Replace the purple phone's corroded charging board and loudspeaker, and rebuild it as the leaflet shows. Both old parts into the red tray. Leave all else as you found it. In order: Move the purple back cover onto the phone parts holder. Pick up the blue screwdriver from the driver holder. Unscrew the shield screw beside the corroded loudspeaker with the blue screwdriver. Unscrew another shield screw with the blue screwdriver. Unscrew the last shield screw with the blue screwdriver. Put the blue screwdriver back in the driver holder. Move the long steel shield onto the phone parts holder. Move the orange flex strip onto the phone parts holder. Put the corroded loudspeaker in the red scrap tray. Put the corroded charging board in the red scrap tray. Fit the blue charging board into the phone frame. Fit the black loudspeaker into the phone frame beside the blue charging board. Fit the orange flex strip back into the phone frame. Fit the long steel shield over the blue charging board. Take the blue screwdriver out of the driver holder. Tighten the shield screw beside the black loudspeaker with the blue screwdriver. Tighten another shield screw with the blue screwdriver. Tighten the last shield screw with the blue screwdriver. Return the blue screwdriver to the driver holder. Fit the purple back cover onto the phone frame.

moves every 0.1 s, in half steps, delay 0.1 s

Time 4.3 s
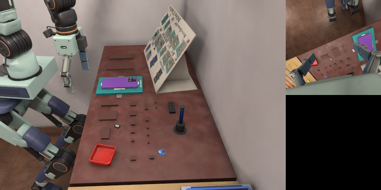C538 R439608419500600500512500599138e372508467

hold
B501498501
B504493505
B508486509
B511479513
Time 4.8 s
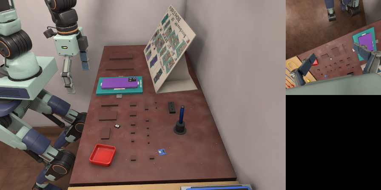C538 R440608418500600500511500599138e373508466

B514474516
B516470519
B518467521
B519467522
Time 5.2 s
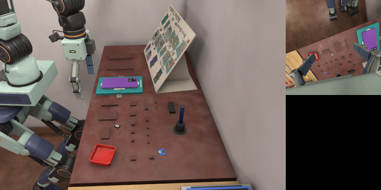C538 R448608410500600500506500600138e377508455

B518468521
B516471519
B513475516
B511480513
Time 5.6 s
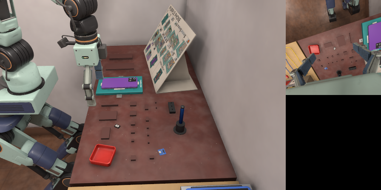C538 R458608402500600500500500600138e385508442

B508486509
B504493504
hold
hold
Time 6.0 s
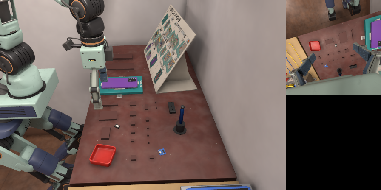C538 R462608399500600500498500600138e389508436

hold
hold
hold
R500496500
R500486500e500486500
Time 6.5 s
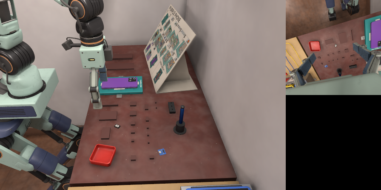C538 R462608399500600500498500600138e389508436

R500478500e502476499
R500484500e502480499
hold
hold
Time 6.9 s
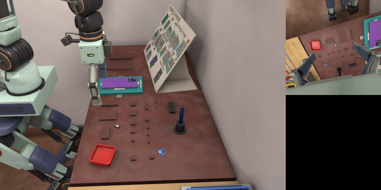C538 R462605399500600500498500600138e389505436

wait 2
R500500509500500500460
R501504522500500500460
R501510541500500500460
R501516561500500500464
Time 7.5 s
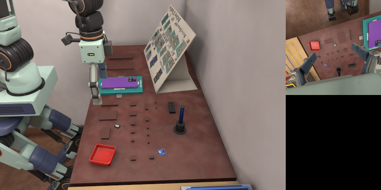C538 R462605400500600500498500600133e388504437

R502520581
R501522594
R502524600
R501526603
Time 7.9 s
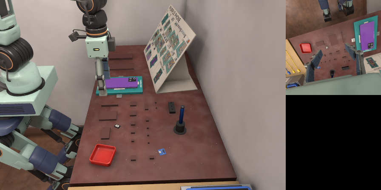C538 R462609418500600500498500600092e385504440

R502524605
R501524603
R501526603
R503526602
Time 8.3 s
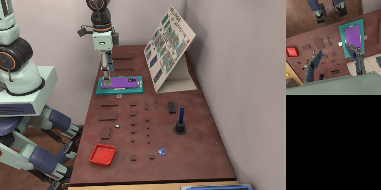C538 R462615440500600499498501600092e385504442

R506530600
R512538589
R521546565
R528546538
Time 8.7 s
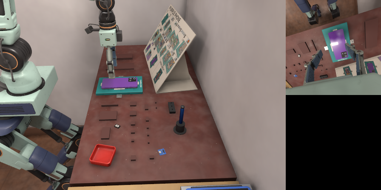C538 R463622462500600499498501600092e392505445

R525536515
R515522504
R509510500
hold
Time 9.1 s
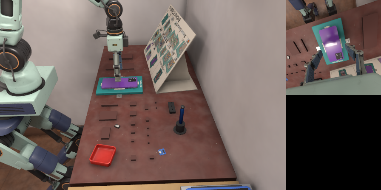C538 R468630467499600500498500600092e401508447

hold
hold
hold
R499510498
R497520497
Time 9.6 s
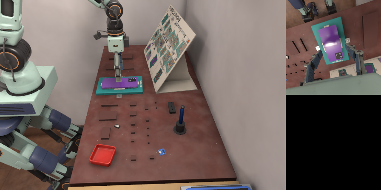C538 R469630467500600500498500600092e402508447

R496530495
R497534493
R498532495
R499522498
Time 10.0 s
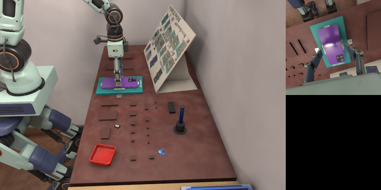C538 R468636466500600500498500600092e405509447

R498512501
hold
hold
R500500500502500499477
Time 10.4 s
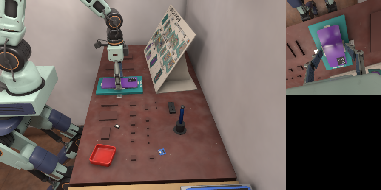C538 R468639466500600500498500600092e407510447

hold
hold
hold
hold
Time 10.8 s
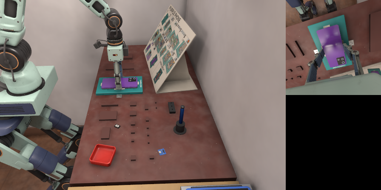C538 R468639466500600501498499600076e406509447

hold
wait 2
R502492499
R502482499
R500470500
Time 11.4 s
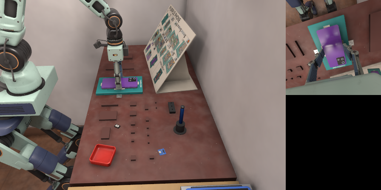C538 R468639466500600501498499600075e406509447

R500468504
R498472529
R496480559
R494492584
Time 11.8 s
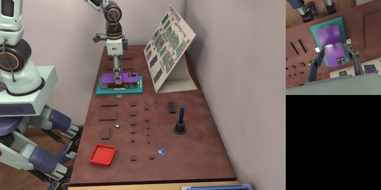C538 R468632468500600501498499600075e402508447

R492502598
R492508603
R494506604
R494506602
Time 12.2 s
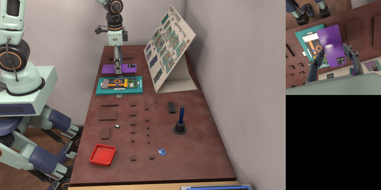C538 R466632488500600500498500600075e405510453

R492510594
R493524571
R497536546
R499534522
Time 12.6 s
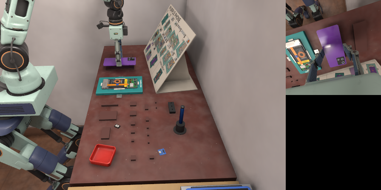C538 R464635508500600500498500600075e411514462

R500524509
R500510500
hold
hold
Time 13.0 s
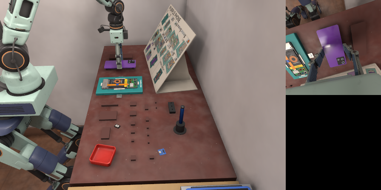C538 R464641511500600501498499600075e414516464

hold
R500502500
R498504496
R499504494
R500504496
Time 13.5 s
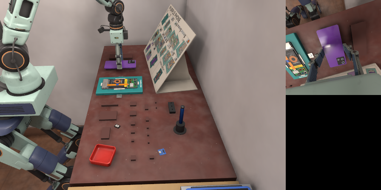C538 R464641511500600501498499600075e414516464

R499506498
R500506500
R500504500
R500504500
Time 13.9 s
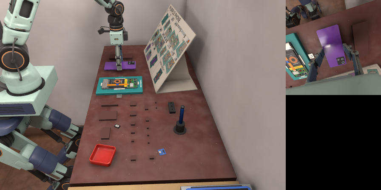C538 R464642510500600501498499600075e414516464

R500506500
R500506500
R500506500
R500506500
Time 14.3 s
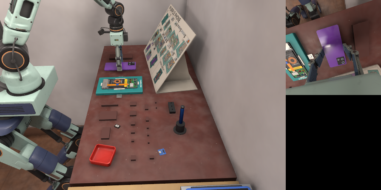C538 R464643510500600501498499600075e415516465

R500500500
hold
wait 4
R500500500500500500513
hold
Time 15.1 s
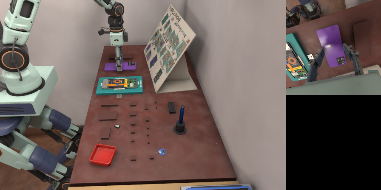C538 R464643510500600501498499600075e415516465

hold
hold
hold
R500492500
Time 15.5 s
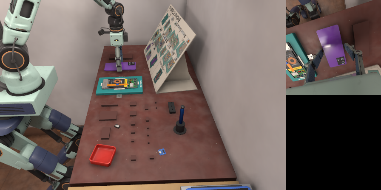C538 R464643510500600501498499600088e415516465

R500480500
R502462495
R504446485500500500460
R509448456500500500460
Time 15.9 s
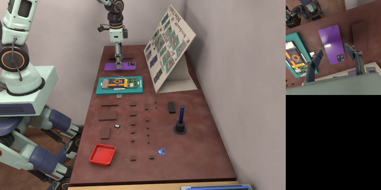C538 R465637509500600501498499600088e413515463

R515460427498498501460
R519470406498500501464
R521478402
R520482399
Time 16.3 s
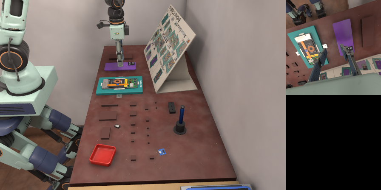C538 R468629493500600501497499600048e406510455

R520484399
R520482399
R522482400
R522482400
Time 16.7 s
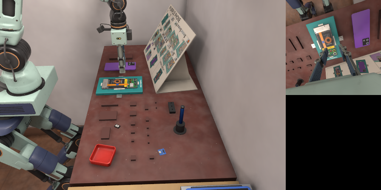C538 R472625471500600501498499600045e402508448

R522484400
R526482402
R528482402
R534484401
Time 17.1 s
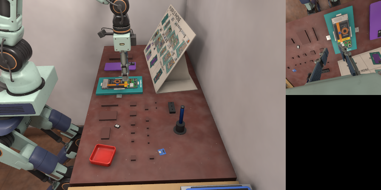C538 R478621449500600501497499600045e402508443

R540484405
R545484411
R551484413
R557484413
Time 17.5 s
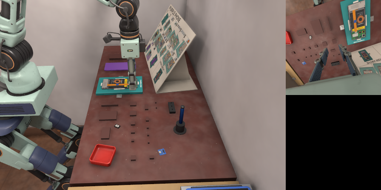C538 R487617428500600501497499600045e407510438

R563484416
R566486424
R572486426
R572486427
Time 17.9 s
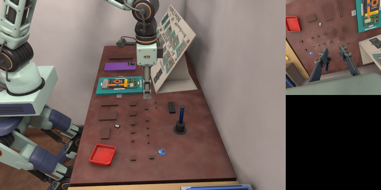C538 R501614411500600501498499600045e419516431

R571488430
R564490442
R553490452
R536492468
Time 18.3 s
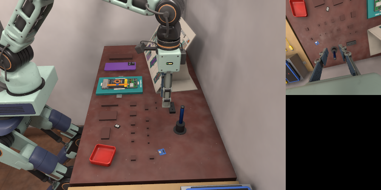C538 R516611397500600501498499600045e432528424

R521496479
R509498491
R504500498
hold
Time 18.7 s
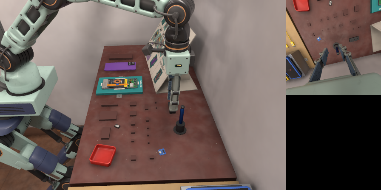C538 R520610393500600501498499600045e437534421

hold
hold
R505506502498500501495
R511514504
R521530508
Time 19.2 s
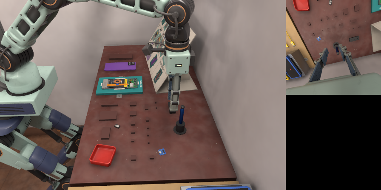C538 R520610393500600500498500600044e438534421

R528544509
R534556513498500501500
R532562512
R524562509498500501500
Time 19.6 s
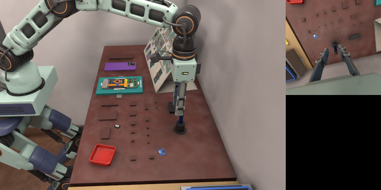C538 R526619395499600500498500600040e443541421

R512554503
R505538502
R500524500
R500510500
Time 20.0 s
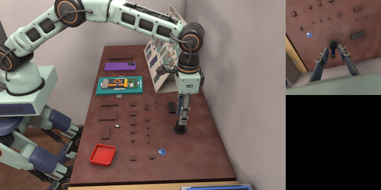C538 R530631396499600499498501600040e448547421

R500502500
hold
R500500500500498500460
hold
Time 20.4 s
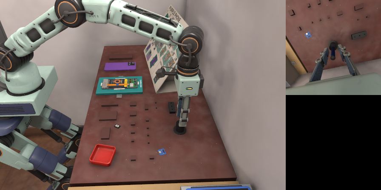C538 R530632396499600499498501600040e448547421

hold
hold
hold
hold
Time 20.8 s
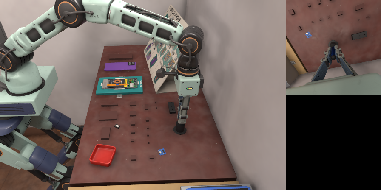C538 R530632396499600499497501600012e448547421

hold
hold
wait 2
R500490500
R500476500
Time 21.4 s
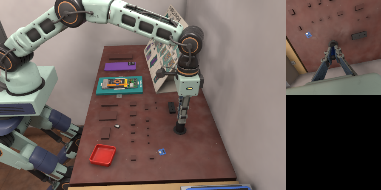C538 R530632396499600499497501600011e448547421

R501458502
R497446503
R478450519
R455464536
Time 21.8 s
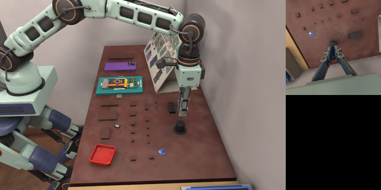C538 R529623397499600499497501600011e446545422

R436480553
R421494562
R415500565503502501500
R414502568
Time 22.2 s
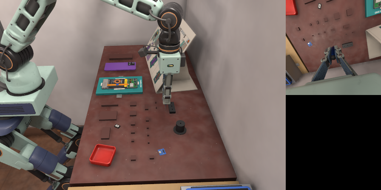C538 R514619409500600499497501600011e434528428

R416502567
R415502569
R415502569
R416502567
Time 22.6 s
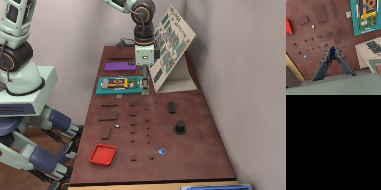C538 R495620424500600499498501600011e418515435

R416502567503500501500
R416502567
R416502567
R417502569
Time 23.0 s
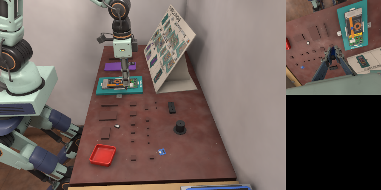C538 R477621438500600500498500600011e402508441

R418500566
R420502565
R431506556503500501500
R446512545
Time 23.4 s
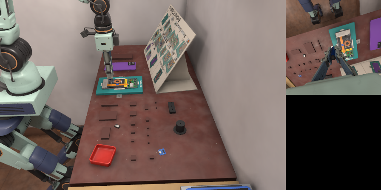C538 R459621453500600500498500600011e387504444

R470516525
R488520512
hold
R500504500
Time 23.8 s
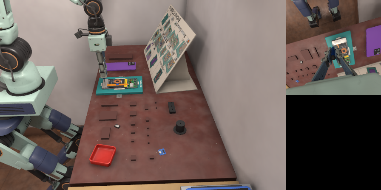C538 R453625458500600501498499600011e383504444

hold
hold
hold
R502500499500542500500
R502500499500586500500
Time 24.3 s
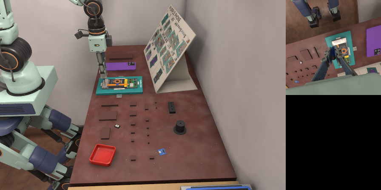C538 R453625458500600501502499600011e383504444

R501502497500602500500
R499502498500604500500
R499502498501602502500
R500502500500602500500
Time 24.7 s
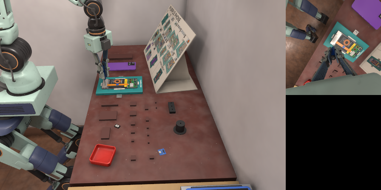C538 R453625457500600501571500571011e383504444

R500502500500604500500
R499502498500606500500
R499504498500602500500
R500504500500602500500
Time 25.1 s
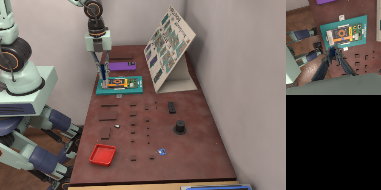C538 R453626457500600500600500500011e383504444

R500502500500602500500
R500502500501604502500
R498502501501604502500
R499500503500596500500
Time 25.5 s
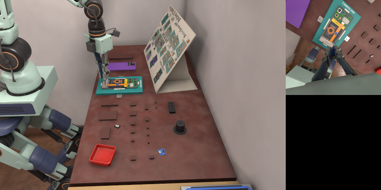C538 R453627457499600501571501430011e384504444

R500500500500560500500
R500500500
R500500500500504500500
hold
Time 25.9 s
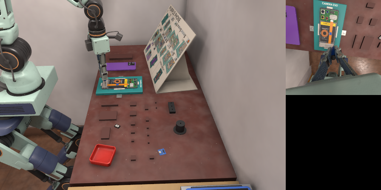C538 R453627457499600501541501409011e384504444

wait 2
R500502500
hold
R500504500
R500504500
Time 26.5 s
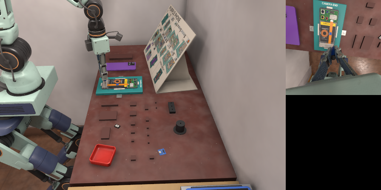C538 R453627457500600501541501409011e384504444

R500504500
R500504500
R500504500
R500500500
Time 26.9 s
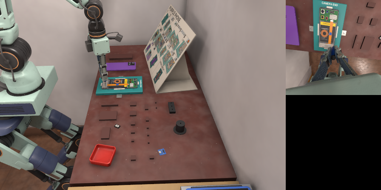C538 R453628457500600501541501409011e385504444

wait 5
R500502500500504500500
R500504500500498500500
R499504498500454500500
R499504498500408500500
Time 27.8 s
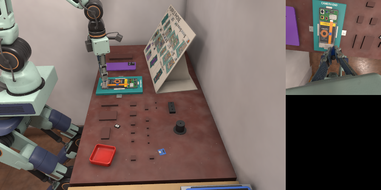C538 R453628457500600501541501409011e385504444

R501504497499386498500
R502504499499380498500
R502504499500380500500
R502504499500380500500
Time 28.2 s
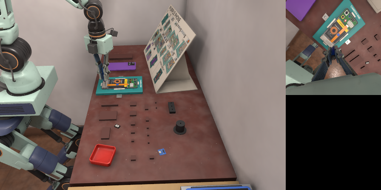C538 R453628457500600501593500464011e385504444

R502504499499382498500
R500504500499382498500
R502504499497380499500
R502504499498380501500
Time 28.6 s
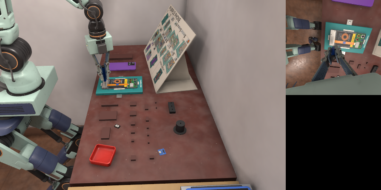C538 R453628457500600501586499550011e385504444

R500504500500380500500
R500504500499380498500
R500504500499380498500
R500504500497380499500
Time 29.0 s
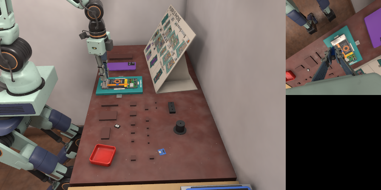C538 R453628457500600501526499597011e385504444

R500504500497380499500
R500504500499380498500
R500504500500380500500
R500504500500380500500
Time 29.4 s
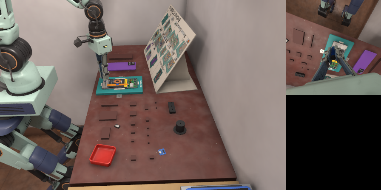C538 R453628458500600501440500580011e385504444

R500504500499380498500
R499504498499380498500
R499504498499380498500
R499504498499380498500
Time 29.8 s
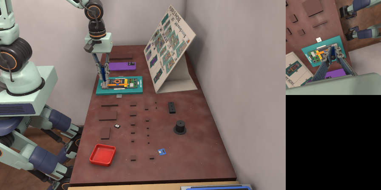C538 R453628458500600501400500493011e385504444

R499504498499380498500
R499504498499380498500
R499504498499380498500
R499504498499388498500
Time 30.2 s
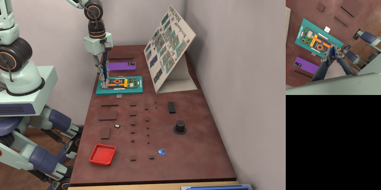C538 R453628458500600501444501417011e385504444

R499504498500430500500
R502504499500474500500
hold
R500504500
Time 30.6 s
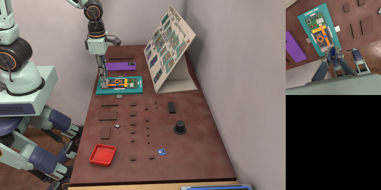C538 R453628457500600501494501400011e385504444

hold
R500500500
R500496500500508500500
R500494500500550500500
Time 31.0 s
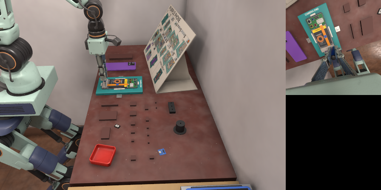C538 R453627457500600501493501400011e385504444

R501496502500594500500
R501500502501612502500
R501500502501616502500
R503500501500616500500
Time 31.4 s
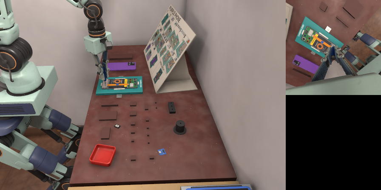C538 R453627458500600501431501428011e384504444

R503500501498618501500
R500500500501618502500
R502500499501616502500
R502500499500618500500
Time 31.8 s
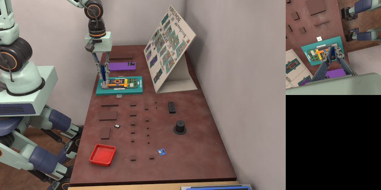C538 R453627458500600501400500508011e384504444

R502500499500620500500
R502500499500616500500
R502500499501618502500
R500500500501618502500
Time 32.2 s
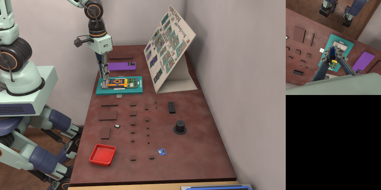C538 R453627457500600501435500576011e384504444

R499500498500618500500
R499500498500618500500
R501500497501618502500
R499500498501618502500
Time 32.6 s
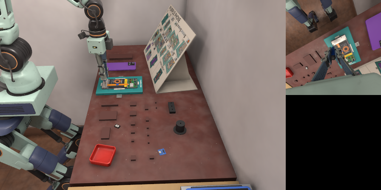C538 R453627457500600501519499598011e385504444

R500500500500618500500
R500500500500620500500
R497500499500618500500
R497500499500618500500
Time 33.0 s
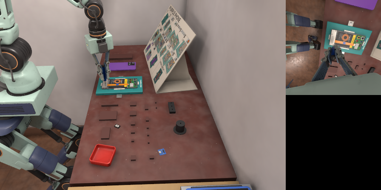C538 R453627457500600501593500536011e385504444

R498500501500618500500
R498500501501618502500
R498500501501618502500
R500500500500618500500
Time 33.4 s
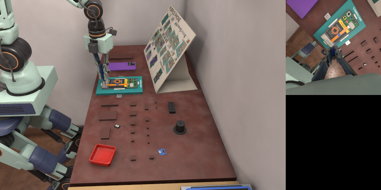C538 R453627457500600501587501450011e384504444

R500500500500610500500
R498504501500570500500
R498508501500516500500
R500506500500454500500
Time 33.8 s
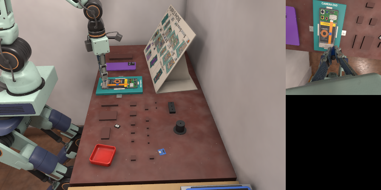C538 R453628457500600501540501408011e384504444

R502504499500406500500
R502504499500386500500
R502504499500380500500
R502504499499380498500
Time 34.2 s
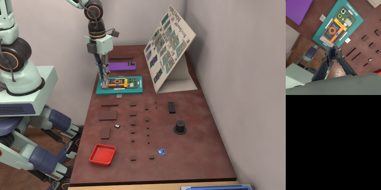C538 R453628457500600501589501454011e385504444

R502504499499380498500
R502504499499380498500
R502504499500380500500
R502504499500378500500
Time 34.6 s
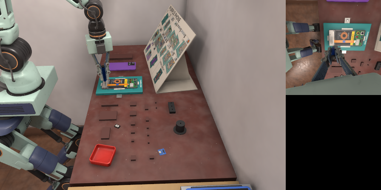C538 R453628457500600501591499541011e385504444

R500504500499378498500
R500504500499380498500
R500504500497380499500
R500504500497380499500
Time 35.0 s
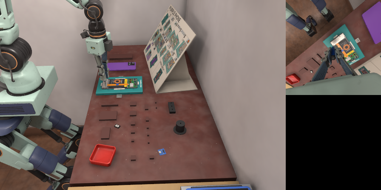C538 R453628457500600501535499594011e385504444

R500504500499380498500
R500504500500380500500
R500504500498380501500
R500504500499378498500
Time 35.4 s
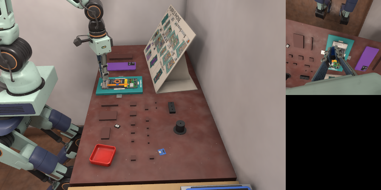C538 R453628458500600501450499586011e385504444

R500504500499380498500
R500504500499378498500
R500504500499378498500
R499504498499382498500
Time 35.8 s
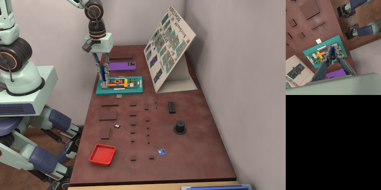C538 R453628458500600501400500502011e385504444

R499504498499380498500
R499504498500378500500
R499504498500380500500
R499504498499378498500
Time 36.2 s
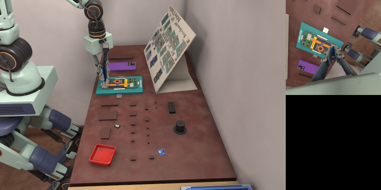C538 R453628458500600501435500424011e385504444

R499504498499388498500
R499504498500430500500
R500504500500474500500
R500504500500494500500
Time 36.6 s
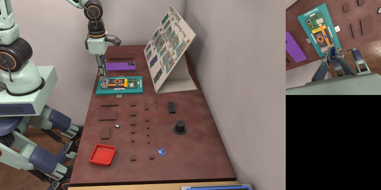C538 R453628457500600501493501400011e385504444

hold
hold
R500500500
R500496500500506500500
R500494500500548500500
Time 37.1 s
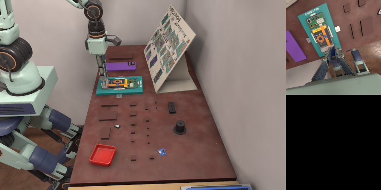C538 R453627457500600501494501400011e385504444

R501496502500594500500
R501500502501614502500
R503500501501618502500
R502500499500618500500
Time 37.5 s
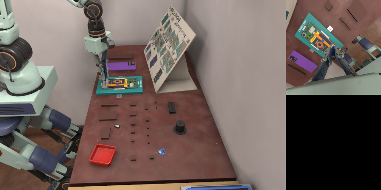C538 R453627458500600501441501420011e384504444

R500500500500618500500
R501500502500620500500
R503500501501618502500
R502500499501618502500
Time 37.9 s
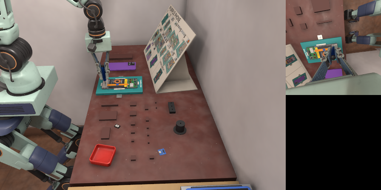C538 R453627458501600501400501496011e384504444

R502500499501618502500
R502500499500618500500
R502500499500618500500
R499500498501618502500
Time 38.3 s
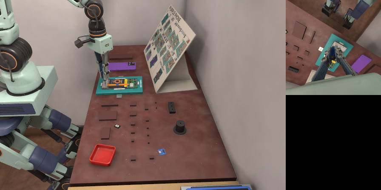C538 R453627458500600501435500576011e384504444

R499500498501620502500
R501500497501618502500
R500500500500618500500
R500500500500620500500
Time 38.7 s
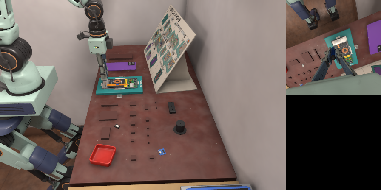C538 R453627457500600501518499598011e385504444

R499500498500618500500
R499500498501618502500
R497500499501618502500
R498500501500620500500
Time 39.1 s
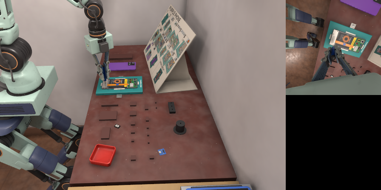C538 R453627457500600501588500547011e385504444

R498500501500620500500
R498500501501616502500
R498500501501618502500
R500500500500618500500
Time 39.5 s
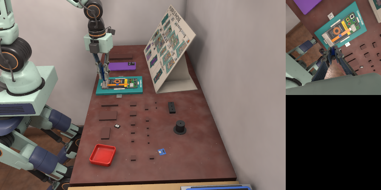C538 R453627457500600501592501460011e384504444

R500500500498610501500
R498504501500568500500
R500508500500516500500
R500506500500454500500
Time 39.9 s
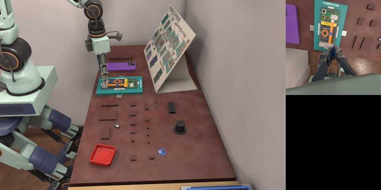C538 R453627457500600501541501409011e384504444

R502504499500406500500
R501504497500386500500
R501504497499382498500
R502504499499380498500
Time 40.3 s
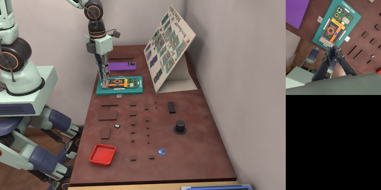C538 R453628457500600501583501445011e385504444

R502504499500378500500
R502504499500378500500
R502504499499380498500
R500504500499378498500
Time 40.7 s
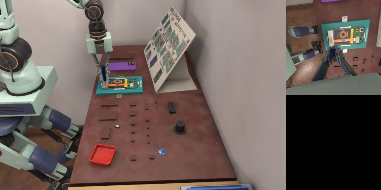C538 R453628457500600501595500531011e385504444

R500504500497380499500
R500504500499380498500
R500504500500380500500
R500504500500378500500
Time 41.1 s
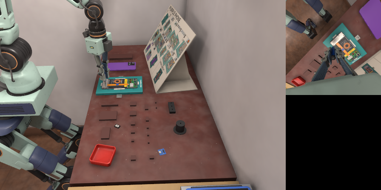C538 R453628457500600501536499593011e385504444

R500504500497378499500
R500504500499380498500
R500504500499378498500
R500504500499380498500
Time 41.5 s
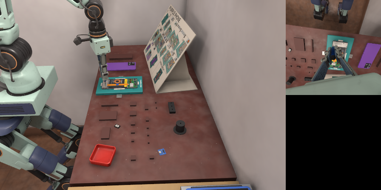C538 R453627458500600501449499586011e385504444

R500504500499380498500
R500504500499380498500
R500504500499380498500
R499504498499380498500
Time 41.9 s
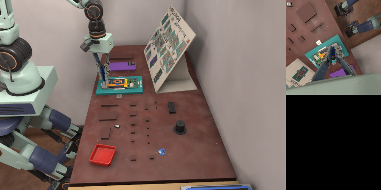C538 R453627458500600501401500514011e385504444

R499504498499378498500
R499504498499380498500
R499504498499378498500
R499504498499378498500
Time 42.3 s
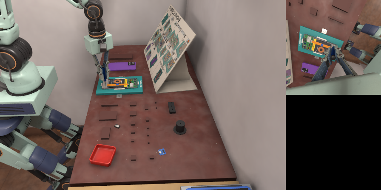C538 R453627458500600501427501431011e385504444

R499504498499388498500
R499504498500430500500
R500504500500474500500
hold
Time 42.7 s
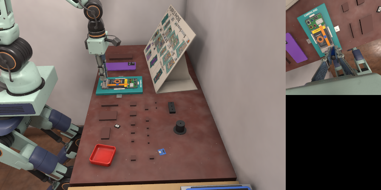C538 R452627457500600501493501400011e385504444

hold
R500500500
R500496500500506500500
R500494500500546500500
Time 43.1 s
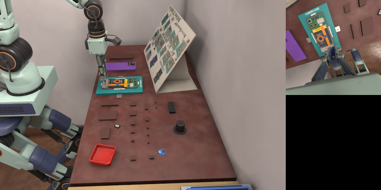C538 R453627457500600501495501400011e384504444

R500496500500588500500
R501500502500604500500
R501502502501610502500
R501500502501612502500
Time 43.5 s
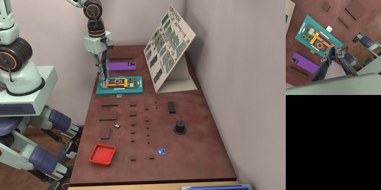C538 R453627458500600501436501423011e384504444

R502500499501610502500
R502500499500608500500
R503500501500608500500
R501500502501610502500
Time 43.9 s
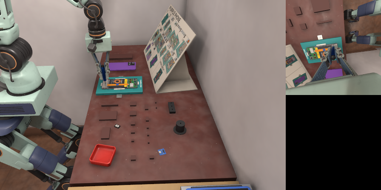C538 R453627458500600501400500496011e384504444

R502500499501610502500
R502500499501610502500
R502500499500608500500
R502500499498610501500
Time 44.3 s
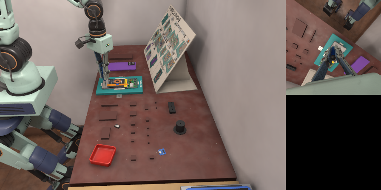C538 R453627458500600501430499571011e385504444

R499498498501610502500
R499500498501610502500
R499500498500612500500
R502500499500610500500
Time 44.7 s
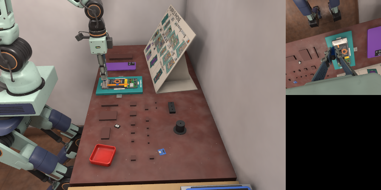C538 R453627457500600501506499600011e385504444

R499500498500610500500
R499500498501610502500
R500500500500608500500
R500500500500608500500
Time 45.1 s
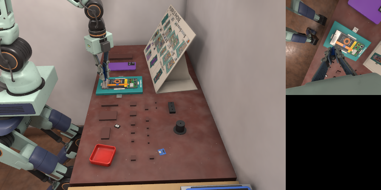C538 R453627457500600501578500562011e385504444

R497500499500608500500
R497500499501610502500
R498500501501610502500
R498500501500610500500
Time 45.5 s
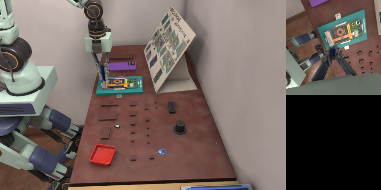C538 R453627457500600501599501484011e384504444

R498500501500608500500
R500498500500610500500
R500500500501602502500
R498504501500564500500
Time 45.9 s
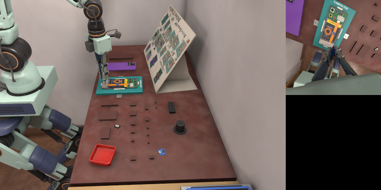C538 R453627457500600501556501417011e384504444

R500510500500514500500
R500506500500454500500
R502504499500406500500
R502504499499384498500
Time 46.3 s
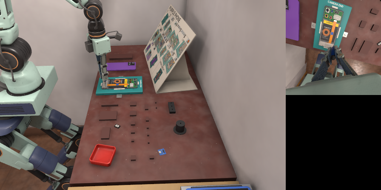C538 R453627457500600501561501421011e385504444

R502504499499380498500
R502504499499382498500
R502504499500380500500
R502504499500378500500
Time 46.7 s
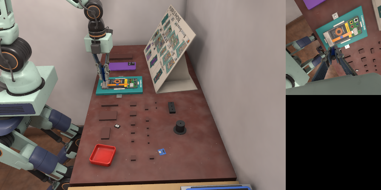C538 R453627457500600501600500498011e385504444

R502504499499380498500
R500504500499380498500
R500504500499382498500
R500504500497380499500
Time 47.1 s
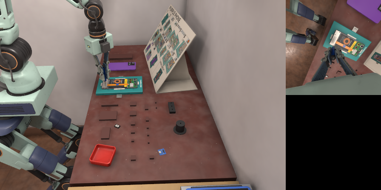C538 R453627457500600501565499576011e385504444

R500504500497378499500
R500504500498380501500
R500504500500380500500
R500504500500380500500
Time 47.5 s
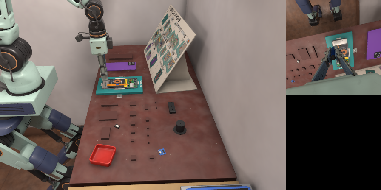C538 R453627458500600501480499598011e385504444

R500504500499380498500
R500504500499380498500
R500504500499380498500
R500504500499380498500
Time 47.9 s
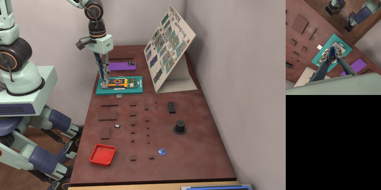C538 R453627458500600501411499546011e385504444

R500504500499380498500
R499504498499380498500
R499504498499380498500
R499504498499380498500
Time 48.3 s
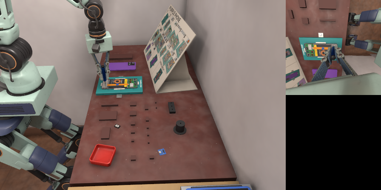C538 R453627458500600501409500459011e385504444

R499504498499380498500
R499504498499380498500
R499504498499388498500
R499504498500430500500
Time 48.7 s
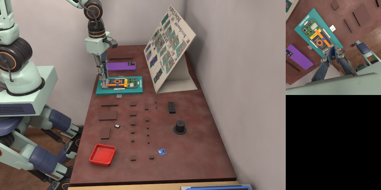C538 R452627457500600501474501403011e384504444

R500504500500474500500
hold
R500504500
hold
R500500500
R500496500500508500500
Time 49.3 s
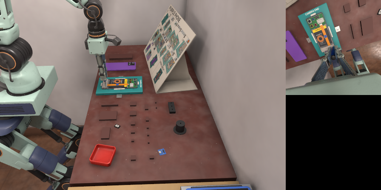C538 R452627457500600501495501400011e384504444

R500496500500548500500
R500498500500594500500
R501500502501612502500
R501500502501616502500
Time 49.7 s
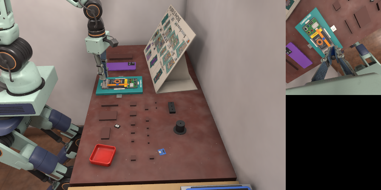C538 R453627457500600501459501409011e384504444

R503500501501618502500
R503500501500620500500
R502500499500620500500
R500500500500620500500
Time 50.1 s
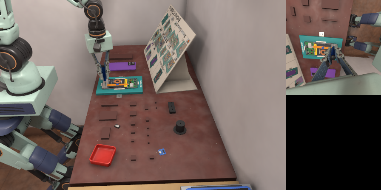C538 R453627458500600501403500474011e384504444

R500500500501618502500
R502500499501618502500
R502500499501618502500
R502498499500618500500
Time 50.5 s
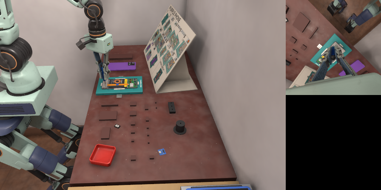C538 R453627458500600501420500560011e384504444

R502498499500618500500
R501500497501618502500
R499502498501618502500
R500500500500618500500
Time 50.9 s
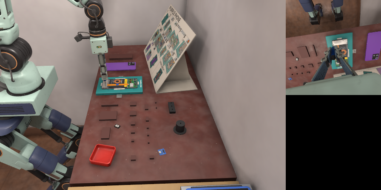C538 R453627457500600501497499600011e385504444

R500500500500618500500
R499500498500618500500
R499500498501618502500
R497500499501618502500
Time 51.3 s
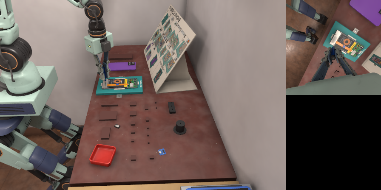C538 R453627457500600501576500565011e385504444

R497500499500618500500
R498500501500618500500
R498498501500618500500
R500500500501618502500
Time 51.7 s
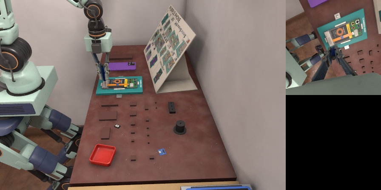C538 R453627457500600501598500482011e384504444

R498500501501620502500
R498502501500610500500
R498504501498568501500
R500508500500516500500
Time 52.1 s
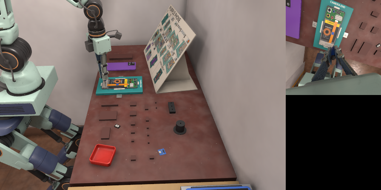C538 R453627457500600501549501413011e384504444

R502506499500454500500
R502506499500406500500
R502506499500384500500
R502506499499380498500
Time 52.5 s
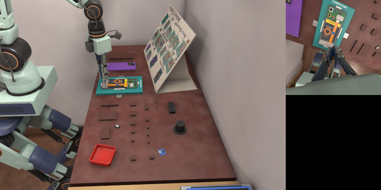C538 R453627457499600501569501428011e385504444

R502506499499380498500
R502506499500380500500
R502506499500380500500
R500506500500378500500
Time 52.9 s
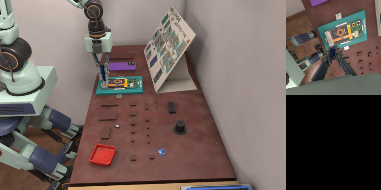C538 R453627457500600501600500508011e385504444

R500506500499378498500
R500506500500378500500
R500506500498380501500
R501506502498380501500
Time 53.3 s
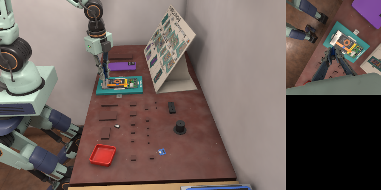C538 R453627457500600501555499584011e385504444

R500506500500378500500
R500506500500380500500
R498506501499382498500
R498506501499380498500
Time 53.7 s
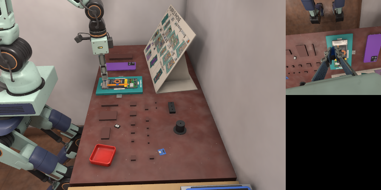C538 R453627458500600501469499595011e385504444

R498506501499380498500
R500506500499380498500
R499506498499380498500
R499506498499380498500
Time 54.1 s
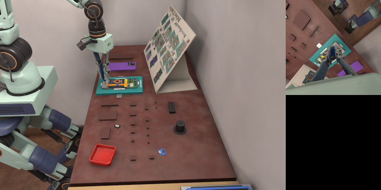C538 R453627458500600501406500535011e385504444

R499506498499380498500
R499506498497380499500
R499506498499380498500
R499506498499380498500
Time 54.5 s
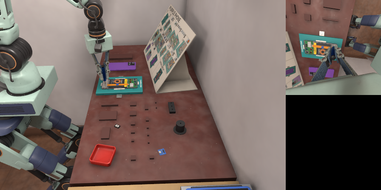C538 R453627458500600501414500449011e385504444

R501506497499378498500
R501506497499388498500
R502506499500430500500
R500506500500474500500
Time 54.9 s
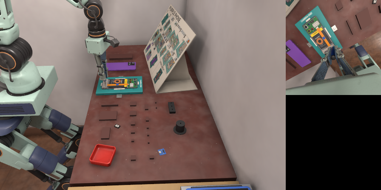C538 R452627457500600501484501401011e385504444

hold
hold
R500502500
R500496500500506500500
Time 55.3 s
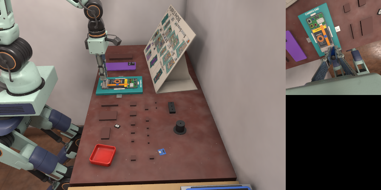C538 R452627457500600501495501400011e385504444

R500496500500548500500
R501498502500594500500
R501500502500614500500
R501500502500616500500
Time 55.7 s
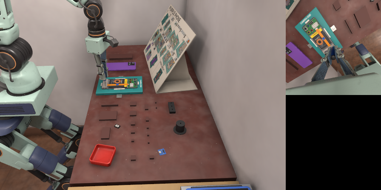C538 R453627457500600501459501409011e384504444

R503500501500618500500
R502500499501618502500
R502500499501618502500
R501500502501618502500
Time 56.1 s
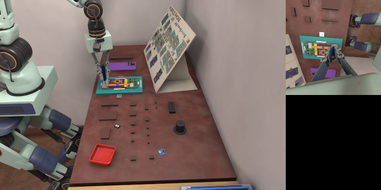C538 R453627458500600501403500474011e384504444

R503500501500618500500
R502500499500618500500
R501500497501618502500
R502500499501620502500
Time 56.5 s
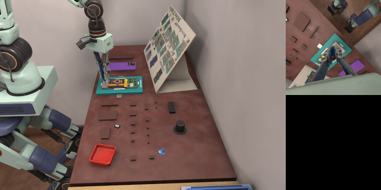C538 R453627458500600501419500559011e384504444

R502500499500618500500
R499500498500618500500
R499500498501618502500
R499500498501618502500
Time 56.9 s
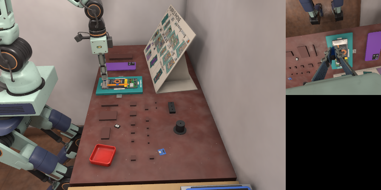C538 R453627457500600501496499600011e384504444

R500500500500618500500
R500500500500618500500
R499500498500618500500
R499500498501618502500
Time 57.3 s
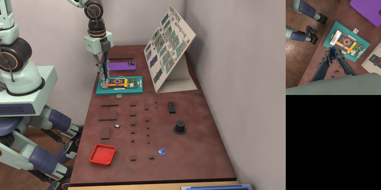C538 R453627457500600501575500566011e384504444

R497500499501618502500
R498500501500620500500
R498500501500620500500
R498500501500620500500
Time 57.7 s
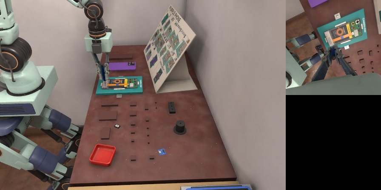C538 R453627457500600501598500482011e384504444

R498500501501618502500
R498500501501610502500
R500504500500570500500
R500508500498514501500
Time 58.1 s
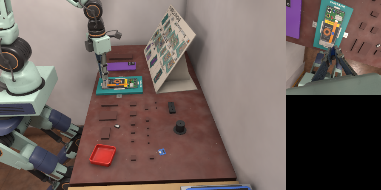C538 R453627457500600501557501418011e384504444

R500506500498454501500
R500506500500406500500
R500506500502386499500
R500506500500380500500
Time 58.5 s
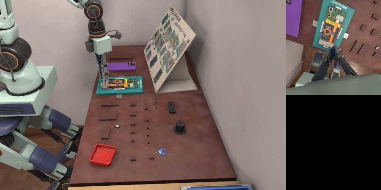C538 R453627457500600501569500428011e385504444

R500506500500378500500
R500506500500380500500
R500506500500380500500
R500506500500380500500
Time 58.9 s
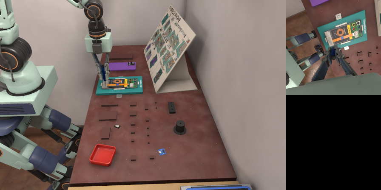C538 R453627457500600501600500508011e385504444

R500506500500378500500
R500506500500380500500
R500506500497378499500
R500506500497386499500
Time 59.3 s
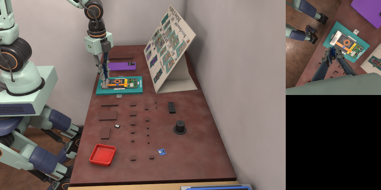C538 R453627457500600501556499583011e385504444

R500506500498430501500
R501506497500474500500
hold
hold
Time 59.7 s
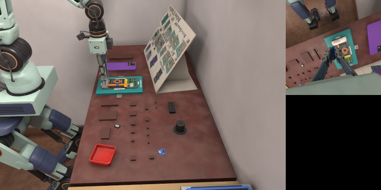C538 R453627457500600501506499600011e385504444

R500498500
R500490500498508501500
R497490503498546501500
R498496505500586500500
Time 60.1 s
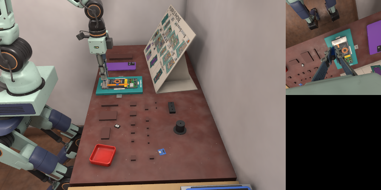C538 R453626457500600501508499600011e384504444

R496500511500606500500
R494500516501608502500
R491500524501610502500
R490500526500610500500
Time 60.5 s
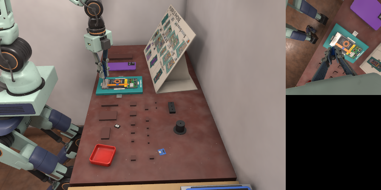C538 R452626460500600500572500569011e384504445

R490500526500608500500
R490500526502610499500
R491500524503610501500
R492498521501608502500
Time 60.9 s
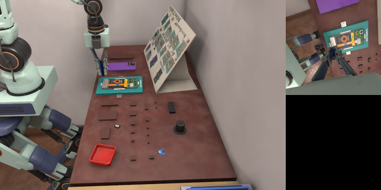C538 R450626465500600501600500493011e383504445

R494500516501608502500
R495500509500602500500
R497500503500564500500
R500500500500522500500
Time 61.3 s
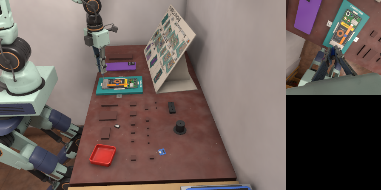C538 R449626469500600501564501423011e382504446

hold
R500500500
hold
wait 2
R500504500500506500500
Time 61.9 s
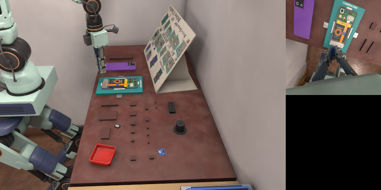C538 R449626469500600501556501417011e382504446

R500508500500512500500
R500512500
R500512500500496500500
R500508500500452500500
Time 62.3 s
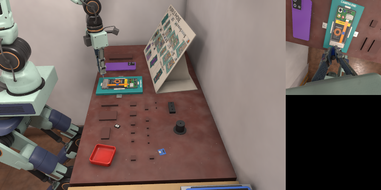C538 R449627469500600501552501415011e383504446

R502504499500406500500
R502504499500386500500
R502504499499380498500
R500504500499380498500
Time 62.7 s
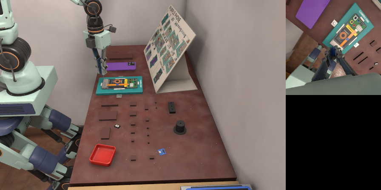C538 R449628469499600501590501457011e384504446

R502504499499380498500
R502504499500380500500
R502504499500382500500
R501504502499382498500
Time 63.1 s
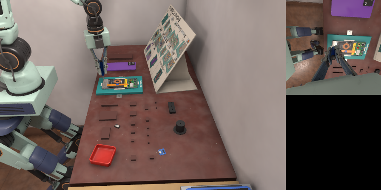C538 R449628469500600501590500544011e384504446

R501504502499380498500
R501504502499380498500
R501504502500378500500
R500504500500380500500
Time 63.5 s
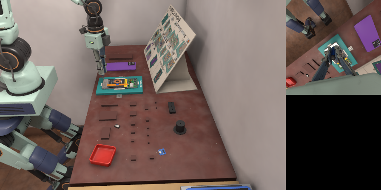C538 R449628469500600501522499598011e384504446

R500504500499380498500
R500504500501382497500
R500504500499380498500
R500504500499380498500
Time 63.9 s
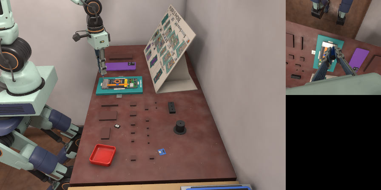C538 R449628469500600501438499578011e384504446

R500504500499380498500
R500504500499380498500
R498504501499382498500
R498504501499380498500
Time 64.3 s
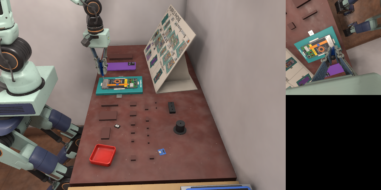C538 R449628470500600501400500500011e384504446

R500504500500380500500
R499504498500382500500
R499504498502382499500
R499504498501380497500
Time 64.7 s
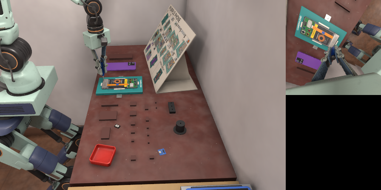C538 R449628470499600501429500429011e384504446

R499504498499388498500
R500504500499428498500
R500504500500474500500
hold
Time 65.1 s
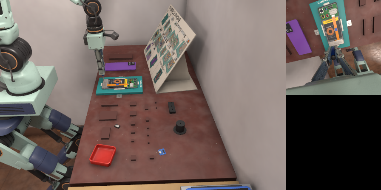C538 R448628469500600501507501400011e384504446

hold
R500498500
R500494500500508500500
R500494500500548500500
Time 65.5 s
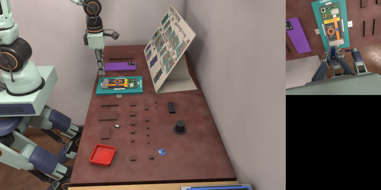C538 R448627469500600501508501400011e383504446

R501498502500594500500
R501500502501614502500
R501500502501616502500
R501500502501618502500
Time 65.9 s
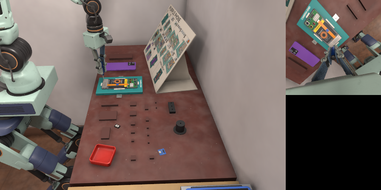C538 R449627469500600501452501412011e383504446

R503500501500618500500
R502500499500618500500
R500500500501618502500
R500500500501618502500
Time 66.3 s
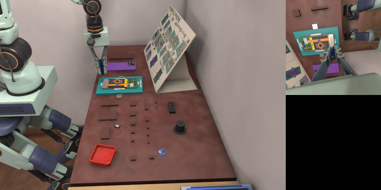C538 R449627470501600501400501493011e383504446

R502500499499618503500
R502500499501618502500
R502500499500618500500
R502500499500618500500
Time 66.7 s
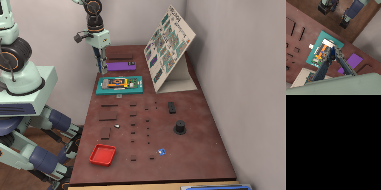C538 R449627469500600501432499574011e383504446

R502500499501618502500
R499500498501618502500
R499500498501616502500
R499500498500618500500
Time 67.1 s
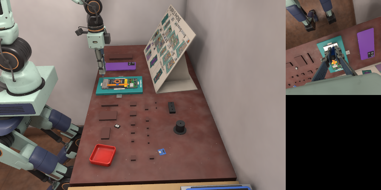C538 R449627469500600501515499599011e384504446

R499500498500618500500
R499500498500616500500
R500500500501618502500
R498500501501618502500
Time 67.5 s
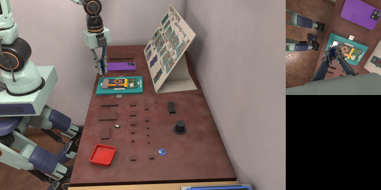C538 R449627469500600501586499551011e383504446

R498500501501618502500
R497500499500618500500
R498500501500620500500
R498500501501618502500
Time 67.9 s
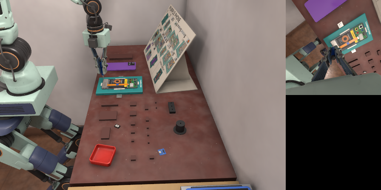C538 R449627469500600501594500465011e383504446

R498500501501610502500
R500504500498570501500
R500508500498516501500
R502506499500454500500
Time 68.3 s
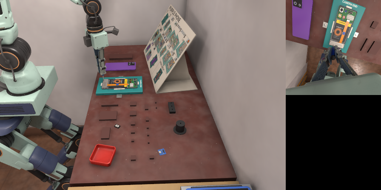C538 R449628469500600500554501416011e383504446

R502504499502406499500
R502504499499384498500
R502504499499380498500
R502504499500380500500
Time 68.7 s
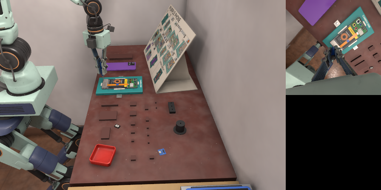C538 R449628469500600500595500469011e384504446

R502504499500380500500
R501504502499380498500
R501504502499378498500
R503504501500380500500
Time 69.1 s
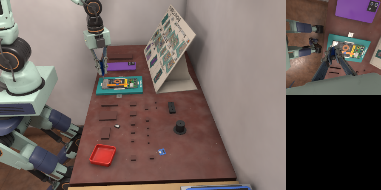C538 R449628469500600500584500555011e384504446

R502504499500378500500
R500504500502380499500
R501504502499378498500
R501504502499378498500
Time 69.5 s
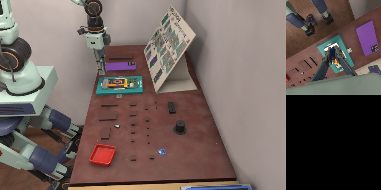C538 R449628469500600501509499600011e384504446

R501504502499380498500
R500504500501380497500
R498504501499380498500
R498504501499378498500
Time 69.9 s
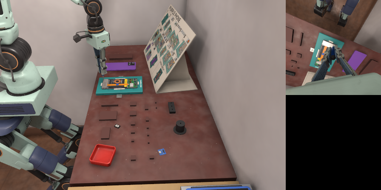C538 R449628470500600501428499570011e384504446

R500504500499378498500
R500504500500382500500
R500504500500380500500
R500504500499380498500
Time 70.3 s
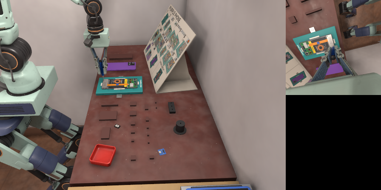C538 R449628470499600501401499487011e384504446

R499504498501378497500
R499504498501380497500
R499504498499378498500
R500504500499378498500
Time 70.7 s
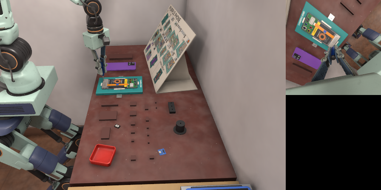C538 R448628469500600501448501414011e384504446

R500504500500388500500
R500504500500430500500
R500504500
R500504500502494499500
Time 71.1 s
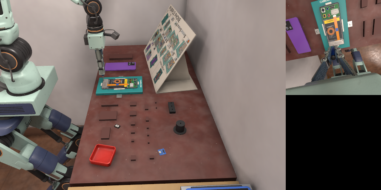C538 R448628469500600500510500400011e384504446

hold
hold
R500498500
R500494500500506500500
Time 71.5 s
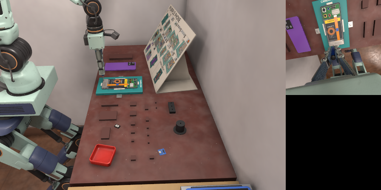C538 R448628469500600501511501401011e384504446

R500494500500546500500
R501498502500588500500
R501500502501606502500
R501500502501608502500
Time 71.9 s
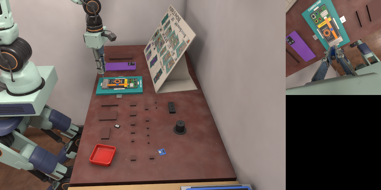C538 R449627469500600501467501406011e383504446

R501500502500610500500
R501500502500610500500
R500500500501610502500
R502500499501610502500
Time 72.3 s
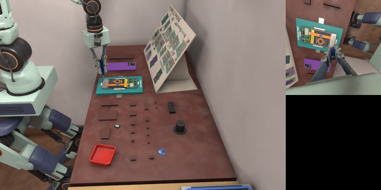C538 R449627470500600501408501461011e383504446

R502500499499610503500
R502500499499608503500
R502500499500608500500
R502500499500608500500
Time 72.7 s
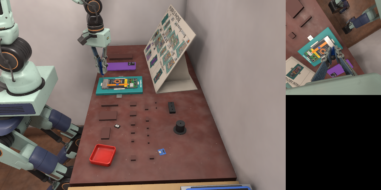C538 R449627469500600501409499542011e384504446

R500500500500610500500
R500500500500612500500
R500500500500608500500
R502500499501610502500
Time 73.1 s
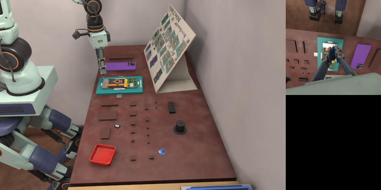C538 R449627469500600500460500592011e383504446

R501500497501610502500
R499500498500610500500
R499500498500608500500
R499500498500610500500
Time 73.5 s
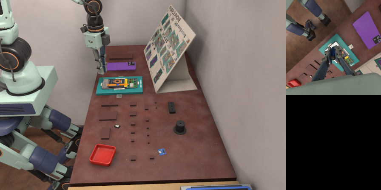C538 R449627469500600500550500587011e384504446

R499500498501612502500
R498500501500610500500
R498500501500610500500
R498500501500610500500
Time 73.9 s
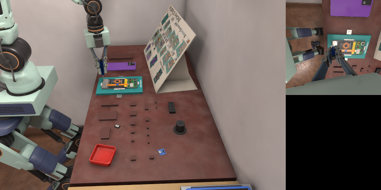C538 R449627469500600500598500521011e383504446

R500500500501610502500
R498500501501608502500
R498500501500608500500
R498500501500604500500
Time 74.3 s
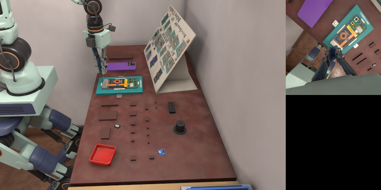C538 R449627469499600501581501442011e383504446

R500504500500564500500
R500508500500514500500
R500506500500454500500
R502504499500406500500
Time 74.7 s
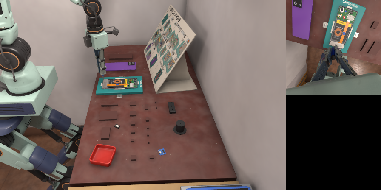C538 R449628469500600501559501419011e383504446

R502504499500384500500
R502504499499380498500
R502504499499378498500
R502504499499378498500
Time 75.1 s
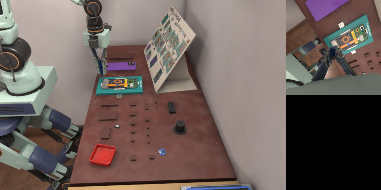C538 R449628469500600501600500491011e384504446

R502504499500380500500
R502504499500382500500
R503504501499378498500
R501504502499378498500
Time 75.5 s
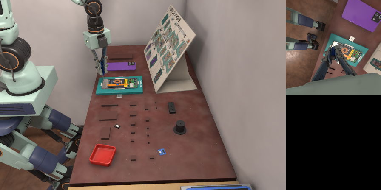C538 R449628469499600501570500572011e384504446

R501504502499380498500
R501504502499380498500
R501504502499380498500
R500504500500380500500
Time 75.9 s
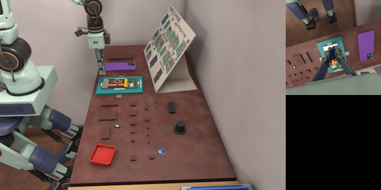C538 R449628469500600500487500599011e384504446

R500504500500380500500
R500504500502378499500
R500504500501378497500
R498504501499378498500
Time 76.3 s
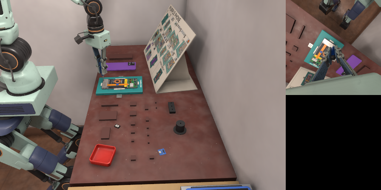C538 R449628469500600501414499551011e384504446

R498504501499380498500
R500504500499378498500
R500504500499380498500
R500504500499380498500
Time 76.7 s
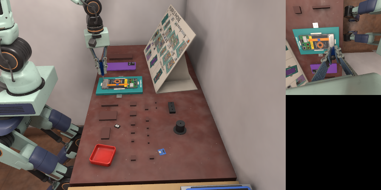C538 R449628470500600501406500465011e384504446

R500504500502380499500
R499504498502380499500
R499504498499378498500
R500504500499388498500
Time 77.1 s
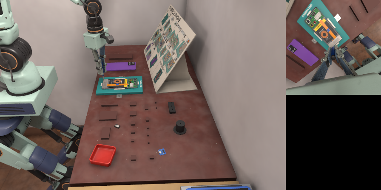C538 R449628469500600501468501405011e384504446

R500504500500430500500
R500504500500474500500
R500504500
hold
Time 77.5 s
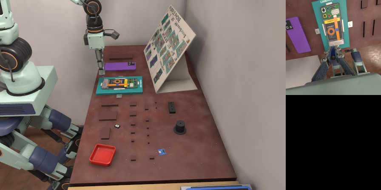C538 R449628469500600501510501401011e384504446

hold
R500498500
R500494500500506500500
R500494500500548500500
R501498502501594502500
R501500502501614502500
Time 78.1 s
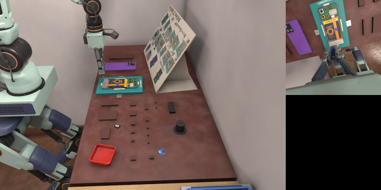C538 R448627469500600501495501400011e383504446

R501500502500616500500
R501500502500618500500
R501500502500618500500
R503500501501616502500
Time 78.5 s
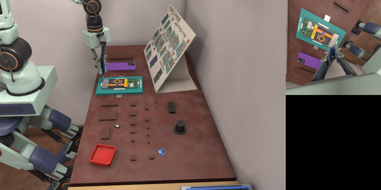C538 R449627470500600501420501441011e383504446

R502500499501618502500
R502500499501620502500
R500500500500618500500
R502500499500618500500
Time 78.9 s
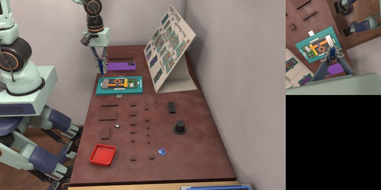C538 R449627470500600501403500525011e383504446

R502500499501620502500
R502500499501618502500
R499500498501616502500
R499500498500620500500
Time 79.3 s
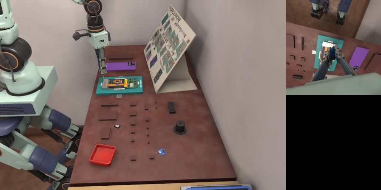C538 R449627469500600501459499591011e383504446

R499500498500618500500
R499500498501616502500
R499500498501620502500
R500500500501618502500
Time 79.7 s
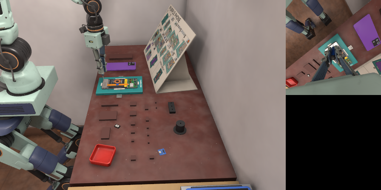C538 R449627469500600501545499589011e383504446

R500500500500616500500
R499500498500618500500
R497500499501620502500
R498500501501618502500
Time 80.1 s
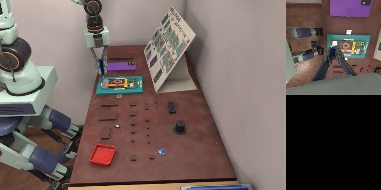C538 R449627469500600501598500520011e383504446

R498500501499616503500
R498500501498616501500
R498500501500612500500
R500504500500568500500
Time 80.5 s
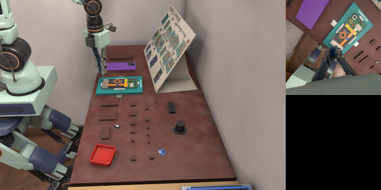C538 R449627469499600500577501436011e383504446

R500508500500516500500
R500508500500454500500
R500504500500406500500
R502504499500384500500
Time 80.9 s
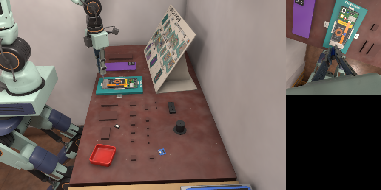C538 R449628469500600501566501425011e384504446

R502504499500382500500
R502504499502380499500
R502504499499378498500
R501504502499380498500
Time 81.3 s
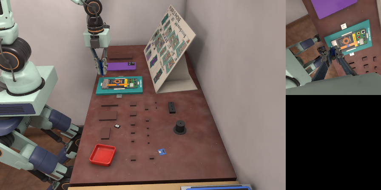C538 R449627469499600501600501503011e384504446

R501504502499380498500
R502504499500380500500
R500504500500380500500
R501504502500380500500
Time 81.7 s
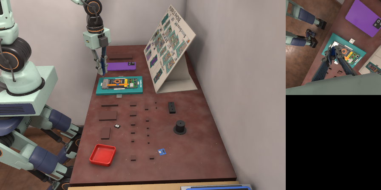C538 R449627469500600501560500580011e384504446

R501504502499378498500
R500504500499380498500
R500504500499382498500
R500504500500380500500
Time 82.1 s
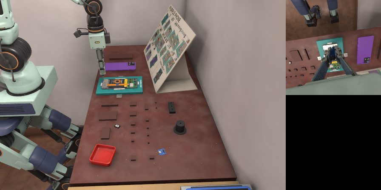C538 R449627469500600501475499597011e384504446

R500504500500380500500
R498504501499380498500
R498504501499378498500
R500504500499378498500
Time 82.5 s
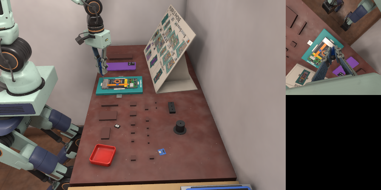C538 R449627470500600501409499542011e384504446

R500504500502378499500
R499504498502380499500
R499504498499378498500
R500504500499380498500
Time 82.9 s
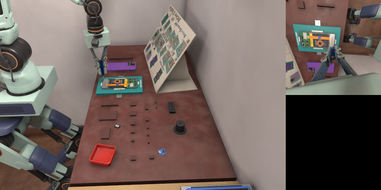C538 R449627470499600501411500454011e384504446

R500504500501380497500
R499504498501380497500
R499504498499388498500
R500504500500430500500
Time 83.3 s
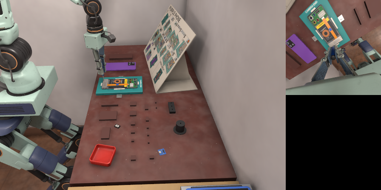C538 R448627469500600501480501402011e383504446

R500504500500474500500
hold
R500504500
hold
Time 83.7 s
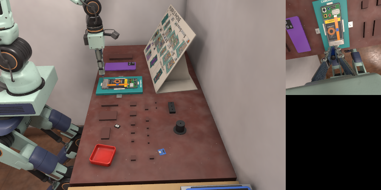C538 R448627469500600501511501401011e383504446

R500498500
R500494500500506500500
R500496500500546500500
R501498502501588502500
R501500502501604502500
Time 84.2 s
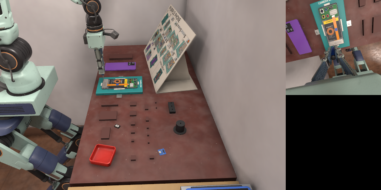C538 R448627469500600501496501400011e383504446

R501500502500608500500
R500500500500610500500
R500500500500608500500
R503500501501608502500
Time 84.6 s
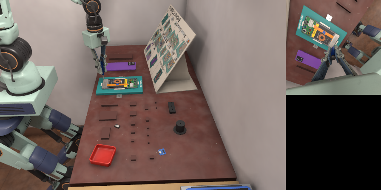C538 R449627470500600501425501434011e383504446

R503500501501612502500
R502500499501610502500
R500500500500610500500
R500500500500610500500
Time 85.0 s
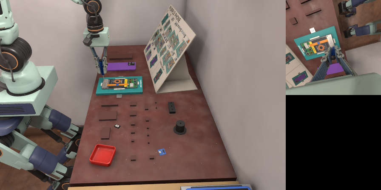C538 R449627470500600501401500511011e383504446

R502500499501610502500
R502500499501610502500
R502500499501610502500
R500500500501610502500
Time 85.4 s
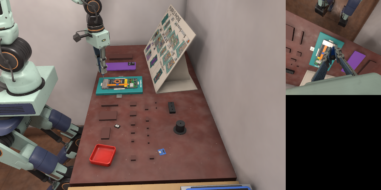C538 R449627469500600501433499575011e383504446

R499500498501610502500
R501500497500608500500
R499500498498610501500
R499500498501610502500
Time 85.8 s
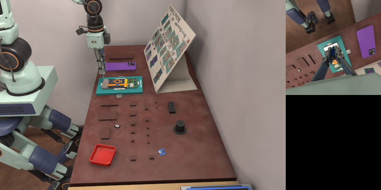C538 R449627469500600501521499598011e383504446

R500500500500610500500
R500500500500610500500
R498500501500610500500
R497500499501608502500
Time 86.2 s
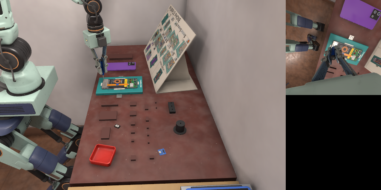C538 R449627469500600501587500550011e383504446

R497500499501610502500
R500500500500610500500
R498500501500608500500
R498500501501608502500
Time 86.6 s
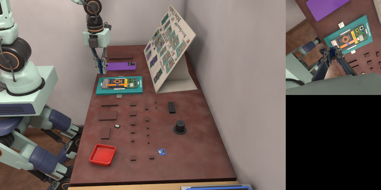C538 R449627469500600501595500470011e383504446

R500500500501602502500
R500504500498564501500
R500508500500514500500
R500506500500454500500
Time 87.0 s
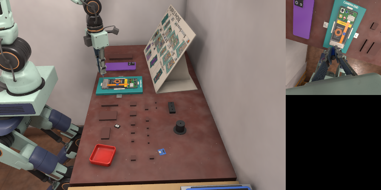C538 R449627469500600501555501416011e383504446

R500504500500406500500
R502504499499384498500
R502504499499380498500
R502504499500378500500
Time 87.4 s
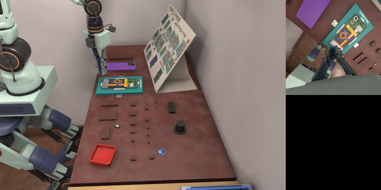C538 R449627469500600501591501459011e384504446

R502504499500380500500
R502504499500380500500
R500504500499380498500
R501504502499380498500
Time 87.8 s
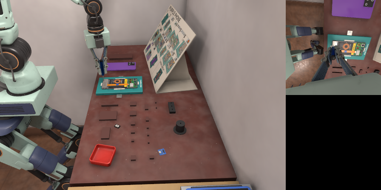C538 R449627469500600501593500536011e384504446

R501504502499380498500
R503504501500378500500
R500504500500380500500
R500504500500380500500
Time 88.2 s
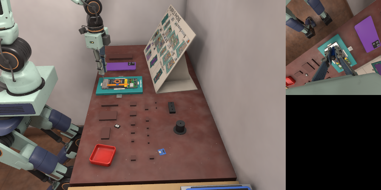C538 R449628469500600501520499598011e384504446

R498504501499382498500
R498504501499380498500
R498504501499380498500
R500504500500380500500
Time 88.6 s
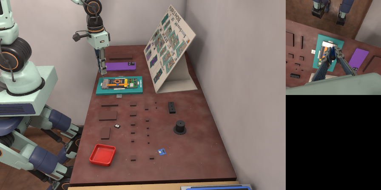C538 R449628470500600501436500577011e384504446

R500504500500380500500
R498504501499380498500
R498504501499380498500
R500504500499378498500
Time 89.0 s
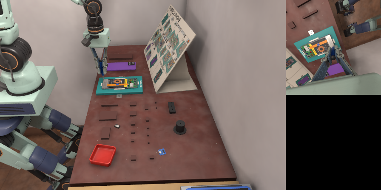C538 R449628470500600501400500498011e384504446

R499504498500380500500
R499504498502382499500
R499504498501380497500
R499504498499378498500
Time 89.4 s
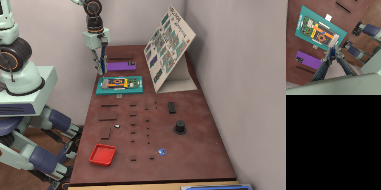C538 R449628469499600501439501421011e384504446

R500504500499388498500
R500504500500430500500
R500504500500474500500
hold
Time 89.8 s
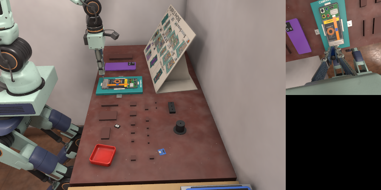C538 R448628469500600501509501400011e384504446

hold
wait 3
R500498500
R500494500500508500500
R500494500500546500500
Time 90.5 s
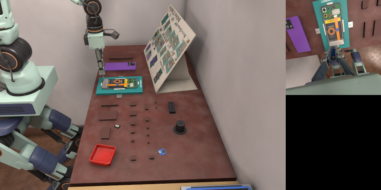C538 R449627469500600501511501401011e383504446

R501498502500588500500
R501500502501606502500
R501500502501610502500
R501500502500610500500
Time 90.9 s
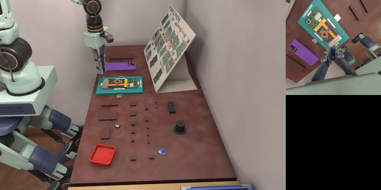C538 R449627469500600501448501415011e383504446

R501500502500608500500
R500500500500610500500
R502500499501610502500
R502500499501608502500
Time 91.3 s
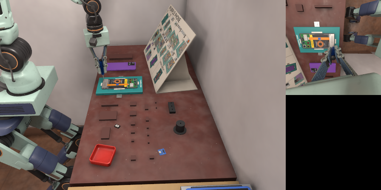C538 R449627470500600501402501481011e383504446

R502500499501610502500
R502500499500610500500
R502500499500610500500
R500500500501610502500
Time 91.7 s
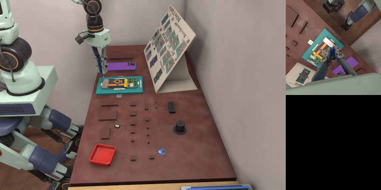C538 R449627469501600501420500559011e383504446

R500500500501610502500
R502500499501612502500
R501500497501610502500
R499500498500608500500
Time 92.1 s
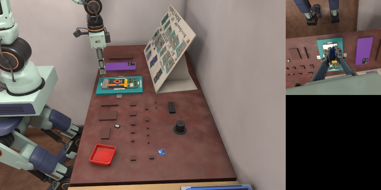C538 R449627469500600501491499600011e384504446

R499500498498610501500
R499500498501610502500
R500500500501610502500
R498498501500610500500
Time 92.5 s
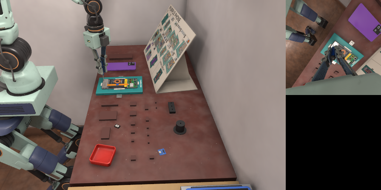C538 R449627469500600501567500574011e384504446

R500500500500610500500
R499500498500608500500
R497500499501610502500
R498500501501610502500
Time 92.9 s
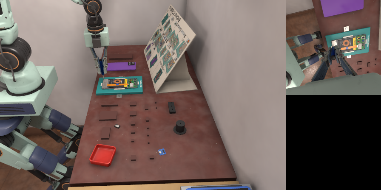C538 R449627469500600501600500500011e383504446

R498500501500610500500
R498500501498608501500
R498500501500602500500
R500504500500564500500
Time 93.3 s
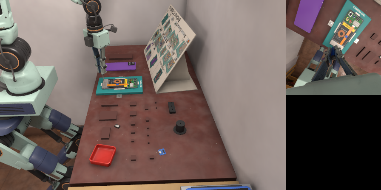C538 R449627469500600501568501427011e383504446

R500508500500514500500
R500506500500454500500
R502502499500406500500
R502502499500386500500
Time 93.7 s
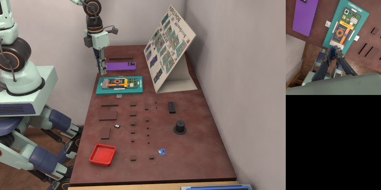C538 R449628469500600501573501432011e383504446

R502502499500382500500
R500502500500382500500
R500502500499382498500
R500502500499382498500
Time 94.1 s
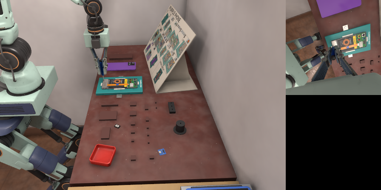C538 R449628469500600501600500502011e384504446

R502502499500380500500
R503502501500380500500
R501502502500382500500
R501502502499380498500
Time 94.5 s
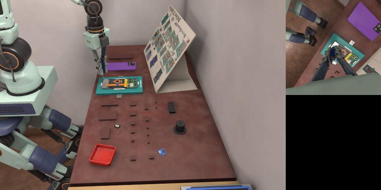C538 R449628469500600501552499585011e384504446

R501502502499390498500
R500502500500430500500
hold
hold
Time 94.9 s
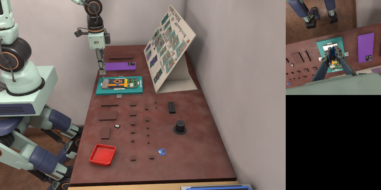C538 R449628469500600501491499600011e384504446

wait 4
R500494500
R500486500500506500500
R503488501500546500500
R503496501500590500500
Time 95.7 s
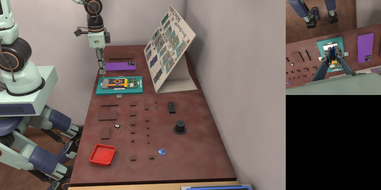C538 R449626469500600501493499600011e383504446

R503500503500610500500
R504500505500614500500
R506500508501614502500
R506500508501612502500
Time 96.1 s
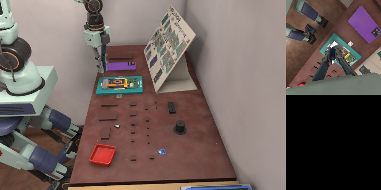C538 R450626470500600500564500577011e384504446

R506500508500612500500
R506500508500614500500
R506500508500616500500
R505500506500612500500
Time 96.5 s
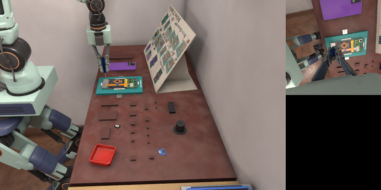C538 R451626472500600501600500502011e385504446

R502500505500614500500
R502500504501606502500
R501500502500568500500
hold
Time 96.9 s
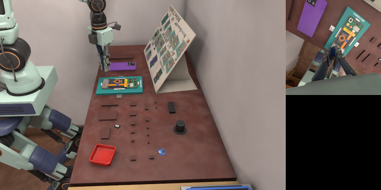C538 R452626473500600501568501427011e386504447

R498500501500504500500
hold
hold
R500504500500504500500
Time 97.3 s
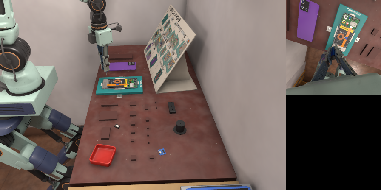C538 R452626473500600501560501420011e386504447

R500508500500510500500
R498512501
R500512500500494500500
R502508499500450500500
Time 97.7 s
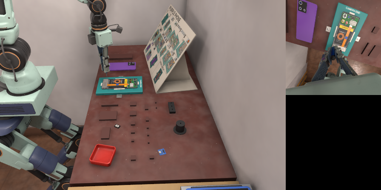C538 R452627473500600501556501417011e387504447

R502504499502406499500
R502504499501386497500
R502504499499382498500
R503504501499380498500
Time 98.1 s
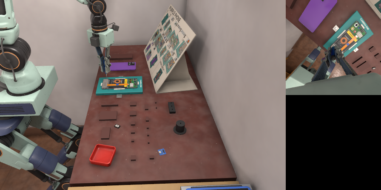C538 R452628473500600501592501462011e388504447

R503504501500380500500
R501504502500378500500
R500504500500378500500
R500504500500380500500
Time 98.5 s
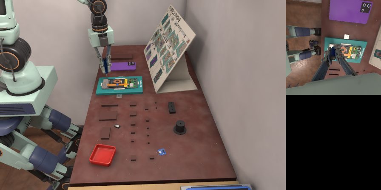C538 R453628473500600501587500549011e388504447

R501502502500382500500
R501502502499380498500
R501502502499382498500
R499502503500380500500
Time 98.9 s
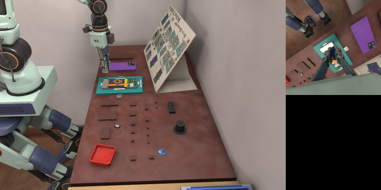C538 R453628473500600501516499599011e389504446

R498502501500382500500
R498502501500382500500
R498502501499382498500
R498502501500382500500
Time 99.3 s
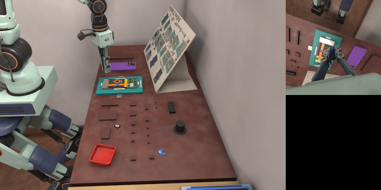C538 R453628474500600501433500574011e389504446

R498502501500382500500
R498504501500382500500
R498502501499382498500
R497502499499382498500
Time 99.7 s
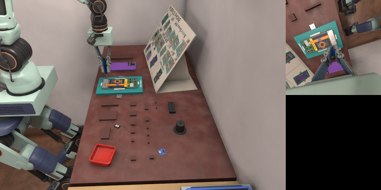C538 R452628474500600501400500494011e389504446

R499502498500382500500
R499502498500380500500
R499504498500382500500
R499502498499380498500
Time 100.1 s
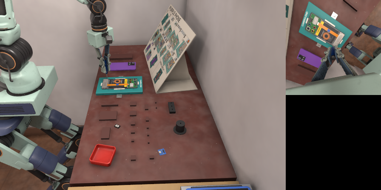C538 R452628474500600501442501418011e388504445

R499502498500388500500
R500504500500432500500
R500504500500476500500
hold
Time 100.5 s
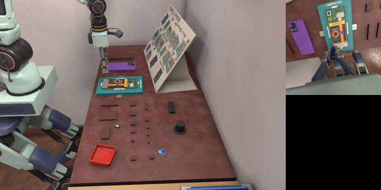C538 R452628473500600501513501401011e389504445

hold
R500498500
R500492500500510500500
R500494500500550500500
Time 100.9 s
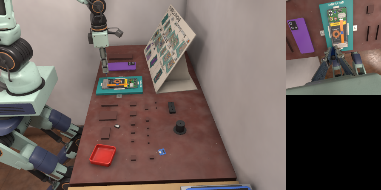C538 R452628473500600501514501401011e388504445

R501498502500594500500
R501500502501612502500
R501498502501618502500
R501500502500618500500
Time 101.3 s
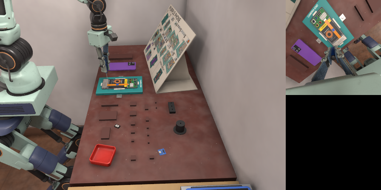C538 R452627474500600501447501415011e388504445

R501500502500616500500
R503500501501616502500
R503500501501618502500
R502500499501620502500
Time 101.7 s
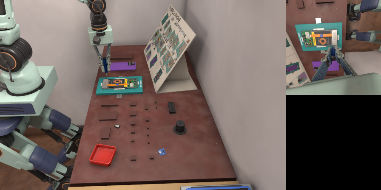C538 R452627474500600501401500486011e388504446

R500500500500618500500
R502500499498618501500
R502500499499618503500
R501500497501618502500
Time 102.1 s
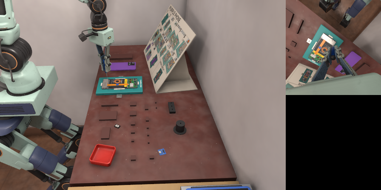C538 R453627474500600500420500560011e388504446

R499500498500616500500
R499500498500618500500
R501500497500618500500
R499500498501616502500
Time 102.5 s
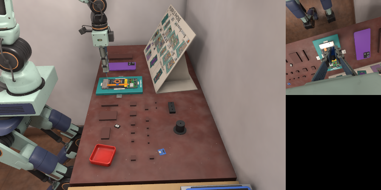C538 R453627473500600500508500600011e388504446

R500500500501618502500
R500500500500620500500
R497500499500618500500
R497500499500616500500
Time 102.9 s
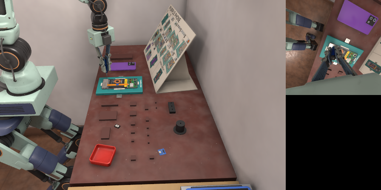C538 R453627473500600501583500556011e388504447

R499500498500616500500
R500500500501618502500
R498500501501618502500
R498500501500616500500
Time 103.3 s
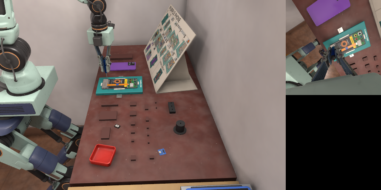C538 R452627473499600501596501471011e387504447

R498500501500610500500
R500504500500570500500
R500508500500516500500
R500506500500454500500
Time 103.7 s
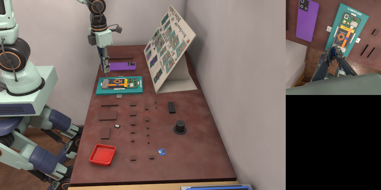C538 R452628473500600501560501420011e387504447

R500502500500406500500
R502502499500384500500
R502502499500382500500
R500502500499380498500
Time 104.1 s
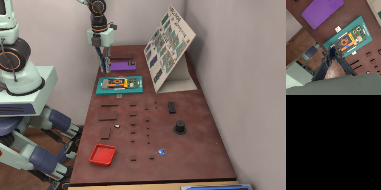C538 R452628473500600501597501476011e388504447

R500502500499380498500e506500493
R500502500500380500500
R502502499500380500500
R501502502500382500500
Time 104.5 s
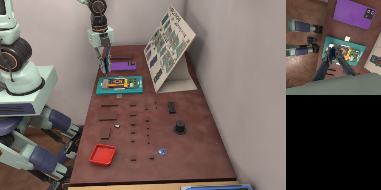C538 R452628473500600501585500552011e389504446

R501502502499382498500
R501502502499382498500
R501502502499382498500
R501502502500382500500
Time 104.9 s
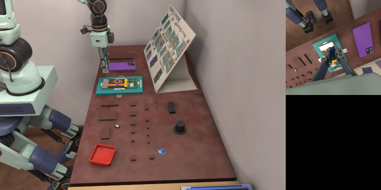C538 R453628474500600501501499600011e389504446

R501502502500382500500
R498502501499380498500
R498502501499384498500
R498502501499382498500
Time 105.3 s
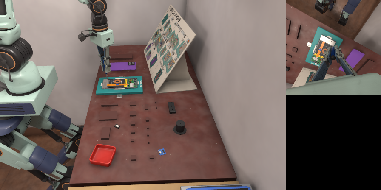C538 R453628474500600501422500563011e389504445

R498502501500382500500
R498502501500382500500
R498502501500382500500
R497502499499382498500
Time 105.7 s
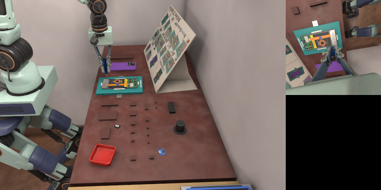C538 R452628474500600501402500479011e389504445

R499502498499382498500
R499502498500382500500
R499502498500382500500
R499502498500382500500
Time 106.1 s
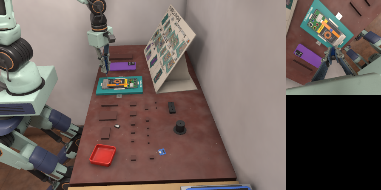C538 R452628474500600501455501411011e389504445

R499502498499390498500
R500502500500432500500
hold
hold
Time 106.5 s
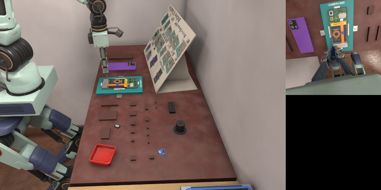C538 R452628473500600501518501402011e389504444

hold
R500498500
R500494500500508500500
R500494500500550500500
R501496502500594500500
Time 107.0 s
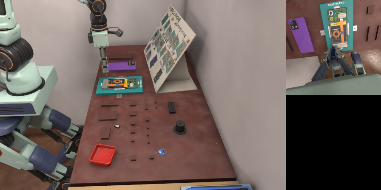C538 R452627473500600501511501401011e388504444

R501500502500614500500
R501500502500616500500
R500500500501618502500
R501500502501618502500
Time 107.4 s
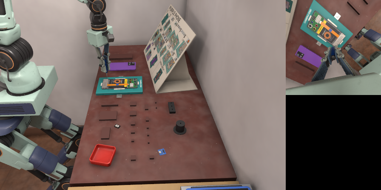C538 R452627474500600501432501426011e388504445

R503500501501618502500
R503500501500618500500
R502500499498618501500
R500500500499618503500
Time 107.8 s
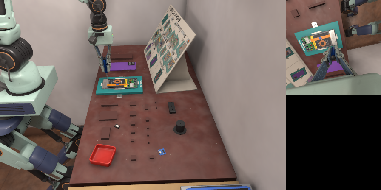C538 R452627474500600501400500506011e388504445

R502500499501620502500
R502500499500618500500
R501500497500618500500
R500500500500618500500
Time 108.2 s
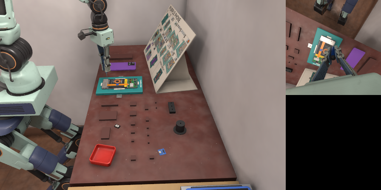C538 R453627474500600500443500582011e388504446

R499500498501618502500
R499500498501618502500
R501500497500616500500
R500500500500618500500
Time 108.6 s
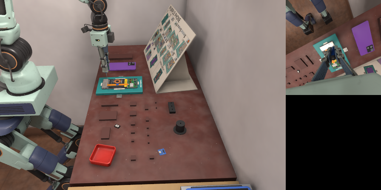C538 R453627473500600501528499596011e388504446

R499500498500618500500
R497500499501618502500
R497500499501618502500
R500500500500618500500
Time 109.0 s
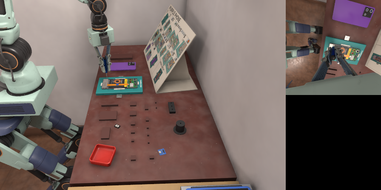C538 R452627473499600501592500539011e388504446

R500500500500618500500
R498500501500618500500
R498500501501618502500
R498500501499612503500
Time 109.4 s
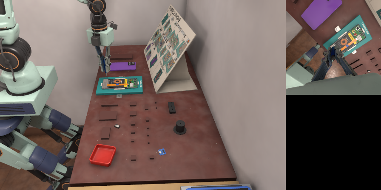C538 R452627473500600501588500452011e387504446

R500504500498570501500
R500508500500516500500
R500506500500454500500
R502504499500406500500
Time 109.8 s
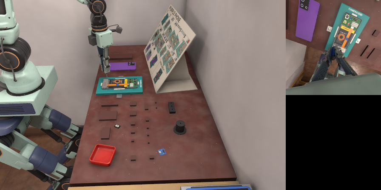C538 R452628473500600501566501425011e388504447

R502504499500384500500
R502504499502380499500
R500504500501378497500
R500504500499380498500
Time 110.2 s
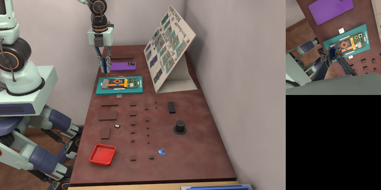C538 R452628473499600501600501500011e389504447

R501504502499380498500
R503504501500380500500
R500504500500380500500e507502490
R501504502500380500500
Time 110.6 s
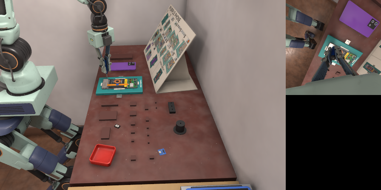C538 R453628473500600501563499578011e389504446

R500504500500380500500
R501504502499378498500
R498504501499380498500
R498504501499382498500
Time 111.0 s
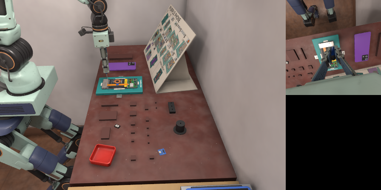C538 R453628474500600501478499598011e389504445

R498504501500380500500
R498504501500380500500
R498504501499378498500
R498504501499378498500
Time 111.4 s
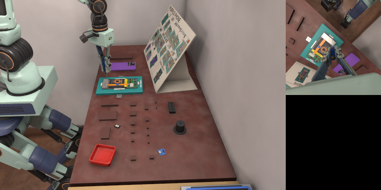C538 R452628474500600501410500544011e389504445

R498504501499380498500
R499504498500382500500
R499504498500380500500
R499504498499380498500
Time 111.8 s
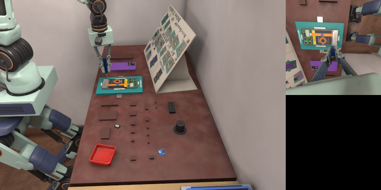C538 R452628474500600501410500457011e389504444

R499504498499380498500
R499504498499380498500
R499504498500380500500
R499504498500388500500
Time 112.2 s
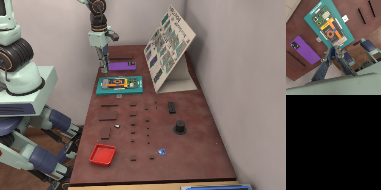C538 R452628474500600501477501403011e389504444

R500504500500430500500
R500504500500474500500
hold
hold
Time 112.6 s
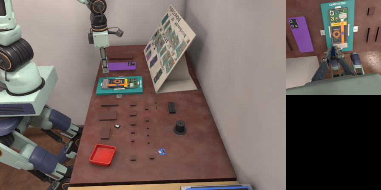C538 R452628473500600501519501402011e389504443

R500498500
R500494500500508500500
R500494500500548500500
R501496502500594500500
R501500502500614500500
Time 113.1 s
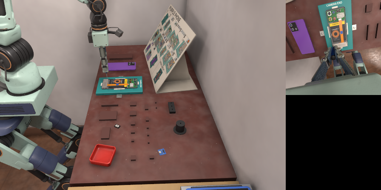C538 R452627473500600501503501400011e388504444

R501500502500618500500
R501500502501618502500
R501500502501618502500
R500500500501616502500
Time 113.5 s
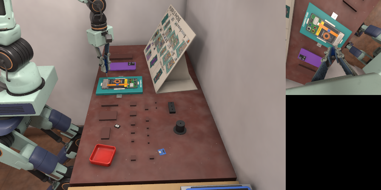C538 R452627474500600501425501433011e388504444

R502500499500618500500
R502500499498620501500
R502500499499620503500
R502500499501618502500
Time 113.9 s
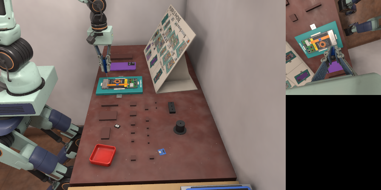C538 R452627474500600501400500505011e388504445

R502500499500618500500
R500500500500618500500
R500500500500618500500
R499500498501618502500
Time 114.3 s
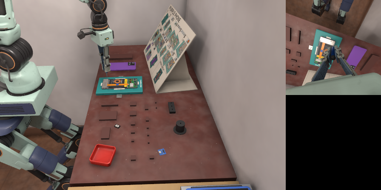C538 R453627474500600500451500587011e388504445

R501500497501616502500
R501500497500618500500
R499500498500616500500
R497500499500616500500
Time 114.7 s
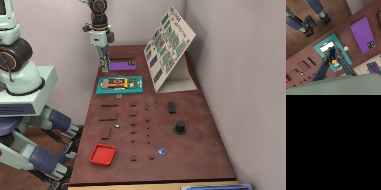C538 R453627473500600501537500593011e388504446

R498500501501620502500
R498500501501620502500
R499500498501618502500
R497500499500618500500
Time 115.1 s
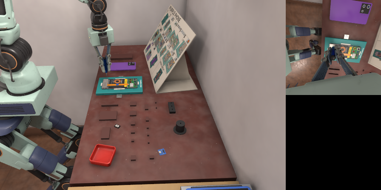C538 R452627473499600501596500529011e388504446

R498500501500618500500
R500500500498616501500
R500500500499610503500
R501504502500570500500
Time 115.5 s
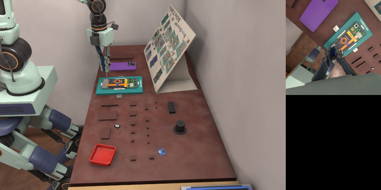C538 R452627473500600501583501444011e387504446

R500508500500516500500
R500508500500454500500
R502504499500406500500
R502502499499384498500
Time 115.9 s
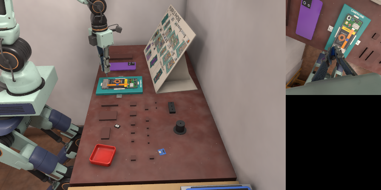C538 R452628473499600501567501426011e388504446

R502504499501378497500
R500504500500380500500
R502504499500382500500
R500504500500380500500
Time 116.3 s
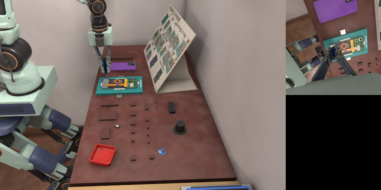C538 R452628473500600501599500512011e388504446

R500504500499382498500
R501504502499380498500e505500491
R501504502500378500500
R500504500500380500500
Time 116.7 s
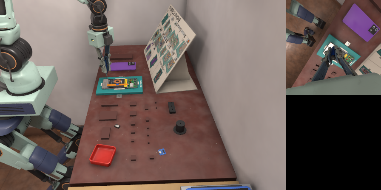C538 R453628473500600501552499585011e389504445

R500504500499380498500
R498504501499378498500
R500504500499380498500
R500504500499378498500
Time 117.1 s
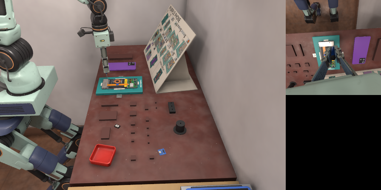C538 R453628474500600501466499594011e389504445

R500504500499380498500
R498504501499382498500
R498504501499380498500
R500504500499378498500
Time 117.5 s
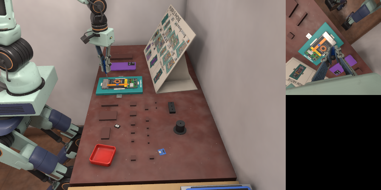C538 R452628474500600501405500533011e389504444

R500504500500378500500
R499504498499380498500
R499504498499380498500
R499504498499380498500
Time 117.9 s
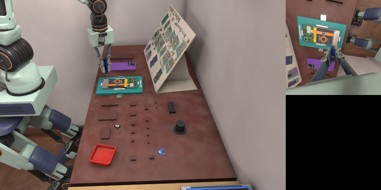C538 R452628474500600501416500446011e389504444

R499504498499378498500
R499504498499378498500
R499504498500388500500
R500504500500430500500
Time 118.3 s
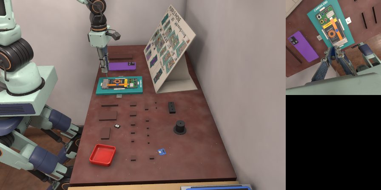C538 R452628473500600501490501400011e389504443

R500504500
R500504500500494500500
hold
hold
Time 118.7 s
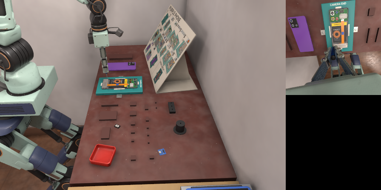C538 R452628473500600501521501402011e389504443

R500498500
R500494500500508500500
R500494500500548500500
R501496502500594500500
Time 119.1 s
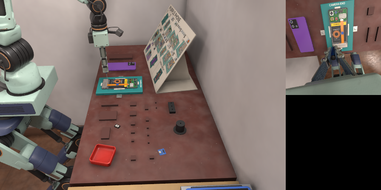C538 R452627473500600501513501401011e389504443

R501500502501614502500
R501500502501618502500
R501500502500618500500
R501500502500618500500
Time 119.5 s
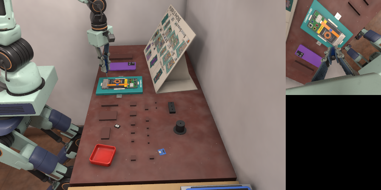C538 R452627474500600501435501424011e388504444

R500500500501618502500
R502500499501618502500
R503500501499618503500
R503500501499618503500
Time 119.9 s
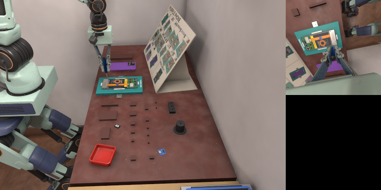C538 R452627474500600501400500504011e388504444

R502500499500618500500
R499500498500618500500
R499500498501618502500
R501500497501618502500
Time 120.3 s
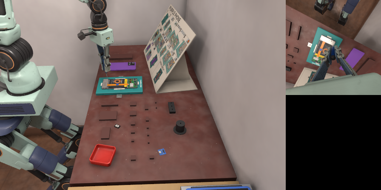C538 R453627474500600501441499581011e388504445

R502500499500616500500
R500500500500616500500
R499500498501618502500
R499500498501618502500
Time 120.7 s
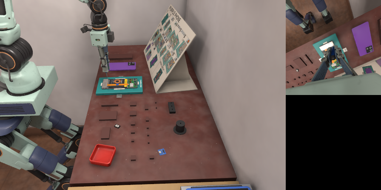C538 R453627473500600501525499597011e388504445

R499500498501620502500
R497500499500618500500
R497500499498618501500
R500500500499620503500
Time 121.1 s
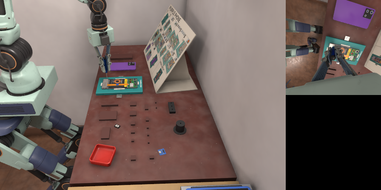C538 R452627473500600501591500541011e388504446

R500500500501618502500
R498500501500618500500
R498500501500616500500
R498500501500610500500
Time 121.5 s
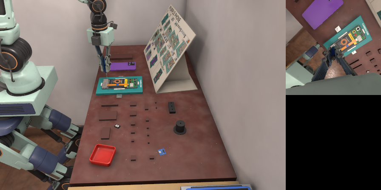C538 R452627473499600501594501465011e388504446

R500504500500568500500
R500508500500516500500
R502508499500454500500
R500504500500406500500
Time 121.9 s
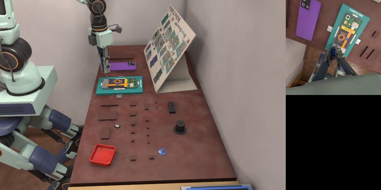C538 R452628473500600501568501427011e388504446

R502504499500386500500
R502504499500382500500e507502490
R500504500499380498500
R500504500499380498500
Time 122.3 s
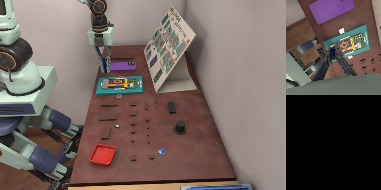C538 R452628473500600501600500501011e389504445

R500504500500378500500
R502504499500378500500
R500504500500380500500
R501504502499380498500
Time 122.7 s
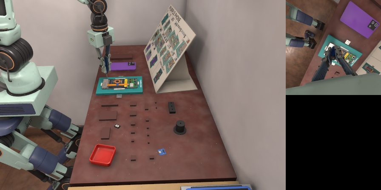C538 R453628473500600501561499579011e389505445

R501504502499380498500
R501502502500382500500
R498502501500380500500
R498502501499380498500
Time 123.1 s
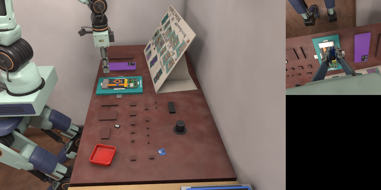C538 R453628474500600501486499599011e389505444

R498502501499382498500
R498502501500382500500
R498502501500380500500
R498502501499382498500
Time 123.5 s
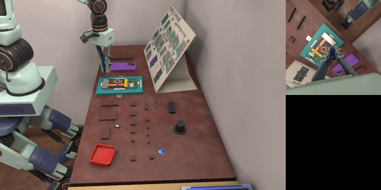C538 R453628474500600501409499541011e389505444

R498502501499382498500
R498502501500382500500
R497502499500382500500
R499502498499382498500e504500489
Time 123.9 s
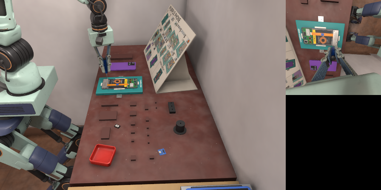C538 R452628474500600501411500455011e389505444

R499502498499380498500
R499502498500380500500
R499502498500380500500
R499502498500388500500
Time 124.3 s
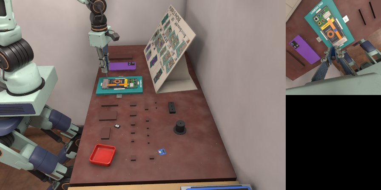C538 R452628473500600501480501402011e390505442

R500502500500432500500
hold
R500502500500496500500
hold
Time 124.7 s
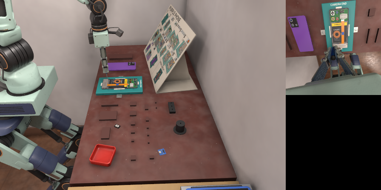C538 R452628473500600500522500402011e390505441

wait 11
R500498500
R500494500502508499500
R500494500500550500500
R500498500501594502500
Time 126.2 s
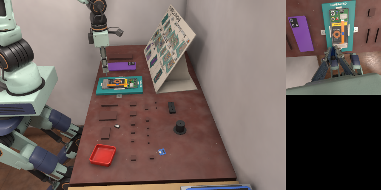C538 R452627473500600501520501402011e389504442

R501500502501614502500
R501500502500616500500
R501500502498618501500
R501500502501616502500
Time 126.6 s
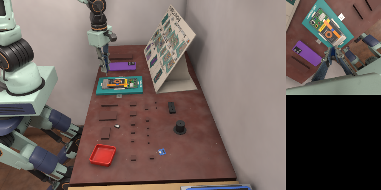C538 R452627474500600501444501417011e388504443

R503500501501618502500
R502500499500618500500
R503500501498618501500
R500500500501618502500
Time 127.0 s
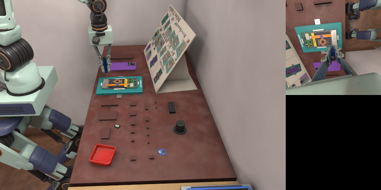C538 R452627474500600501400500491011e389504443

R502500499501616502500
R502500499501618502500
R502500499500618500500
R499500498500616500500
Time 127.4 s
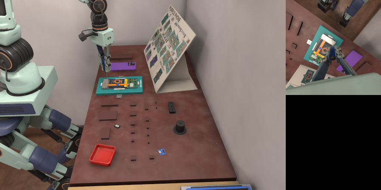C538 R453627474500600501423499564011e389504444

R499500498501618502500
R501500497501618502500
R500500500501618502500
R499500498500618500500
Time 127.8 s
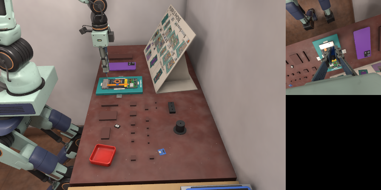C538 R453627473500600501512499599011e389504445

R499500498498616501500
R497500499501616502500
R499500498501618502500
R498500501500616500500
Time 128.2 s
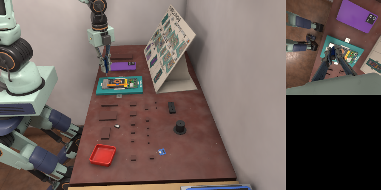C538 R453627473500600501585500552011e388504445

R498500501500618500500
R498500501500618500500
R500500500501618502500
R498500501501610502500
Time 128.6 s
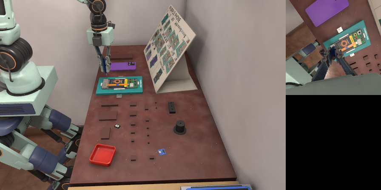C538 R452627473500600501594500467011e387504445

R500504500500570500500
R500508500500516500500
R500506500498454501500
R502506499500406500500
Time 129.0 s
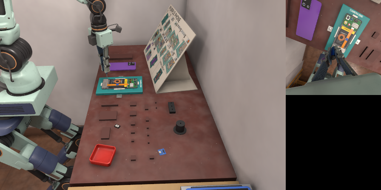C538 R452627473500600501566501425011e388504446

R502506499500384500500
R500506500499380498500
R500506500499380498500
R502506499500378500500e509502491
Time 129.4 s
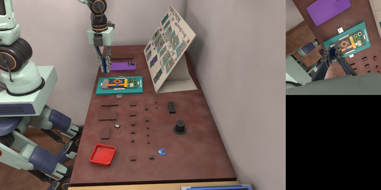C538 R452627473500600501600500493011e388504446

R502506499500380500500
R500506500500382500500
R500506500499380498500
R500506500499378498500
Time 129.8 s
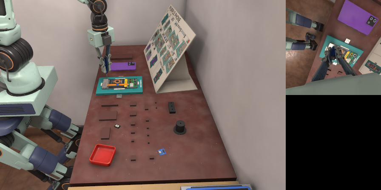C538 R453627473500600501568499573011e389504444

R500506500500378500500
R501506502498388501500
R500506500499430498500
R500506500499474498500
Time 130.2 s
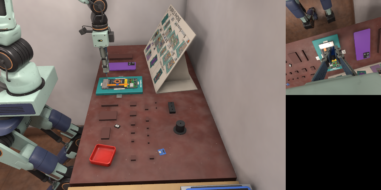C538 R453627474499600501487499599011e390505444

R500506500500494500500
hold
hold
hold
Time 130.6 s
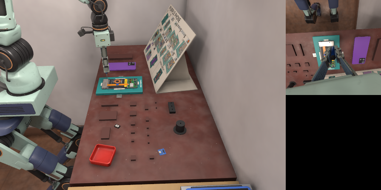C538 R453627474500600501476499597011e390505444

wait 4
R500496500
R505486496500502500500
R524474476500522500500
R542470457500542500500
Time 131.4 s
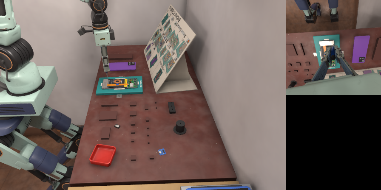C538 R454625473500600501479499598011e388504444

R539480460500532500500
R529494472
R532498468
R543498454
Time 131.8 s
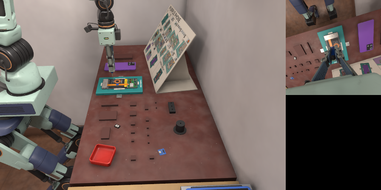C538 R462622465500600501497499600011e390505442

R558498439
R569498429498500501500e554516464
R575498424
R575498424
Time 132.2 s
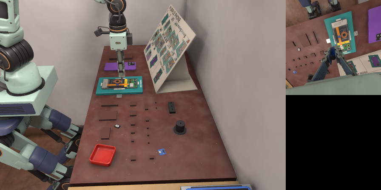C538 R475621451499600501497499600011e399507437

R575496424
R575496424
R577498423497500499500
R575498424
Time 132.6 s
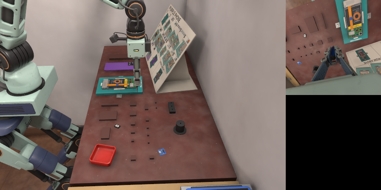C538 R492620434499600501497499600011e412513429

R573498425
R573498425
R575498424497500499500
R575498424
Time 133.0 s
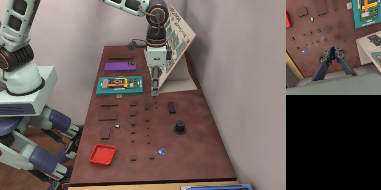C538 R509619417499600500497500600011e424522421

R575496424
R572498427
R562502439
R551508453497500499500
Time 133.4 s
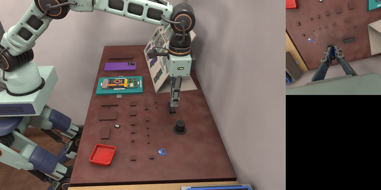C538 R525619401498600500497500600011e438537415

R531514473
R513518490
R501510497
R500502500
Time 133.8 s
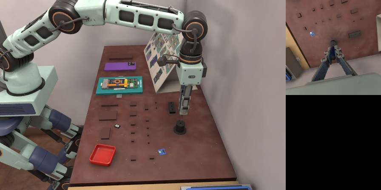C538 R530622396498600499497501600011e445547413

hold
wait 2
R500502500
R500504500
R499506498
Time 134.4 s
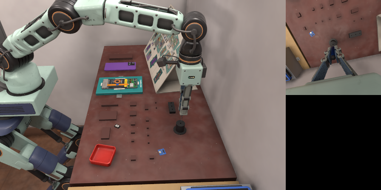C538 R530622396499600499497501600011e445547413

R499506498
R499508498
R500510500
R500510500
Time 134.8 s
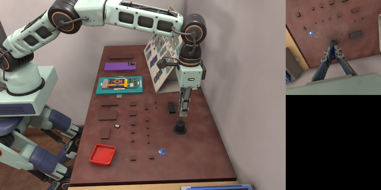C538 R530624396499600499497501600011e445547413

R500512500
R500512500
R500512500
R499510498
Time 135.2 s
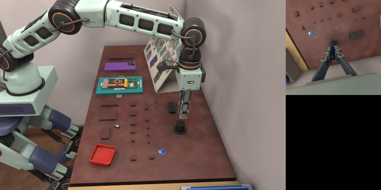C538 R530627396499600499497501600011e445547413

R499510498
R500512500
R500512500
R502512499
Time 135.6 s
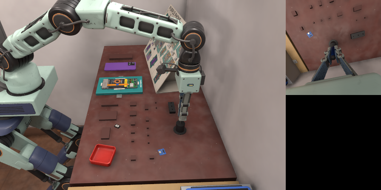C538 R530629396499600499497501600011e445548412

R502512499
R502512499
R500512500
R500510500
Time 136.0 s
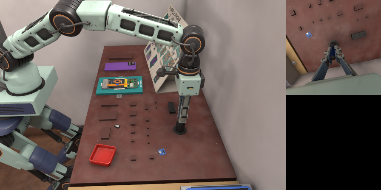C538 R530632396498600499497501600011e446549412

R502510499
R502512499
R500500500
hold
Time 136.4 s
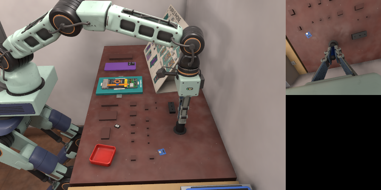C538 R530632396499600499497501600011e446549412

hold
hold
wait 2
R502500499500500500529
hold
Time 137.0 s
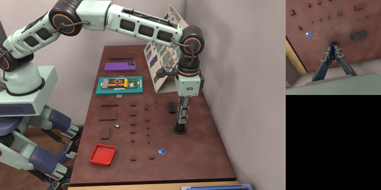C538 R530632396499600499497501600012e445548412

hold
R500500500
hold
hold
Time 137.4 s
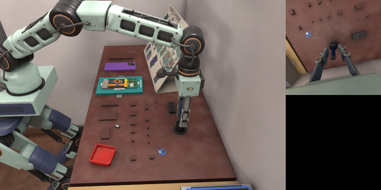C538 R530632396499600499497501600040e446549412

R496498500
R488492499
R476484500
R457472502
R441468511500500500533
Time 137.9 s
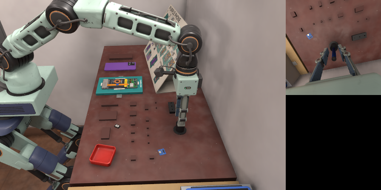C538 R527631396499600499497501600040e443545412

R427474533
R420486556
R423496572
R426502578503500501500
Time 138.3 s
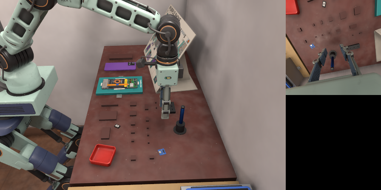C538 R512625403500600498497502600060e430529415

R425504580
R426504578
R427506581
R427504581
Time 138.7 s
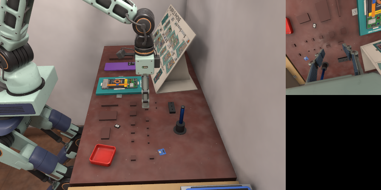C538 R496626420500600499497501600073e417517423

R425504580503500501500
R426504580
R426504580
R426502580
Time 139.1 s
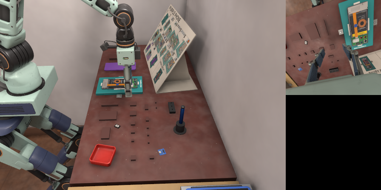C538 R479627437500600499497501600073e406510432

R426502578
R428506579503500501500
R431510575
R439518565
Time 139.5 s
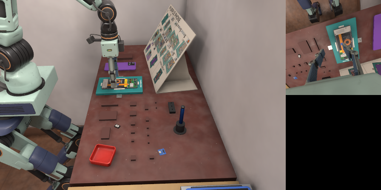C538 R463628455500600500498500600073e394506440

R457532546
R476542529
R490536511
R497524503502500499500
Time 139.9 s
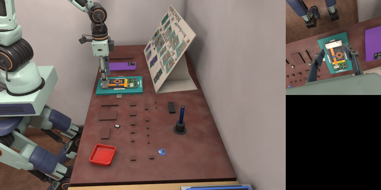C538 R453635465500600500498500600073e393505442

R500510500
hold
hold
hold
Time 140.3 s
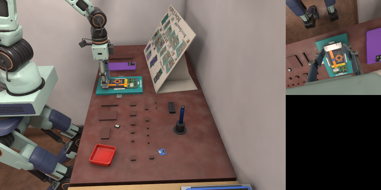C538 R452638466500600501498499600073e395506442

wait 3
R500502500
R502506499
R502508499
R500508500
R500506500
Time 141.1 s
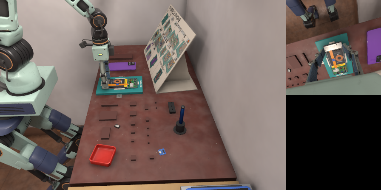C538 R453639465500600501497499600073e396506442

R500506500
hold
hold
R499502498501498502500
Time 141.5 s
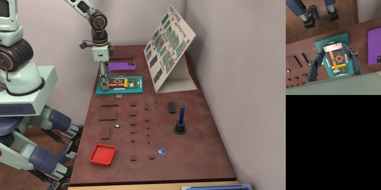C538 R453640465500600501498499600073e397506442

hold
R500502500500500500500
hold
hold
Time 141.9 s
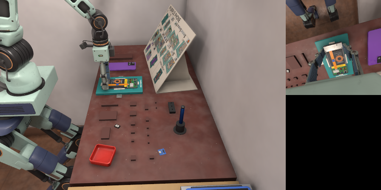C538 R453640465500600501497499600074e397506442

R500498500
R500494500
R501498502
R501504502
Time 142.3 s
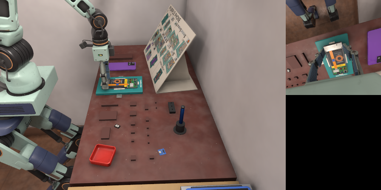C538 R453639465500600501497499600073e397506442

R500506500
hold
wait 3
R500502500500500500493
hold
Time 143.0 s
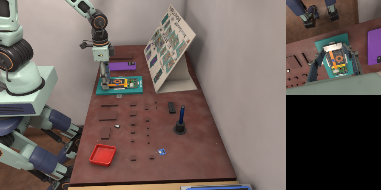C538 R453640466500600500497500600073e397506442

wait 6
R500502500
hold
R500500500
R500498500
hold
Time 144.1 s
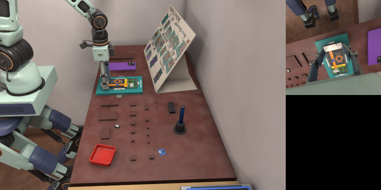C538 R453640466500600500497500600071e397506442

R500496500
hold
hold
hold
R500500500500500500510
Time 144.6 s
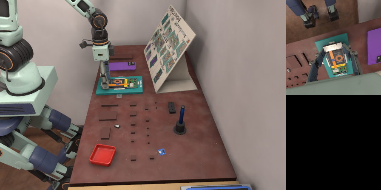C538 R453639466500600500497500600071e396506442

R500500500500500500504
hold
hold
hold
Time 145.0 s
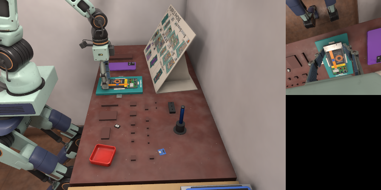C538 R453639466500600500497500600075e396506442

hold
R499504498
R499506498
hold
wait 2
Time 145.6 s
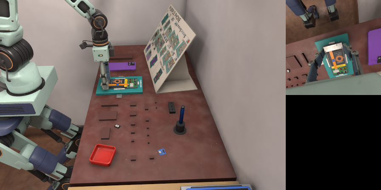C538 R453640465500600500497500600075e397506442

hold
hold
R500502500
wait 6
R498498501
R499496503
R501500502
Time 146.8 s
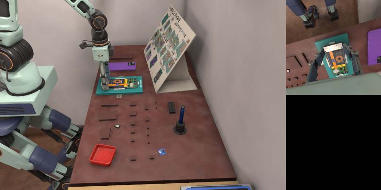C538 R453640465500600500497500600075e397506442

R500504500
R500504500
hold
hold
R500502500
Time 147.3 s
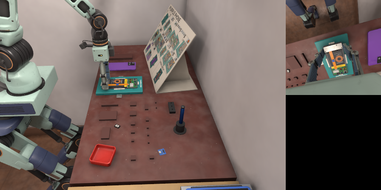C538 R453640466500600500497500600075e397506442

hold
hold
R500502500501500502491
hold
R500502500502500499500
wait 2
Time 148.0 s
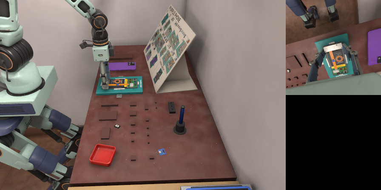C538 R453640465500600500497500600070e397506442

hold
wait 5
R500502500
R500500500
hold
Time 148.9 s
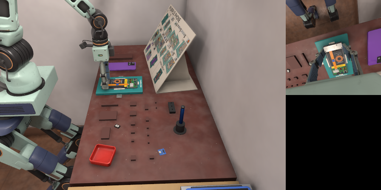C538 R453639465500600501497499600070e397506442

R501498502
R501496502
R500492500
R500488500
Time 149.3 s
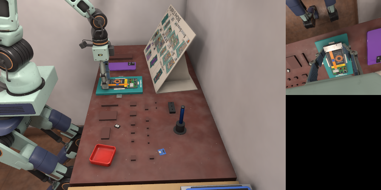C538 R453639466500600501497499600070e396506442

R502480499
R506474495
R518480481
R533490467
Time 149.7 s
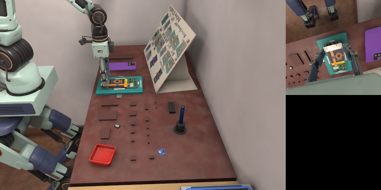C538 R454634465500600501497499600070e393505442

R547498454
R558500445e541512470
R569502434
R572504427
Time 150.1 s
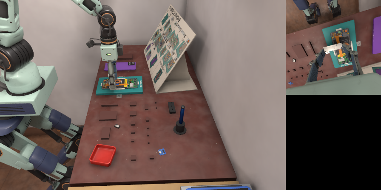C538 R465634454499600501497499600070e399507438

R570504431497500499500
R570504433
R561508441
R548512452
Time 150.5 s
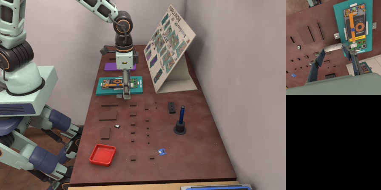C538 R481635439499600501497499600070e410512431

R531524471
R516534486
R505530496
R502518499
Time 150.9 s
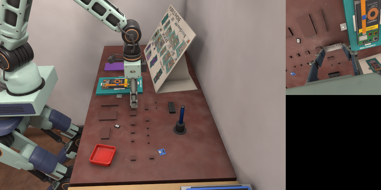C538 R486640433499600501497499600070e417516426

R500508500
hold
hold
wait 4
R500502500
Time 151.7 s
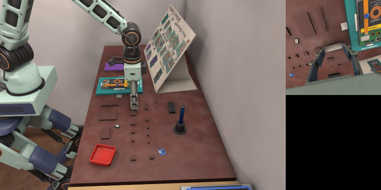C538 R486642433500600500497500600070e419517426

R500504500
R500506500
R500506500
hold
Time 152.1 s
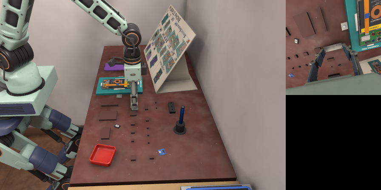C538 R486643433500600500497500600070e419517426

hold
hold
R500502500
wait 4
R500504500500500500510
R500504500500500500505
hold
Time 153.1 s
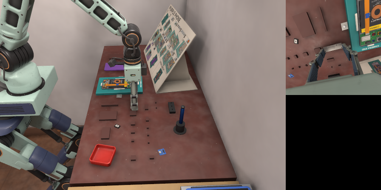C538 R486643433500600500497500600073e419517426

R500500500
R500494500
R500486500
R498474501498496501500
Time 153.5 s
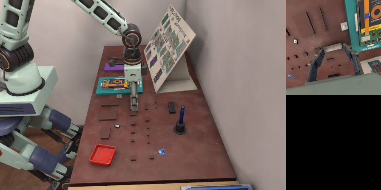C538 R486643433500600500497500600076e419517426

R494460507497488503500
R489460518493474508460
R482474528488462512460
R478486534484454514460
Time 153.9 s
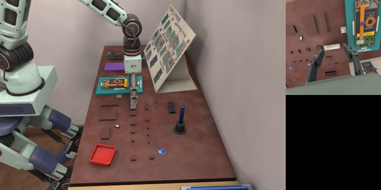C538 R484635436496600496483503598074e416515428

R476492535482450515460
R475492536483450516460e513504518
R476492535483450516472
R477492532485450516500
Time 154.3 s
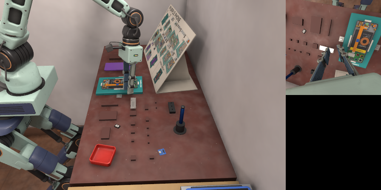C538 R479633444489597481447511584023e418515433

R476492535485452516500
R476492535485452516500
R475492536483450516500
R476492535482450515500
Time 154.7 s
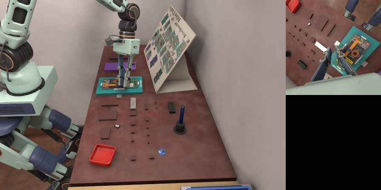C538 R474631451489593465418512557017e420516439

R478492534484450514500
R476494535485452516500
R476496535485452516500
R481506531486456513500
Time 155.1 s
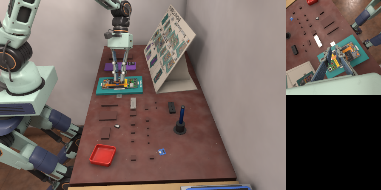C538 R469630459495587450402506521017e420516445

R484520523487466510500
R490526516493476508500
R495526509497488503500
R497518503
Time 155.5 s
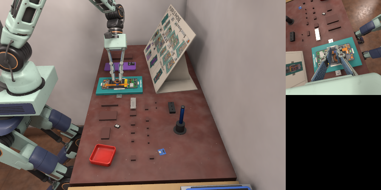C538 R466633463502582443400500497017e423518450

hold
hold
hold
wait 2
R500504500
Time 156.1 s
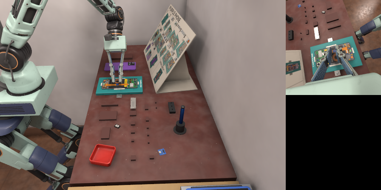C538 R466635464502582443400500497017e425519451

R500508500
R501508502
R501508502
R500508500
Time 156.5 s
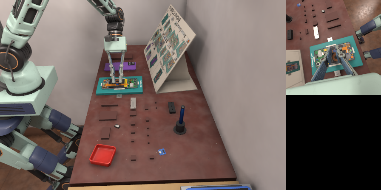C538 R466636464502582443400500497017e425520451

R500508500
R500506500
R500506500
hold
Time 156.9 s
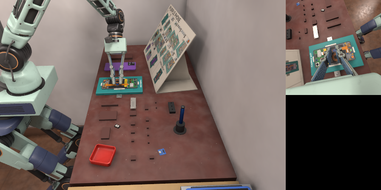C538 R466638464502582443400500497017e426521451

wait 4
R500504500501500502492
hold
hold
hold
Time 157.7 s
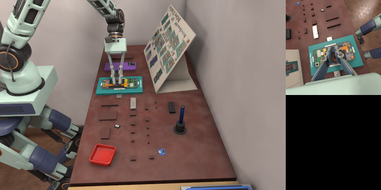C538 R466638464501582443400500497012e427521451

hold
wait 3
R502498499e502502495
R502490499e499498492
R500482500
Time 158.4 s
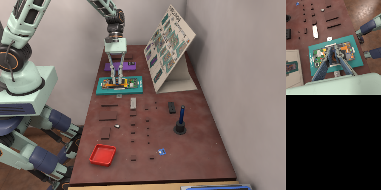C538 R466638464501582443400499497011e427521451

R499478498
R499472492
R497468479
R496480452
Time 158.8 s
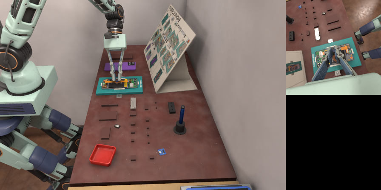C538 R465632462501583444400500497011e424518450

R493496426
R489502408
R489504404
R490504401
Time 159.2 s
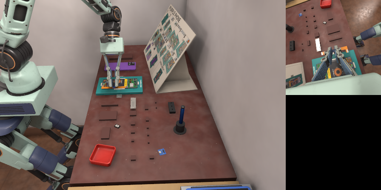C538 R464631446501583444400500497011e416513444

R490504401
R489506404
R490510415
R492524438
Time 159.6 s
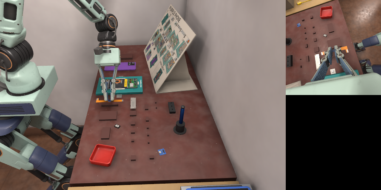C538 R461632424501583444400499497011e408510439

R496536462
R499534483
R500524496
hold
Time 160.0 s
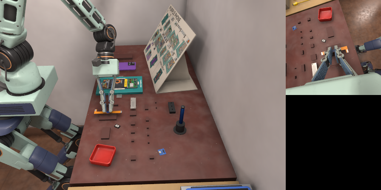C538 R461639417501583444400499497011e410511436

hold
hold
hold
R500504500
R500506500
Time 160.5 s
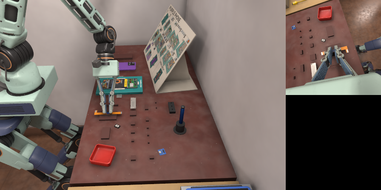C538 R461640417501583444400500497011e412512436

R500506500
R500504500
R500504500
R500504500
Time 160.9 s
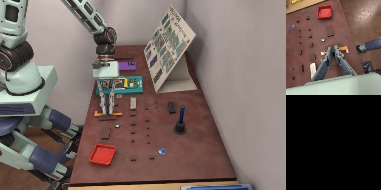C538 R461641417501583444400500497011e413512435

R500500500
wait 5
R500500500500500500506
hold
hold
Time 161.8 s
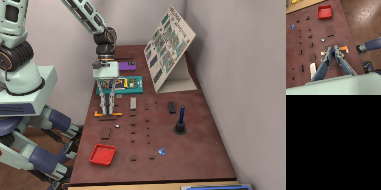C538 R461641417501583444400500497011e413512435

hold
hold
R500494500
R500484500
R499474507499508498500
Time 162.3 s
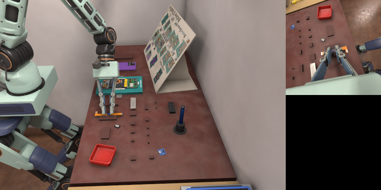C538 R461641417501583444400500497017e412512436

R497466517499522498500
R495468533498536501500
R490482546498548501500
R488494551497554499500
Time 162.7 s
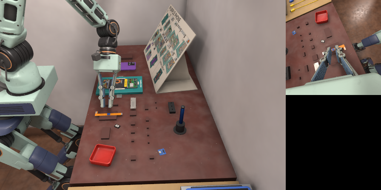C538 R460635420496582443400501508017e411511437

R488496551497558499500
R489496553500558500500
R489496553500558500500
R487496554497556499500
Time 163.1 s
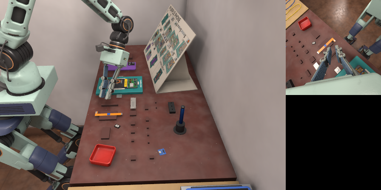C538 R458633431473582449412502548017e420516439

R489496553497556499500
R489496553499556498500
R489496553499558498500
R490494555500558500500
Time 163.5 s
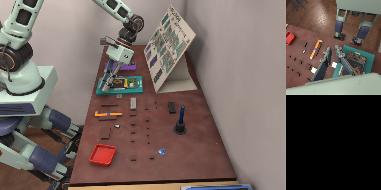C538 R455632445453581466445503583017e426520440

R490496555500556500500
R491504548500550500500
R492516541499542498500e508506490
R495522527499528498500
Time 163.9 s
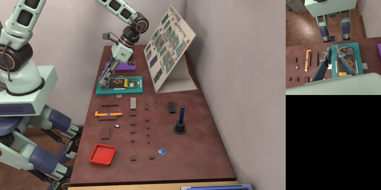C538 R453631456443581487484504599017e428521440

R499524512502514499500
R499518503
hold
hold
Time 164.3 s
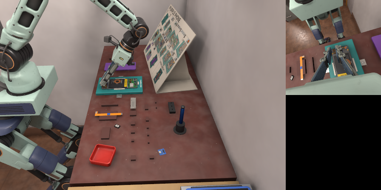C538 R452636460442582495498504600017e430523438

hold
hold
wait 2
R501504502
R501508502
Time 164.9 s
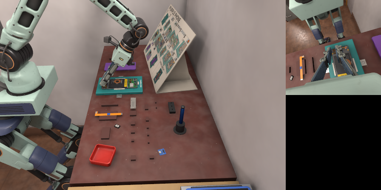C538 R452636460443582495497504600017e430523438

R503510501
R502508499
R500508500
R498508501
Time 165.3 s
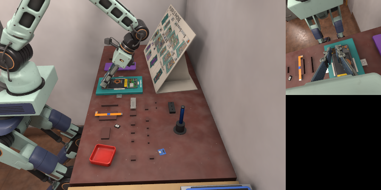C538 R452638460443582495497504600017e431524438

R500508500
R500508500
hold
hold
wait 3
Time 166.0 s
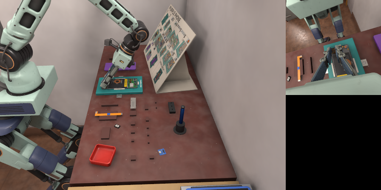C538 R452639460442582495497504600017e432524438

R500506500499500498492
hold
R500506500500500500500
hold
hold
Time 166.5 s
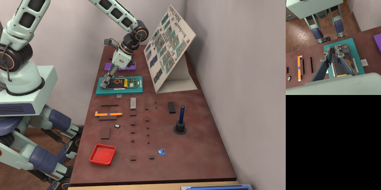C538 R452639460443582495497505600013e431524438

R500506500500500500496
R500506500500500500504
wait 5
R500500500
R500492500
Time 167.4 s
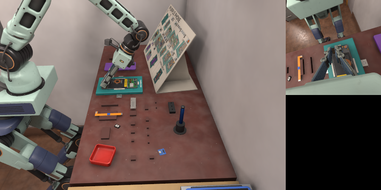C538 R452639460442582494497505600013e432524438

R500482500
R500476500
R502468495
R503462483
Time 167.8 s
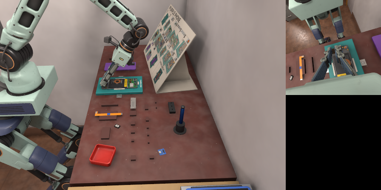C538 R452635461443582495497505600013e430523438

R507472453500504500500
R511486423500506500500
R515496403501508502500
R517498398500508500500
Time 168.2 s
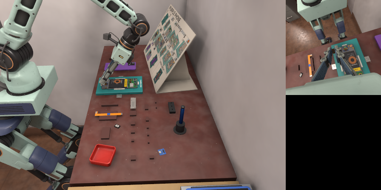C538 R454629451443582496500504600013e426520435

R516500396498506501500
R515500397498506501500
R516502396498506501500
R516500394497506499500
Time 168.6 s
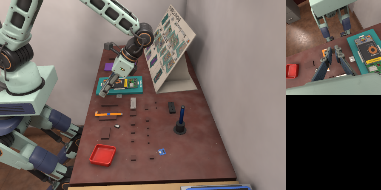C538 R457629428442581500506504600013e426522427

R516500396499506498500
R515500399500506500500e510524454
R515502399498508501500e512528453
R516502396498508501500
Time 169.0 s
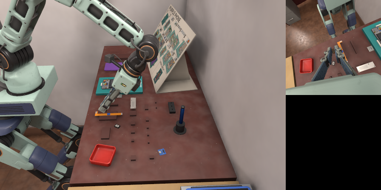C538 R461629406442582503511504599013e428526418

R515500399498506501500
R515500399497506499500
R515500399499506498500
R515502403500506500500
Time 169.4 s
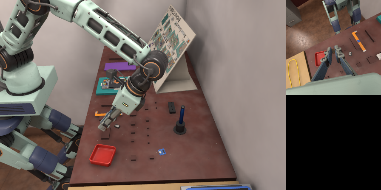C538 R465629383442581506517504598013e432534408

R513514422498506501500
R507528444
R505530472
R502524490
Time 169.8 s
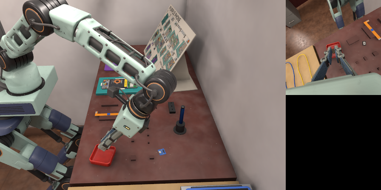C538 R467632365442581509521504598013e436545399

R502512499
hold
hold
hold
hold
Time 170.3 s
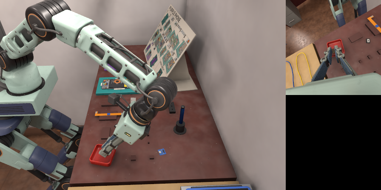C538 R468635364443582508521505598013e437546398

R499508503
R500518504
R500522504
R500518504
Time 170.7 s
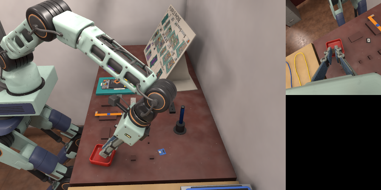C538 R468638365443581508521505598013e437547398

R499510503
hold
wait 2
R502502499
R502504499
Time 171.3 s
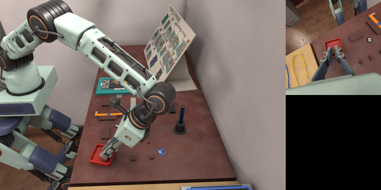C538 R467640365443582508521505598013e437547398

R500506500
R500506500
R500506500
R500504500
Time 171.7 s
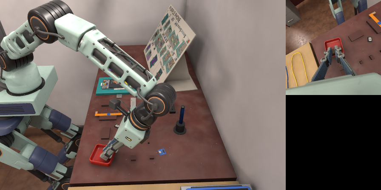C538 R468641365443582508521505598013e438548398

R500504500
R500506500
R500506500
R500506500
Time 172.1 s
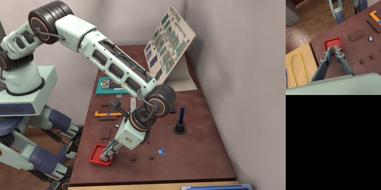C538 R468642365443582508521505598013e438549398

R500500500
hold
hold
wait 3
R500500500500502500510
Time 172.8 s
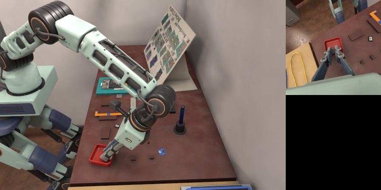C538 R468642365443582508521505598013e438549398

R500500500500502500505
hold
hold
R500494500
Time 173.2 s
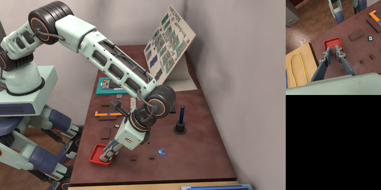C538 R468642365443582509522505597018e438549398

R500486500
R500470504499498498500
R499452512500498496500
R495452537500498491495
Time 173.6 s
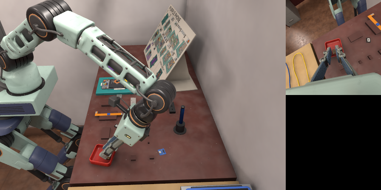C538 R467637366443582508521505598018e437547399

R488472571500496485500
R486492594500494480500
R485498603499494478500
R484500606499496478500
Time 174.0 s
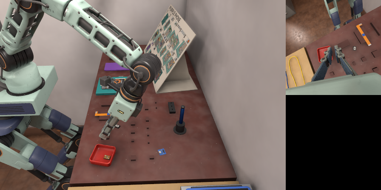C538 R465632382454589506518503598013e428531407

R484498604501496478500
R484498604501494478500
R484498604501494478500
R486500605501494478500
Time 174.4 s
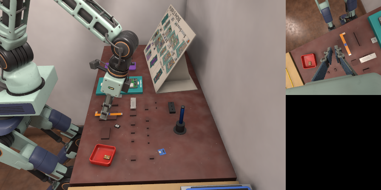C538 R461632405470595503514501599013e415516420

R485500603501494478500
R484500606501494478500
R484498606501494478500
R485498603501494478500
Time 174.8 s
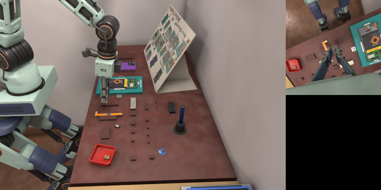C538 R458632428487599501509500600013e401508432

R485498603502494479500
R484500606502494479500
R485500603501496478500
R487504592500496480500
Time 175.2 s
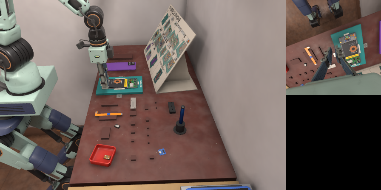C538 R454632451503600500505500600013e389504441

R488514576501496484500
R494520549502496490500
R498522521
R501518506
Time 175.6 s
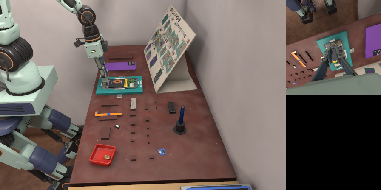C538 R452635465514599500502500600013e384503445

hold
R500502500
hold
hold
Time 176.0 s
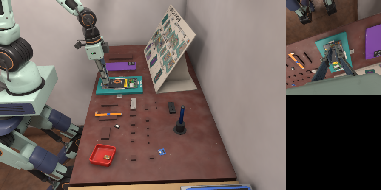C538 R452637465514599501502499600013e386504445

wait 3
R500504500
R499508498
R499510498
R500508500
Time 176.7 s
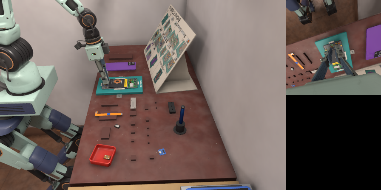C538 R452638465513599501502499600013e387504444

R501508502
R500506500
R500504500
hold
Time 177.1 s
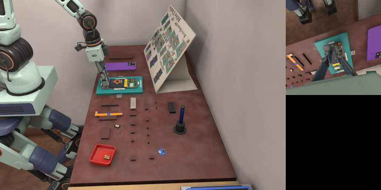C538 R452639465514599501502499600013e389504444

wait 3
R496500502
R494500501
hold
R500502500500500500494
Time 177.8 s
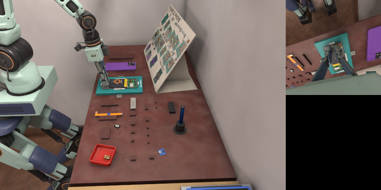C538 R452639465514599501502499600013e388504444

hold
hold
hold
hold
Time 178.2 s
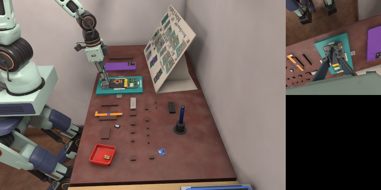C538 R452640465514599501502499600008e388504444

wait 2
R500498500
R500496500
R500492500
R500486500
R500484500
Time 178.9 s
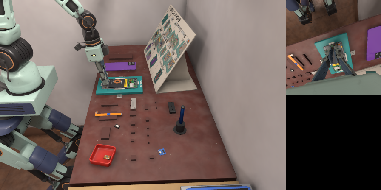C538 R452639465514599501502499600008e387504444

R500484500
R500486500
R502490499
hold
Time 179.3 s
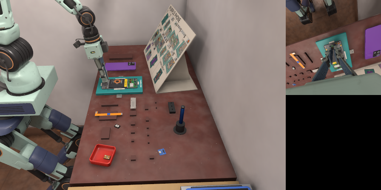C538 R451635465514599501502499600008e384503445

R500500500
hold
hold
R500490500
R503480497
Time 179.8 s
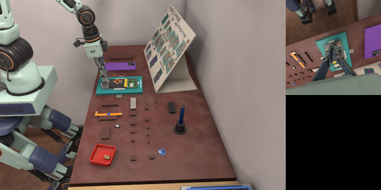C538 R452635465514599501502499600008e383503445

R518472481
R531470462500502500500
R533482432500506500500
R528496408500506500500
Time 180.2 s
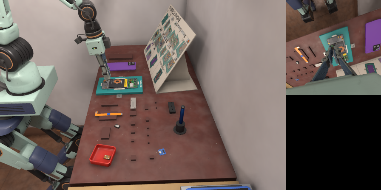C538 R456629459514599501503499600008e381503445

R516502396500506500500
R505502395497506499500
R498502393497506499500
R495502397498506501500
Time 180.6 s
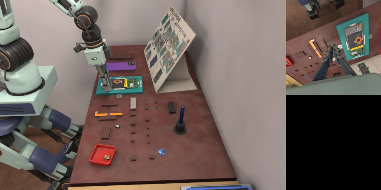C538 R459629437514599500507499600008e382503442

R491502399498506501500
R490502401497506499500
R493502402497506499500
R495500403498506501500
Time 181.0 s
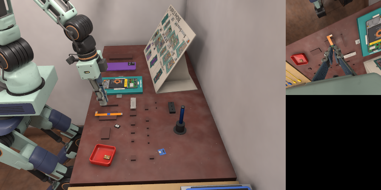C538 R457629415514599500512499599008e384504438

R500502403498506501500
R504502403498506501500
R506502403498506501500e528510454
R506502403498506501500
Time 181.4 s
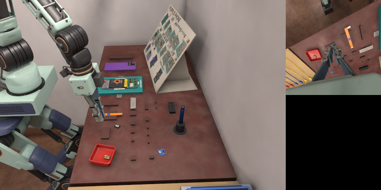C538 R458630393513599499516499599008e390505432

R507502400499506498500
R510504405499506498500
R506514421
R505526443498504501500
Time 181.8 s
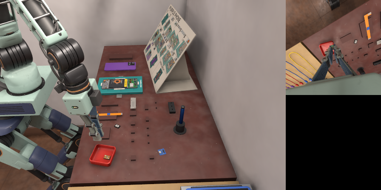C538 R460630372514599499520498598008e396508421

R504528470
R499522489
R497512499
hold
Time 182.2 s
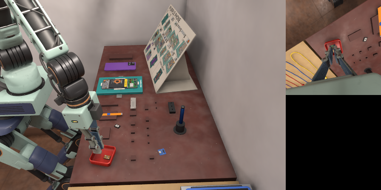C538 R460636367513599498521499598008e400512414

R501500502
hold
hold
R503510501
R504522500
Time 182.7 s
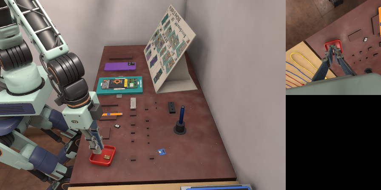C538 R460636367513599498521499598008e400512414

R505526502
R505522502
R503512501
hold
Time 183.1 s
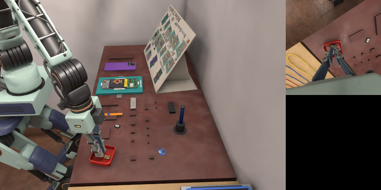C538 R461641367513599498522499598008e403513412

R500500500
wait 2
R500502500
R500504500
R500506500
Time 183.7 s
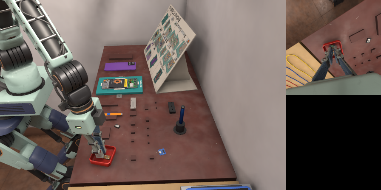C538 R461641367513599498522499598008e403514412

R500506500
R500506500
R500500500
hold
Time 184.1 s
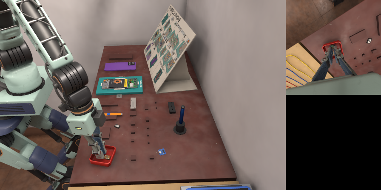C538 R461642367513599498521499598008e404514411

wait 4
R500500500500500500505
hold
hold
hold
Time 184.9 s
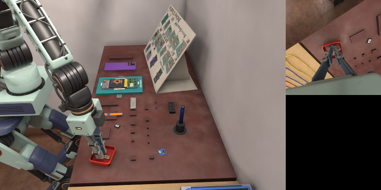C538 R461642367513599498522499598013e404514412

hold
R500492500
R500480500
R504462500499498498500
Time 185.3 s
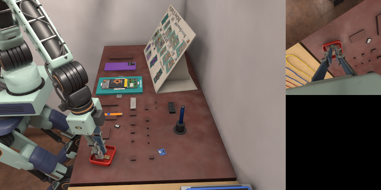C538 R461641367513599498522499598013e403514412

R515450500499494498500
R546460503500486500500
R579478506501478502500
R599490505501474502500
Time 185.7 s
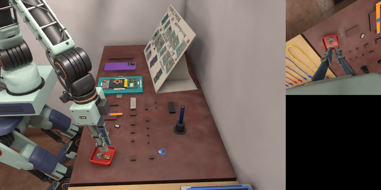C538 R466633367515599498516500599013e402512414

R601494505500472500500
R603494504499470498500
R604496506499470498500
R599496505499472498500
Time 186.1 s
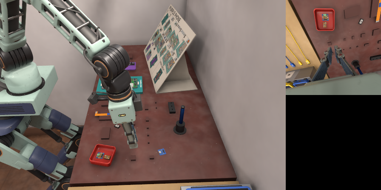C538 R491631368513599502492499600013e414520409

R597498506499474498500
R580510503499478498500
R558524502499484498500
R531528501499492498500
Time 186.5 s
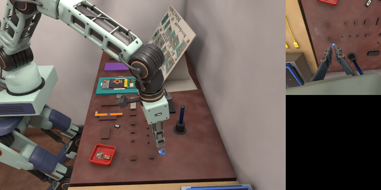C538 R510632370513599504474499597013e426531404

R510522502
R500512500
hold
hold
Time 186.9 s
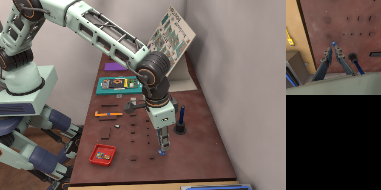C538 R512636370513599504472500596013e430535403

hold
R500500500500498500500
hold
hold
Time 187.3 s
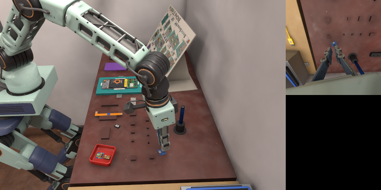C538 R512636370513599504471500596013e430535403

R501510502
R501520506
R501524506502498499500
R501520506
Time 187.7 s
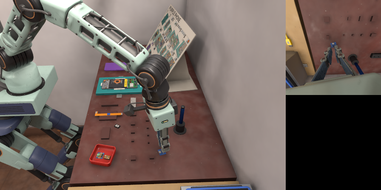C538 R512639371513599505471499596013e430535403

R499512503
hold
R500500500
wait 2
R500502500498500501500
R500504500
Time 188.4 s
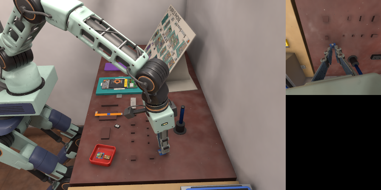C538 R512641371514599505470499595013e431536402

R501506502
R500506500
R500506500
R500506500
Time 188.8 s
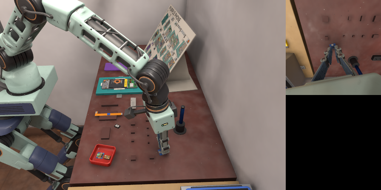C538 R512642371513599505470500595013e431536402

R500506500
R500506500
R500506500
R500504500
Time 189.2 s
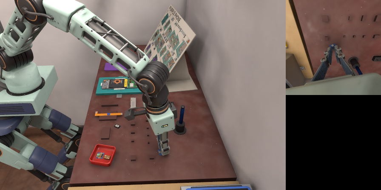C538 R512643371513599505470500595013e431537402

R500506500
R500508500
R500500500
hold
hold
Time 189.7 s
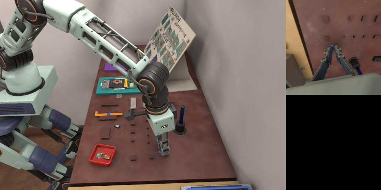C538 R512643371513599505470500595013e431537402

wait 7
R500500500500500500494
hold
hold
hold
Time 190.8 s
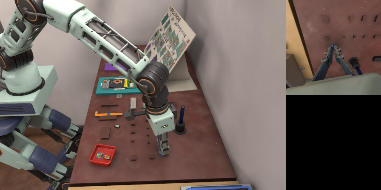C538 R512643371513599505470500595009e431537402

hold
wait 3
R500490500
R498478501
R495458504
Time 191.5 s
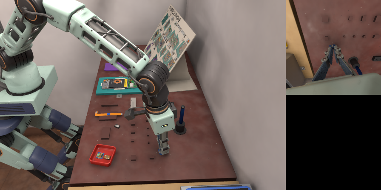C538 R512642371513599505470500595008e431537402

R491446515500502500500
R475456542500504500500
R455478571500506500500
R447492586500506500500
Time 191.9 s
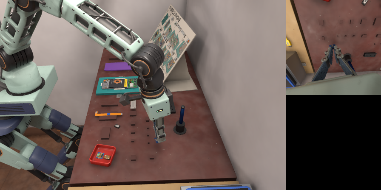C538 R508633378514599504472500596008e427530406

R444498589501506502500
R443500587501508502500
R444500589501508502500
R444500589501508502500
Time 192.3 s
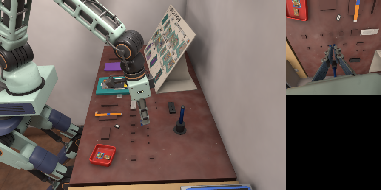C538 R496632397514599503478500598008e417518418

R444500589503506501500
R444500589503506501500
R446500588501508502500
R444500589501508502500
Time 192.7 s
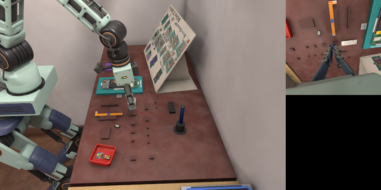C538 R483633417514599502483500599008e407510428

R444500589500508500500
R444500589500506500500
R444500589501506502500
R444500589503508501500
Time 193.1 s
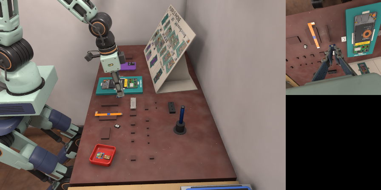C538 R470633437514599501489501599008e396506438

R444500589503508501500
R444500589501506502500
R448502583501506502500
R456510568503506501500
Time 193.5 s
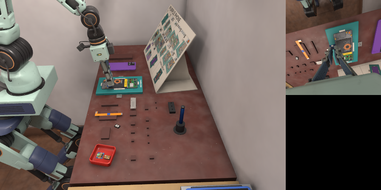C538 R458633456514599500494501600008e386504443

R468518550503504501500
R485522529
R494522511
R499514503
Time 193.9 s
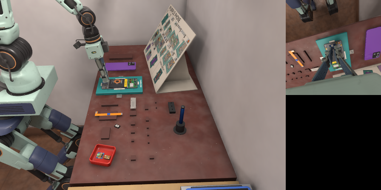C538 R452636465514599500497500600008e385503445

R500504500
hold
hold
hold
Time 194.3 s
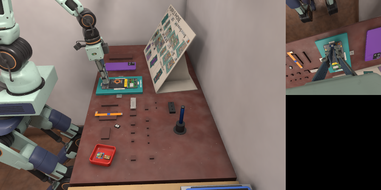C538 R452638465514599501497500600008e386504445

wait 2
R500502500
R502506499
R502508499
R500506500
R498504501
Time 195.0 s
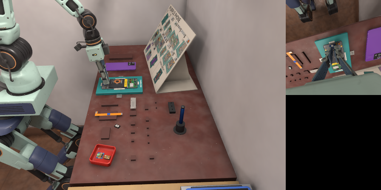C538 R452639465514599501497500600008e388504445

R498504501
R498506501
hold
R500502500
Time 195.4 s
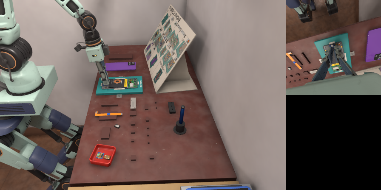C538 R452640465514599501497500600008e388504445

hold
R502502499
R504502498
hold
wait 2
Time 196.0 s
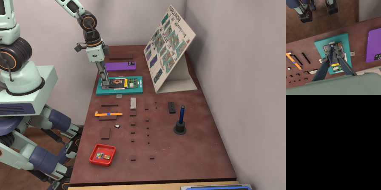C538 R452640465514599501497500600008e389504445

hold
hold
R500500500500500500500
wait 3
R500500500500500500504
hold
hold
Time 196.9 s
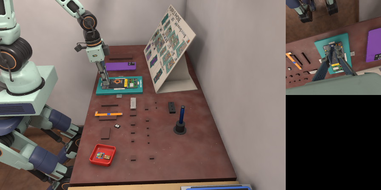C538 R452639465513599501497500600012e389504445

hold
R502498499
R502490499
R503474497
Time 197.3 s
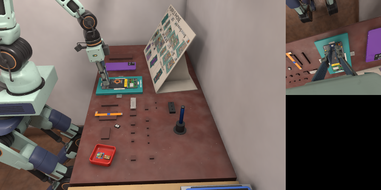C538 R452639465513599501497500600012e389504445

R503454488497494503500
R508450465493484510514
R518472433490470516500
R527496409487460524500
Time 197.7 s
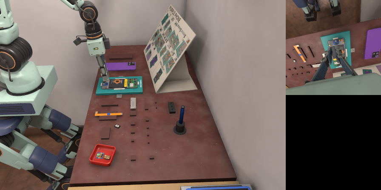C538 R454630460509600498488503599015e383503445

R531504398484456527500
R528504397482456528500
R528504397481456526500
R530506396481454526500
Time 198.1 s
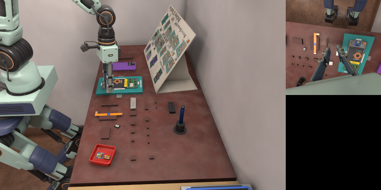C538 R460630438491599487456507589026e397506441

R531506398483454525500
R531504398483456525500
R529504399480456524500
R528508408482458524500
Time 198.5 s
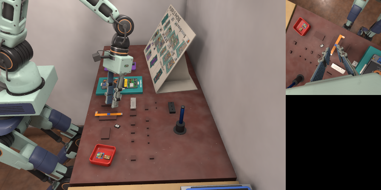C538 R467631416479593471427505568026e411511436

R524520423487464519500
R517530446491474513500
R509530476494488505500
R504522494
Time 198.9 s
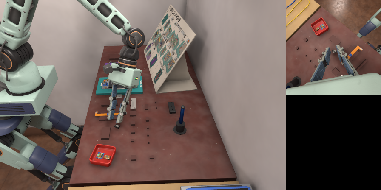C538 R471635401475588459414499550026e421517432

R500512500
R500502500499498498500
R501500502
R501500502500500500500
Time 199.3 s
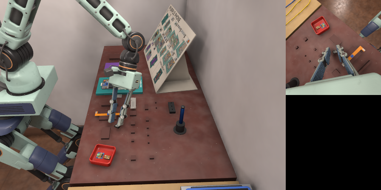C538 R471638400476587457413500549026e423518432

hold
hold
R500504500
R501510502
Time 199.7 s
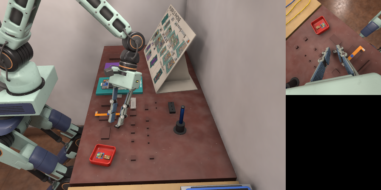C538 R471638401476587457413500549026e423519432

R499514503
R499512503
hold
R502502499
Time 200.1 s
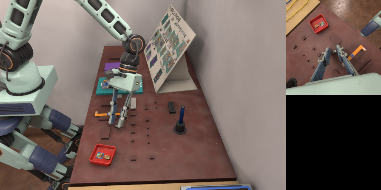C538 R471641401476587457413500549026e425519432

hold
R500500500
hold
R500502500
R500506500
R500506500
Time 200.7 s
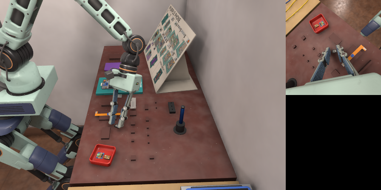C538 R471641401476587457413500549026e425520432

R500504500
R500504500
R500506500
R500506500
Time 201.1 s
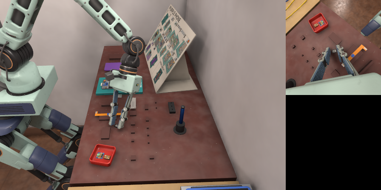C538 R471642401476587457413500549026e426520432

R500506500
R500506500
R500506500
R500500500
hold
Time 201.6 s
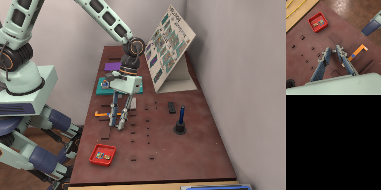C538 R471643401476587457413500549026e426521432

hold
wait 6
R498498501
R498496501500502500488
hold
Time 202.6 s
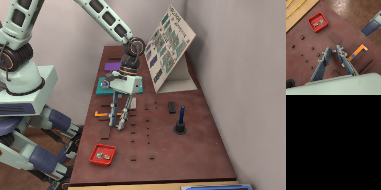C538 R471643401476587457413500549026e426520432

R500500500500500500500
R500500500
hold
hold
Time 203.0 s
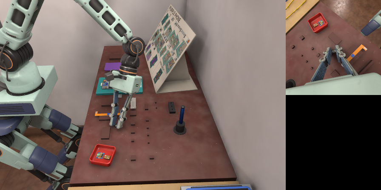C538 R471643401475587457413500549019e426520432

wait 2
R500490500
R501478502
R498460505
R496448515500496500500
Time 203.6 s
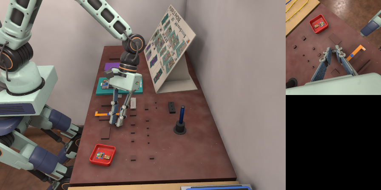C538 R471640401476587457413500549019e425519433

R485458544500488500500
R473476576500482500500
R470490593498478501500
R468496598501476502500
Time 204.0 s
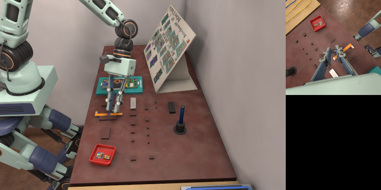C538 R467631413481587454408501540019e416514437

R467500601501478502500
R468500598501478502500
R468500598503476501500
R466500599502478499500
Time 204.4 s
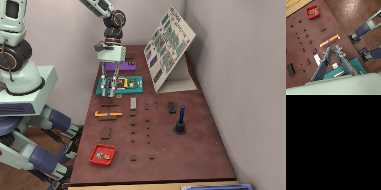C538 R460631435489587451402500522019e409510445

R468500594500478500500
R471502590501478502500
R476510573501484502500
R484520551503488501500
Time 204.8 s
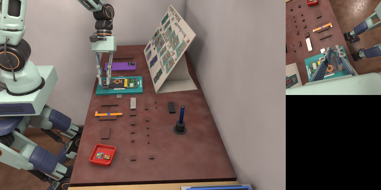C538 R453631455498587450400501505019e406509451

R493524527
R498520510
R499512503500500500500
hold
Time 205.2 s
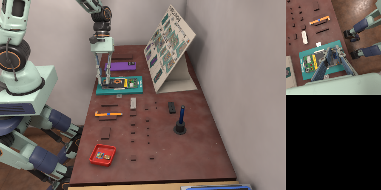C538 R451636461499587451400500502019e408510454

hold
hold
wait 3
R501506497
R501510497
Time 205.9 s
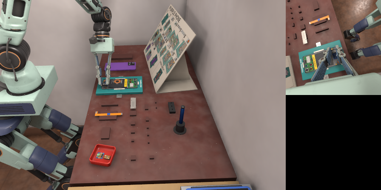C538 R451636461500587450400500501019e409511454

R499510498500498500500
R500506500
R500504500
R500504500
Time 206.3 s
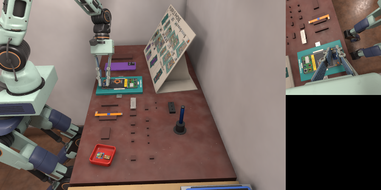C538 R451638460500587450400500500019e410511454

hold
hold
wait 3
R502502499500500500510
R502500499500500500506
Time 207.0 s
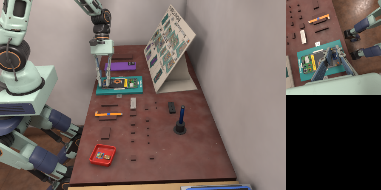C538 R451638460500587450400501501019e410511454

R501494497
R502490495
R500492496
hold
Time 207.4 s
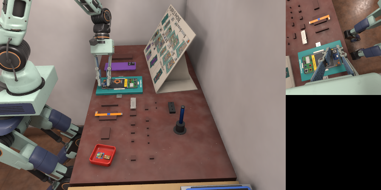C538 R451637460500587450400501501025e409511454

hold
R500500500500500500475
hold
hold
hold
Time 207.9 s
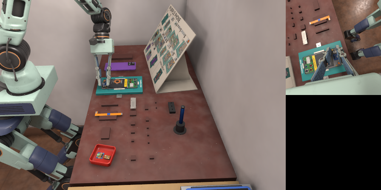C538 R451637460500587450400501501017e409511454

hold
hold
hold
R500504500
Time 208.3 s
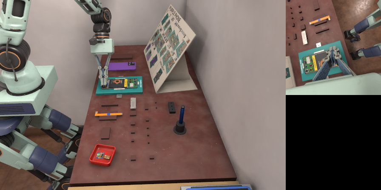C538 R451637460500587450400501501000e409511454

R500508500
R500508500
R500508500
R498508501
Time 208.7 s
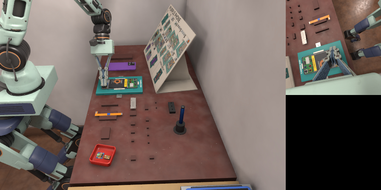C538 R451638460500587450400500501000e410511454

R500506500
R500508500
R500508500
R500510500
hold
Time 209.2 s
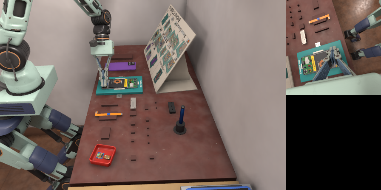C538 R451639460500587450400501501000e411511454

hold
R500500500
R501488497
R502472486
R507462468498500501517
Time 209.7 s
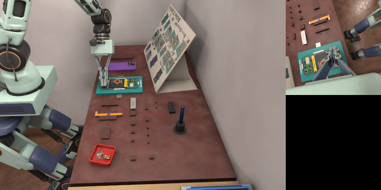C538 R451637459500587450400501501000e410511454

R514474439496498502500
R521492411494498501500
R522500400493498499500
R522500400493498499500
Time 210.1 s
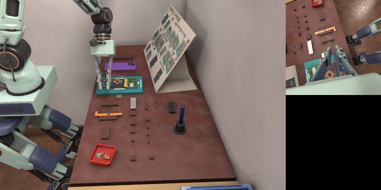C538 R455633444500585448400500500017e405509449

R522498400493498499500
R521502402494498501500
R517512422496498500500
R514524443496498500500
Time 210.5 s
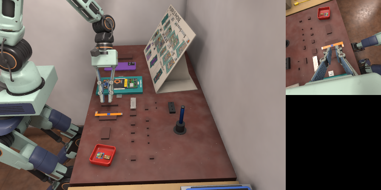C538 R460633423501583445400500498017e404508445

R506526471
R502522490
R499512498
hold
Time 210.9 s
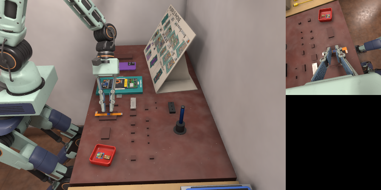C538 R461638417501582443400499498017e409510443

hold
R501500502
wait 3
R500504500
R502508499
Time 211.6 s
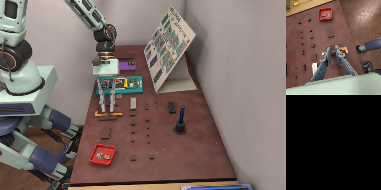C538 R461638417501582443400500497017e410510443

R503510501
R503508501
R500508500
R500506500
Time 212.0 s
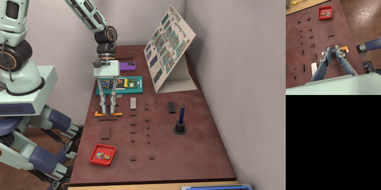C538 R461640417501582443400500498017e411511443

R500506500
R500506500
hold
hold
hold
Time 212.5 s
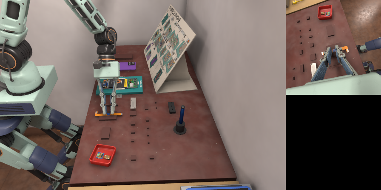C538 R461641417501582443400500497017e412512443

hold
hold
R500504500500500500492
hold
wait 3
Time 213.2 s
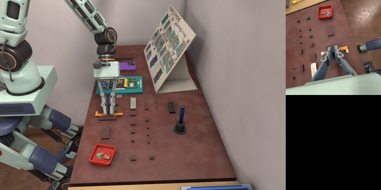C538 R461641417501582443400500497011e413512443

R500502500500500500497
hold
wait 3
R500492500
R499480503
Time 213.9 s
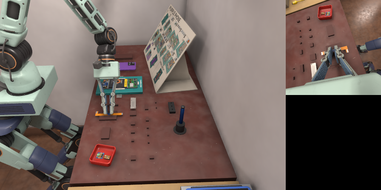C538 R461641417502582443400500497011e413512444

R501458511
R503448527
R506462561
R510484594
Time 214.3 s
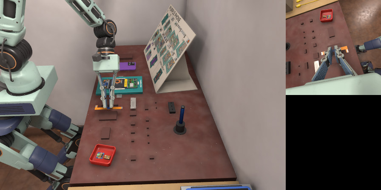C538 R462633420502582443400500497011e406509444

R513498611
R510502610e537518527
R509502608e537520527
R510504603e536522532
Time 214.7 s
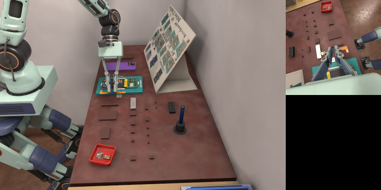C538 R464631443502582443400500497011e411511450

R507510589
R506516567
R504520538
R502522514
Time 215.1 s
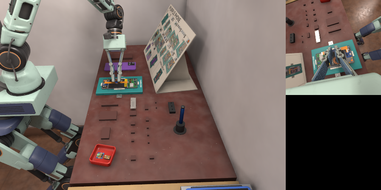C538 R465633462501582443400500497011e419516457

R501514502
hold
R499500498
hold
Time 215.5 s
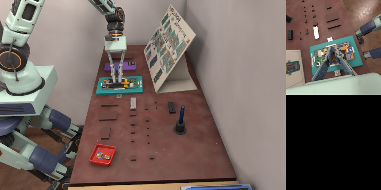C538 R466636464501582443400500497011e421518458

hold
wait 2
R500504500
R500506500499498498500
R500506500
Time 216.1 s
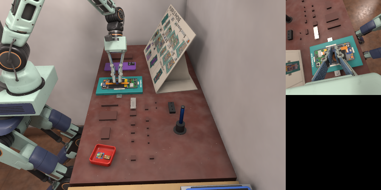C538 R466636464501582443400500497011e421518458

R500506500500500500500
R500506500
R500504500
R500502500
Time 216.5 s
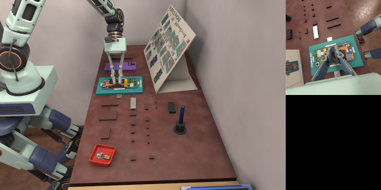C538 R465638464502582443400500497011e422518459

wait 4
R500504500
R500508500
R500510500
R500512500
R500514500
R500516500
hold
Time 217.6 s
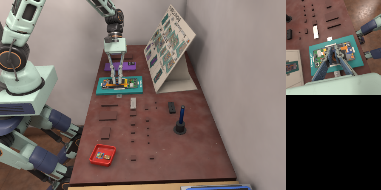C538 R465638464502582443400501497011e422519459

hold
hold
R502508499
R502502499500500500506
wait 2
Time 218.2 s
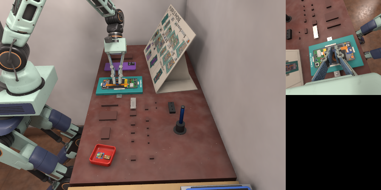C538 R466638464502582442400500497012e422519459

hold
R497500499
R497494499
R499484498502502499500
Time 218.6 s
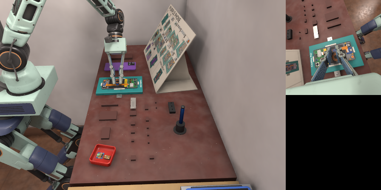C538 R465638464502582442400500497017e422519459

R504470494504508498500
R509464487506518495540
R516476477511532491540
R521492469514544487540
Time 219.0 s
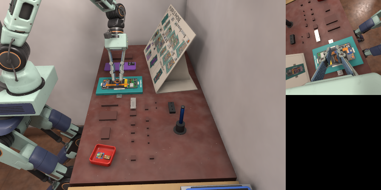C538 R467632462499584446400504507024e418516456

R524502465516550486540
R523504463515550484533
R523504463517550484500
R524504465517548484500
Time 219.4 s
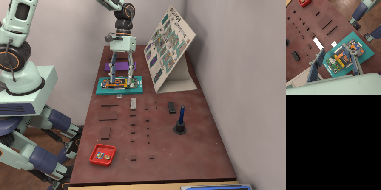C538 R472632454491590458411511544076e418515451

R524504465515550484500
R524504465516550486500
R524504465518548485500
R524504465517548484500
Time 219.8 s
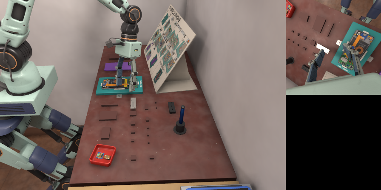C538 R477633447488596474435512575075e418514445

R524504465515550484500
R524504465515550484500
R525506462517548484500
R523508468516546486500
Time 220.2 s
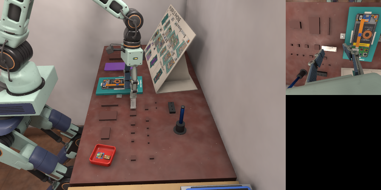C538 R482634439492599490469507595075e417514439

R520520471512540488500
R516530477510530489500
R508528488506516495500
R503522497502506499500
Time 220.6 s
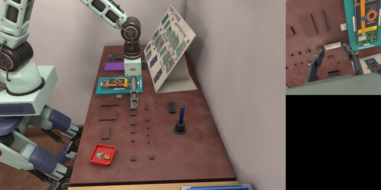C538 R486638433499600500496500600075e417515435

R500512500
R498504501
R500500500
hold
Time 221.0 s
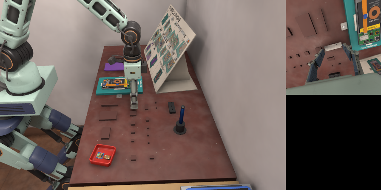C538 R486641433499600500498499600075e419516434

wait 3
R500506500
R500510500
R500512500
R498510501
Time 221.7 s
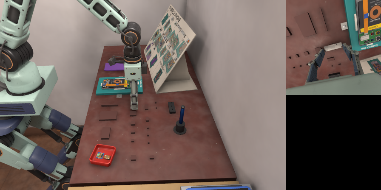C538 R487642433500600500497500600075e419516434

R498506501
hold
hold
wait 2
R500502500502500499491
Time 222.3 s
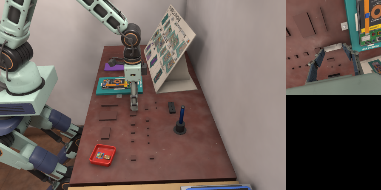C538 R486643433500600500497500600075e420516434

hold
R500500500500500500500
hold
hold
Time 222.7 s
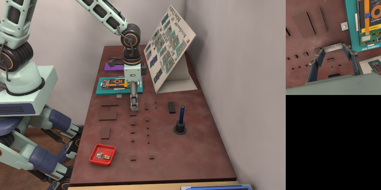C538 R486643433500600501497499600070e420516434

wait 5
R500496500
R500490500
R500482500
R498476501
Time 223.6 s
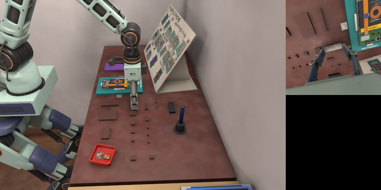C538 R486642433500600501497499600070e419516434

R494466505
R486462513
R468474530
R452488548
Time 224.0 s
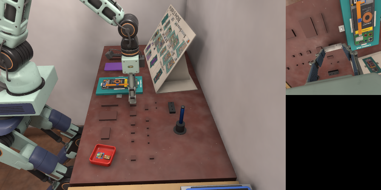C538 R484634435500600501497499600070e414513435

R439494563
R430496569
R425496572
R427496571
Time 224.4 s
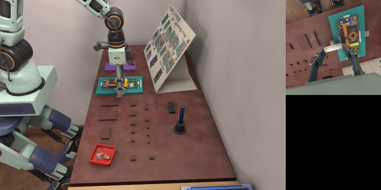C538 R472633447500600500497500600070e404508440

R431496566
R442498555
R455508542
R471516528
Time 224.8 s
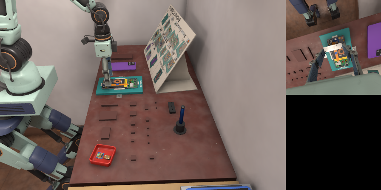C538 R456633462500600500497500600070e393505444

R485518516
R494516505
R498510501
hold
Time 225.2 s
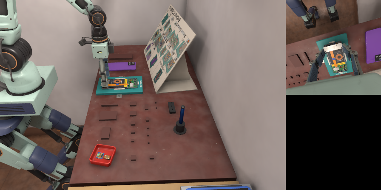C538 R452636465500600500497500600070e393505445

hold
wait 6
R503502501
hold
R501506502
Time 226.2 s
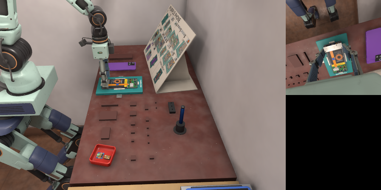C538 R453637465500600500497500600070e394505445

R500510500
R500508500
hold
hold
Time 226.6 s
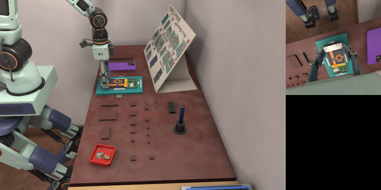C538 R453638466500600500497500600070e395506445

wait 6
R499496498
R497492499
R498498501
R500506500
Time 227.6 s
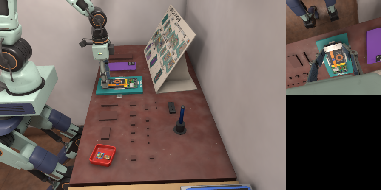C538 R453637465500600500497500600070e394505445

R500508500
hold
hold
hold
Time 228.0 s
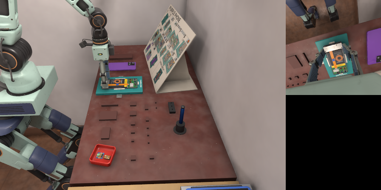C538 R453638465500600500497500600070e395505445

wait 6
R500502500
hold
R500504500
hold
R500502500
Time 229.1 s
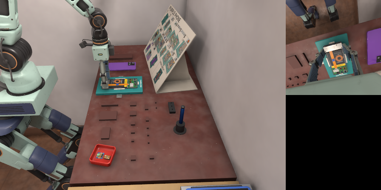C538 R453639466500600500497500600070e395506445

R500502500
hold
R500502500
hold
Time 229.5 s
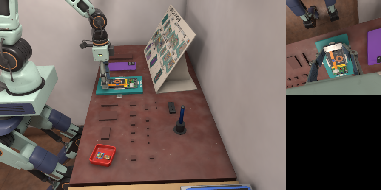C538 R453639466500600500497500600070e396506445

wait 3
R500500500500500500510
R500500500500500500504
hold
hold
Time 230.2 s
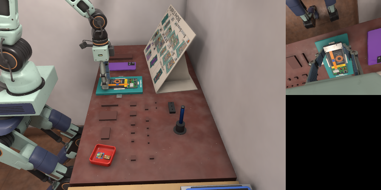C538 R453639466500600500497500600075e396506445

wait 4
R500496500
R500490500
R497486497
R493486494500500500460
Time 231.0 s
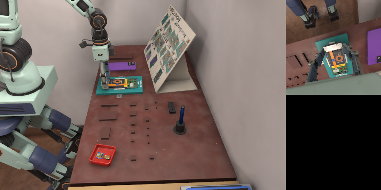C538 R453638465500600500497500600075e395505445

R492492493500500500460
R495498494500500500460
R497500497500500500460
R499500498500500500460
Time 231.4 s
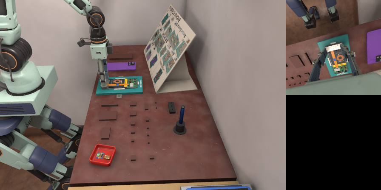C538 R451637464500600501497499600049e392505445

R500500500500500500465
hold
R500500500
hold
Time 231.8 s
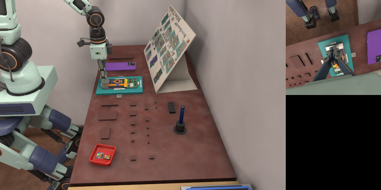C538 R451637464500600501497499600000e392505445

hold
R500504500
R500508500
R500510500
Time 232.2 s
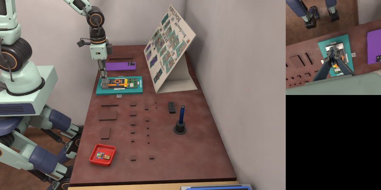C538 R451637464500600501497499600000e392505445

R500508500
R500506500
R500504500
R500504500
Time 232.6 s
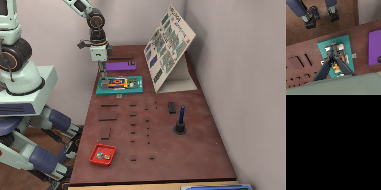C538 R451639464500600501497499600000e394505445

R500504500
R500506500
hold
R500506500
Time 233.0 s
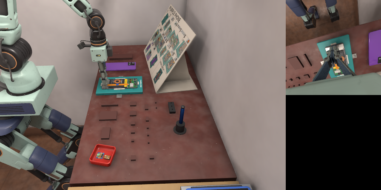C538 R451639464500600501497499600000e394505445

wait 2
R500504500
R500500500
R500490500
R502476499
R506456495
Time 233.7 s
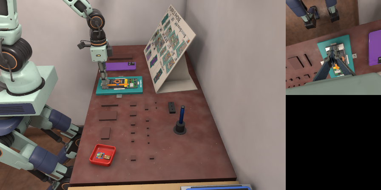C538 R451638464500600501497499600000e393505445

R517442484500500500540
R538448458500500500540
R561462437500500500540
R573474425501500502535
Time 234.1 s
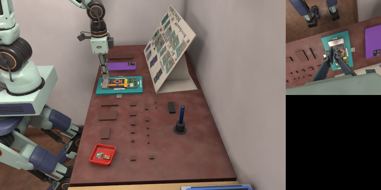C538 R454629461500600501497499600005e388504444

R576480421
R575482420
R575480420497500499500
R574480422
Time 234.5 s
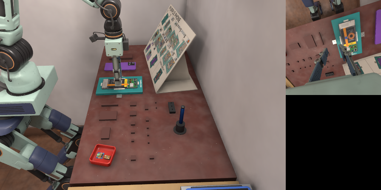C538 R472622443499600502497498600045e398506440

R576480421e554520469
R576482421e554524464
R576482421
R575482424
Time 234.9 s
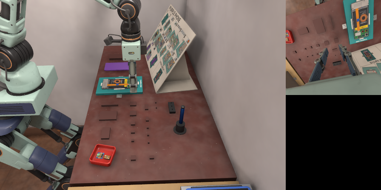C538 R489618425499600501497499600045e410511434

R577480423
R575480424
R573482425
R564484433
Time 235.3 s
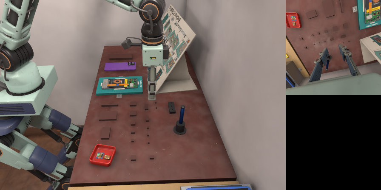C538 R505613409499600501497499600045e424520426

R552486446
R538490463
R523496478
R511496491
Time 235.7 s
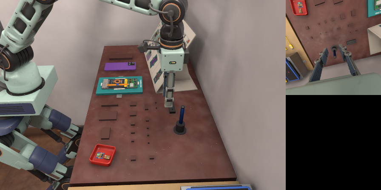C538 R517610396499600501497499600045e434530420

R503498497
hold
hold
hold
R505506502500500500495
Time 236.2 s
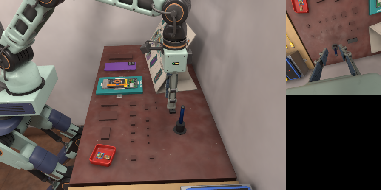C538 R518610395500600501497499600045e435531419

R513514500
R525530502498500501500
R534544502
R539556504498500501500
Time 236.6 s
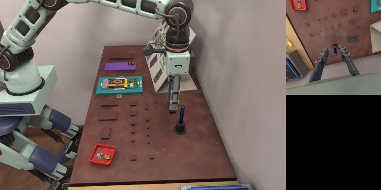C538 R521613395500600501497499600040e438534419

R538562500498500501500
R526560499498500501500
R515554500
R507538501
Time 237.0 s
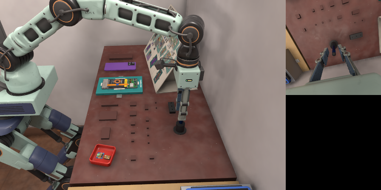C538 R529626396498600500497500600040e446545419

R500526500
hold
R500502500
hold
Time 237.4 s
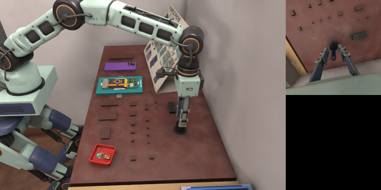C538 R529632396498600499497501600040e447547418

R500500500500500500460
hold
hold
hold
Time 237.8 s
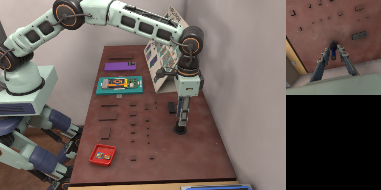C538 R529632396499600499497501600027e447547418

hold
hold
hold
hold
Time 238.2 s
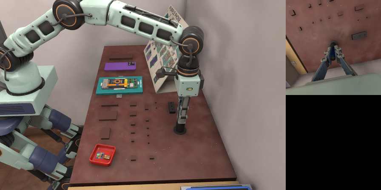C538 R529632396499600499497501600011e447547418

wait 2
R500490500
R501478502
R501458502
R497446503
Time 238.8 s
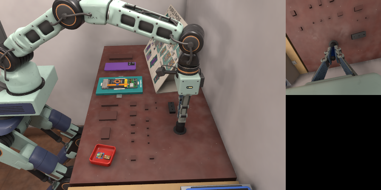C538 R529630396499600499497501600011e447546418

R478450519
R457464535
R435480551
R423494562
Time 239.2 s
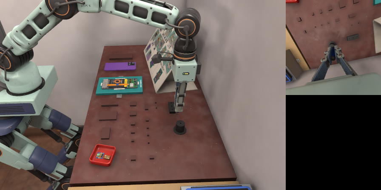C538 R525620400499600499497501600011e441537421

R415500569
R415502569
R416502567503500501500
R416502567
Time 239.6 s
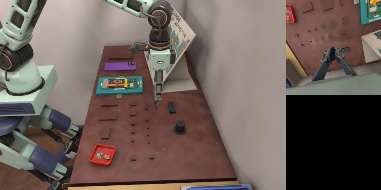C538 R507619414500600499497501600011e426521429

R414502568
R417502569
R417502569
R415502569
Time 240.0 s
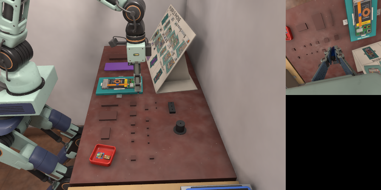C538 R489620429500600499497501600011e410511436

R418500566503500501500
R418500566
R417502569
R420502565
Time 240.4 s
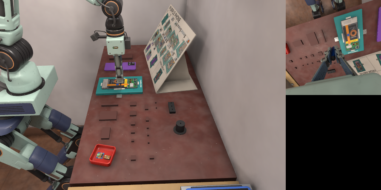C538 R470620444500600500497500600011e395505441

R431506556
R447510544
R470516527503500501500
R487520510
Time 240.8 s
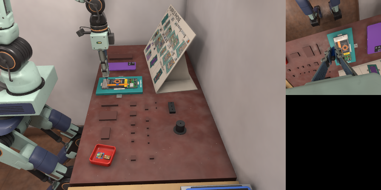C538 R455622456500600500497500600011e383503444

hold
R500504500
hold
hold
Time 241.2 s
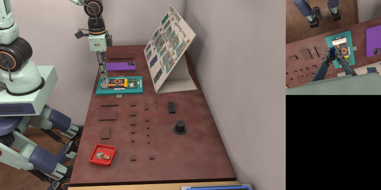C538 R453625457500600501497499600011e383503444

hold
R502500499500452500500
R500500500499404498500
R500502500499388498500
R501502502500386500500
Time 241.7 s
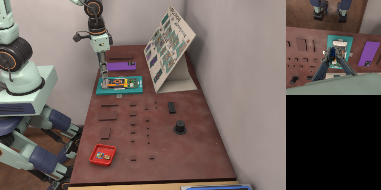C538 R453625457500600501453500588011e383503444

R501502502500386500500
R500502500499388498500
R497502499499386498500
R500502500500384500500
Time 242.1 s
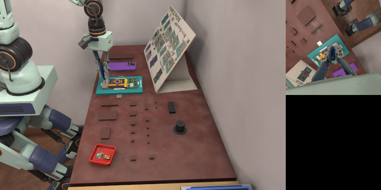C538 R453625457500600501402500522011e384503444

R500502500500384500500
R500502500499386498500
R499502498499386498500
R499500498500388500500
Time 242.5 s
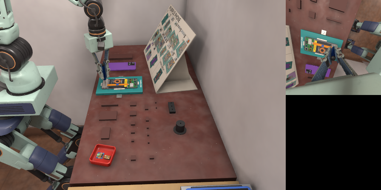C538 R453626457500600501420501439011e384503444

R500500500500384500500
R500500500502392499500
R500500500500434500500
R500500500500478500500
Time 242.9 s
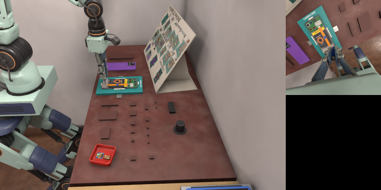C538 R453626457500600501488501401011e384503444

hold
hold
R500502500500498500500
R500504500500496500500
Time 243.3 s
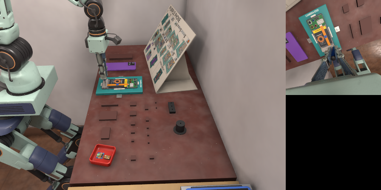C538 R453626457500600501492501400011e384503444

R500508500500496500500
R500510500500506500500
R500506500500550500500
R500502500500594500500
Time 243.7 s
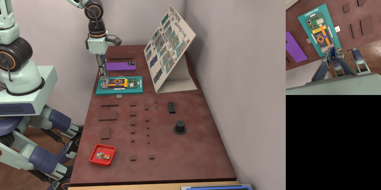C538 R453627457500600501488501401011e385503444

R500502500500614500500
R500502500498620501500
R502502499499622503500
R502502499501620502500
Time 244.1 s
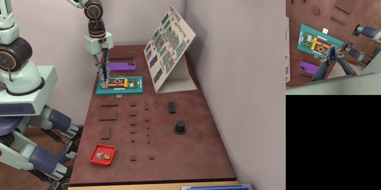C538 R453627457500600501417500444011e385503444

R500502500500618500500
R500502500498618501500
R500502500500620500500
R502502499500620500500
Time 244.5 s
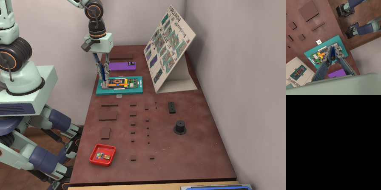C538 R453627457500600501405500530011e385503444

R502502499500618500500
R502502499501618502500
R502502499500618500500
R500504500500620500500
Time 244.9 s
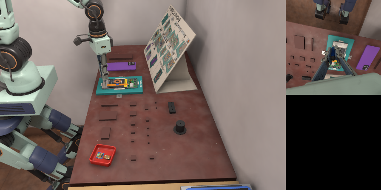C538 R453627457500600501464499593011e385503444

R500502500500620500500
R502502499500620500500
R502502499500618500500
R501502497500618500500
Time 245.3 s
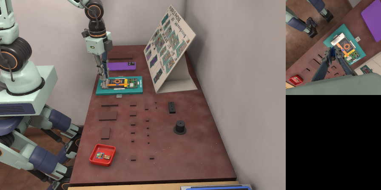C538 R453627457499600501550500586011e385503444

R501502497500618500500
R500502500500618500500
R500502500500620500500
R500502500498618501500
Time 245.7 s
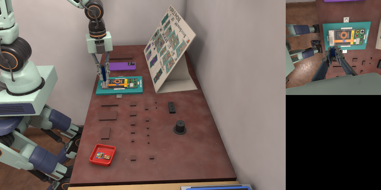C538 R453627457499600501599500514011e385503444

R500502500498618501500
R500502500500616500500
R501502497500620500500
R502502499500610500500
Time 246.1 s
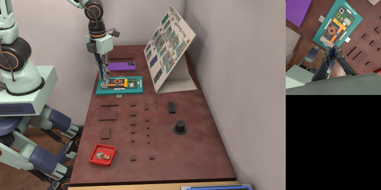C538 R453627457499600501573501432011e385503444

R502502499500568500500
R499502498499526498500
hold
hold
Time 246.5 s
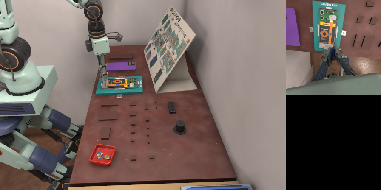C538 R453627457500600502538501408011e385503444

R502498499498498501500
R502496499498490501500
R500496500500450500500
R500498500500406500500
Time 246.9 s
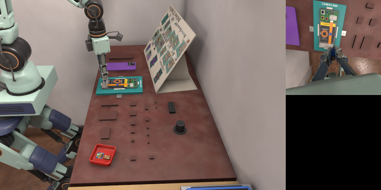C538 R453627457500600501546501411011e385503444

R500500500499386498500
R500500500500380500500
R500498500500382500500
R502500499502382499500
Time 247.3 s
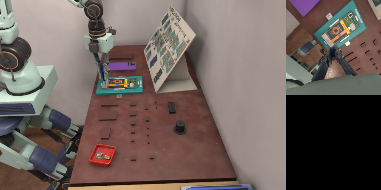C538 R453627457499600501597501476011e385503444

R502500499502384499500
R500500500500384500500
R500500500499382498500
R500500500499382498500
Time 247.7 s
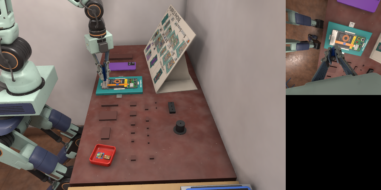C538 R453627457499600501580500560011e385503444

R500500500500384500500
R501500502500382500500
R501500502500382500500
R500500500500382500500
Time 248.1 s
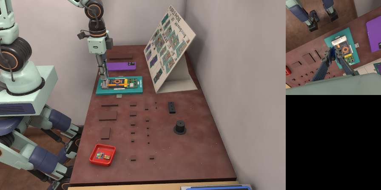C538 R453627457500600501503499600011e385503444

R500500500500382500500
R500500500501382497500
R500500500501382497500
R498500501500382500500
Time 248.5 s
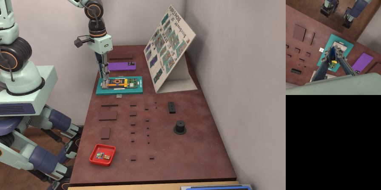C538 R453627457500600501424499565011e385503444

R498500501500382500500
R500500500499380498500
R500500500499382498500
R500500500499382498500
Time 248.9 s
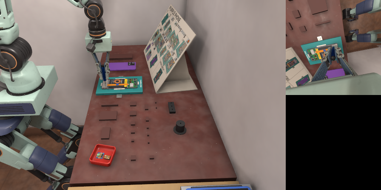C538 R453627457500600501402500481011e385503444

R500500500500380500500
R499498498500380500500
R500500500500382500500
R500500500502390499500
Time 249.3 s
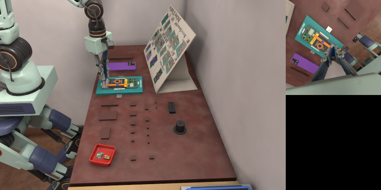C538 R453627457500600501444500417011e385503444

R500504500502432499500
R500508500499484498500
R500508500500544500500
R500504500500594500500
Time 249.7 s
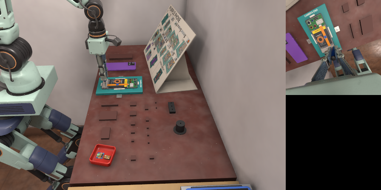C538 R453627457500600501486501401011e385503444

R500504500500616500500
R500504500498618501500
R502504499501620502500
R502504499501622502500
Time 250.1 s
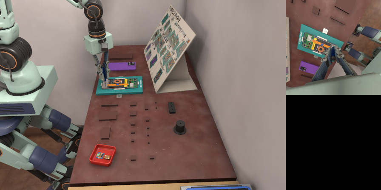C538 R453627457500600501417500444011e385503444

R502504499498622501500
R500504500498620501500
R502504499500620500500
R502504499500620500500
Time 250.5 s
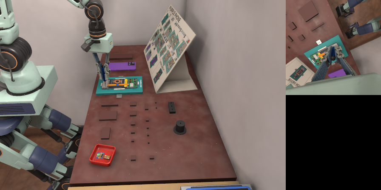C538 R453627457500600501405500530011e385503444

R502504499500620500500
R502504499500622500500
R502504499500622500500
R502504499500620500500
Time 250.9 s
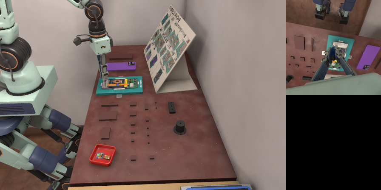C538 R453627457500600501464499593011e385503444

R502504499500622500500
R502504499500620500500
R502504499500620500500
R500504500500620500500
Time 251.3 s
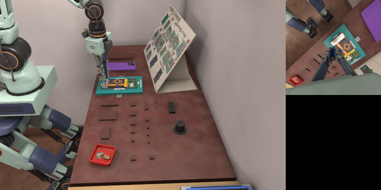C538 R453627457499600501550500586011e386503444

R500504500500622500500
R502504499500620500500
R502504499500620500500
R500504500500620500500
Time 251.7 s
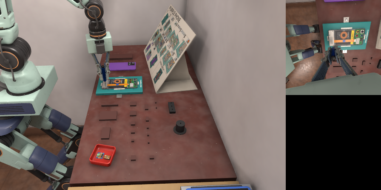C538 R453627457499600501597500525011e385503445

R500504500498622501500
R500504500498620501500
R500504500500620500500
R499504498500614500500
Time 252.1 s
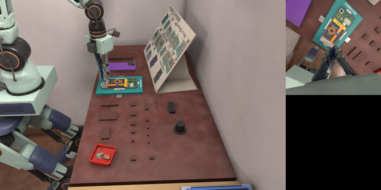C538 R453627457499600501573501432011e385503445

R500504500500572500500
hold
hold
R502504499500502500500
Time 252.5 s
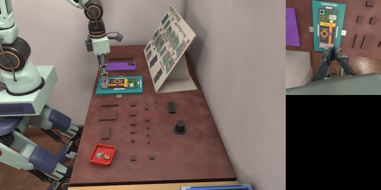C538 R453627457500600501539501408011e385503445

hold
R499500498
R499496498499492498500
R500496500499452498500
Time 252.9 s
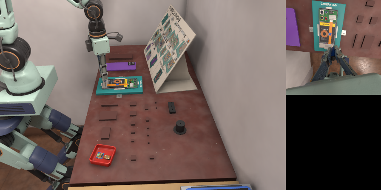C538 R453627457500600501539501408011e385503445

R500498500500408500500
R502500499500386500500
R502500499500382500500
R500500500499382498500
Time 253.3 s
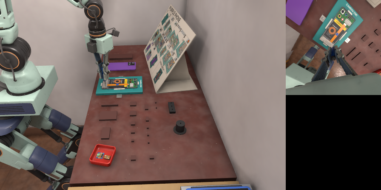C538 R453627457500600501588501453011e385503445

R500500500499382498500
R500500500500382500500
R502500499500382500500
R502500499500384500500
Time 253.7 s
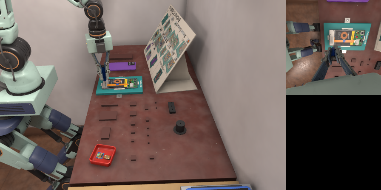C538 R453627457500600501592500540011e385503445

R501500502500382500500
R501500502500382500500
R500500500500382500500
R500500500500382500500
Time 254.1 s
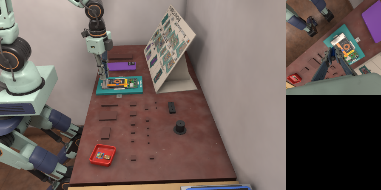C538 R453627457500600500526500596011e385503445

R500500500500382500500
R500500500502380499500
R500500500502382499500
R498500501499382498500
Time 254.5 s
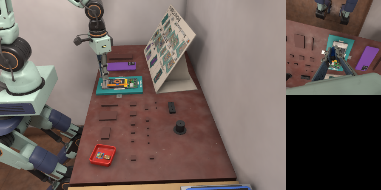C538 R453627457500600501441499581011e385503444

R498500501499382498500
R498498501500382500500
R500500500500382500500
R500500500499382498500
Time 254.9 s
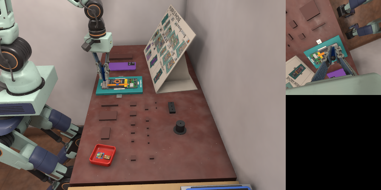C538 R453627457500600501400500504011e385503444

R500500500499382498500
R500500500500382500500
R500500500500382500500
R500500500502382499500
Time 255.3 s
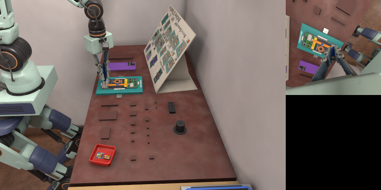C538 R453627457500600501434500425011e385503444

R500500500502392499500
R500504500500432500500
R500508500500482500500
R500506500500546500500
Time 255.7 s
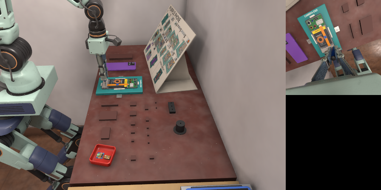C538 R453627457500600501491501400011e385503444

R500506500500594500500
R500506500500614500500
R500506500500620500500
R500506500501622502500
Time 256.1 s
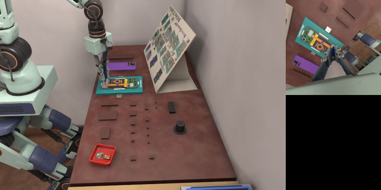C538 R453627457500600501431501428011e385503444

R501506502501622502500
R501506502500620500500
R503506501500620500500
R502506499500622500500
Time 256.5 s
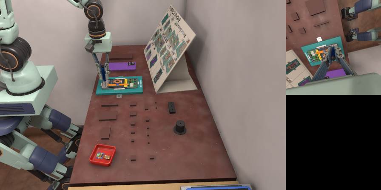C538 R453627457500600500400500509011e385503444

R502504499501622502500
R502506499500620500500
R502506499500620500500
R502506499500620500500
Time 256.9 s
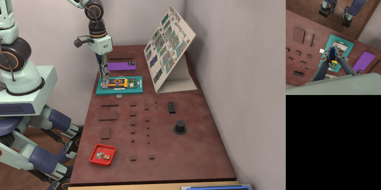C538 R453627457500600501437499577011e385503445

R502506499500620500500
R502506499500620500500
R502504499500620500500
R502504499500620500500
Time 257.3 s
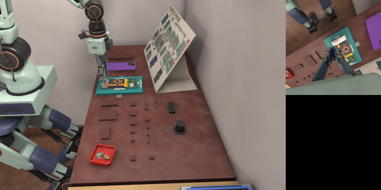C538 R453627457499600501532499595011e386504445

R502506499500620500500
R499506498500620500500
R499504498500620500500
R500504500500620500500
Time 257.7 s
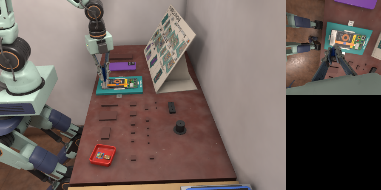C538 R453627457499600501594500535011e385503445

R500506500498620501500
R500504500498620501500
R502504499500620500500
R502504499500618500500
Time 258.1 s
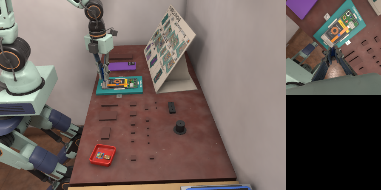C538 R453627457499600501585501448011e385503445

R500504500500612500500
R500504500500572500500
R500504500500526500500
hold
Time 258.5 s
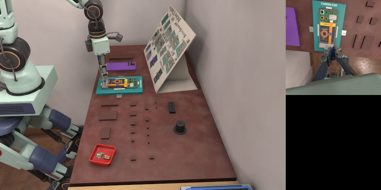C538 R453627457500600501538501407011e385503445

hold
R500500500
R499496498500494500500
R501496497499452498500
R502498499499406498500
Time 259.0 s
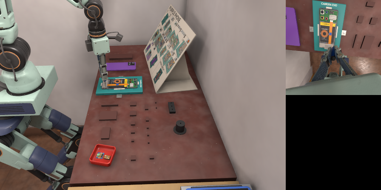C538 R453627457500600501544501410011e385503445

R500500500500386500500
R500500500500382500500
R500500500500384500500
R502500499499382498500
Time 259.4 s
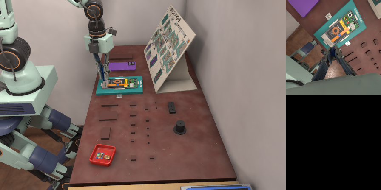C538 R453627457500600501597501474011e385503445

R502500499499382498500
R500500500500384500500
R501500502500382500500
R501500502500380500500
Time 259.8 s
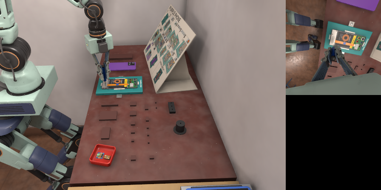C538 R453627457500600501581500559011e385503445

R500500500500384500500
R500500500500382500500
R500500500500380500500
R500500500500382500500
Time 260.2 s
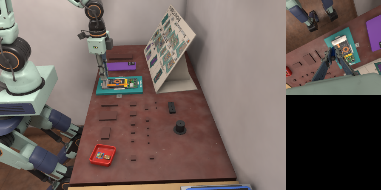C538 R453627457500600501505499600011e385503445

R500500500500382500500
R501500502500382500500
R501500502502382499500
R498500501501382497500
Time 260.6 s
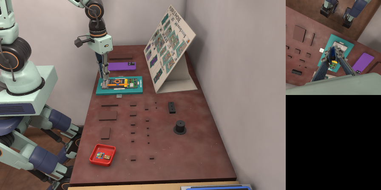C538 R453627457499600500425499566011e385503445

R497500499499382498500
R500500500499380498500
R500500500500382500500
R500500500500380500500
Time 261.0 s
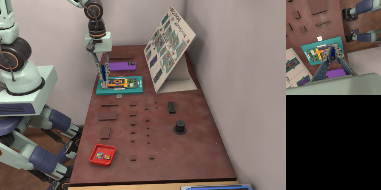C538 R453627457500600501402500482011e385503444

R500500500500382500500
R500500500500382500500
R499500498501382497500
R499500498501390497500
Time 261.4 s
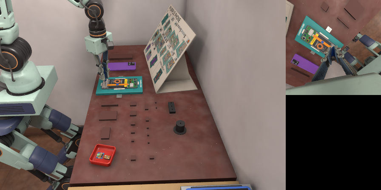C538 R453627457499600501452500412011e385503444

R498504501500430500500
R500508500500482500500
R500506500500546500500
R500508500500596500500
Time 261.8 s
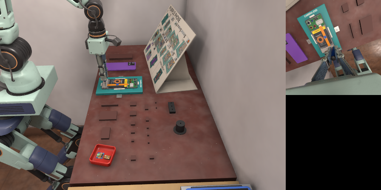C538 R453627457500600501485501401011e385503444

R501508502501614502500
R501508502501618502500
R501506502500620500500
R501506502500622500500
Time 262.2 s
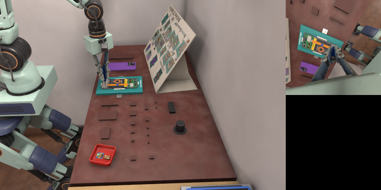C538 R453627457500600501416500445011e385503444

R502506499500622500500
R502506499501620502500
R502506499500622500500
R502506499500620500500
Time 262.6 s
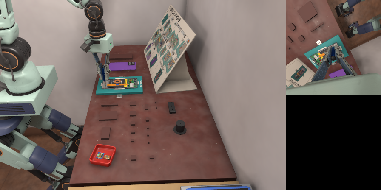C538 R453627457500600501405499532011e385503444

R502506499500620500500
R502506499501618502500
R502506499498620501500
R502506499498620501500
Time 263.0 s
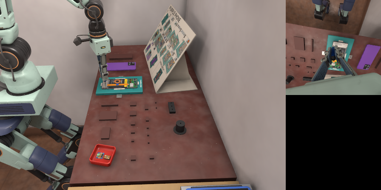C538 R453628457499600501466499594011e386503445

R502506499500620500500
R501506497500620500500
R501506497500620500500
R502506499500622500500
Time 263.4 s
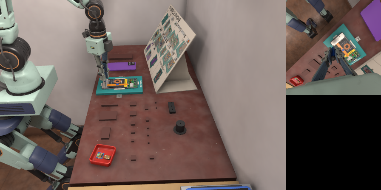C538 R453628457499600501552500586011e386504445

R500506500498622501500
R500506500498620501500
R499506498500618500500
R499506498500618500500
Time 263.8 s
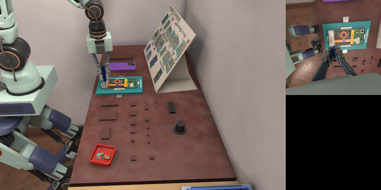C538 R453628457499600501599501513011e386504445

R500506500498620501500
R500506500498620501500
R500506500498622501500
R502506499500614500500
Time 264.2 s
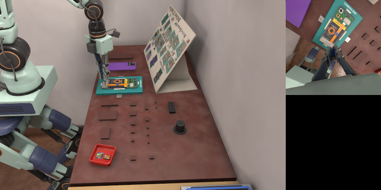C538 R453628457500600501572501431011e385503445

R502506499500570500500
R501506497500526500500
hold
hold
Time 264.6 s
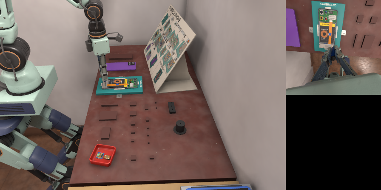C538 R453628457499600502537502407011e385503445

R500506500
R500502500
R500498500
R500496500499474498500
R500496500499426498500
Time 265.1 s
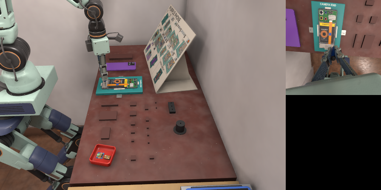C538 R453627457499600501537502407011e385503445

R499498498500394500500
R501500497500384500500
R502500499500382500500
R503500501499382498500
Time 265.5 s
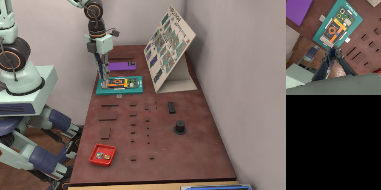C538 R453627457499600501588501453011e385503445

R500500500499384498500
R500500500500384500500
R500500500500382500500
R500500500500382500500
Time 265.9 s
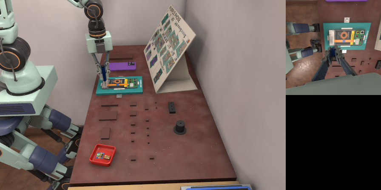C538 R453627457500600500592500539011e385503445

R500498500500382500500
R501500502500382500500
R501500502500382500500
R500500500500382500500
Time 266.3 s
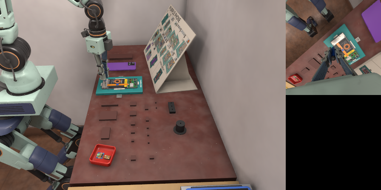C538 R453627457500600500538500592011e385503445

R500500500502382499500
R501500502502382499500
R500500500499384498500
R500500500499382498500
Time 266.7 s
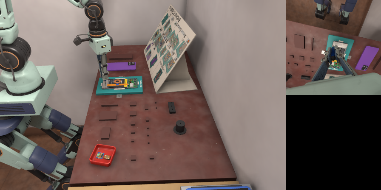C538 R453627457500600501442499581011e385503445

R500500500500382500500
R500500500500382500500
R498500501499380498500
R498500501499382498500
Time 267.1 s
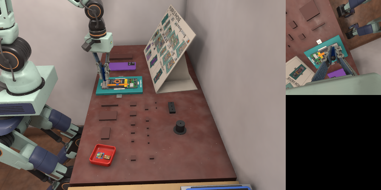C538 R453627457500600501400499505011e385503445

R499500498500382500500
R499500498500384500500
R500500500502382499500
R500500500502382499500
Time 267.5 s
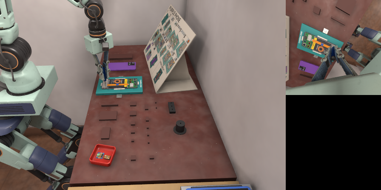C538 R453627457500600501434500425011e385503444

R500502500500408500500
R500508500499456498500
R500510500500516500500
R500506500500574500500
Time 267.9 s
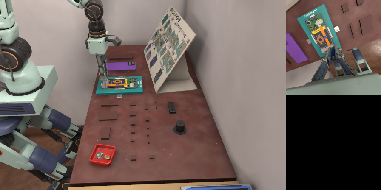C538 R453627457500600501491501400011e385503444

R500508500500608500500
R500508500500618500500
R500506500501620502500
R501506502501622502500
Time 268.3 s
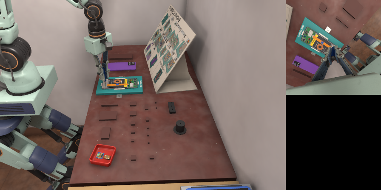C538 R453627457500600501430501428011e385503444

R501508502500622500500
R503508501500620500500
R502506499500622500500
R502506499500622500500
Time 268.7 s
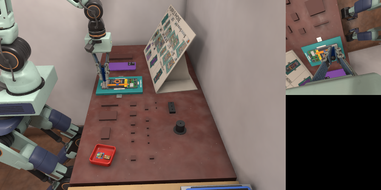C538 R453627457500600501401500510011e385503445

R502506499500620500500
R502506499500620500500
R502506499500620500500
R502506499500622500500
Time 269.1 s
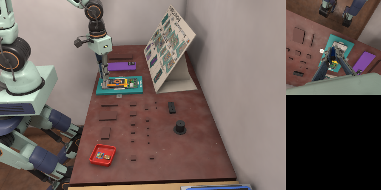C538 R453628457500600501446499584011e385503445

R501506497500622500500
R501506497500620500500
R501506497500622500500
R501506497498620501500
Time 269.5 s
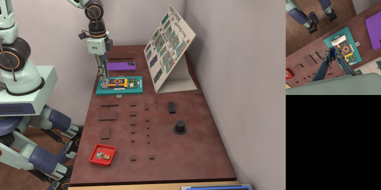C538 R453628457500600501532499595011e386503445

R499506498498620501500
R499506498500622500500
R499506498500622500500
R499506498498620501500
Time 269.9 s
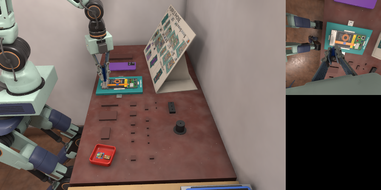C538 R453628457500600501594500534011e385503445

R500506500498620501500
R499506498500620500500
R499506498500620500500
R500506500498622501500
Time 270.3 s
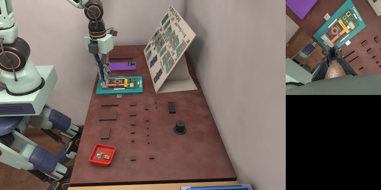C538 R453628457500600501586501448011e385503445

R500506500498596501500
R501506497500546500500
hold
hold
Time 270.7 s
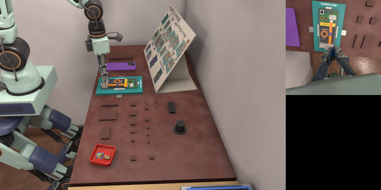C538 R453628457500600501537501407011e385503445

hold
R500496500
R500486500498494501500
R500486500500454500500
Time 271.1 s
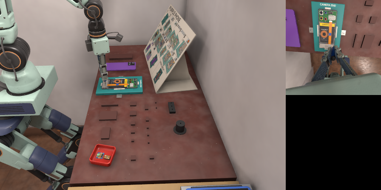C538 R453627457500600501537501407011e385503445

R501494502500412500500
R499500503500394500500
R499502503500388500500
R499500503502388499500
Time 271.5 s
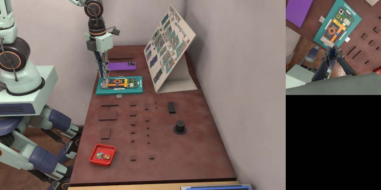C538 R453626458499600501580501440011e384503445

R498500505502388499500
R497500508499390498500
R498500510499390498500
R498500510500386500500
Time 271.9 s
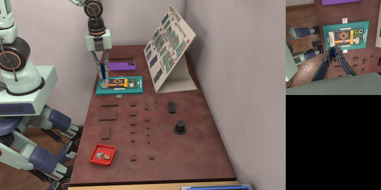C538 R452626459500600501595500530011e384503445

R498500510500388500500
R499500512500390500500
R497500512502390499500
R497500512500390500500
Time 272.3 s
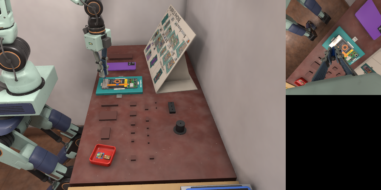C538 R452626461500600500540500592011e384503445

R497500512500390500500
R495500513500388500500
R495500513502388499500
R495500513502388499500
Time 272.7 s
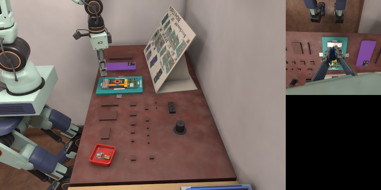C538 R451626464500600501458499591011e383503445

R496500511499390498500
R496500511499388498500
R496500511500388500500
R498500510500388500500
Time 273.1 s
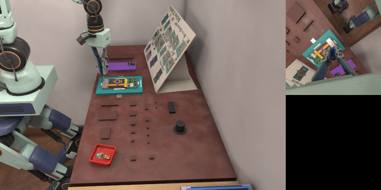C538 R450626467500600501404500529011e383503445

R497500508500388500500
R496500506502388499500
R496500506502388499500
R498498505499388498500
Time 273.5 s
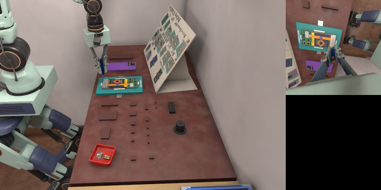C538 R449626468500600501410500457011e383503446

R499500503499390498500
R499500503500388500500
R498500501500396500500
R500500500500434500500
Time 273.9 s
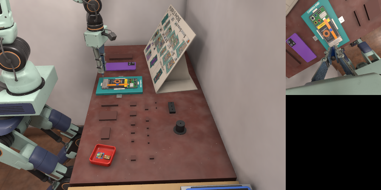C538 R449625469499600501482501402011e383503446

R500500500
R500500500500496500500
hold
hold
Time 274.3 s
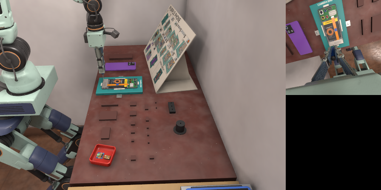C538 R449626469499600501502501400011e383503446

R500504500502492499500
R498508501502486499500
R498510501500490500500
R500510500500504500500
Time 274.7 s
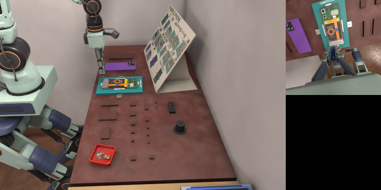C538 R449627469500600501508501400011e383503446

R500506500500548500500
R500504500500594500500
R500504500498614501500
R500504500498620501500
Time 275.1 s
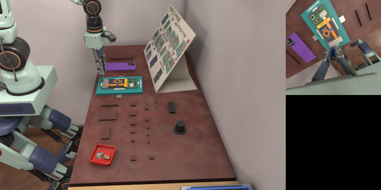C538 R449627469500600501463501407011e383503446

R500504500501622502500
R502504499501620502500
R500504500501620502500
R500502500498620501500
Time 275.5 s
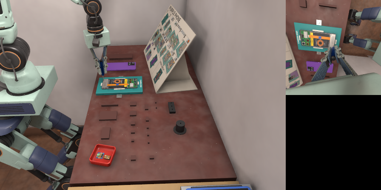C538 R449627469500600501404500471011e384503446

R500504500498620501500
R502504499501620502500
R502504499501622502500
R500504500500620500500
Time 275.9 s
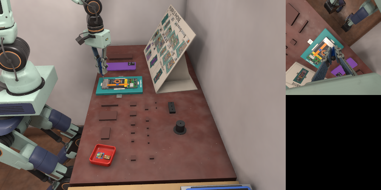C538 R449627469500600501412499547011e384503446

R500504500500620500500
R500504500500620500500
R500504500500620500500
R500504500500620500500
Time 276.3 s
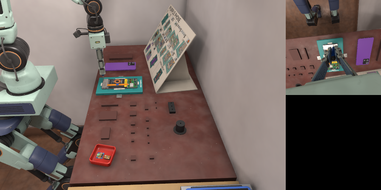C538 R449627469500600500493500600011e384503446

R500504500501620502500
R500502500501620502500
R500502500500620500500
R500504500500618500500
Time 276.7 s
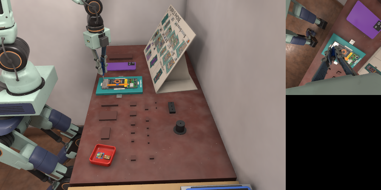C538 R449627469499600501574500568011e384503446

R500504500500618500500
R500502500500620500500
R500502500500622500500
R500502500500622500500
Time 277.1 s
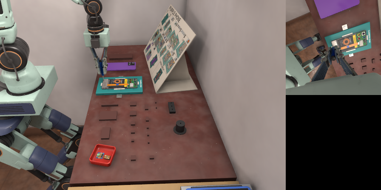C538 R449627469499600501599501485011e384503446

R500502500500620500500
R500502500500612500500
R500502500500570500500
hold
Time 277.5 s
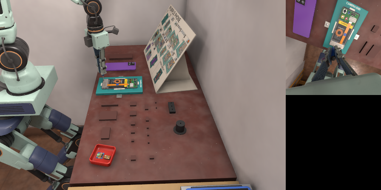C538 R449627469500600501556501417011e384503446

R500502500500506500500
hold
hold
R500498500
R500496500500492500500
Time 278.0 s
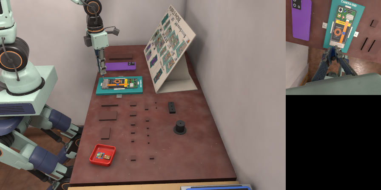C538 R449627469500600501552501415011e384503446

R500496500500450500500
R502498499500406500500
R502500499499388498500
R500500500499382498500
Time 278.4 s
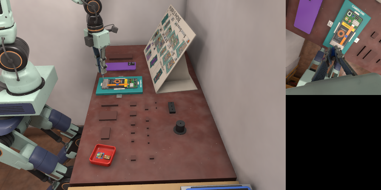C538 R449627469499600501579501439011e384503446

R500500500500382500500
R500500500500382500500
R500500500502382499500
R500500500502382499500
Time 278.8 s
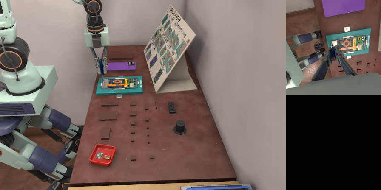C538 R449627469500600500597500524011e384503446

R502500499500382500500
R500500500498382501500
R500500500500384500500
R501500502502382499500
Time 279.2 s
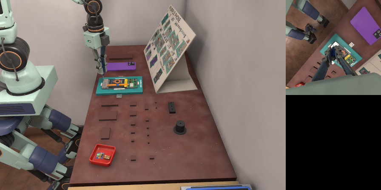C538 R449627469499600500542500591011e384503446

R501500502499382498500
R500500500499382498500
R500500500500382500500
R500500500500382500500
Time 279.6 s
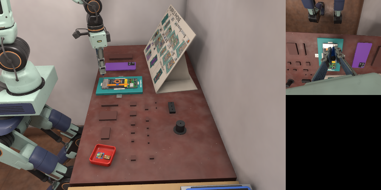C538 R449627469500600500456500590011e384503446

R498500501500382500500
R498498501500380500500
R500500500500382500500
R500500500501382497500
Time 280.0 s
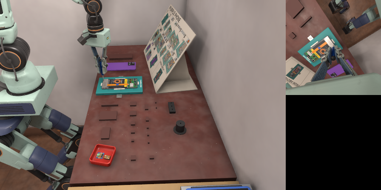C538 R449627469499600500402499521011e384503446

R500500500501382497500
R497500499500384500500
R500500500500384500500
R500500500500380500500
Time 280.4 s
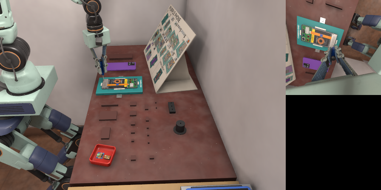C538 R449627469500600501422500438011e383503446

R499500498499380498500
R499500498499390498500
R500504500500430500500
R500508500500486500500
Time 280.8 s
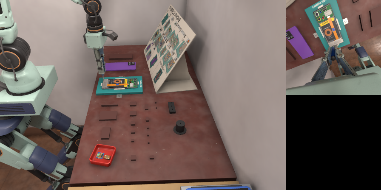C538 R449627469500600501499501400011e383503446

R501506502500546500500
R500504500500594500500
R500504500500616500500
R500504500500620500500
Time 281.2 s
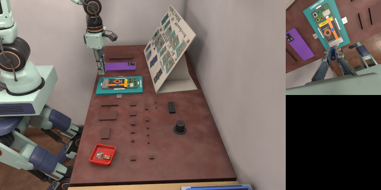C538 R449627469500600501473501404011e384503446

R500504500501622502500
R502504499501620502500
R502504499500620500500
R500504500500622500500
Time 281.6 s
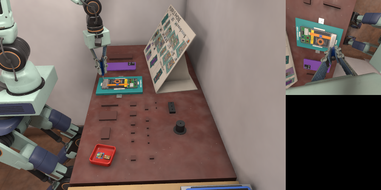C538 R449627469500600501408500460011e384503446

R500504500500620500500
R502504499499620503500
R502504499499620503500
R502504499500622500500
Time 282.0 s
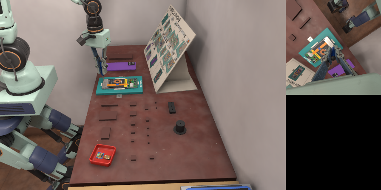C538 R449627469500600501412500547011e384503446

R500504500500622500500
R500504500500622500500
R500504500500620500500
R499504498500620500500
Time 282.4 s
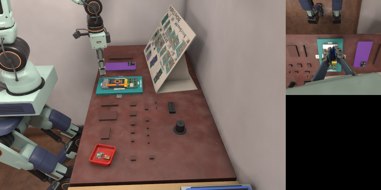C538 R449627469499600500482499598011e384503446

R501504497500622500500
R500504500500620500500
R500504500500620500500
R500504500500620500500
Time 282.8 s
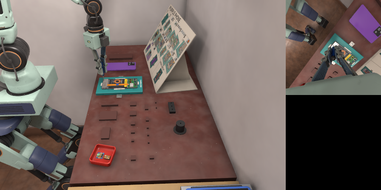C538 R449627469500600501565500576011e384503446

R500504500501620502500
R500504500501622502500
R500504500500622500500
R500504500500622500500
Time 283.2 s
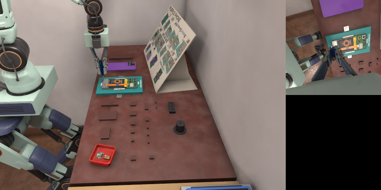C538 R449627469499600501600501496011e384503446

R500504500500620500500
R500504500500612500500
R500504500500570500500
R500504500500528500500
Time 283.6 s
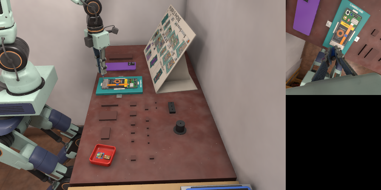C538 R449627469500600501561501421011e384503446

hold
hold
R500500500
R500496500500492500500
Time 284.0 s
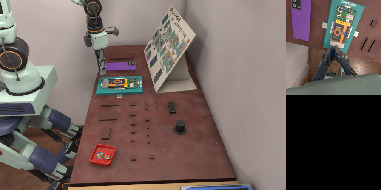C538 R449627469500600501552501414011e384503446

R500496500500450500500
R502496499500406500500
R502500499499388498500
R500500500499382498500
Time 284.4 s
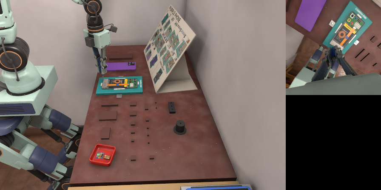C538 R449627469499600501585501448011e384503446

R500500500500382500500
R500500500500382500500
R500500500500382500500
R500500500500382500500
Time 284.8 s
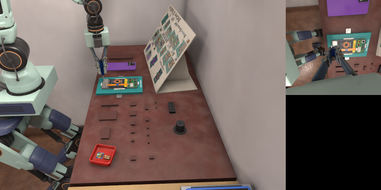C538 R449627469500600500594500534011e384503446

R502500499500382500500
R501500502500382500500
R501500502500382500500
R500500500500380500500
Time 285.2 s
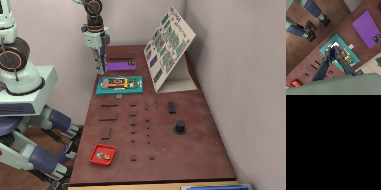C538 R449627469499600500543500590011e384503446

R500500500502380499500
R500500500502380499500
R500500500499382498500
R500500500499382498500
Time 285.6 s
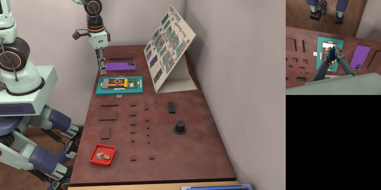C538 R449627469500600501447499585011e384503446

R498500501500380500500
R498500501500382500500
R500500500500382500500
R500500500499382498500
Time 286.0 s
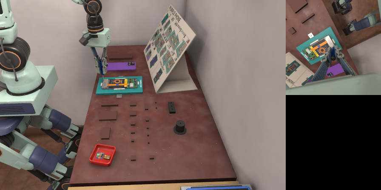C538 R449627469500600501401500510011e384503446

R500500500499382498500
R498500501500382500500
R500500500500384500500
R499500498500382500500
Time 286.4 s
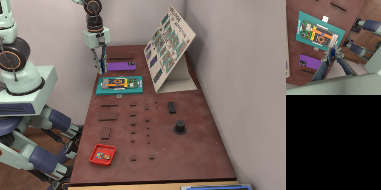C538 R449627469500600501429500429011e383503446

R499500498502382499500
R500500500502390499500
R500504500499432498500
R500508500499482498500
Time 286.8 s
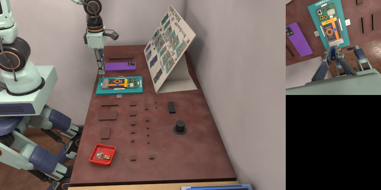C538 R449627469500600501504501400011e383503446

R500506500500546500500
R500504500501594502500
R500504500501614502500
R500504500500620500500
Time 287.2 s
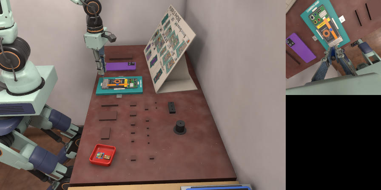C538 R449627469500600501463501407011e384503446

R501504502498622501500
R501504502499620503500
R502504499501622502500
R500504500502620499500
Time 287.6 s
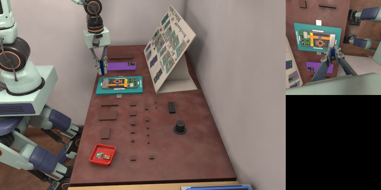C538 R449627469500600500408500461011e384503446

R500504500500622500500
R502504499500620500500
R502504499501622502500
R502504499500622500500
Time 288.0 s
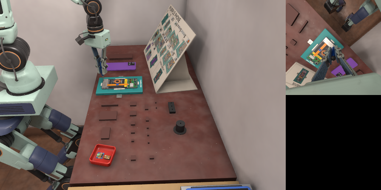C538 R449627469500600501418500557011e384503446

R502504499500620500500
R500504500500620500500
R500504500500622500500
R502504499500620500500
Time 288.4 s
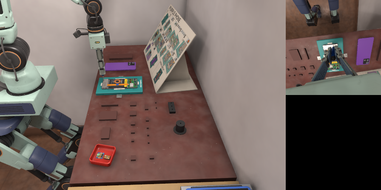C538 R449627469500600500493500600011e384503446

R502504499500620500500
R502504499500622500500
R500504500500620500500
R500504500500620500500
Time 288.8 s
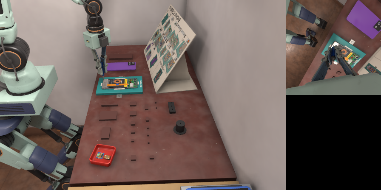C538 R449627469499600500573500568011e384503446

R500504500500622500500
R500504500500620500500
R500504500500620500500
R500504500500620500500
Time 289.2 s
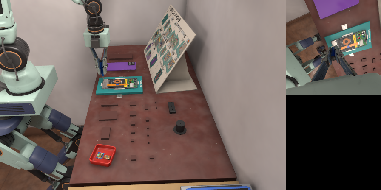C538 R449627469499600500599501485011e384503446

R500504500500620500500
R500504500500614500500
R500504500500572500500
R500504500500526500500
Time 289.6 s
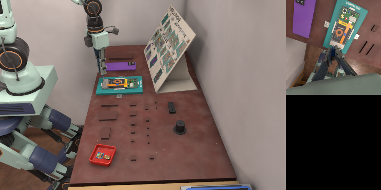C538 R449627469499600501556501417011e384503446

hold
hold
R500500500
R500496500500494500500
R500496500500452500500
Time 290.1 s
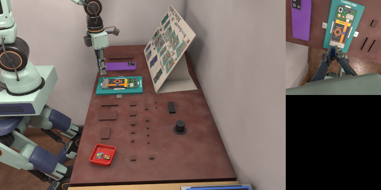C538 R449627469499600501552501415011e384503446

R502498499499406498500
R502500499499386498500
R500500500500382500500
R500500500500384500500
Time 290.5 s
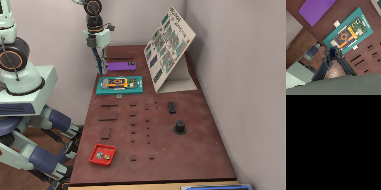C538 R449627469500600500595500468011e384503446

R500500500502382499500
R500500500500382500500
R500500500500382500500
R502500499500382500500
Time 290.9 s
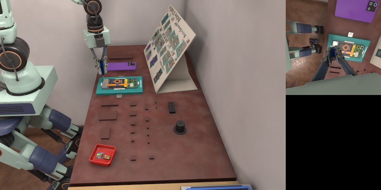C538 R449627469500600500584500554011e384503446

R502500499500382500500
R500500500500382500500
R501500502500382500500
R501498502500382500500
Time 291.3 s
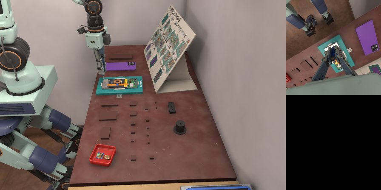C538 R449627469499600500511500599011e384503446

R500500500500380500500
R500500500501382497500
R498500501501382497500
R498500501500382500500
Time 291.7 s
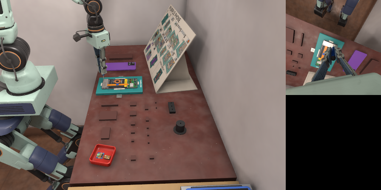C538 R449627469500600501429500570011e384503446

R500500500500382500500
R500500500500382500500
R498500501499384498500
R500500500499382498500
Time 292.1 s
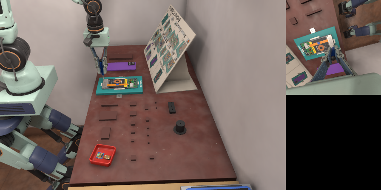C538 R449627469500600501401500489011e384503446

R499500498500382500500
R500500500500380500500
R500500500500382500500
R500500500500384500500
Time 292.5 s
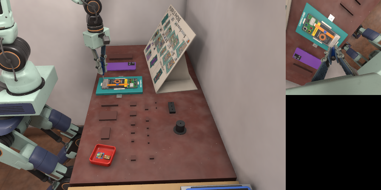C538 R449627469500600501447500415011e384503446

R499500498502390499500
R500504500502432499500
R500508500499484498500
R500508500500544500500
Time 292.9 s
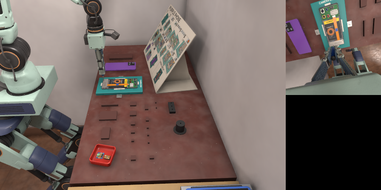C538 R449627469500600501507501400011e384503446

R500504500500594500500
R500504500500616500500
R500506500498620501500
R500504500501620502500
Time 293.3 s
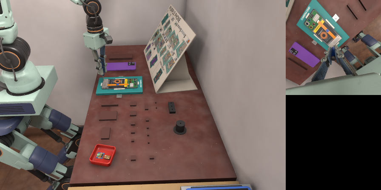C538 R449628469500600501452501412011e384503446

R500504500501620502500
R500504500500620500500
R501504502500622500500
R502504499501620502500
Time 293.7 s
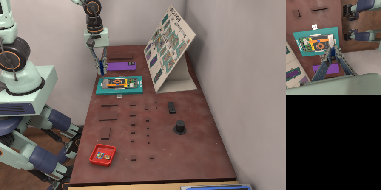C538 R449628469501600501400501494011e384503446

R502504499501620502500
R502504499501622502500
R500504500500622500500
R500504500500622500500
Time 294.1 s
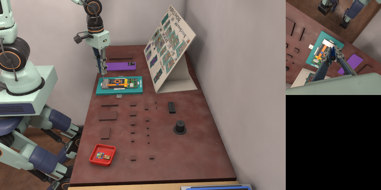C538 R449628469500600501433499574011e384503446

R502504499500620500500
R502504499501622502500
R502504499500622500500
R500504500500620500500
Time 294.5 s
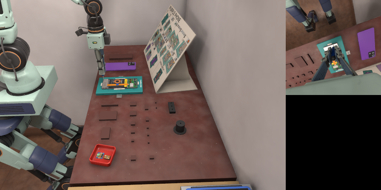C538 R449628469499600501516499599011e384503446

R500504500500620500500
R500504500500620500500
R500504500500618500500
R500504500500620500500
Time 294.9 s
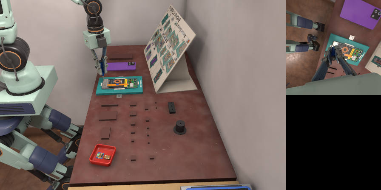C538 R449628469500600501581500558011e384503446

R500504500500622500500
R500504500500620500500
R500504500500622500500
R500504500500620500500
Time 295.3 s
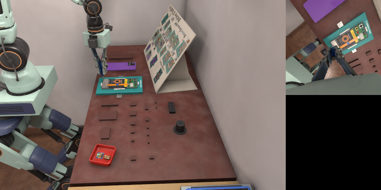C538 R449628469500600501593501463011e384503446

R500504500500614500500
R500504500500572500500
R500504500500526500500
hold
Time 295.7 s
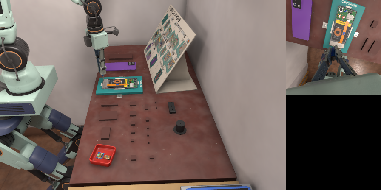C538 R449628469500600501552501415011e384503446

hold
R500500500
R500496500500494500500
R502496499500456500500
R502498499500414500500
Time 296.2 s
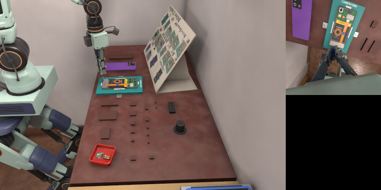C538 R449627469500600501557501418011e384503446

R500500500500394500500
R500500500500390500500
R500500500502390499500
R500500500502388499500
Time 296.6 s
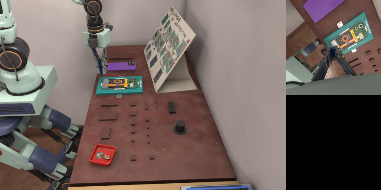C538 R449627469499600501598501483011e384503446

R500500500499390498500
R502500499499390498500
R502500499500390500500
R500500500500390500500
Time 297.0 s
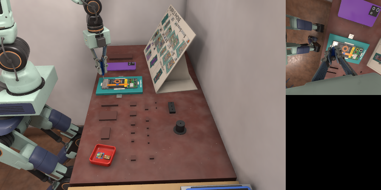C538 R449627469500600501579500561011e384503446

R500500500500388500500
R500500500500390500500
R501500502500390500500
R501500502499388498500
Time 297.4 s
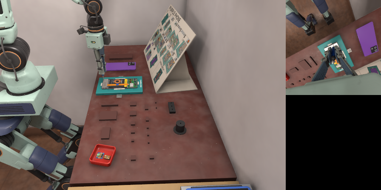C538 R449627469499600501508499600011e384503446

R500500500499390498500
R498500501500390500500
R498500501500392500500
R500500500500390500500
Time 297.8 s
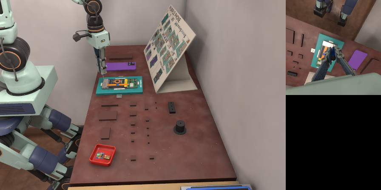C538 R449627469500600500431500572011e384503446

R500498500500390500500
R500500500500390500500
R500500500500392500500
R500500500500392500500
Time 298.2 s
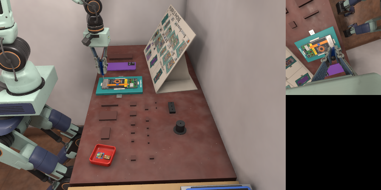C538 R449627469500600500400500498011e384503446

R500500500501390497500
R498500501501390497500
R497500499500388500500
R499500498500388500500
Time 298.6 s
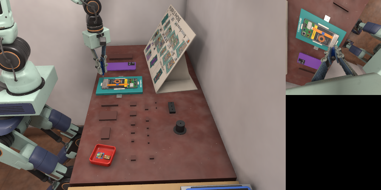C538 R449627469500600501426501432011e383503446

R500500500500392500500
R500500500499398498500
R500506500500436500500
R500510500500486500500
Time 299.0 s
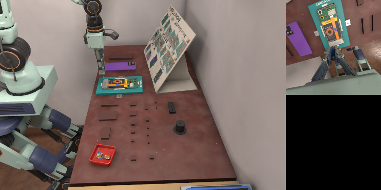C538 R449627469500600501505501400011e384503446

R500506500500546500500
R500506500500594500500
R500506500500616500500
R500506500500620500500
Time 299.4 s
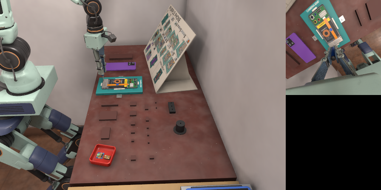C538 R449628469500600501473501404011e384503446

R502506499500622500500
R502506499501622502500
R502506499501620502500
R502506499498620501500
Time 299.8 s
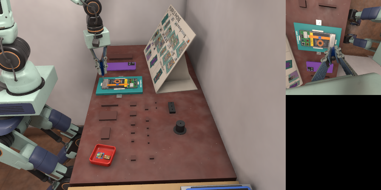C538 R449628469500600501404500471011e384503446

R500506500498620501500
R500506500500620500500
R500506500500622500500
R502506499501622502500
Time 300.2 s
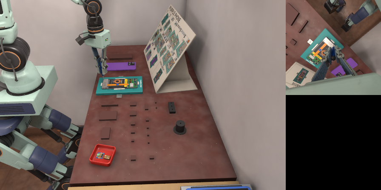C538 R449628469500600501418500557011e384503446

R502506499501620502500
R500506500500620500500
R500506500500622500500
R499506498500622500500
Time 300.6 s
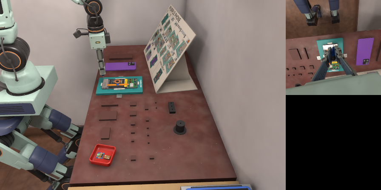C538 R449628469500600500492500600011e384503446

R499506498500622500500
R500506500500620500500
R500506500501622502500
R500506500501620502500
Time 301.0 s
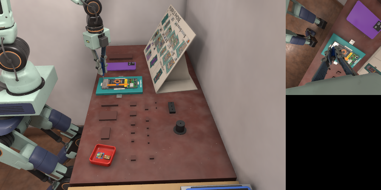C538 R449628469500600501573500568011e384503446

R500506500500622500500
R500506500500622500500
R500506500500620500500
R500506500500620500500
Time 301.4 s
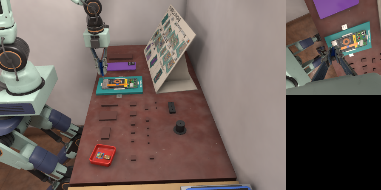C538 R449628469500600501599501485011e384503446

R500506500500620500500
R500506500501612502500
R500506500500570500500
R500506500500528500500
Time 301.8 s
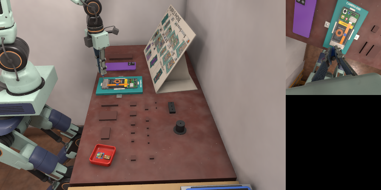C538 R449628469500600501557501418011e384503446

hold
hold
R500496500
R500486500500494500500
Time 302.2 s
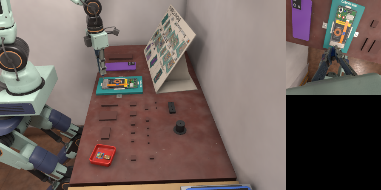C538 R449627469500600501552501415011e384503446

R500486500500452500500
R500494500500408500500
R503500501499388498500
R503500501499382498500
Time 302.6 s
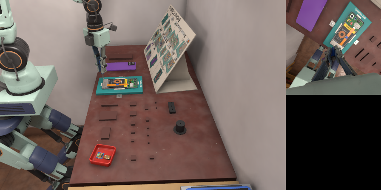C538 R449625469499600501585501447011e383503446

R503500501500382500500
R503500503500384500500
R503500503500384500500
R503500503500382500500
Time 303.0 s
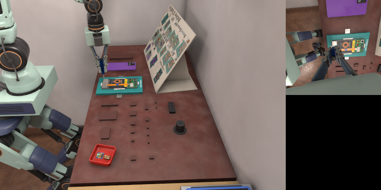C538 R449625470499600501594500533011e383503446

R504500505500384500500
R502500505502382499500
R502500505502382499500
R504500505499382498500
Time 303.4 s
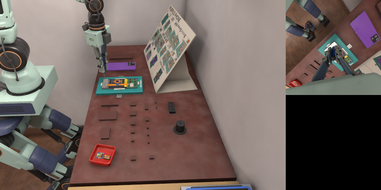C538 R450625471499600501533499594011e384503446

R504500505499384498500
R502500505500384500500
R502500505500384500500
R504500505500382500500
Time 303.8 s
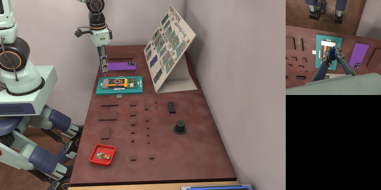C538 R451625472500600500448499585011e385503447

R504500505500382500500
R503500503500382500500
R502500504501382497500
R502500504501382497500
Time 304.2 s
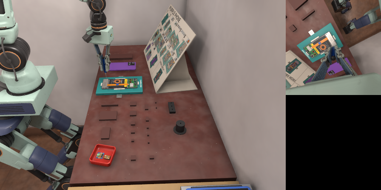C538 R452625473499600500401499513011e386504447

R502500504500382500500
R503500503500384500500
R501500502500382500500
R500498500499384498500
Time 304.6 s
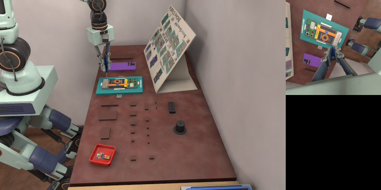C538 R452626473500600501428500431011e387504447

R500500500501382497500
R500500500502390499500
R500500500500432500500
R500500500500476500500
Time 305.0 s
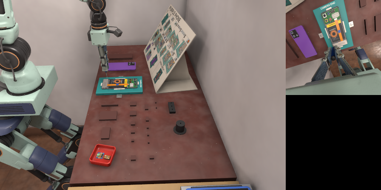C538 R452625473500600501501501400011e386504447

R500500500
hold
hold
R500504500500492500500
R500508500500484500500
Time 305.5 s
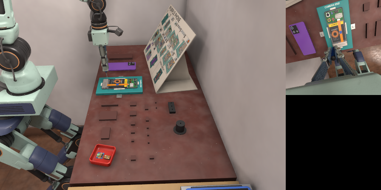C538 R452625473500600501506501400011e387504447

R500512500500488500500
R500510500500504500500
R500506500500550500500
R500504500498594501500
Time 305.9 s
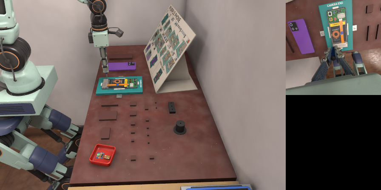C538 R452627473500600501512501401011e388504447

R500504500498616501500
R500504500500620500500
R500504500500620500500
R502504499501620502500
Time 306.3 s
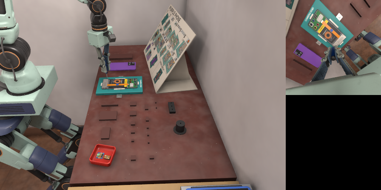C538 R452627474500600501438501421011e388504447

R502504499501620502500
R502504499499618503500
R500504500498620501500
R500504500500620500500
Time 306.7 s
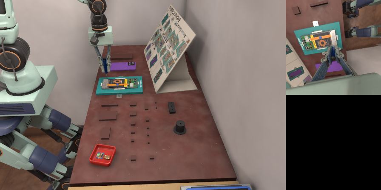C538 R452627474499600501400499500011e388504447

R502504499500620500500
R502504499501620502500
R502504499500618500500
R500504500500620500500
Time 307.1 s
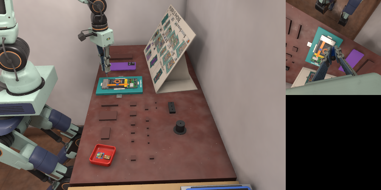C538 R453627474500600501437499578011e388504448

R500504500500620500500
R502504499501622502500
R502504499501620502500
R500504500500620500500
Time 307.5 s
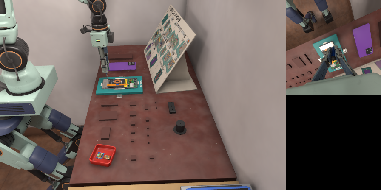C538 R452627473500600501511499599011e388504448

R500504500498620501500
R500504500500620500500
R499504498500620500500
R499504498500618500500
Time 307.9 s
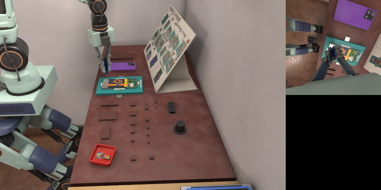C538 R452627473499600501590500544011e388504448

R500504500500618500500
R500504500498618501500
R500504500498620501500
R502504499500614500500
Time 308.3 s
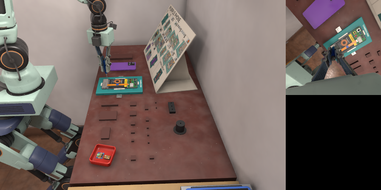C538 R452627473500600501591501458011e387504448

R501504497500570500500
R501504497500524500500
R500504500500506500500
hold
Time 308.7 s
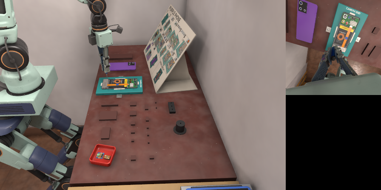C538 R452627473500600501557501418011e387504448

hold
R500500500
R500496500500492500500
R500496500500450500500
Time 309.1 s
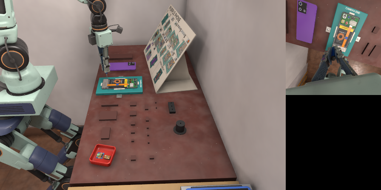C538 R452627473500600501556501417011e387504448

R502496499499406498500
R502500499499386498500
R500500500500384500500
R500500500500382500500
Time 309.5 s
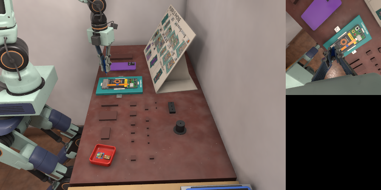C538 R452627473500600501596500472011e387504448

R502500499500382500500
R500500500500382500500
R500500500500384500500
R500500500502384499500
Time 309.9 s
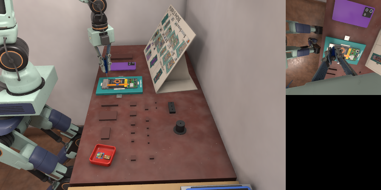C538 R453627473499600501582500558011e387504448

R500500500502384499500
R500500500499382498500
R500500500499384498500
R501500502500382500500
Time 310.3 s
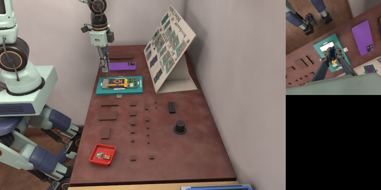C538 R453627473500600501507499600011e387504448

R501500502500382500500
R500500500500382500500
R498500501499382498500
R498500501499382498500
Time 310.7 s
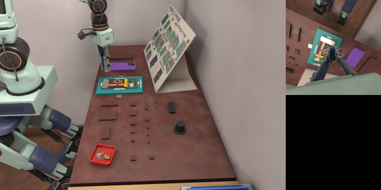C538 R453627473499600501427499568011e388504447

R500500500500382500500
R500500500500382500500
R500500500502382499500
R499500498502382499500
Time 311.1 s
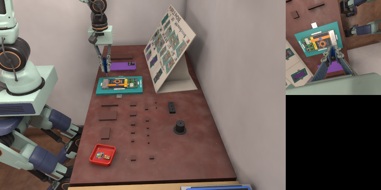C538 R452627474500600501400500497011e388504447

R500500500499382498500
R498500501499382498500
R500500500500384500500
R500500500500382500500
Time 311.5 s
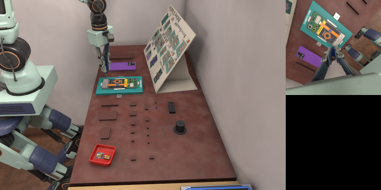C538 R452627474500600501449500414011e387504447

R500500500500392500500
R499504498502432499500
R500508500502484499500
R500506500500546500500
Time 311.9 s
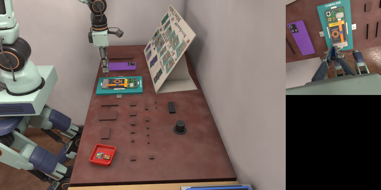C538 R452627473500600501509501400011e388504447

R500504500498594501500
R500504500498614501500
R500504500500620500500
R500504500500622500500
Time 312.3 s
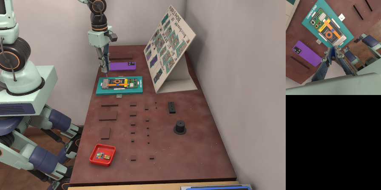C538 R452627474500600501445501417011e388504447

R502504499501620502500
R502504499501618502500
R502504499499622503500
R500504500498622501500
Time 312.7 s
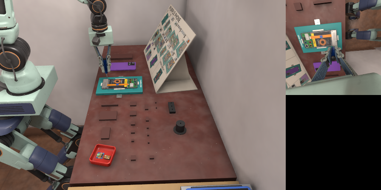C538 R452627474500600501400500491011e388504447

R500504500498622501500
R502504499500620500500
R502504499500622500500
R502504499500620500500
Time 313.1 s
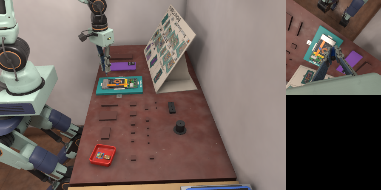C538 R453627474500600501431499573011e388504447

R500504500500620500500
R499504498500620500500
R501504497501620502500
R502504499501620502500
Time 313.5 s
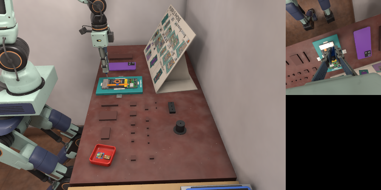C538 R452627473500600501502499600011e388504448

R500504500498622501500
R500504500498622501500
R499504498500620500500
R499504498500620500500
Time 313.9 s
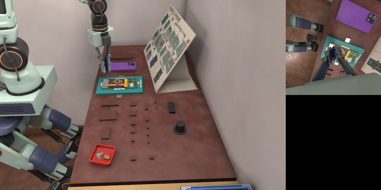C538 R452627473499600501586500552011e388504448

R500504500500622500500
R500504500500622500500
R500504500500620500500
R500504500498620501500
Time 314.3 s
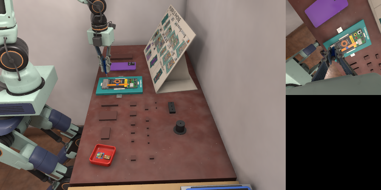C538 R452627473500600501594501465011e388504448

R500504500498612501500
R500504500500572500500
R501504497500528500500
hold
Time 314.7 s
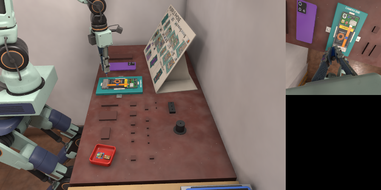C538 R452627473500600501554501416011e387504448

hold
R500500500
R500496500500494500500
R500496500499456498500
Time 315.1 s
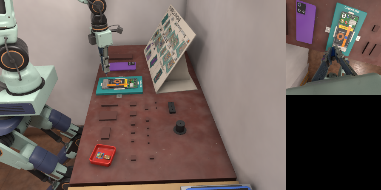C538 R452627473499600501554501416011e387504448

R502498499499414498500
R502500499500394500500
R500500500500390500500
R500500500500390500500
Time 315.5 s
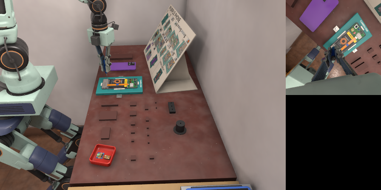C538 R452627473500600501594501465011e387504448

R500498500500392500500
R502500499502390499500
R500500500502390499500
R500500500500392500500
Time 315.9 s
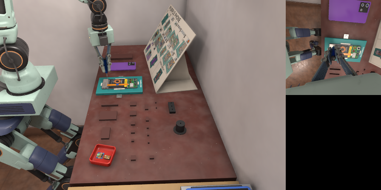C538 R453627473500600501589500546011e387504448

R500500500499390498500
R500500500499390498500
R500500500500390500500
R501500502500390500500
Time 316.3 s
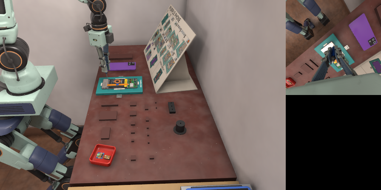C538 R452627473500600501526499597011e387504448

R501500502500392500500
R500500500499390498500
R500500500500390500500
R498500501500390500500
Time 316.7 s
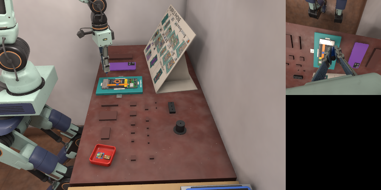C538 R453627473500600501446499584011e388504447

R498500501500390500500
R500500500499390498500
R500500500501390497500
R500500500500392500500
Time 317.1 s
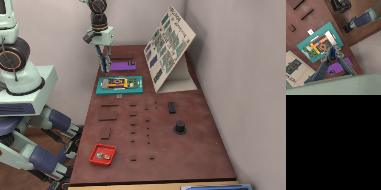C538 R452627474500600501401500516011e388504447

R500500500500392500500
R500500500500390500500
R499500498499390498500
R500500500499390498500
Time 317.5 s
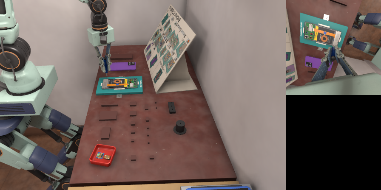C538 R452627473500600501421500438011e388504447

R498500501500390500500
R499500498500390500500
R500500500502398499500
R500504500502436499500
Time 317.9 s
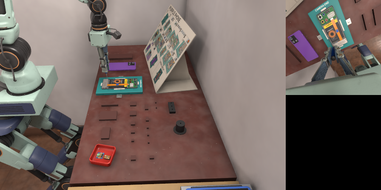C538 R452627473500600501492501400011e388504447

R500508500500488500500
R500506500500546500500
R500504500498594501500
R500504500501616502500
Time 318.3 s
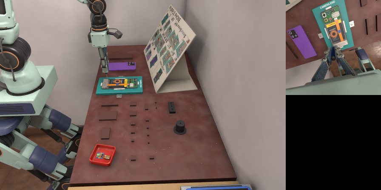C538 R452627473500600501486501401011e388504447

R500504500501620502500
R500504500498620501500
R500504500498620501500
R502504499501622502500
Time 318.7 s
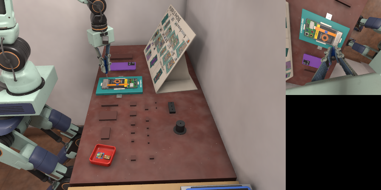C538 R452627474500600501414500449011e388504447

R502504499501622502500
R502504499498620501500
R500504500498620501500
R500504500500620500500
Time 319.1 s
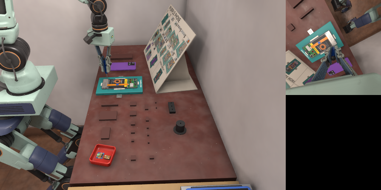C538 R452627474500600500406499535011e388504447

R502504499500622500500
R502504499500622500500
R502504499500620500500
R500504500500620500500
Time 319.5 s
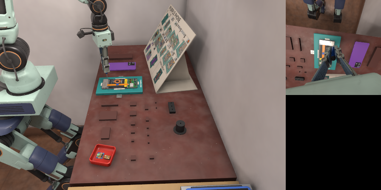C538 R452627474500600501469499595011e388504448

R500504500500620500500
R501504497500620500500
R502504499500620500500
R500504500500622500500
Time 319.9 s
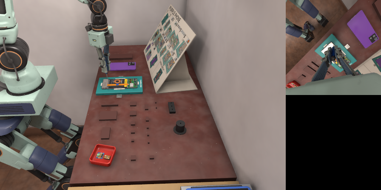C538 R452627473500600501545499589011e388504448

R500504500500622500500
R499504498500620500500
R500504500500620500500
R500504500500620500500
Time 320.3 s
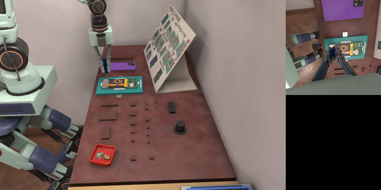C538 R452627473500600501598500520011e388504448

R500504500500622500500
R500504500500622500500
R500504500500614500500
R502504499500570500500
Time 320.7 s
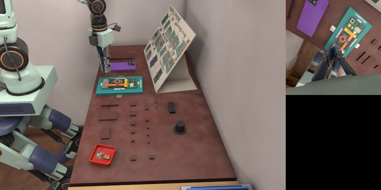C538 R452627473500600501570501429011e387504448

R502504499500526500500
hold
hold
R500500500
R500496500500494500500
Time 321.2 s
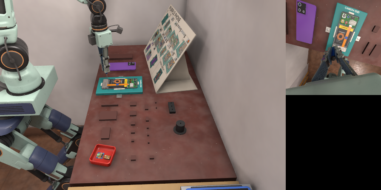C538 R452627473500600501554501416011e387504448

R500496500500452500500
R502498499500406500500
R502500499499386498500
R500500500499384498500
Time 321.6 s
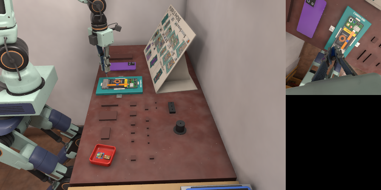C538 R452627473500600501580501441011e387504448

R500498500500382500500
R502500499500382500500
R502500499500380500500
R500500500500384500500
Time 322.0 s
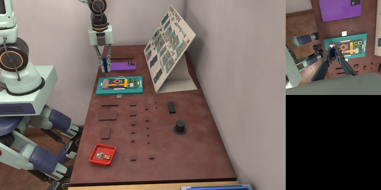C538 R453627473500600501597500526011e387504448

R500500500500384500500
R500500500500382500500
R498500501502382499500
R499500503502382499500
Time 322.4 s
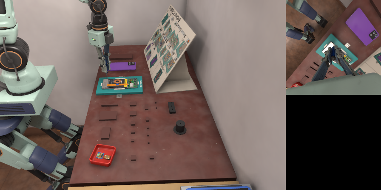C538 R453627473499600501541500591011e388504448

R501500502499382498500
R500500500499380498500
R500500500500380500500
R500500500500382500500
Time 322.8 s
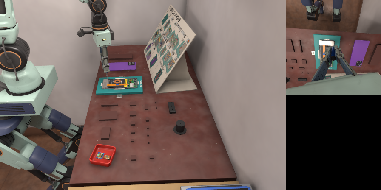C538 R453627474500600501465499594011e388504447

R500500500500382500500
R498500501499384498500
R500500500501382497500
R500500500500380500500
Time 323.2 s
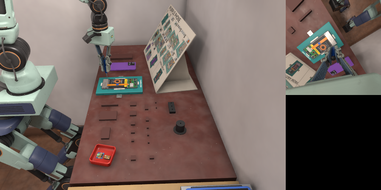C538 R452627474500600501402500520011e388504447

R500500500500382500500
R500500500500384500500
R499500498501382497500
R500500500501382497500
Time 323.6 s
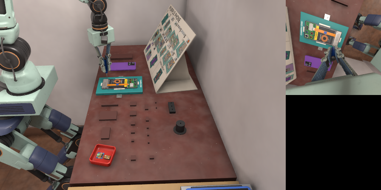C538 R452627474499600501423500436011e388504447

R499500498500382500500
R500500500500388500500
R500504500500430500500
R500508500500482500500
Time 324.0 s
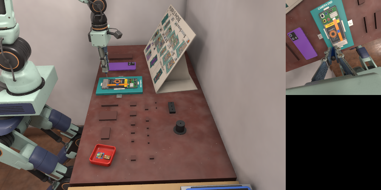C538 R452627473499600501499501400011e388504447

R500508500500546500500
R500504500500594500500
R500504500500616500500
R500506500498620501500
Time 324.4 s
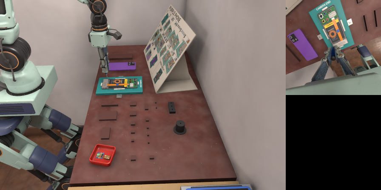C538 R452627473500600501475501403011e388504447

R500504500498620501500
R500504500500620500500
R502504499500622500500
R502504499501620502500
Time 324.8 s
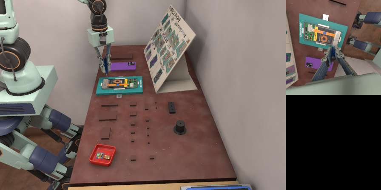C538 R452627474500600501409500459011e388504447

R502504499501620502500
R502504499500622500500
R502504499498620501500
R502504499500622500500
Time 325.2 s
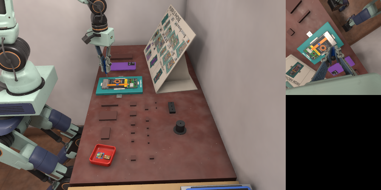C538 R452627474500600501411499545011e388504447

R500504500500620500500
R500504500500620500500
R502504499501622502500
R502504499500620500500
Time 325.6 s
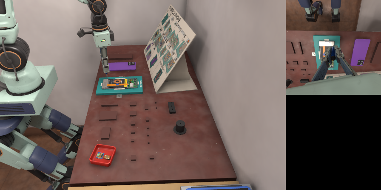C538 R452628474500600501480499598011e388504448

R500504500500620500500
R500504500500620500500
R501504497500622500500
R500504500500622500500
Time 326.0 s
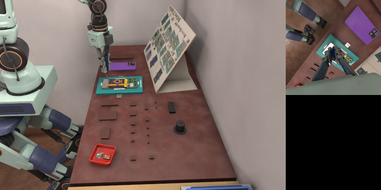C538 R452628473500600501564500577011e388504448

R500504500500620500500
R500504500500622500500
R500504500500622500500
R500504500500620500500
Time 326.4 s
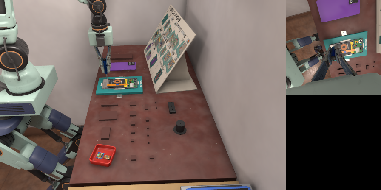C538 R452628473500600501600500497011e388504448

R500504500500620500500
R500504500500612500500
R500504500500570500500
R502504499500526500500
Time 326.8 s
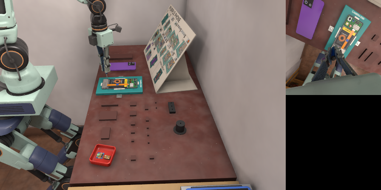C538 R452628473500600501563501422011e387504448

hold
hold
R500500500500502500500
R500496500500494500500
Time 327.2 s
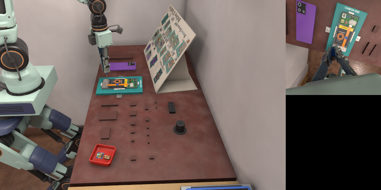C538 R452628473500600501554501416011e388504448

R500496500500456500500
R502498499500414500500
R502500499499396498500
R500500500499392498500
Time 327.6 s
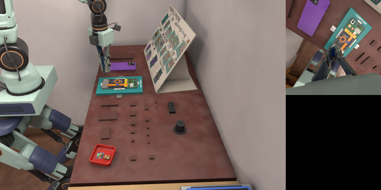C538 R452627473500600501584501446011e387504448

R499498498500390500500
R500500500500388500500
R500500500502390499500
R500500500500392500500
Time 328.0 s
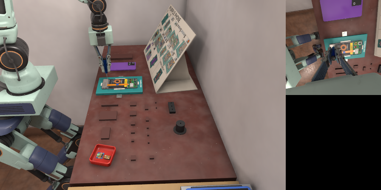C538 R452627473500600501596500527011e387504448

R502500499500390500500
R503500501500390500500
R501500502500390500500
R498500501499392498500
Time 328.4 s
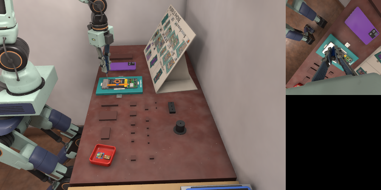C538 R453627473499600501545499589011e388504448

R500500500499390498500
R500500500500390500500
R500500500500392500500
R498500501500390500500
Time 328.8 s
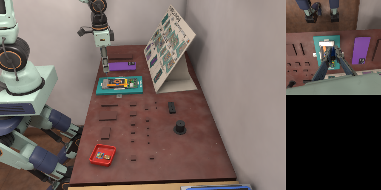C538 R453627473500600500465499593011e388504448

R498500501500390500500
R500500500500390500500
R500500500502390499500
R500500500502390499500
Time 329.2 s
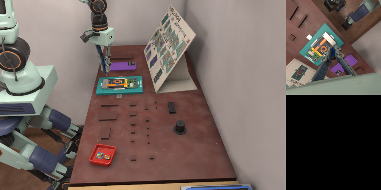C538 R452627474499600501407499537011e388504447

R500500500499390498500
R500500500499392498500
R500500500500390500500
R500500500500390500500
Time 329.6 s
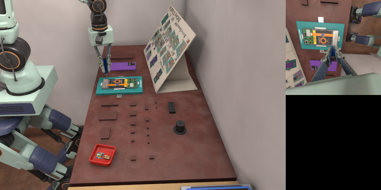C538 R452627474500600501406500466011e388504447

R500500500499390498500
R499500498501390497500
R499500498502390499500
R500500500500398500500
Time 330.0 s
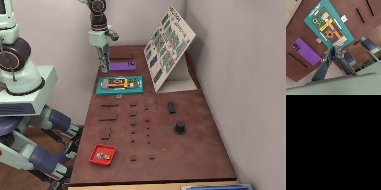C538 R452627473500600501463501407011e388504447

R500504500500436500500
R500510500500486500500
R500508500500546500500
R500508500500594500500
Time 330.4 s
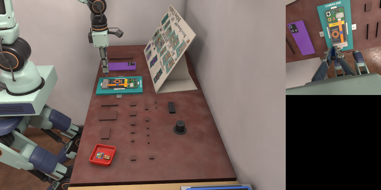C538 R452627473500600501504501400011e388504446

R500508500498616501500
R500508500498620501500
R500508500501620502500
R500508500500622500500
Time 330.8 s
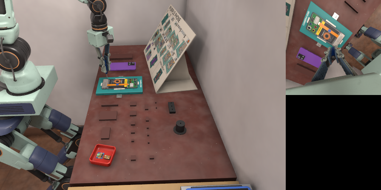C538 R452627474500600501428500430011e388504447

R502508499500622500500
R502508499500622500500
R502508499501622502500
R502508499501622502500
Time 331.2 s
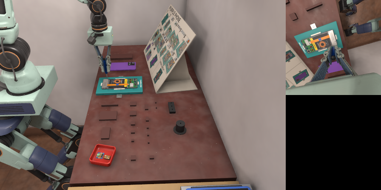C538 R452627474500600501400500502011e388504447

R502508499498622501500
R500508500498622501500
R500508500500622500500
R501508497500622500500
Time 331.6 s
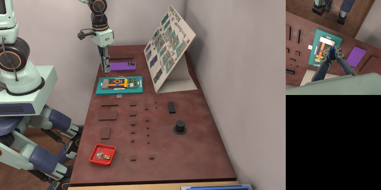C538 R453627474500600500448499586011e388504448

R501508497500620500500
R499508498500620500500
R499508498500622500500
R499508498501622502500
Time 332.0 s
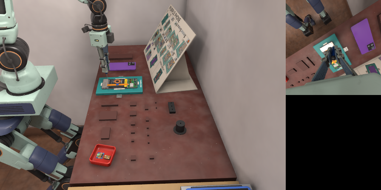C538 R452627473500600501534499594011e388504448

R499508498499622503500
R500508500498620501500
R499508498498622501500
R499508498500622500500
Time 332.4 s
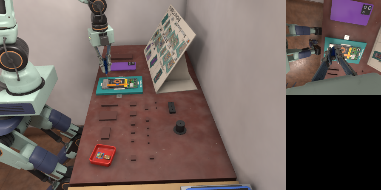C538 R452627473500600501595500532011e388504448

R499508498500622500500
R499508498500622500500
R500508500500622500500
R500508500498614501500
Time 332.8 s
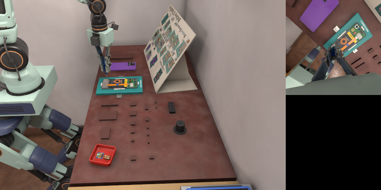C538 R452627473500600501584501445011e387504448

R500508500498570501500
R501508497500528500500
hold
hold
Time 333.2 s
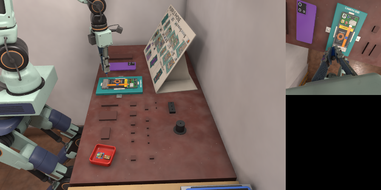C538 R452627473500600501554501416011e387504448

R500498500
R500488500498494501500
R502486499500454500500
R505492496500410500500
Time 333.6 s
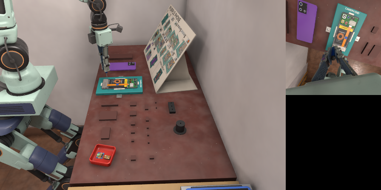C538 R452626473500600501559501420011e387504448

R507496492500388500500
R511494491500384500500
R512492488501386497500
R514492487501386497500
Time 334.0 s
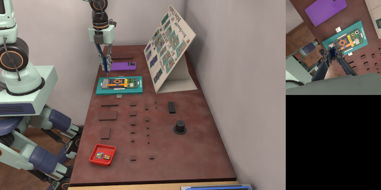C538 R454624472499600501599501489011e387504448

R513492485500386500500
R516492486498386501500
R514492487500386500500
R510494489499386498500
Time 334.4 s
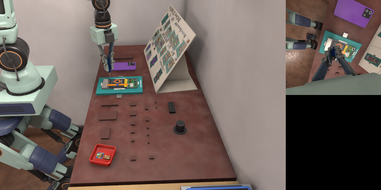C538 R457622469499600501573500569011e388504447

R506496493499386498500
R505498496500394500500
R509498491500434500500
R517500484
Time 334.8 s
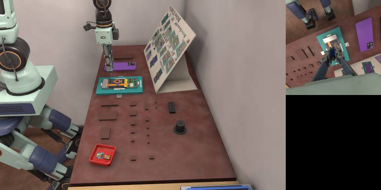C538 R459622467500600501502499600011e388504447

R532498468
R546498452500500500500e529506506
R560498438
R570498431
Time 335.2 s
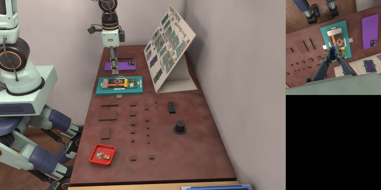C538 R467621459499600501497499600011e393505447

R573498425497500499500
R574496422
R574496422
R574496422498500501500
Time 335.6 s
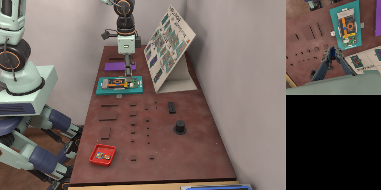C538 R483620443499600501497499600011e405508446

R575498424
R577498423
R575498424
R573496425
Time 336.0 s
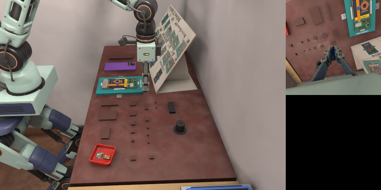C538 R500620425498600500497500600011e420516442

R573496425
R573498425497500499500
R573498425
R573498429
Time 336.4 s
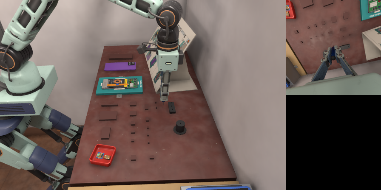C538 R516619409497600500497500600011e435527435

R564502438
R548508452
R529514472
R513518490
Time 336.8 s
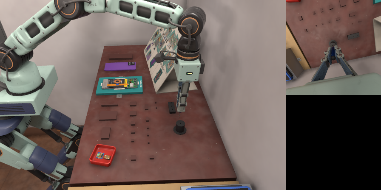C538 R529620396498600500498500600011e447543426

R504510498
R500504500
R500500500
hold
hold
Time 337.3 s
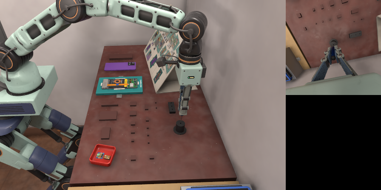C538 R530622396499600499497501600011e448545425

hold
R500502500
R500506500
R500508500
R501508502
R501508502
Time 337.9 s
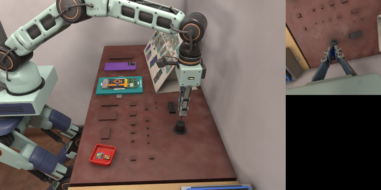C538 R530623396498600499498501600011e448546425

R500510500
R499512498
R500512500
R500510500
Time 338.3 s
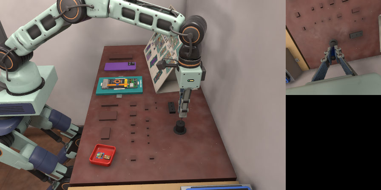C538 R530625396499600499497501600011e448546425

R500510500
R500510500
R500512500
R500512500
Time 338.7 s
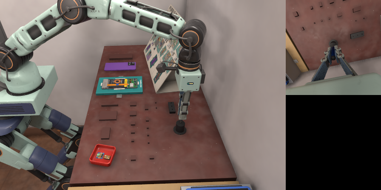C538 R530628396498600499498501600011e449546425

R500512500
R500510500
R500510500
R500510500
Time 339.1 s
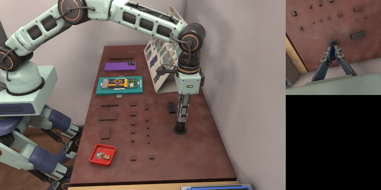C538 R530630396498600499498501600011e449547425

R502510499
R502510499
R500500500
hold
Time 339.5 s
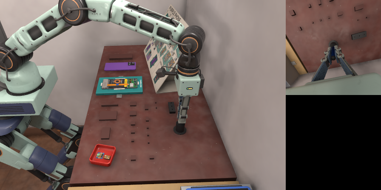C538 R529632396498600499497501600011e449547425

hold
hold
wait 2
R500500500500500500529
R502500499
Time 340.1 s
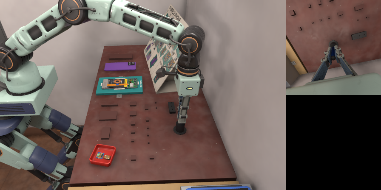C538 R529632396498600499498501600011e449547425

hold
hold
hold
hold
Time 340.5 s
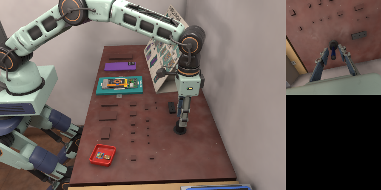C538 R530632396498600499498501600040e449547425

hold
R494496501
R485490500
R467478500
R450468501
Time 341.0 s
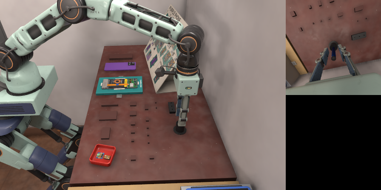C538 R528631396498600499497501600040e448545425

R434466519
R423472544
R422480564
R421488573
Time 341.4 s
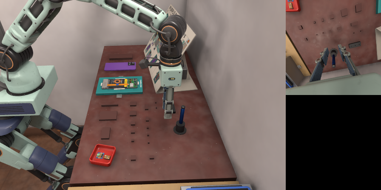C538 R515625400499600499497501600040e436530430

R423492577503500501500
R426492578
R427492581
R429494585
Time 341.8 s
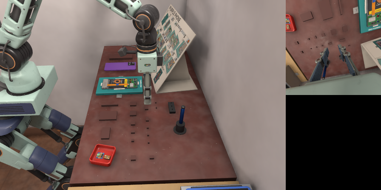C538 R498622417500600500497500600040e421516438

R435496589
R443498592503500501540
R450502598502500499540
R455504599500500500540
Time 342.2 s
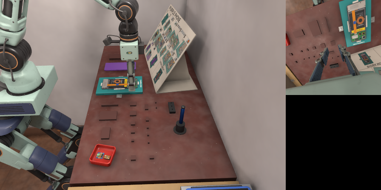C538 R483621436500600500497500600041e407509444

R465506602501500502540
R471508605503500501530
R476510607
R478512607
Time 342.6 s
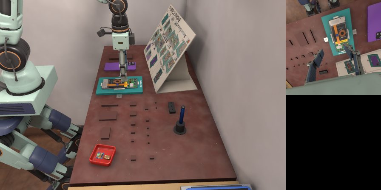C538 R475622456500600500497500600081e400507448

R479512608
R481512608
R481512608
R481512608
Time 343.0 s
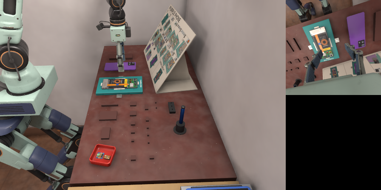C538 R470625482500600500497500600090e401508454

R481516599
R481522590
R488536569
R493548543
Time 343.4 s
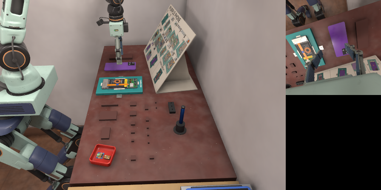C538 R466629504500600500497500600090e405511463

R498544519
R497534508
R498518501
hold
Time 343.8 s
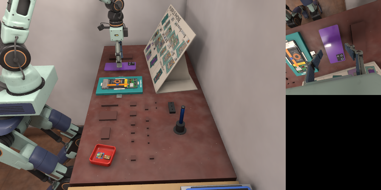C538 R465638510500600500497500600090e410514468

hold
hold
hold
R500510500
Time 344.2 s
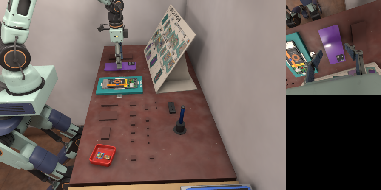C538 R464639510500600501497499600090e410514468

R500518500
R500522500
R500518500
R500510500
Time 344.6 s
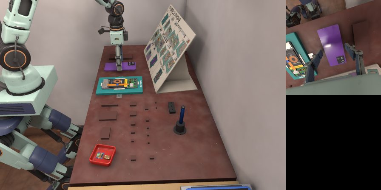C538 R464642510500600501497499600090e412515469

hold
R500500500
R500500500501500502477
hold
R502500499500500500500
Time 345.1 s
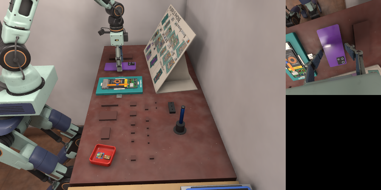C538 R464643510500600501497499600088e412516469

hold
hold
hold
hold
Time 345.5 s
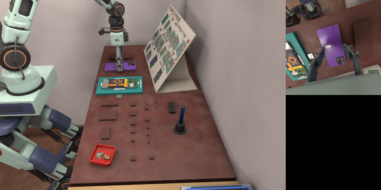C538 R465643510499600501497499600075e412516469

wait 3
R500492500
R500480500
R500460500
R501446493
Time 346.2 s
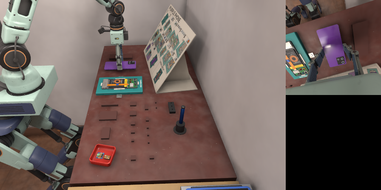C538 R465640510500600501497499600075e411515468

R503448468
R507458438
R507478413
R507496404
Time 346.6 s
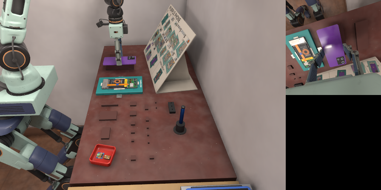C538 R466630501500600501497499600075e405511462

R507504400
R507504400
R507504404498500501500
R507506413
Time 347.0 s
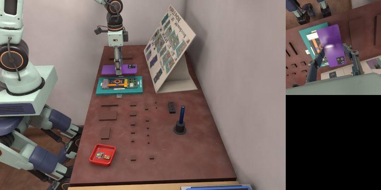C538 R467630479500600502497498600075e402508454

R505516434498500501500
R502526457
R502528479
R501522493
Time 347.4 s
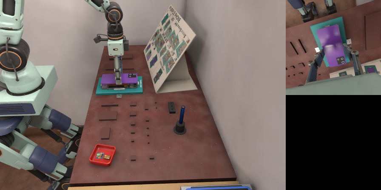C538 R468635466499600501497499600075e403508450

R500512500
R500504500
hold
hold
hold
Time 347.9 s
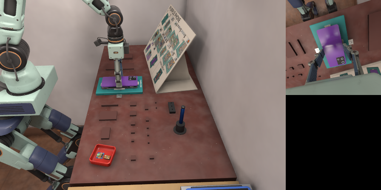C538 R468637466499600501497499600075e405509451

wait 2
R499502503
R499506503
R499506503
R501506502
R500506500
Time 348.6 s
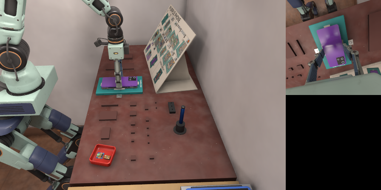C538 R468638466499600501497499600075e405509451

R500506500
R500504500
R500504500
hold
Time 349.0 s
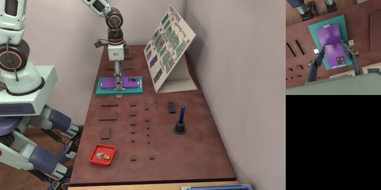C538 R468639466499600501497499600075e406509451

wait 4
R500506500
R500508500
R500512500
R500514500
R500518500
R500520500
hold
hold
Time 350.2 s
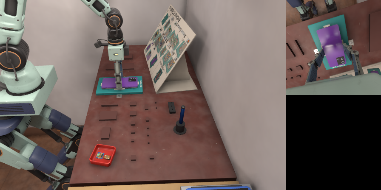C538 R468639466500600501497499600075e407509451

hold
R500510500
R500504500500500500517
hold
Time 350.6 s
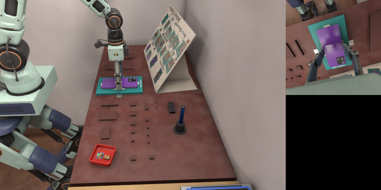C538 R468639466499600501497499600075e406509451

R500502500
hold
R500498500
R500490500
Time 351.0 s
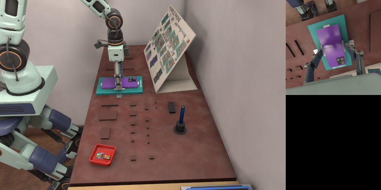C538 R468640466499600501497499600092e406509451

R500478500
R500458500
R497440499
R493432499
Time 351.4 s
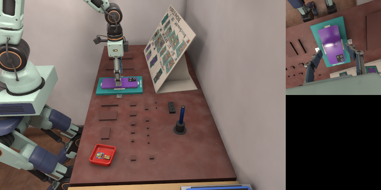C538 R468633466500600501497499600092e403508450

R488436499
R490456498
R493474499
R496488500
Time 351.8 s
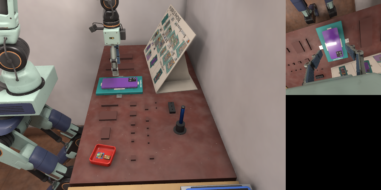C538 R466621466500600501497499600092e394505448

hold
hold
hold
hold
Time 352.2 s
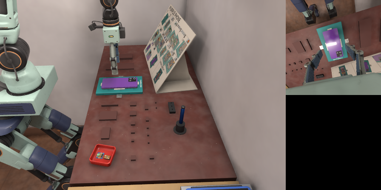C538 R465620466499600501497499600092e393505448

hold
hold
hold
hold
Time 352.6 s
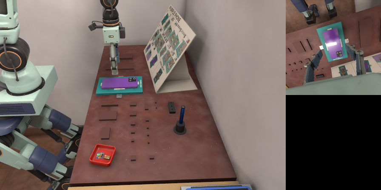C538 R465620466499600501497499600092e393505448

done
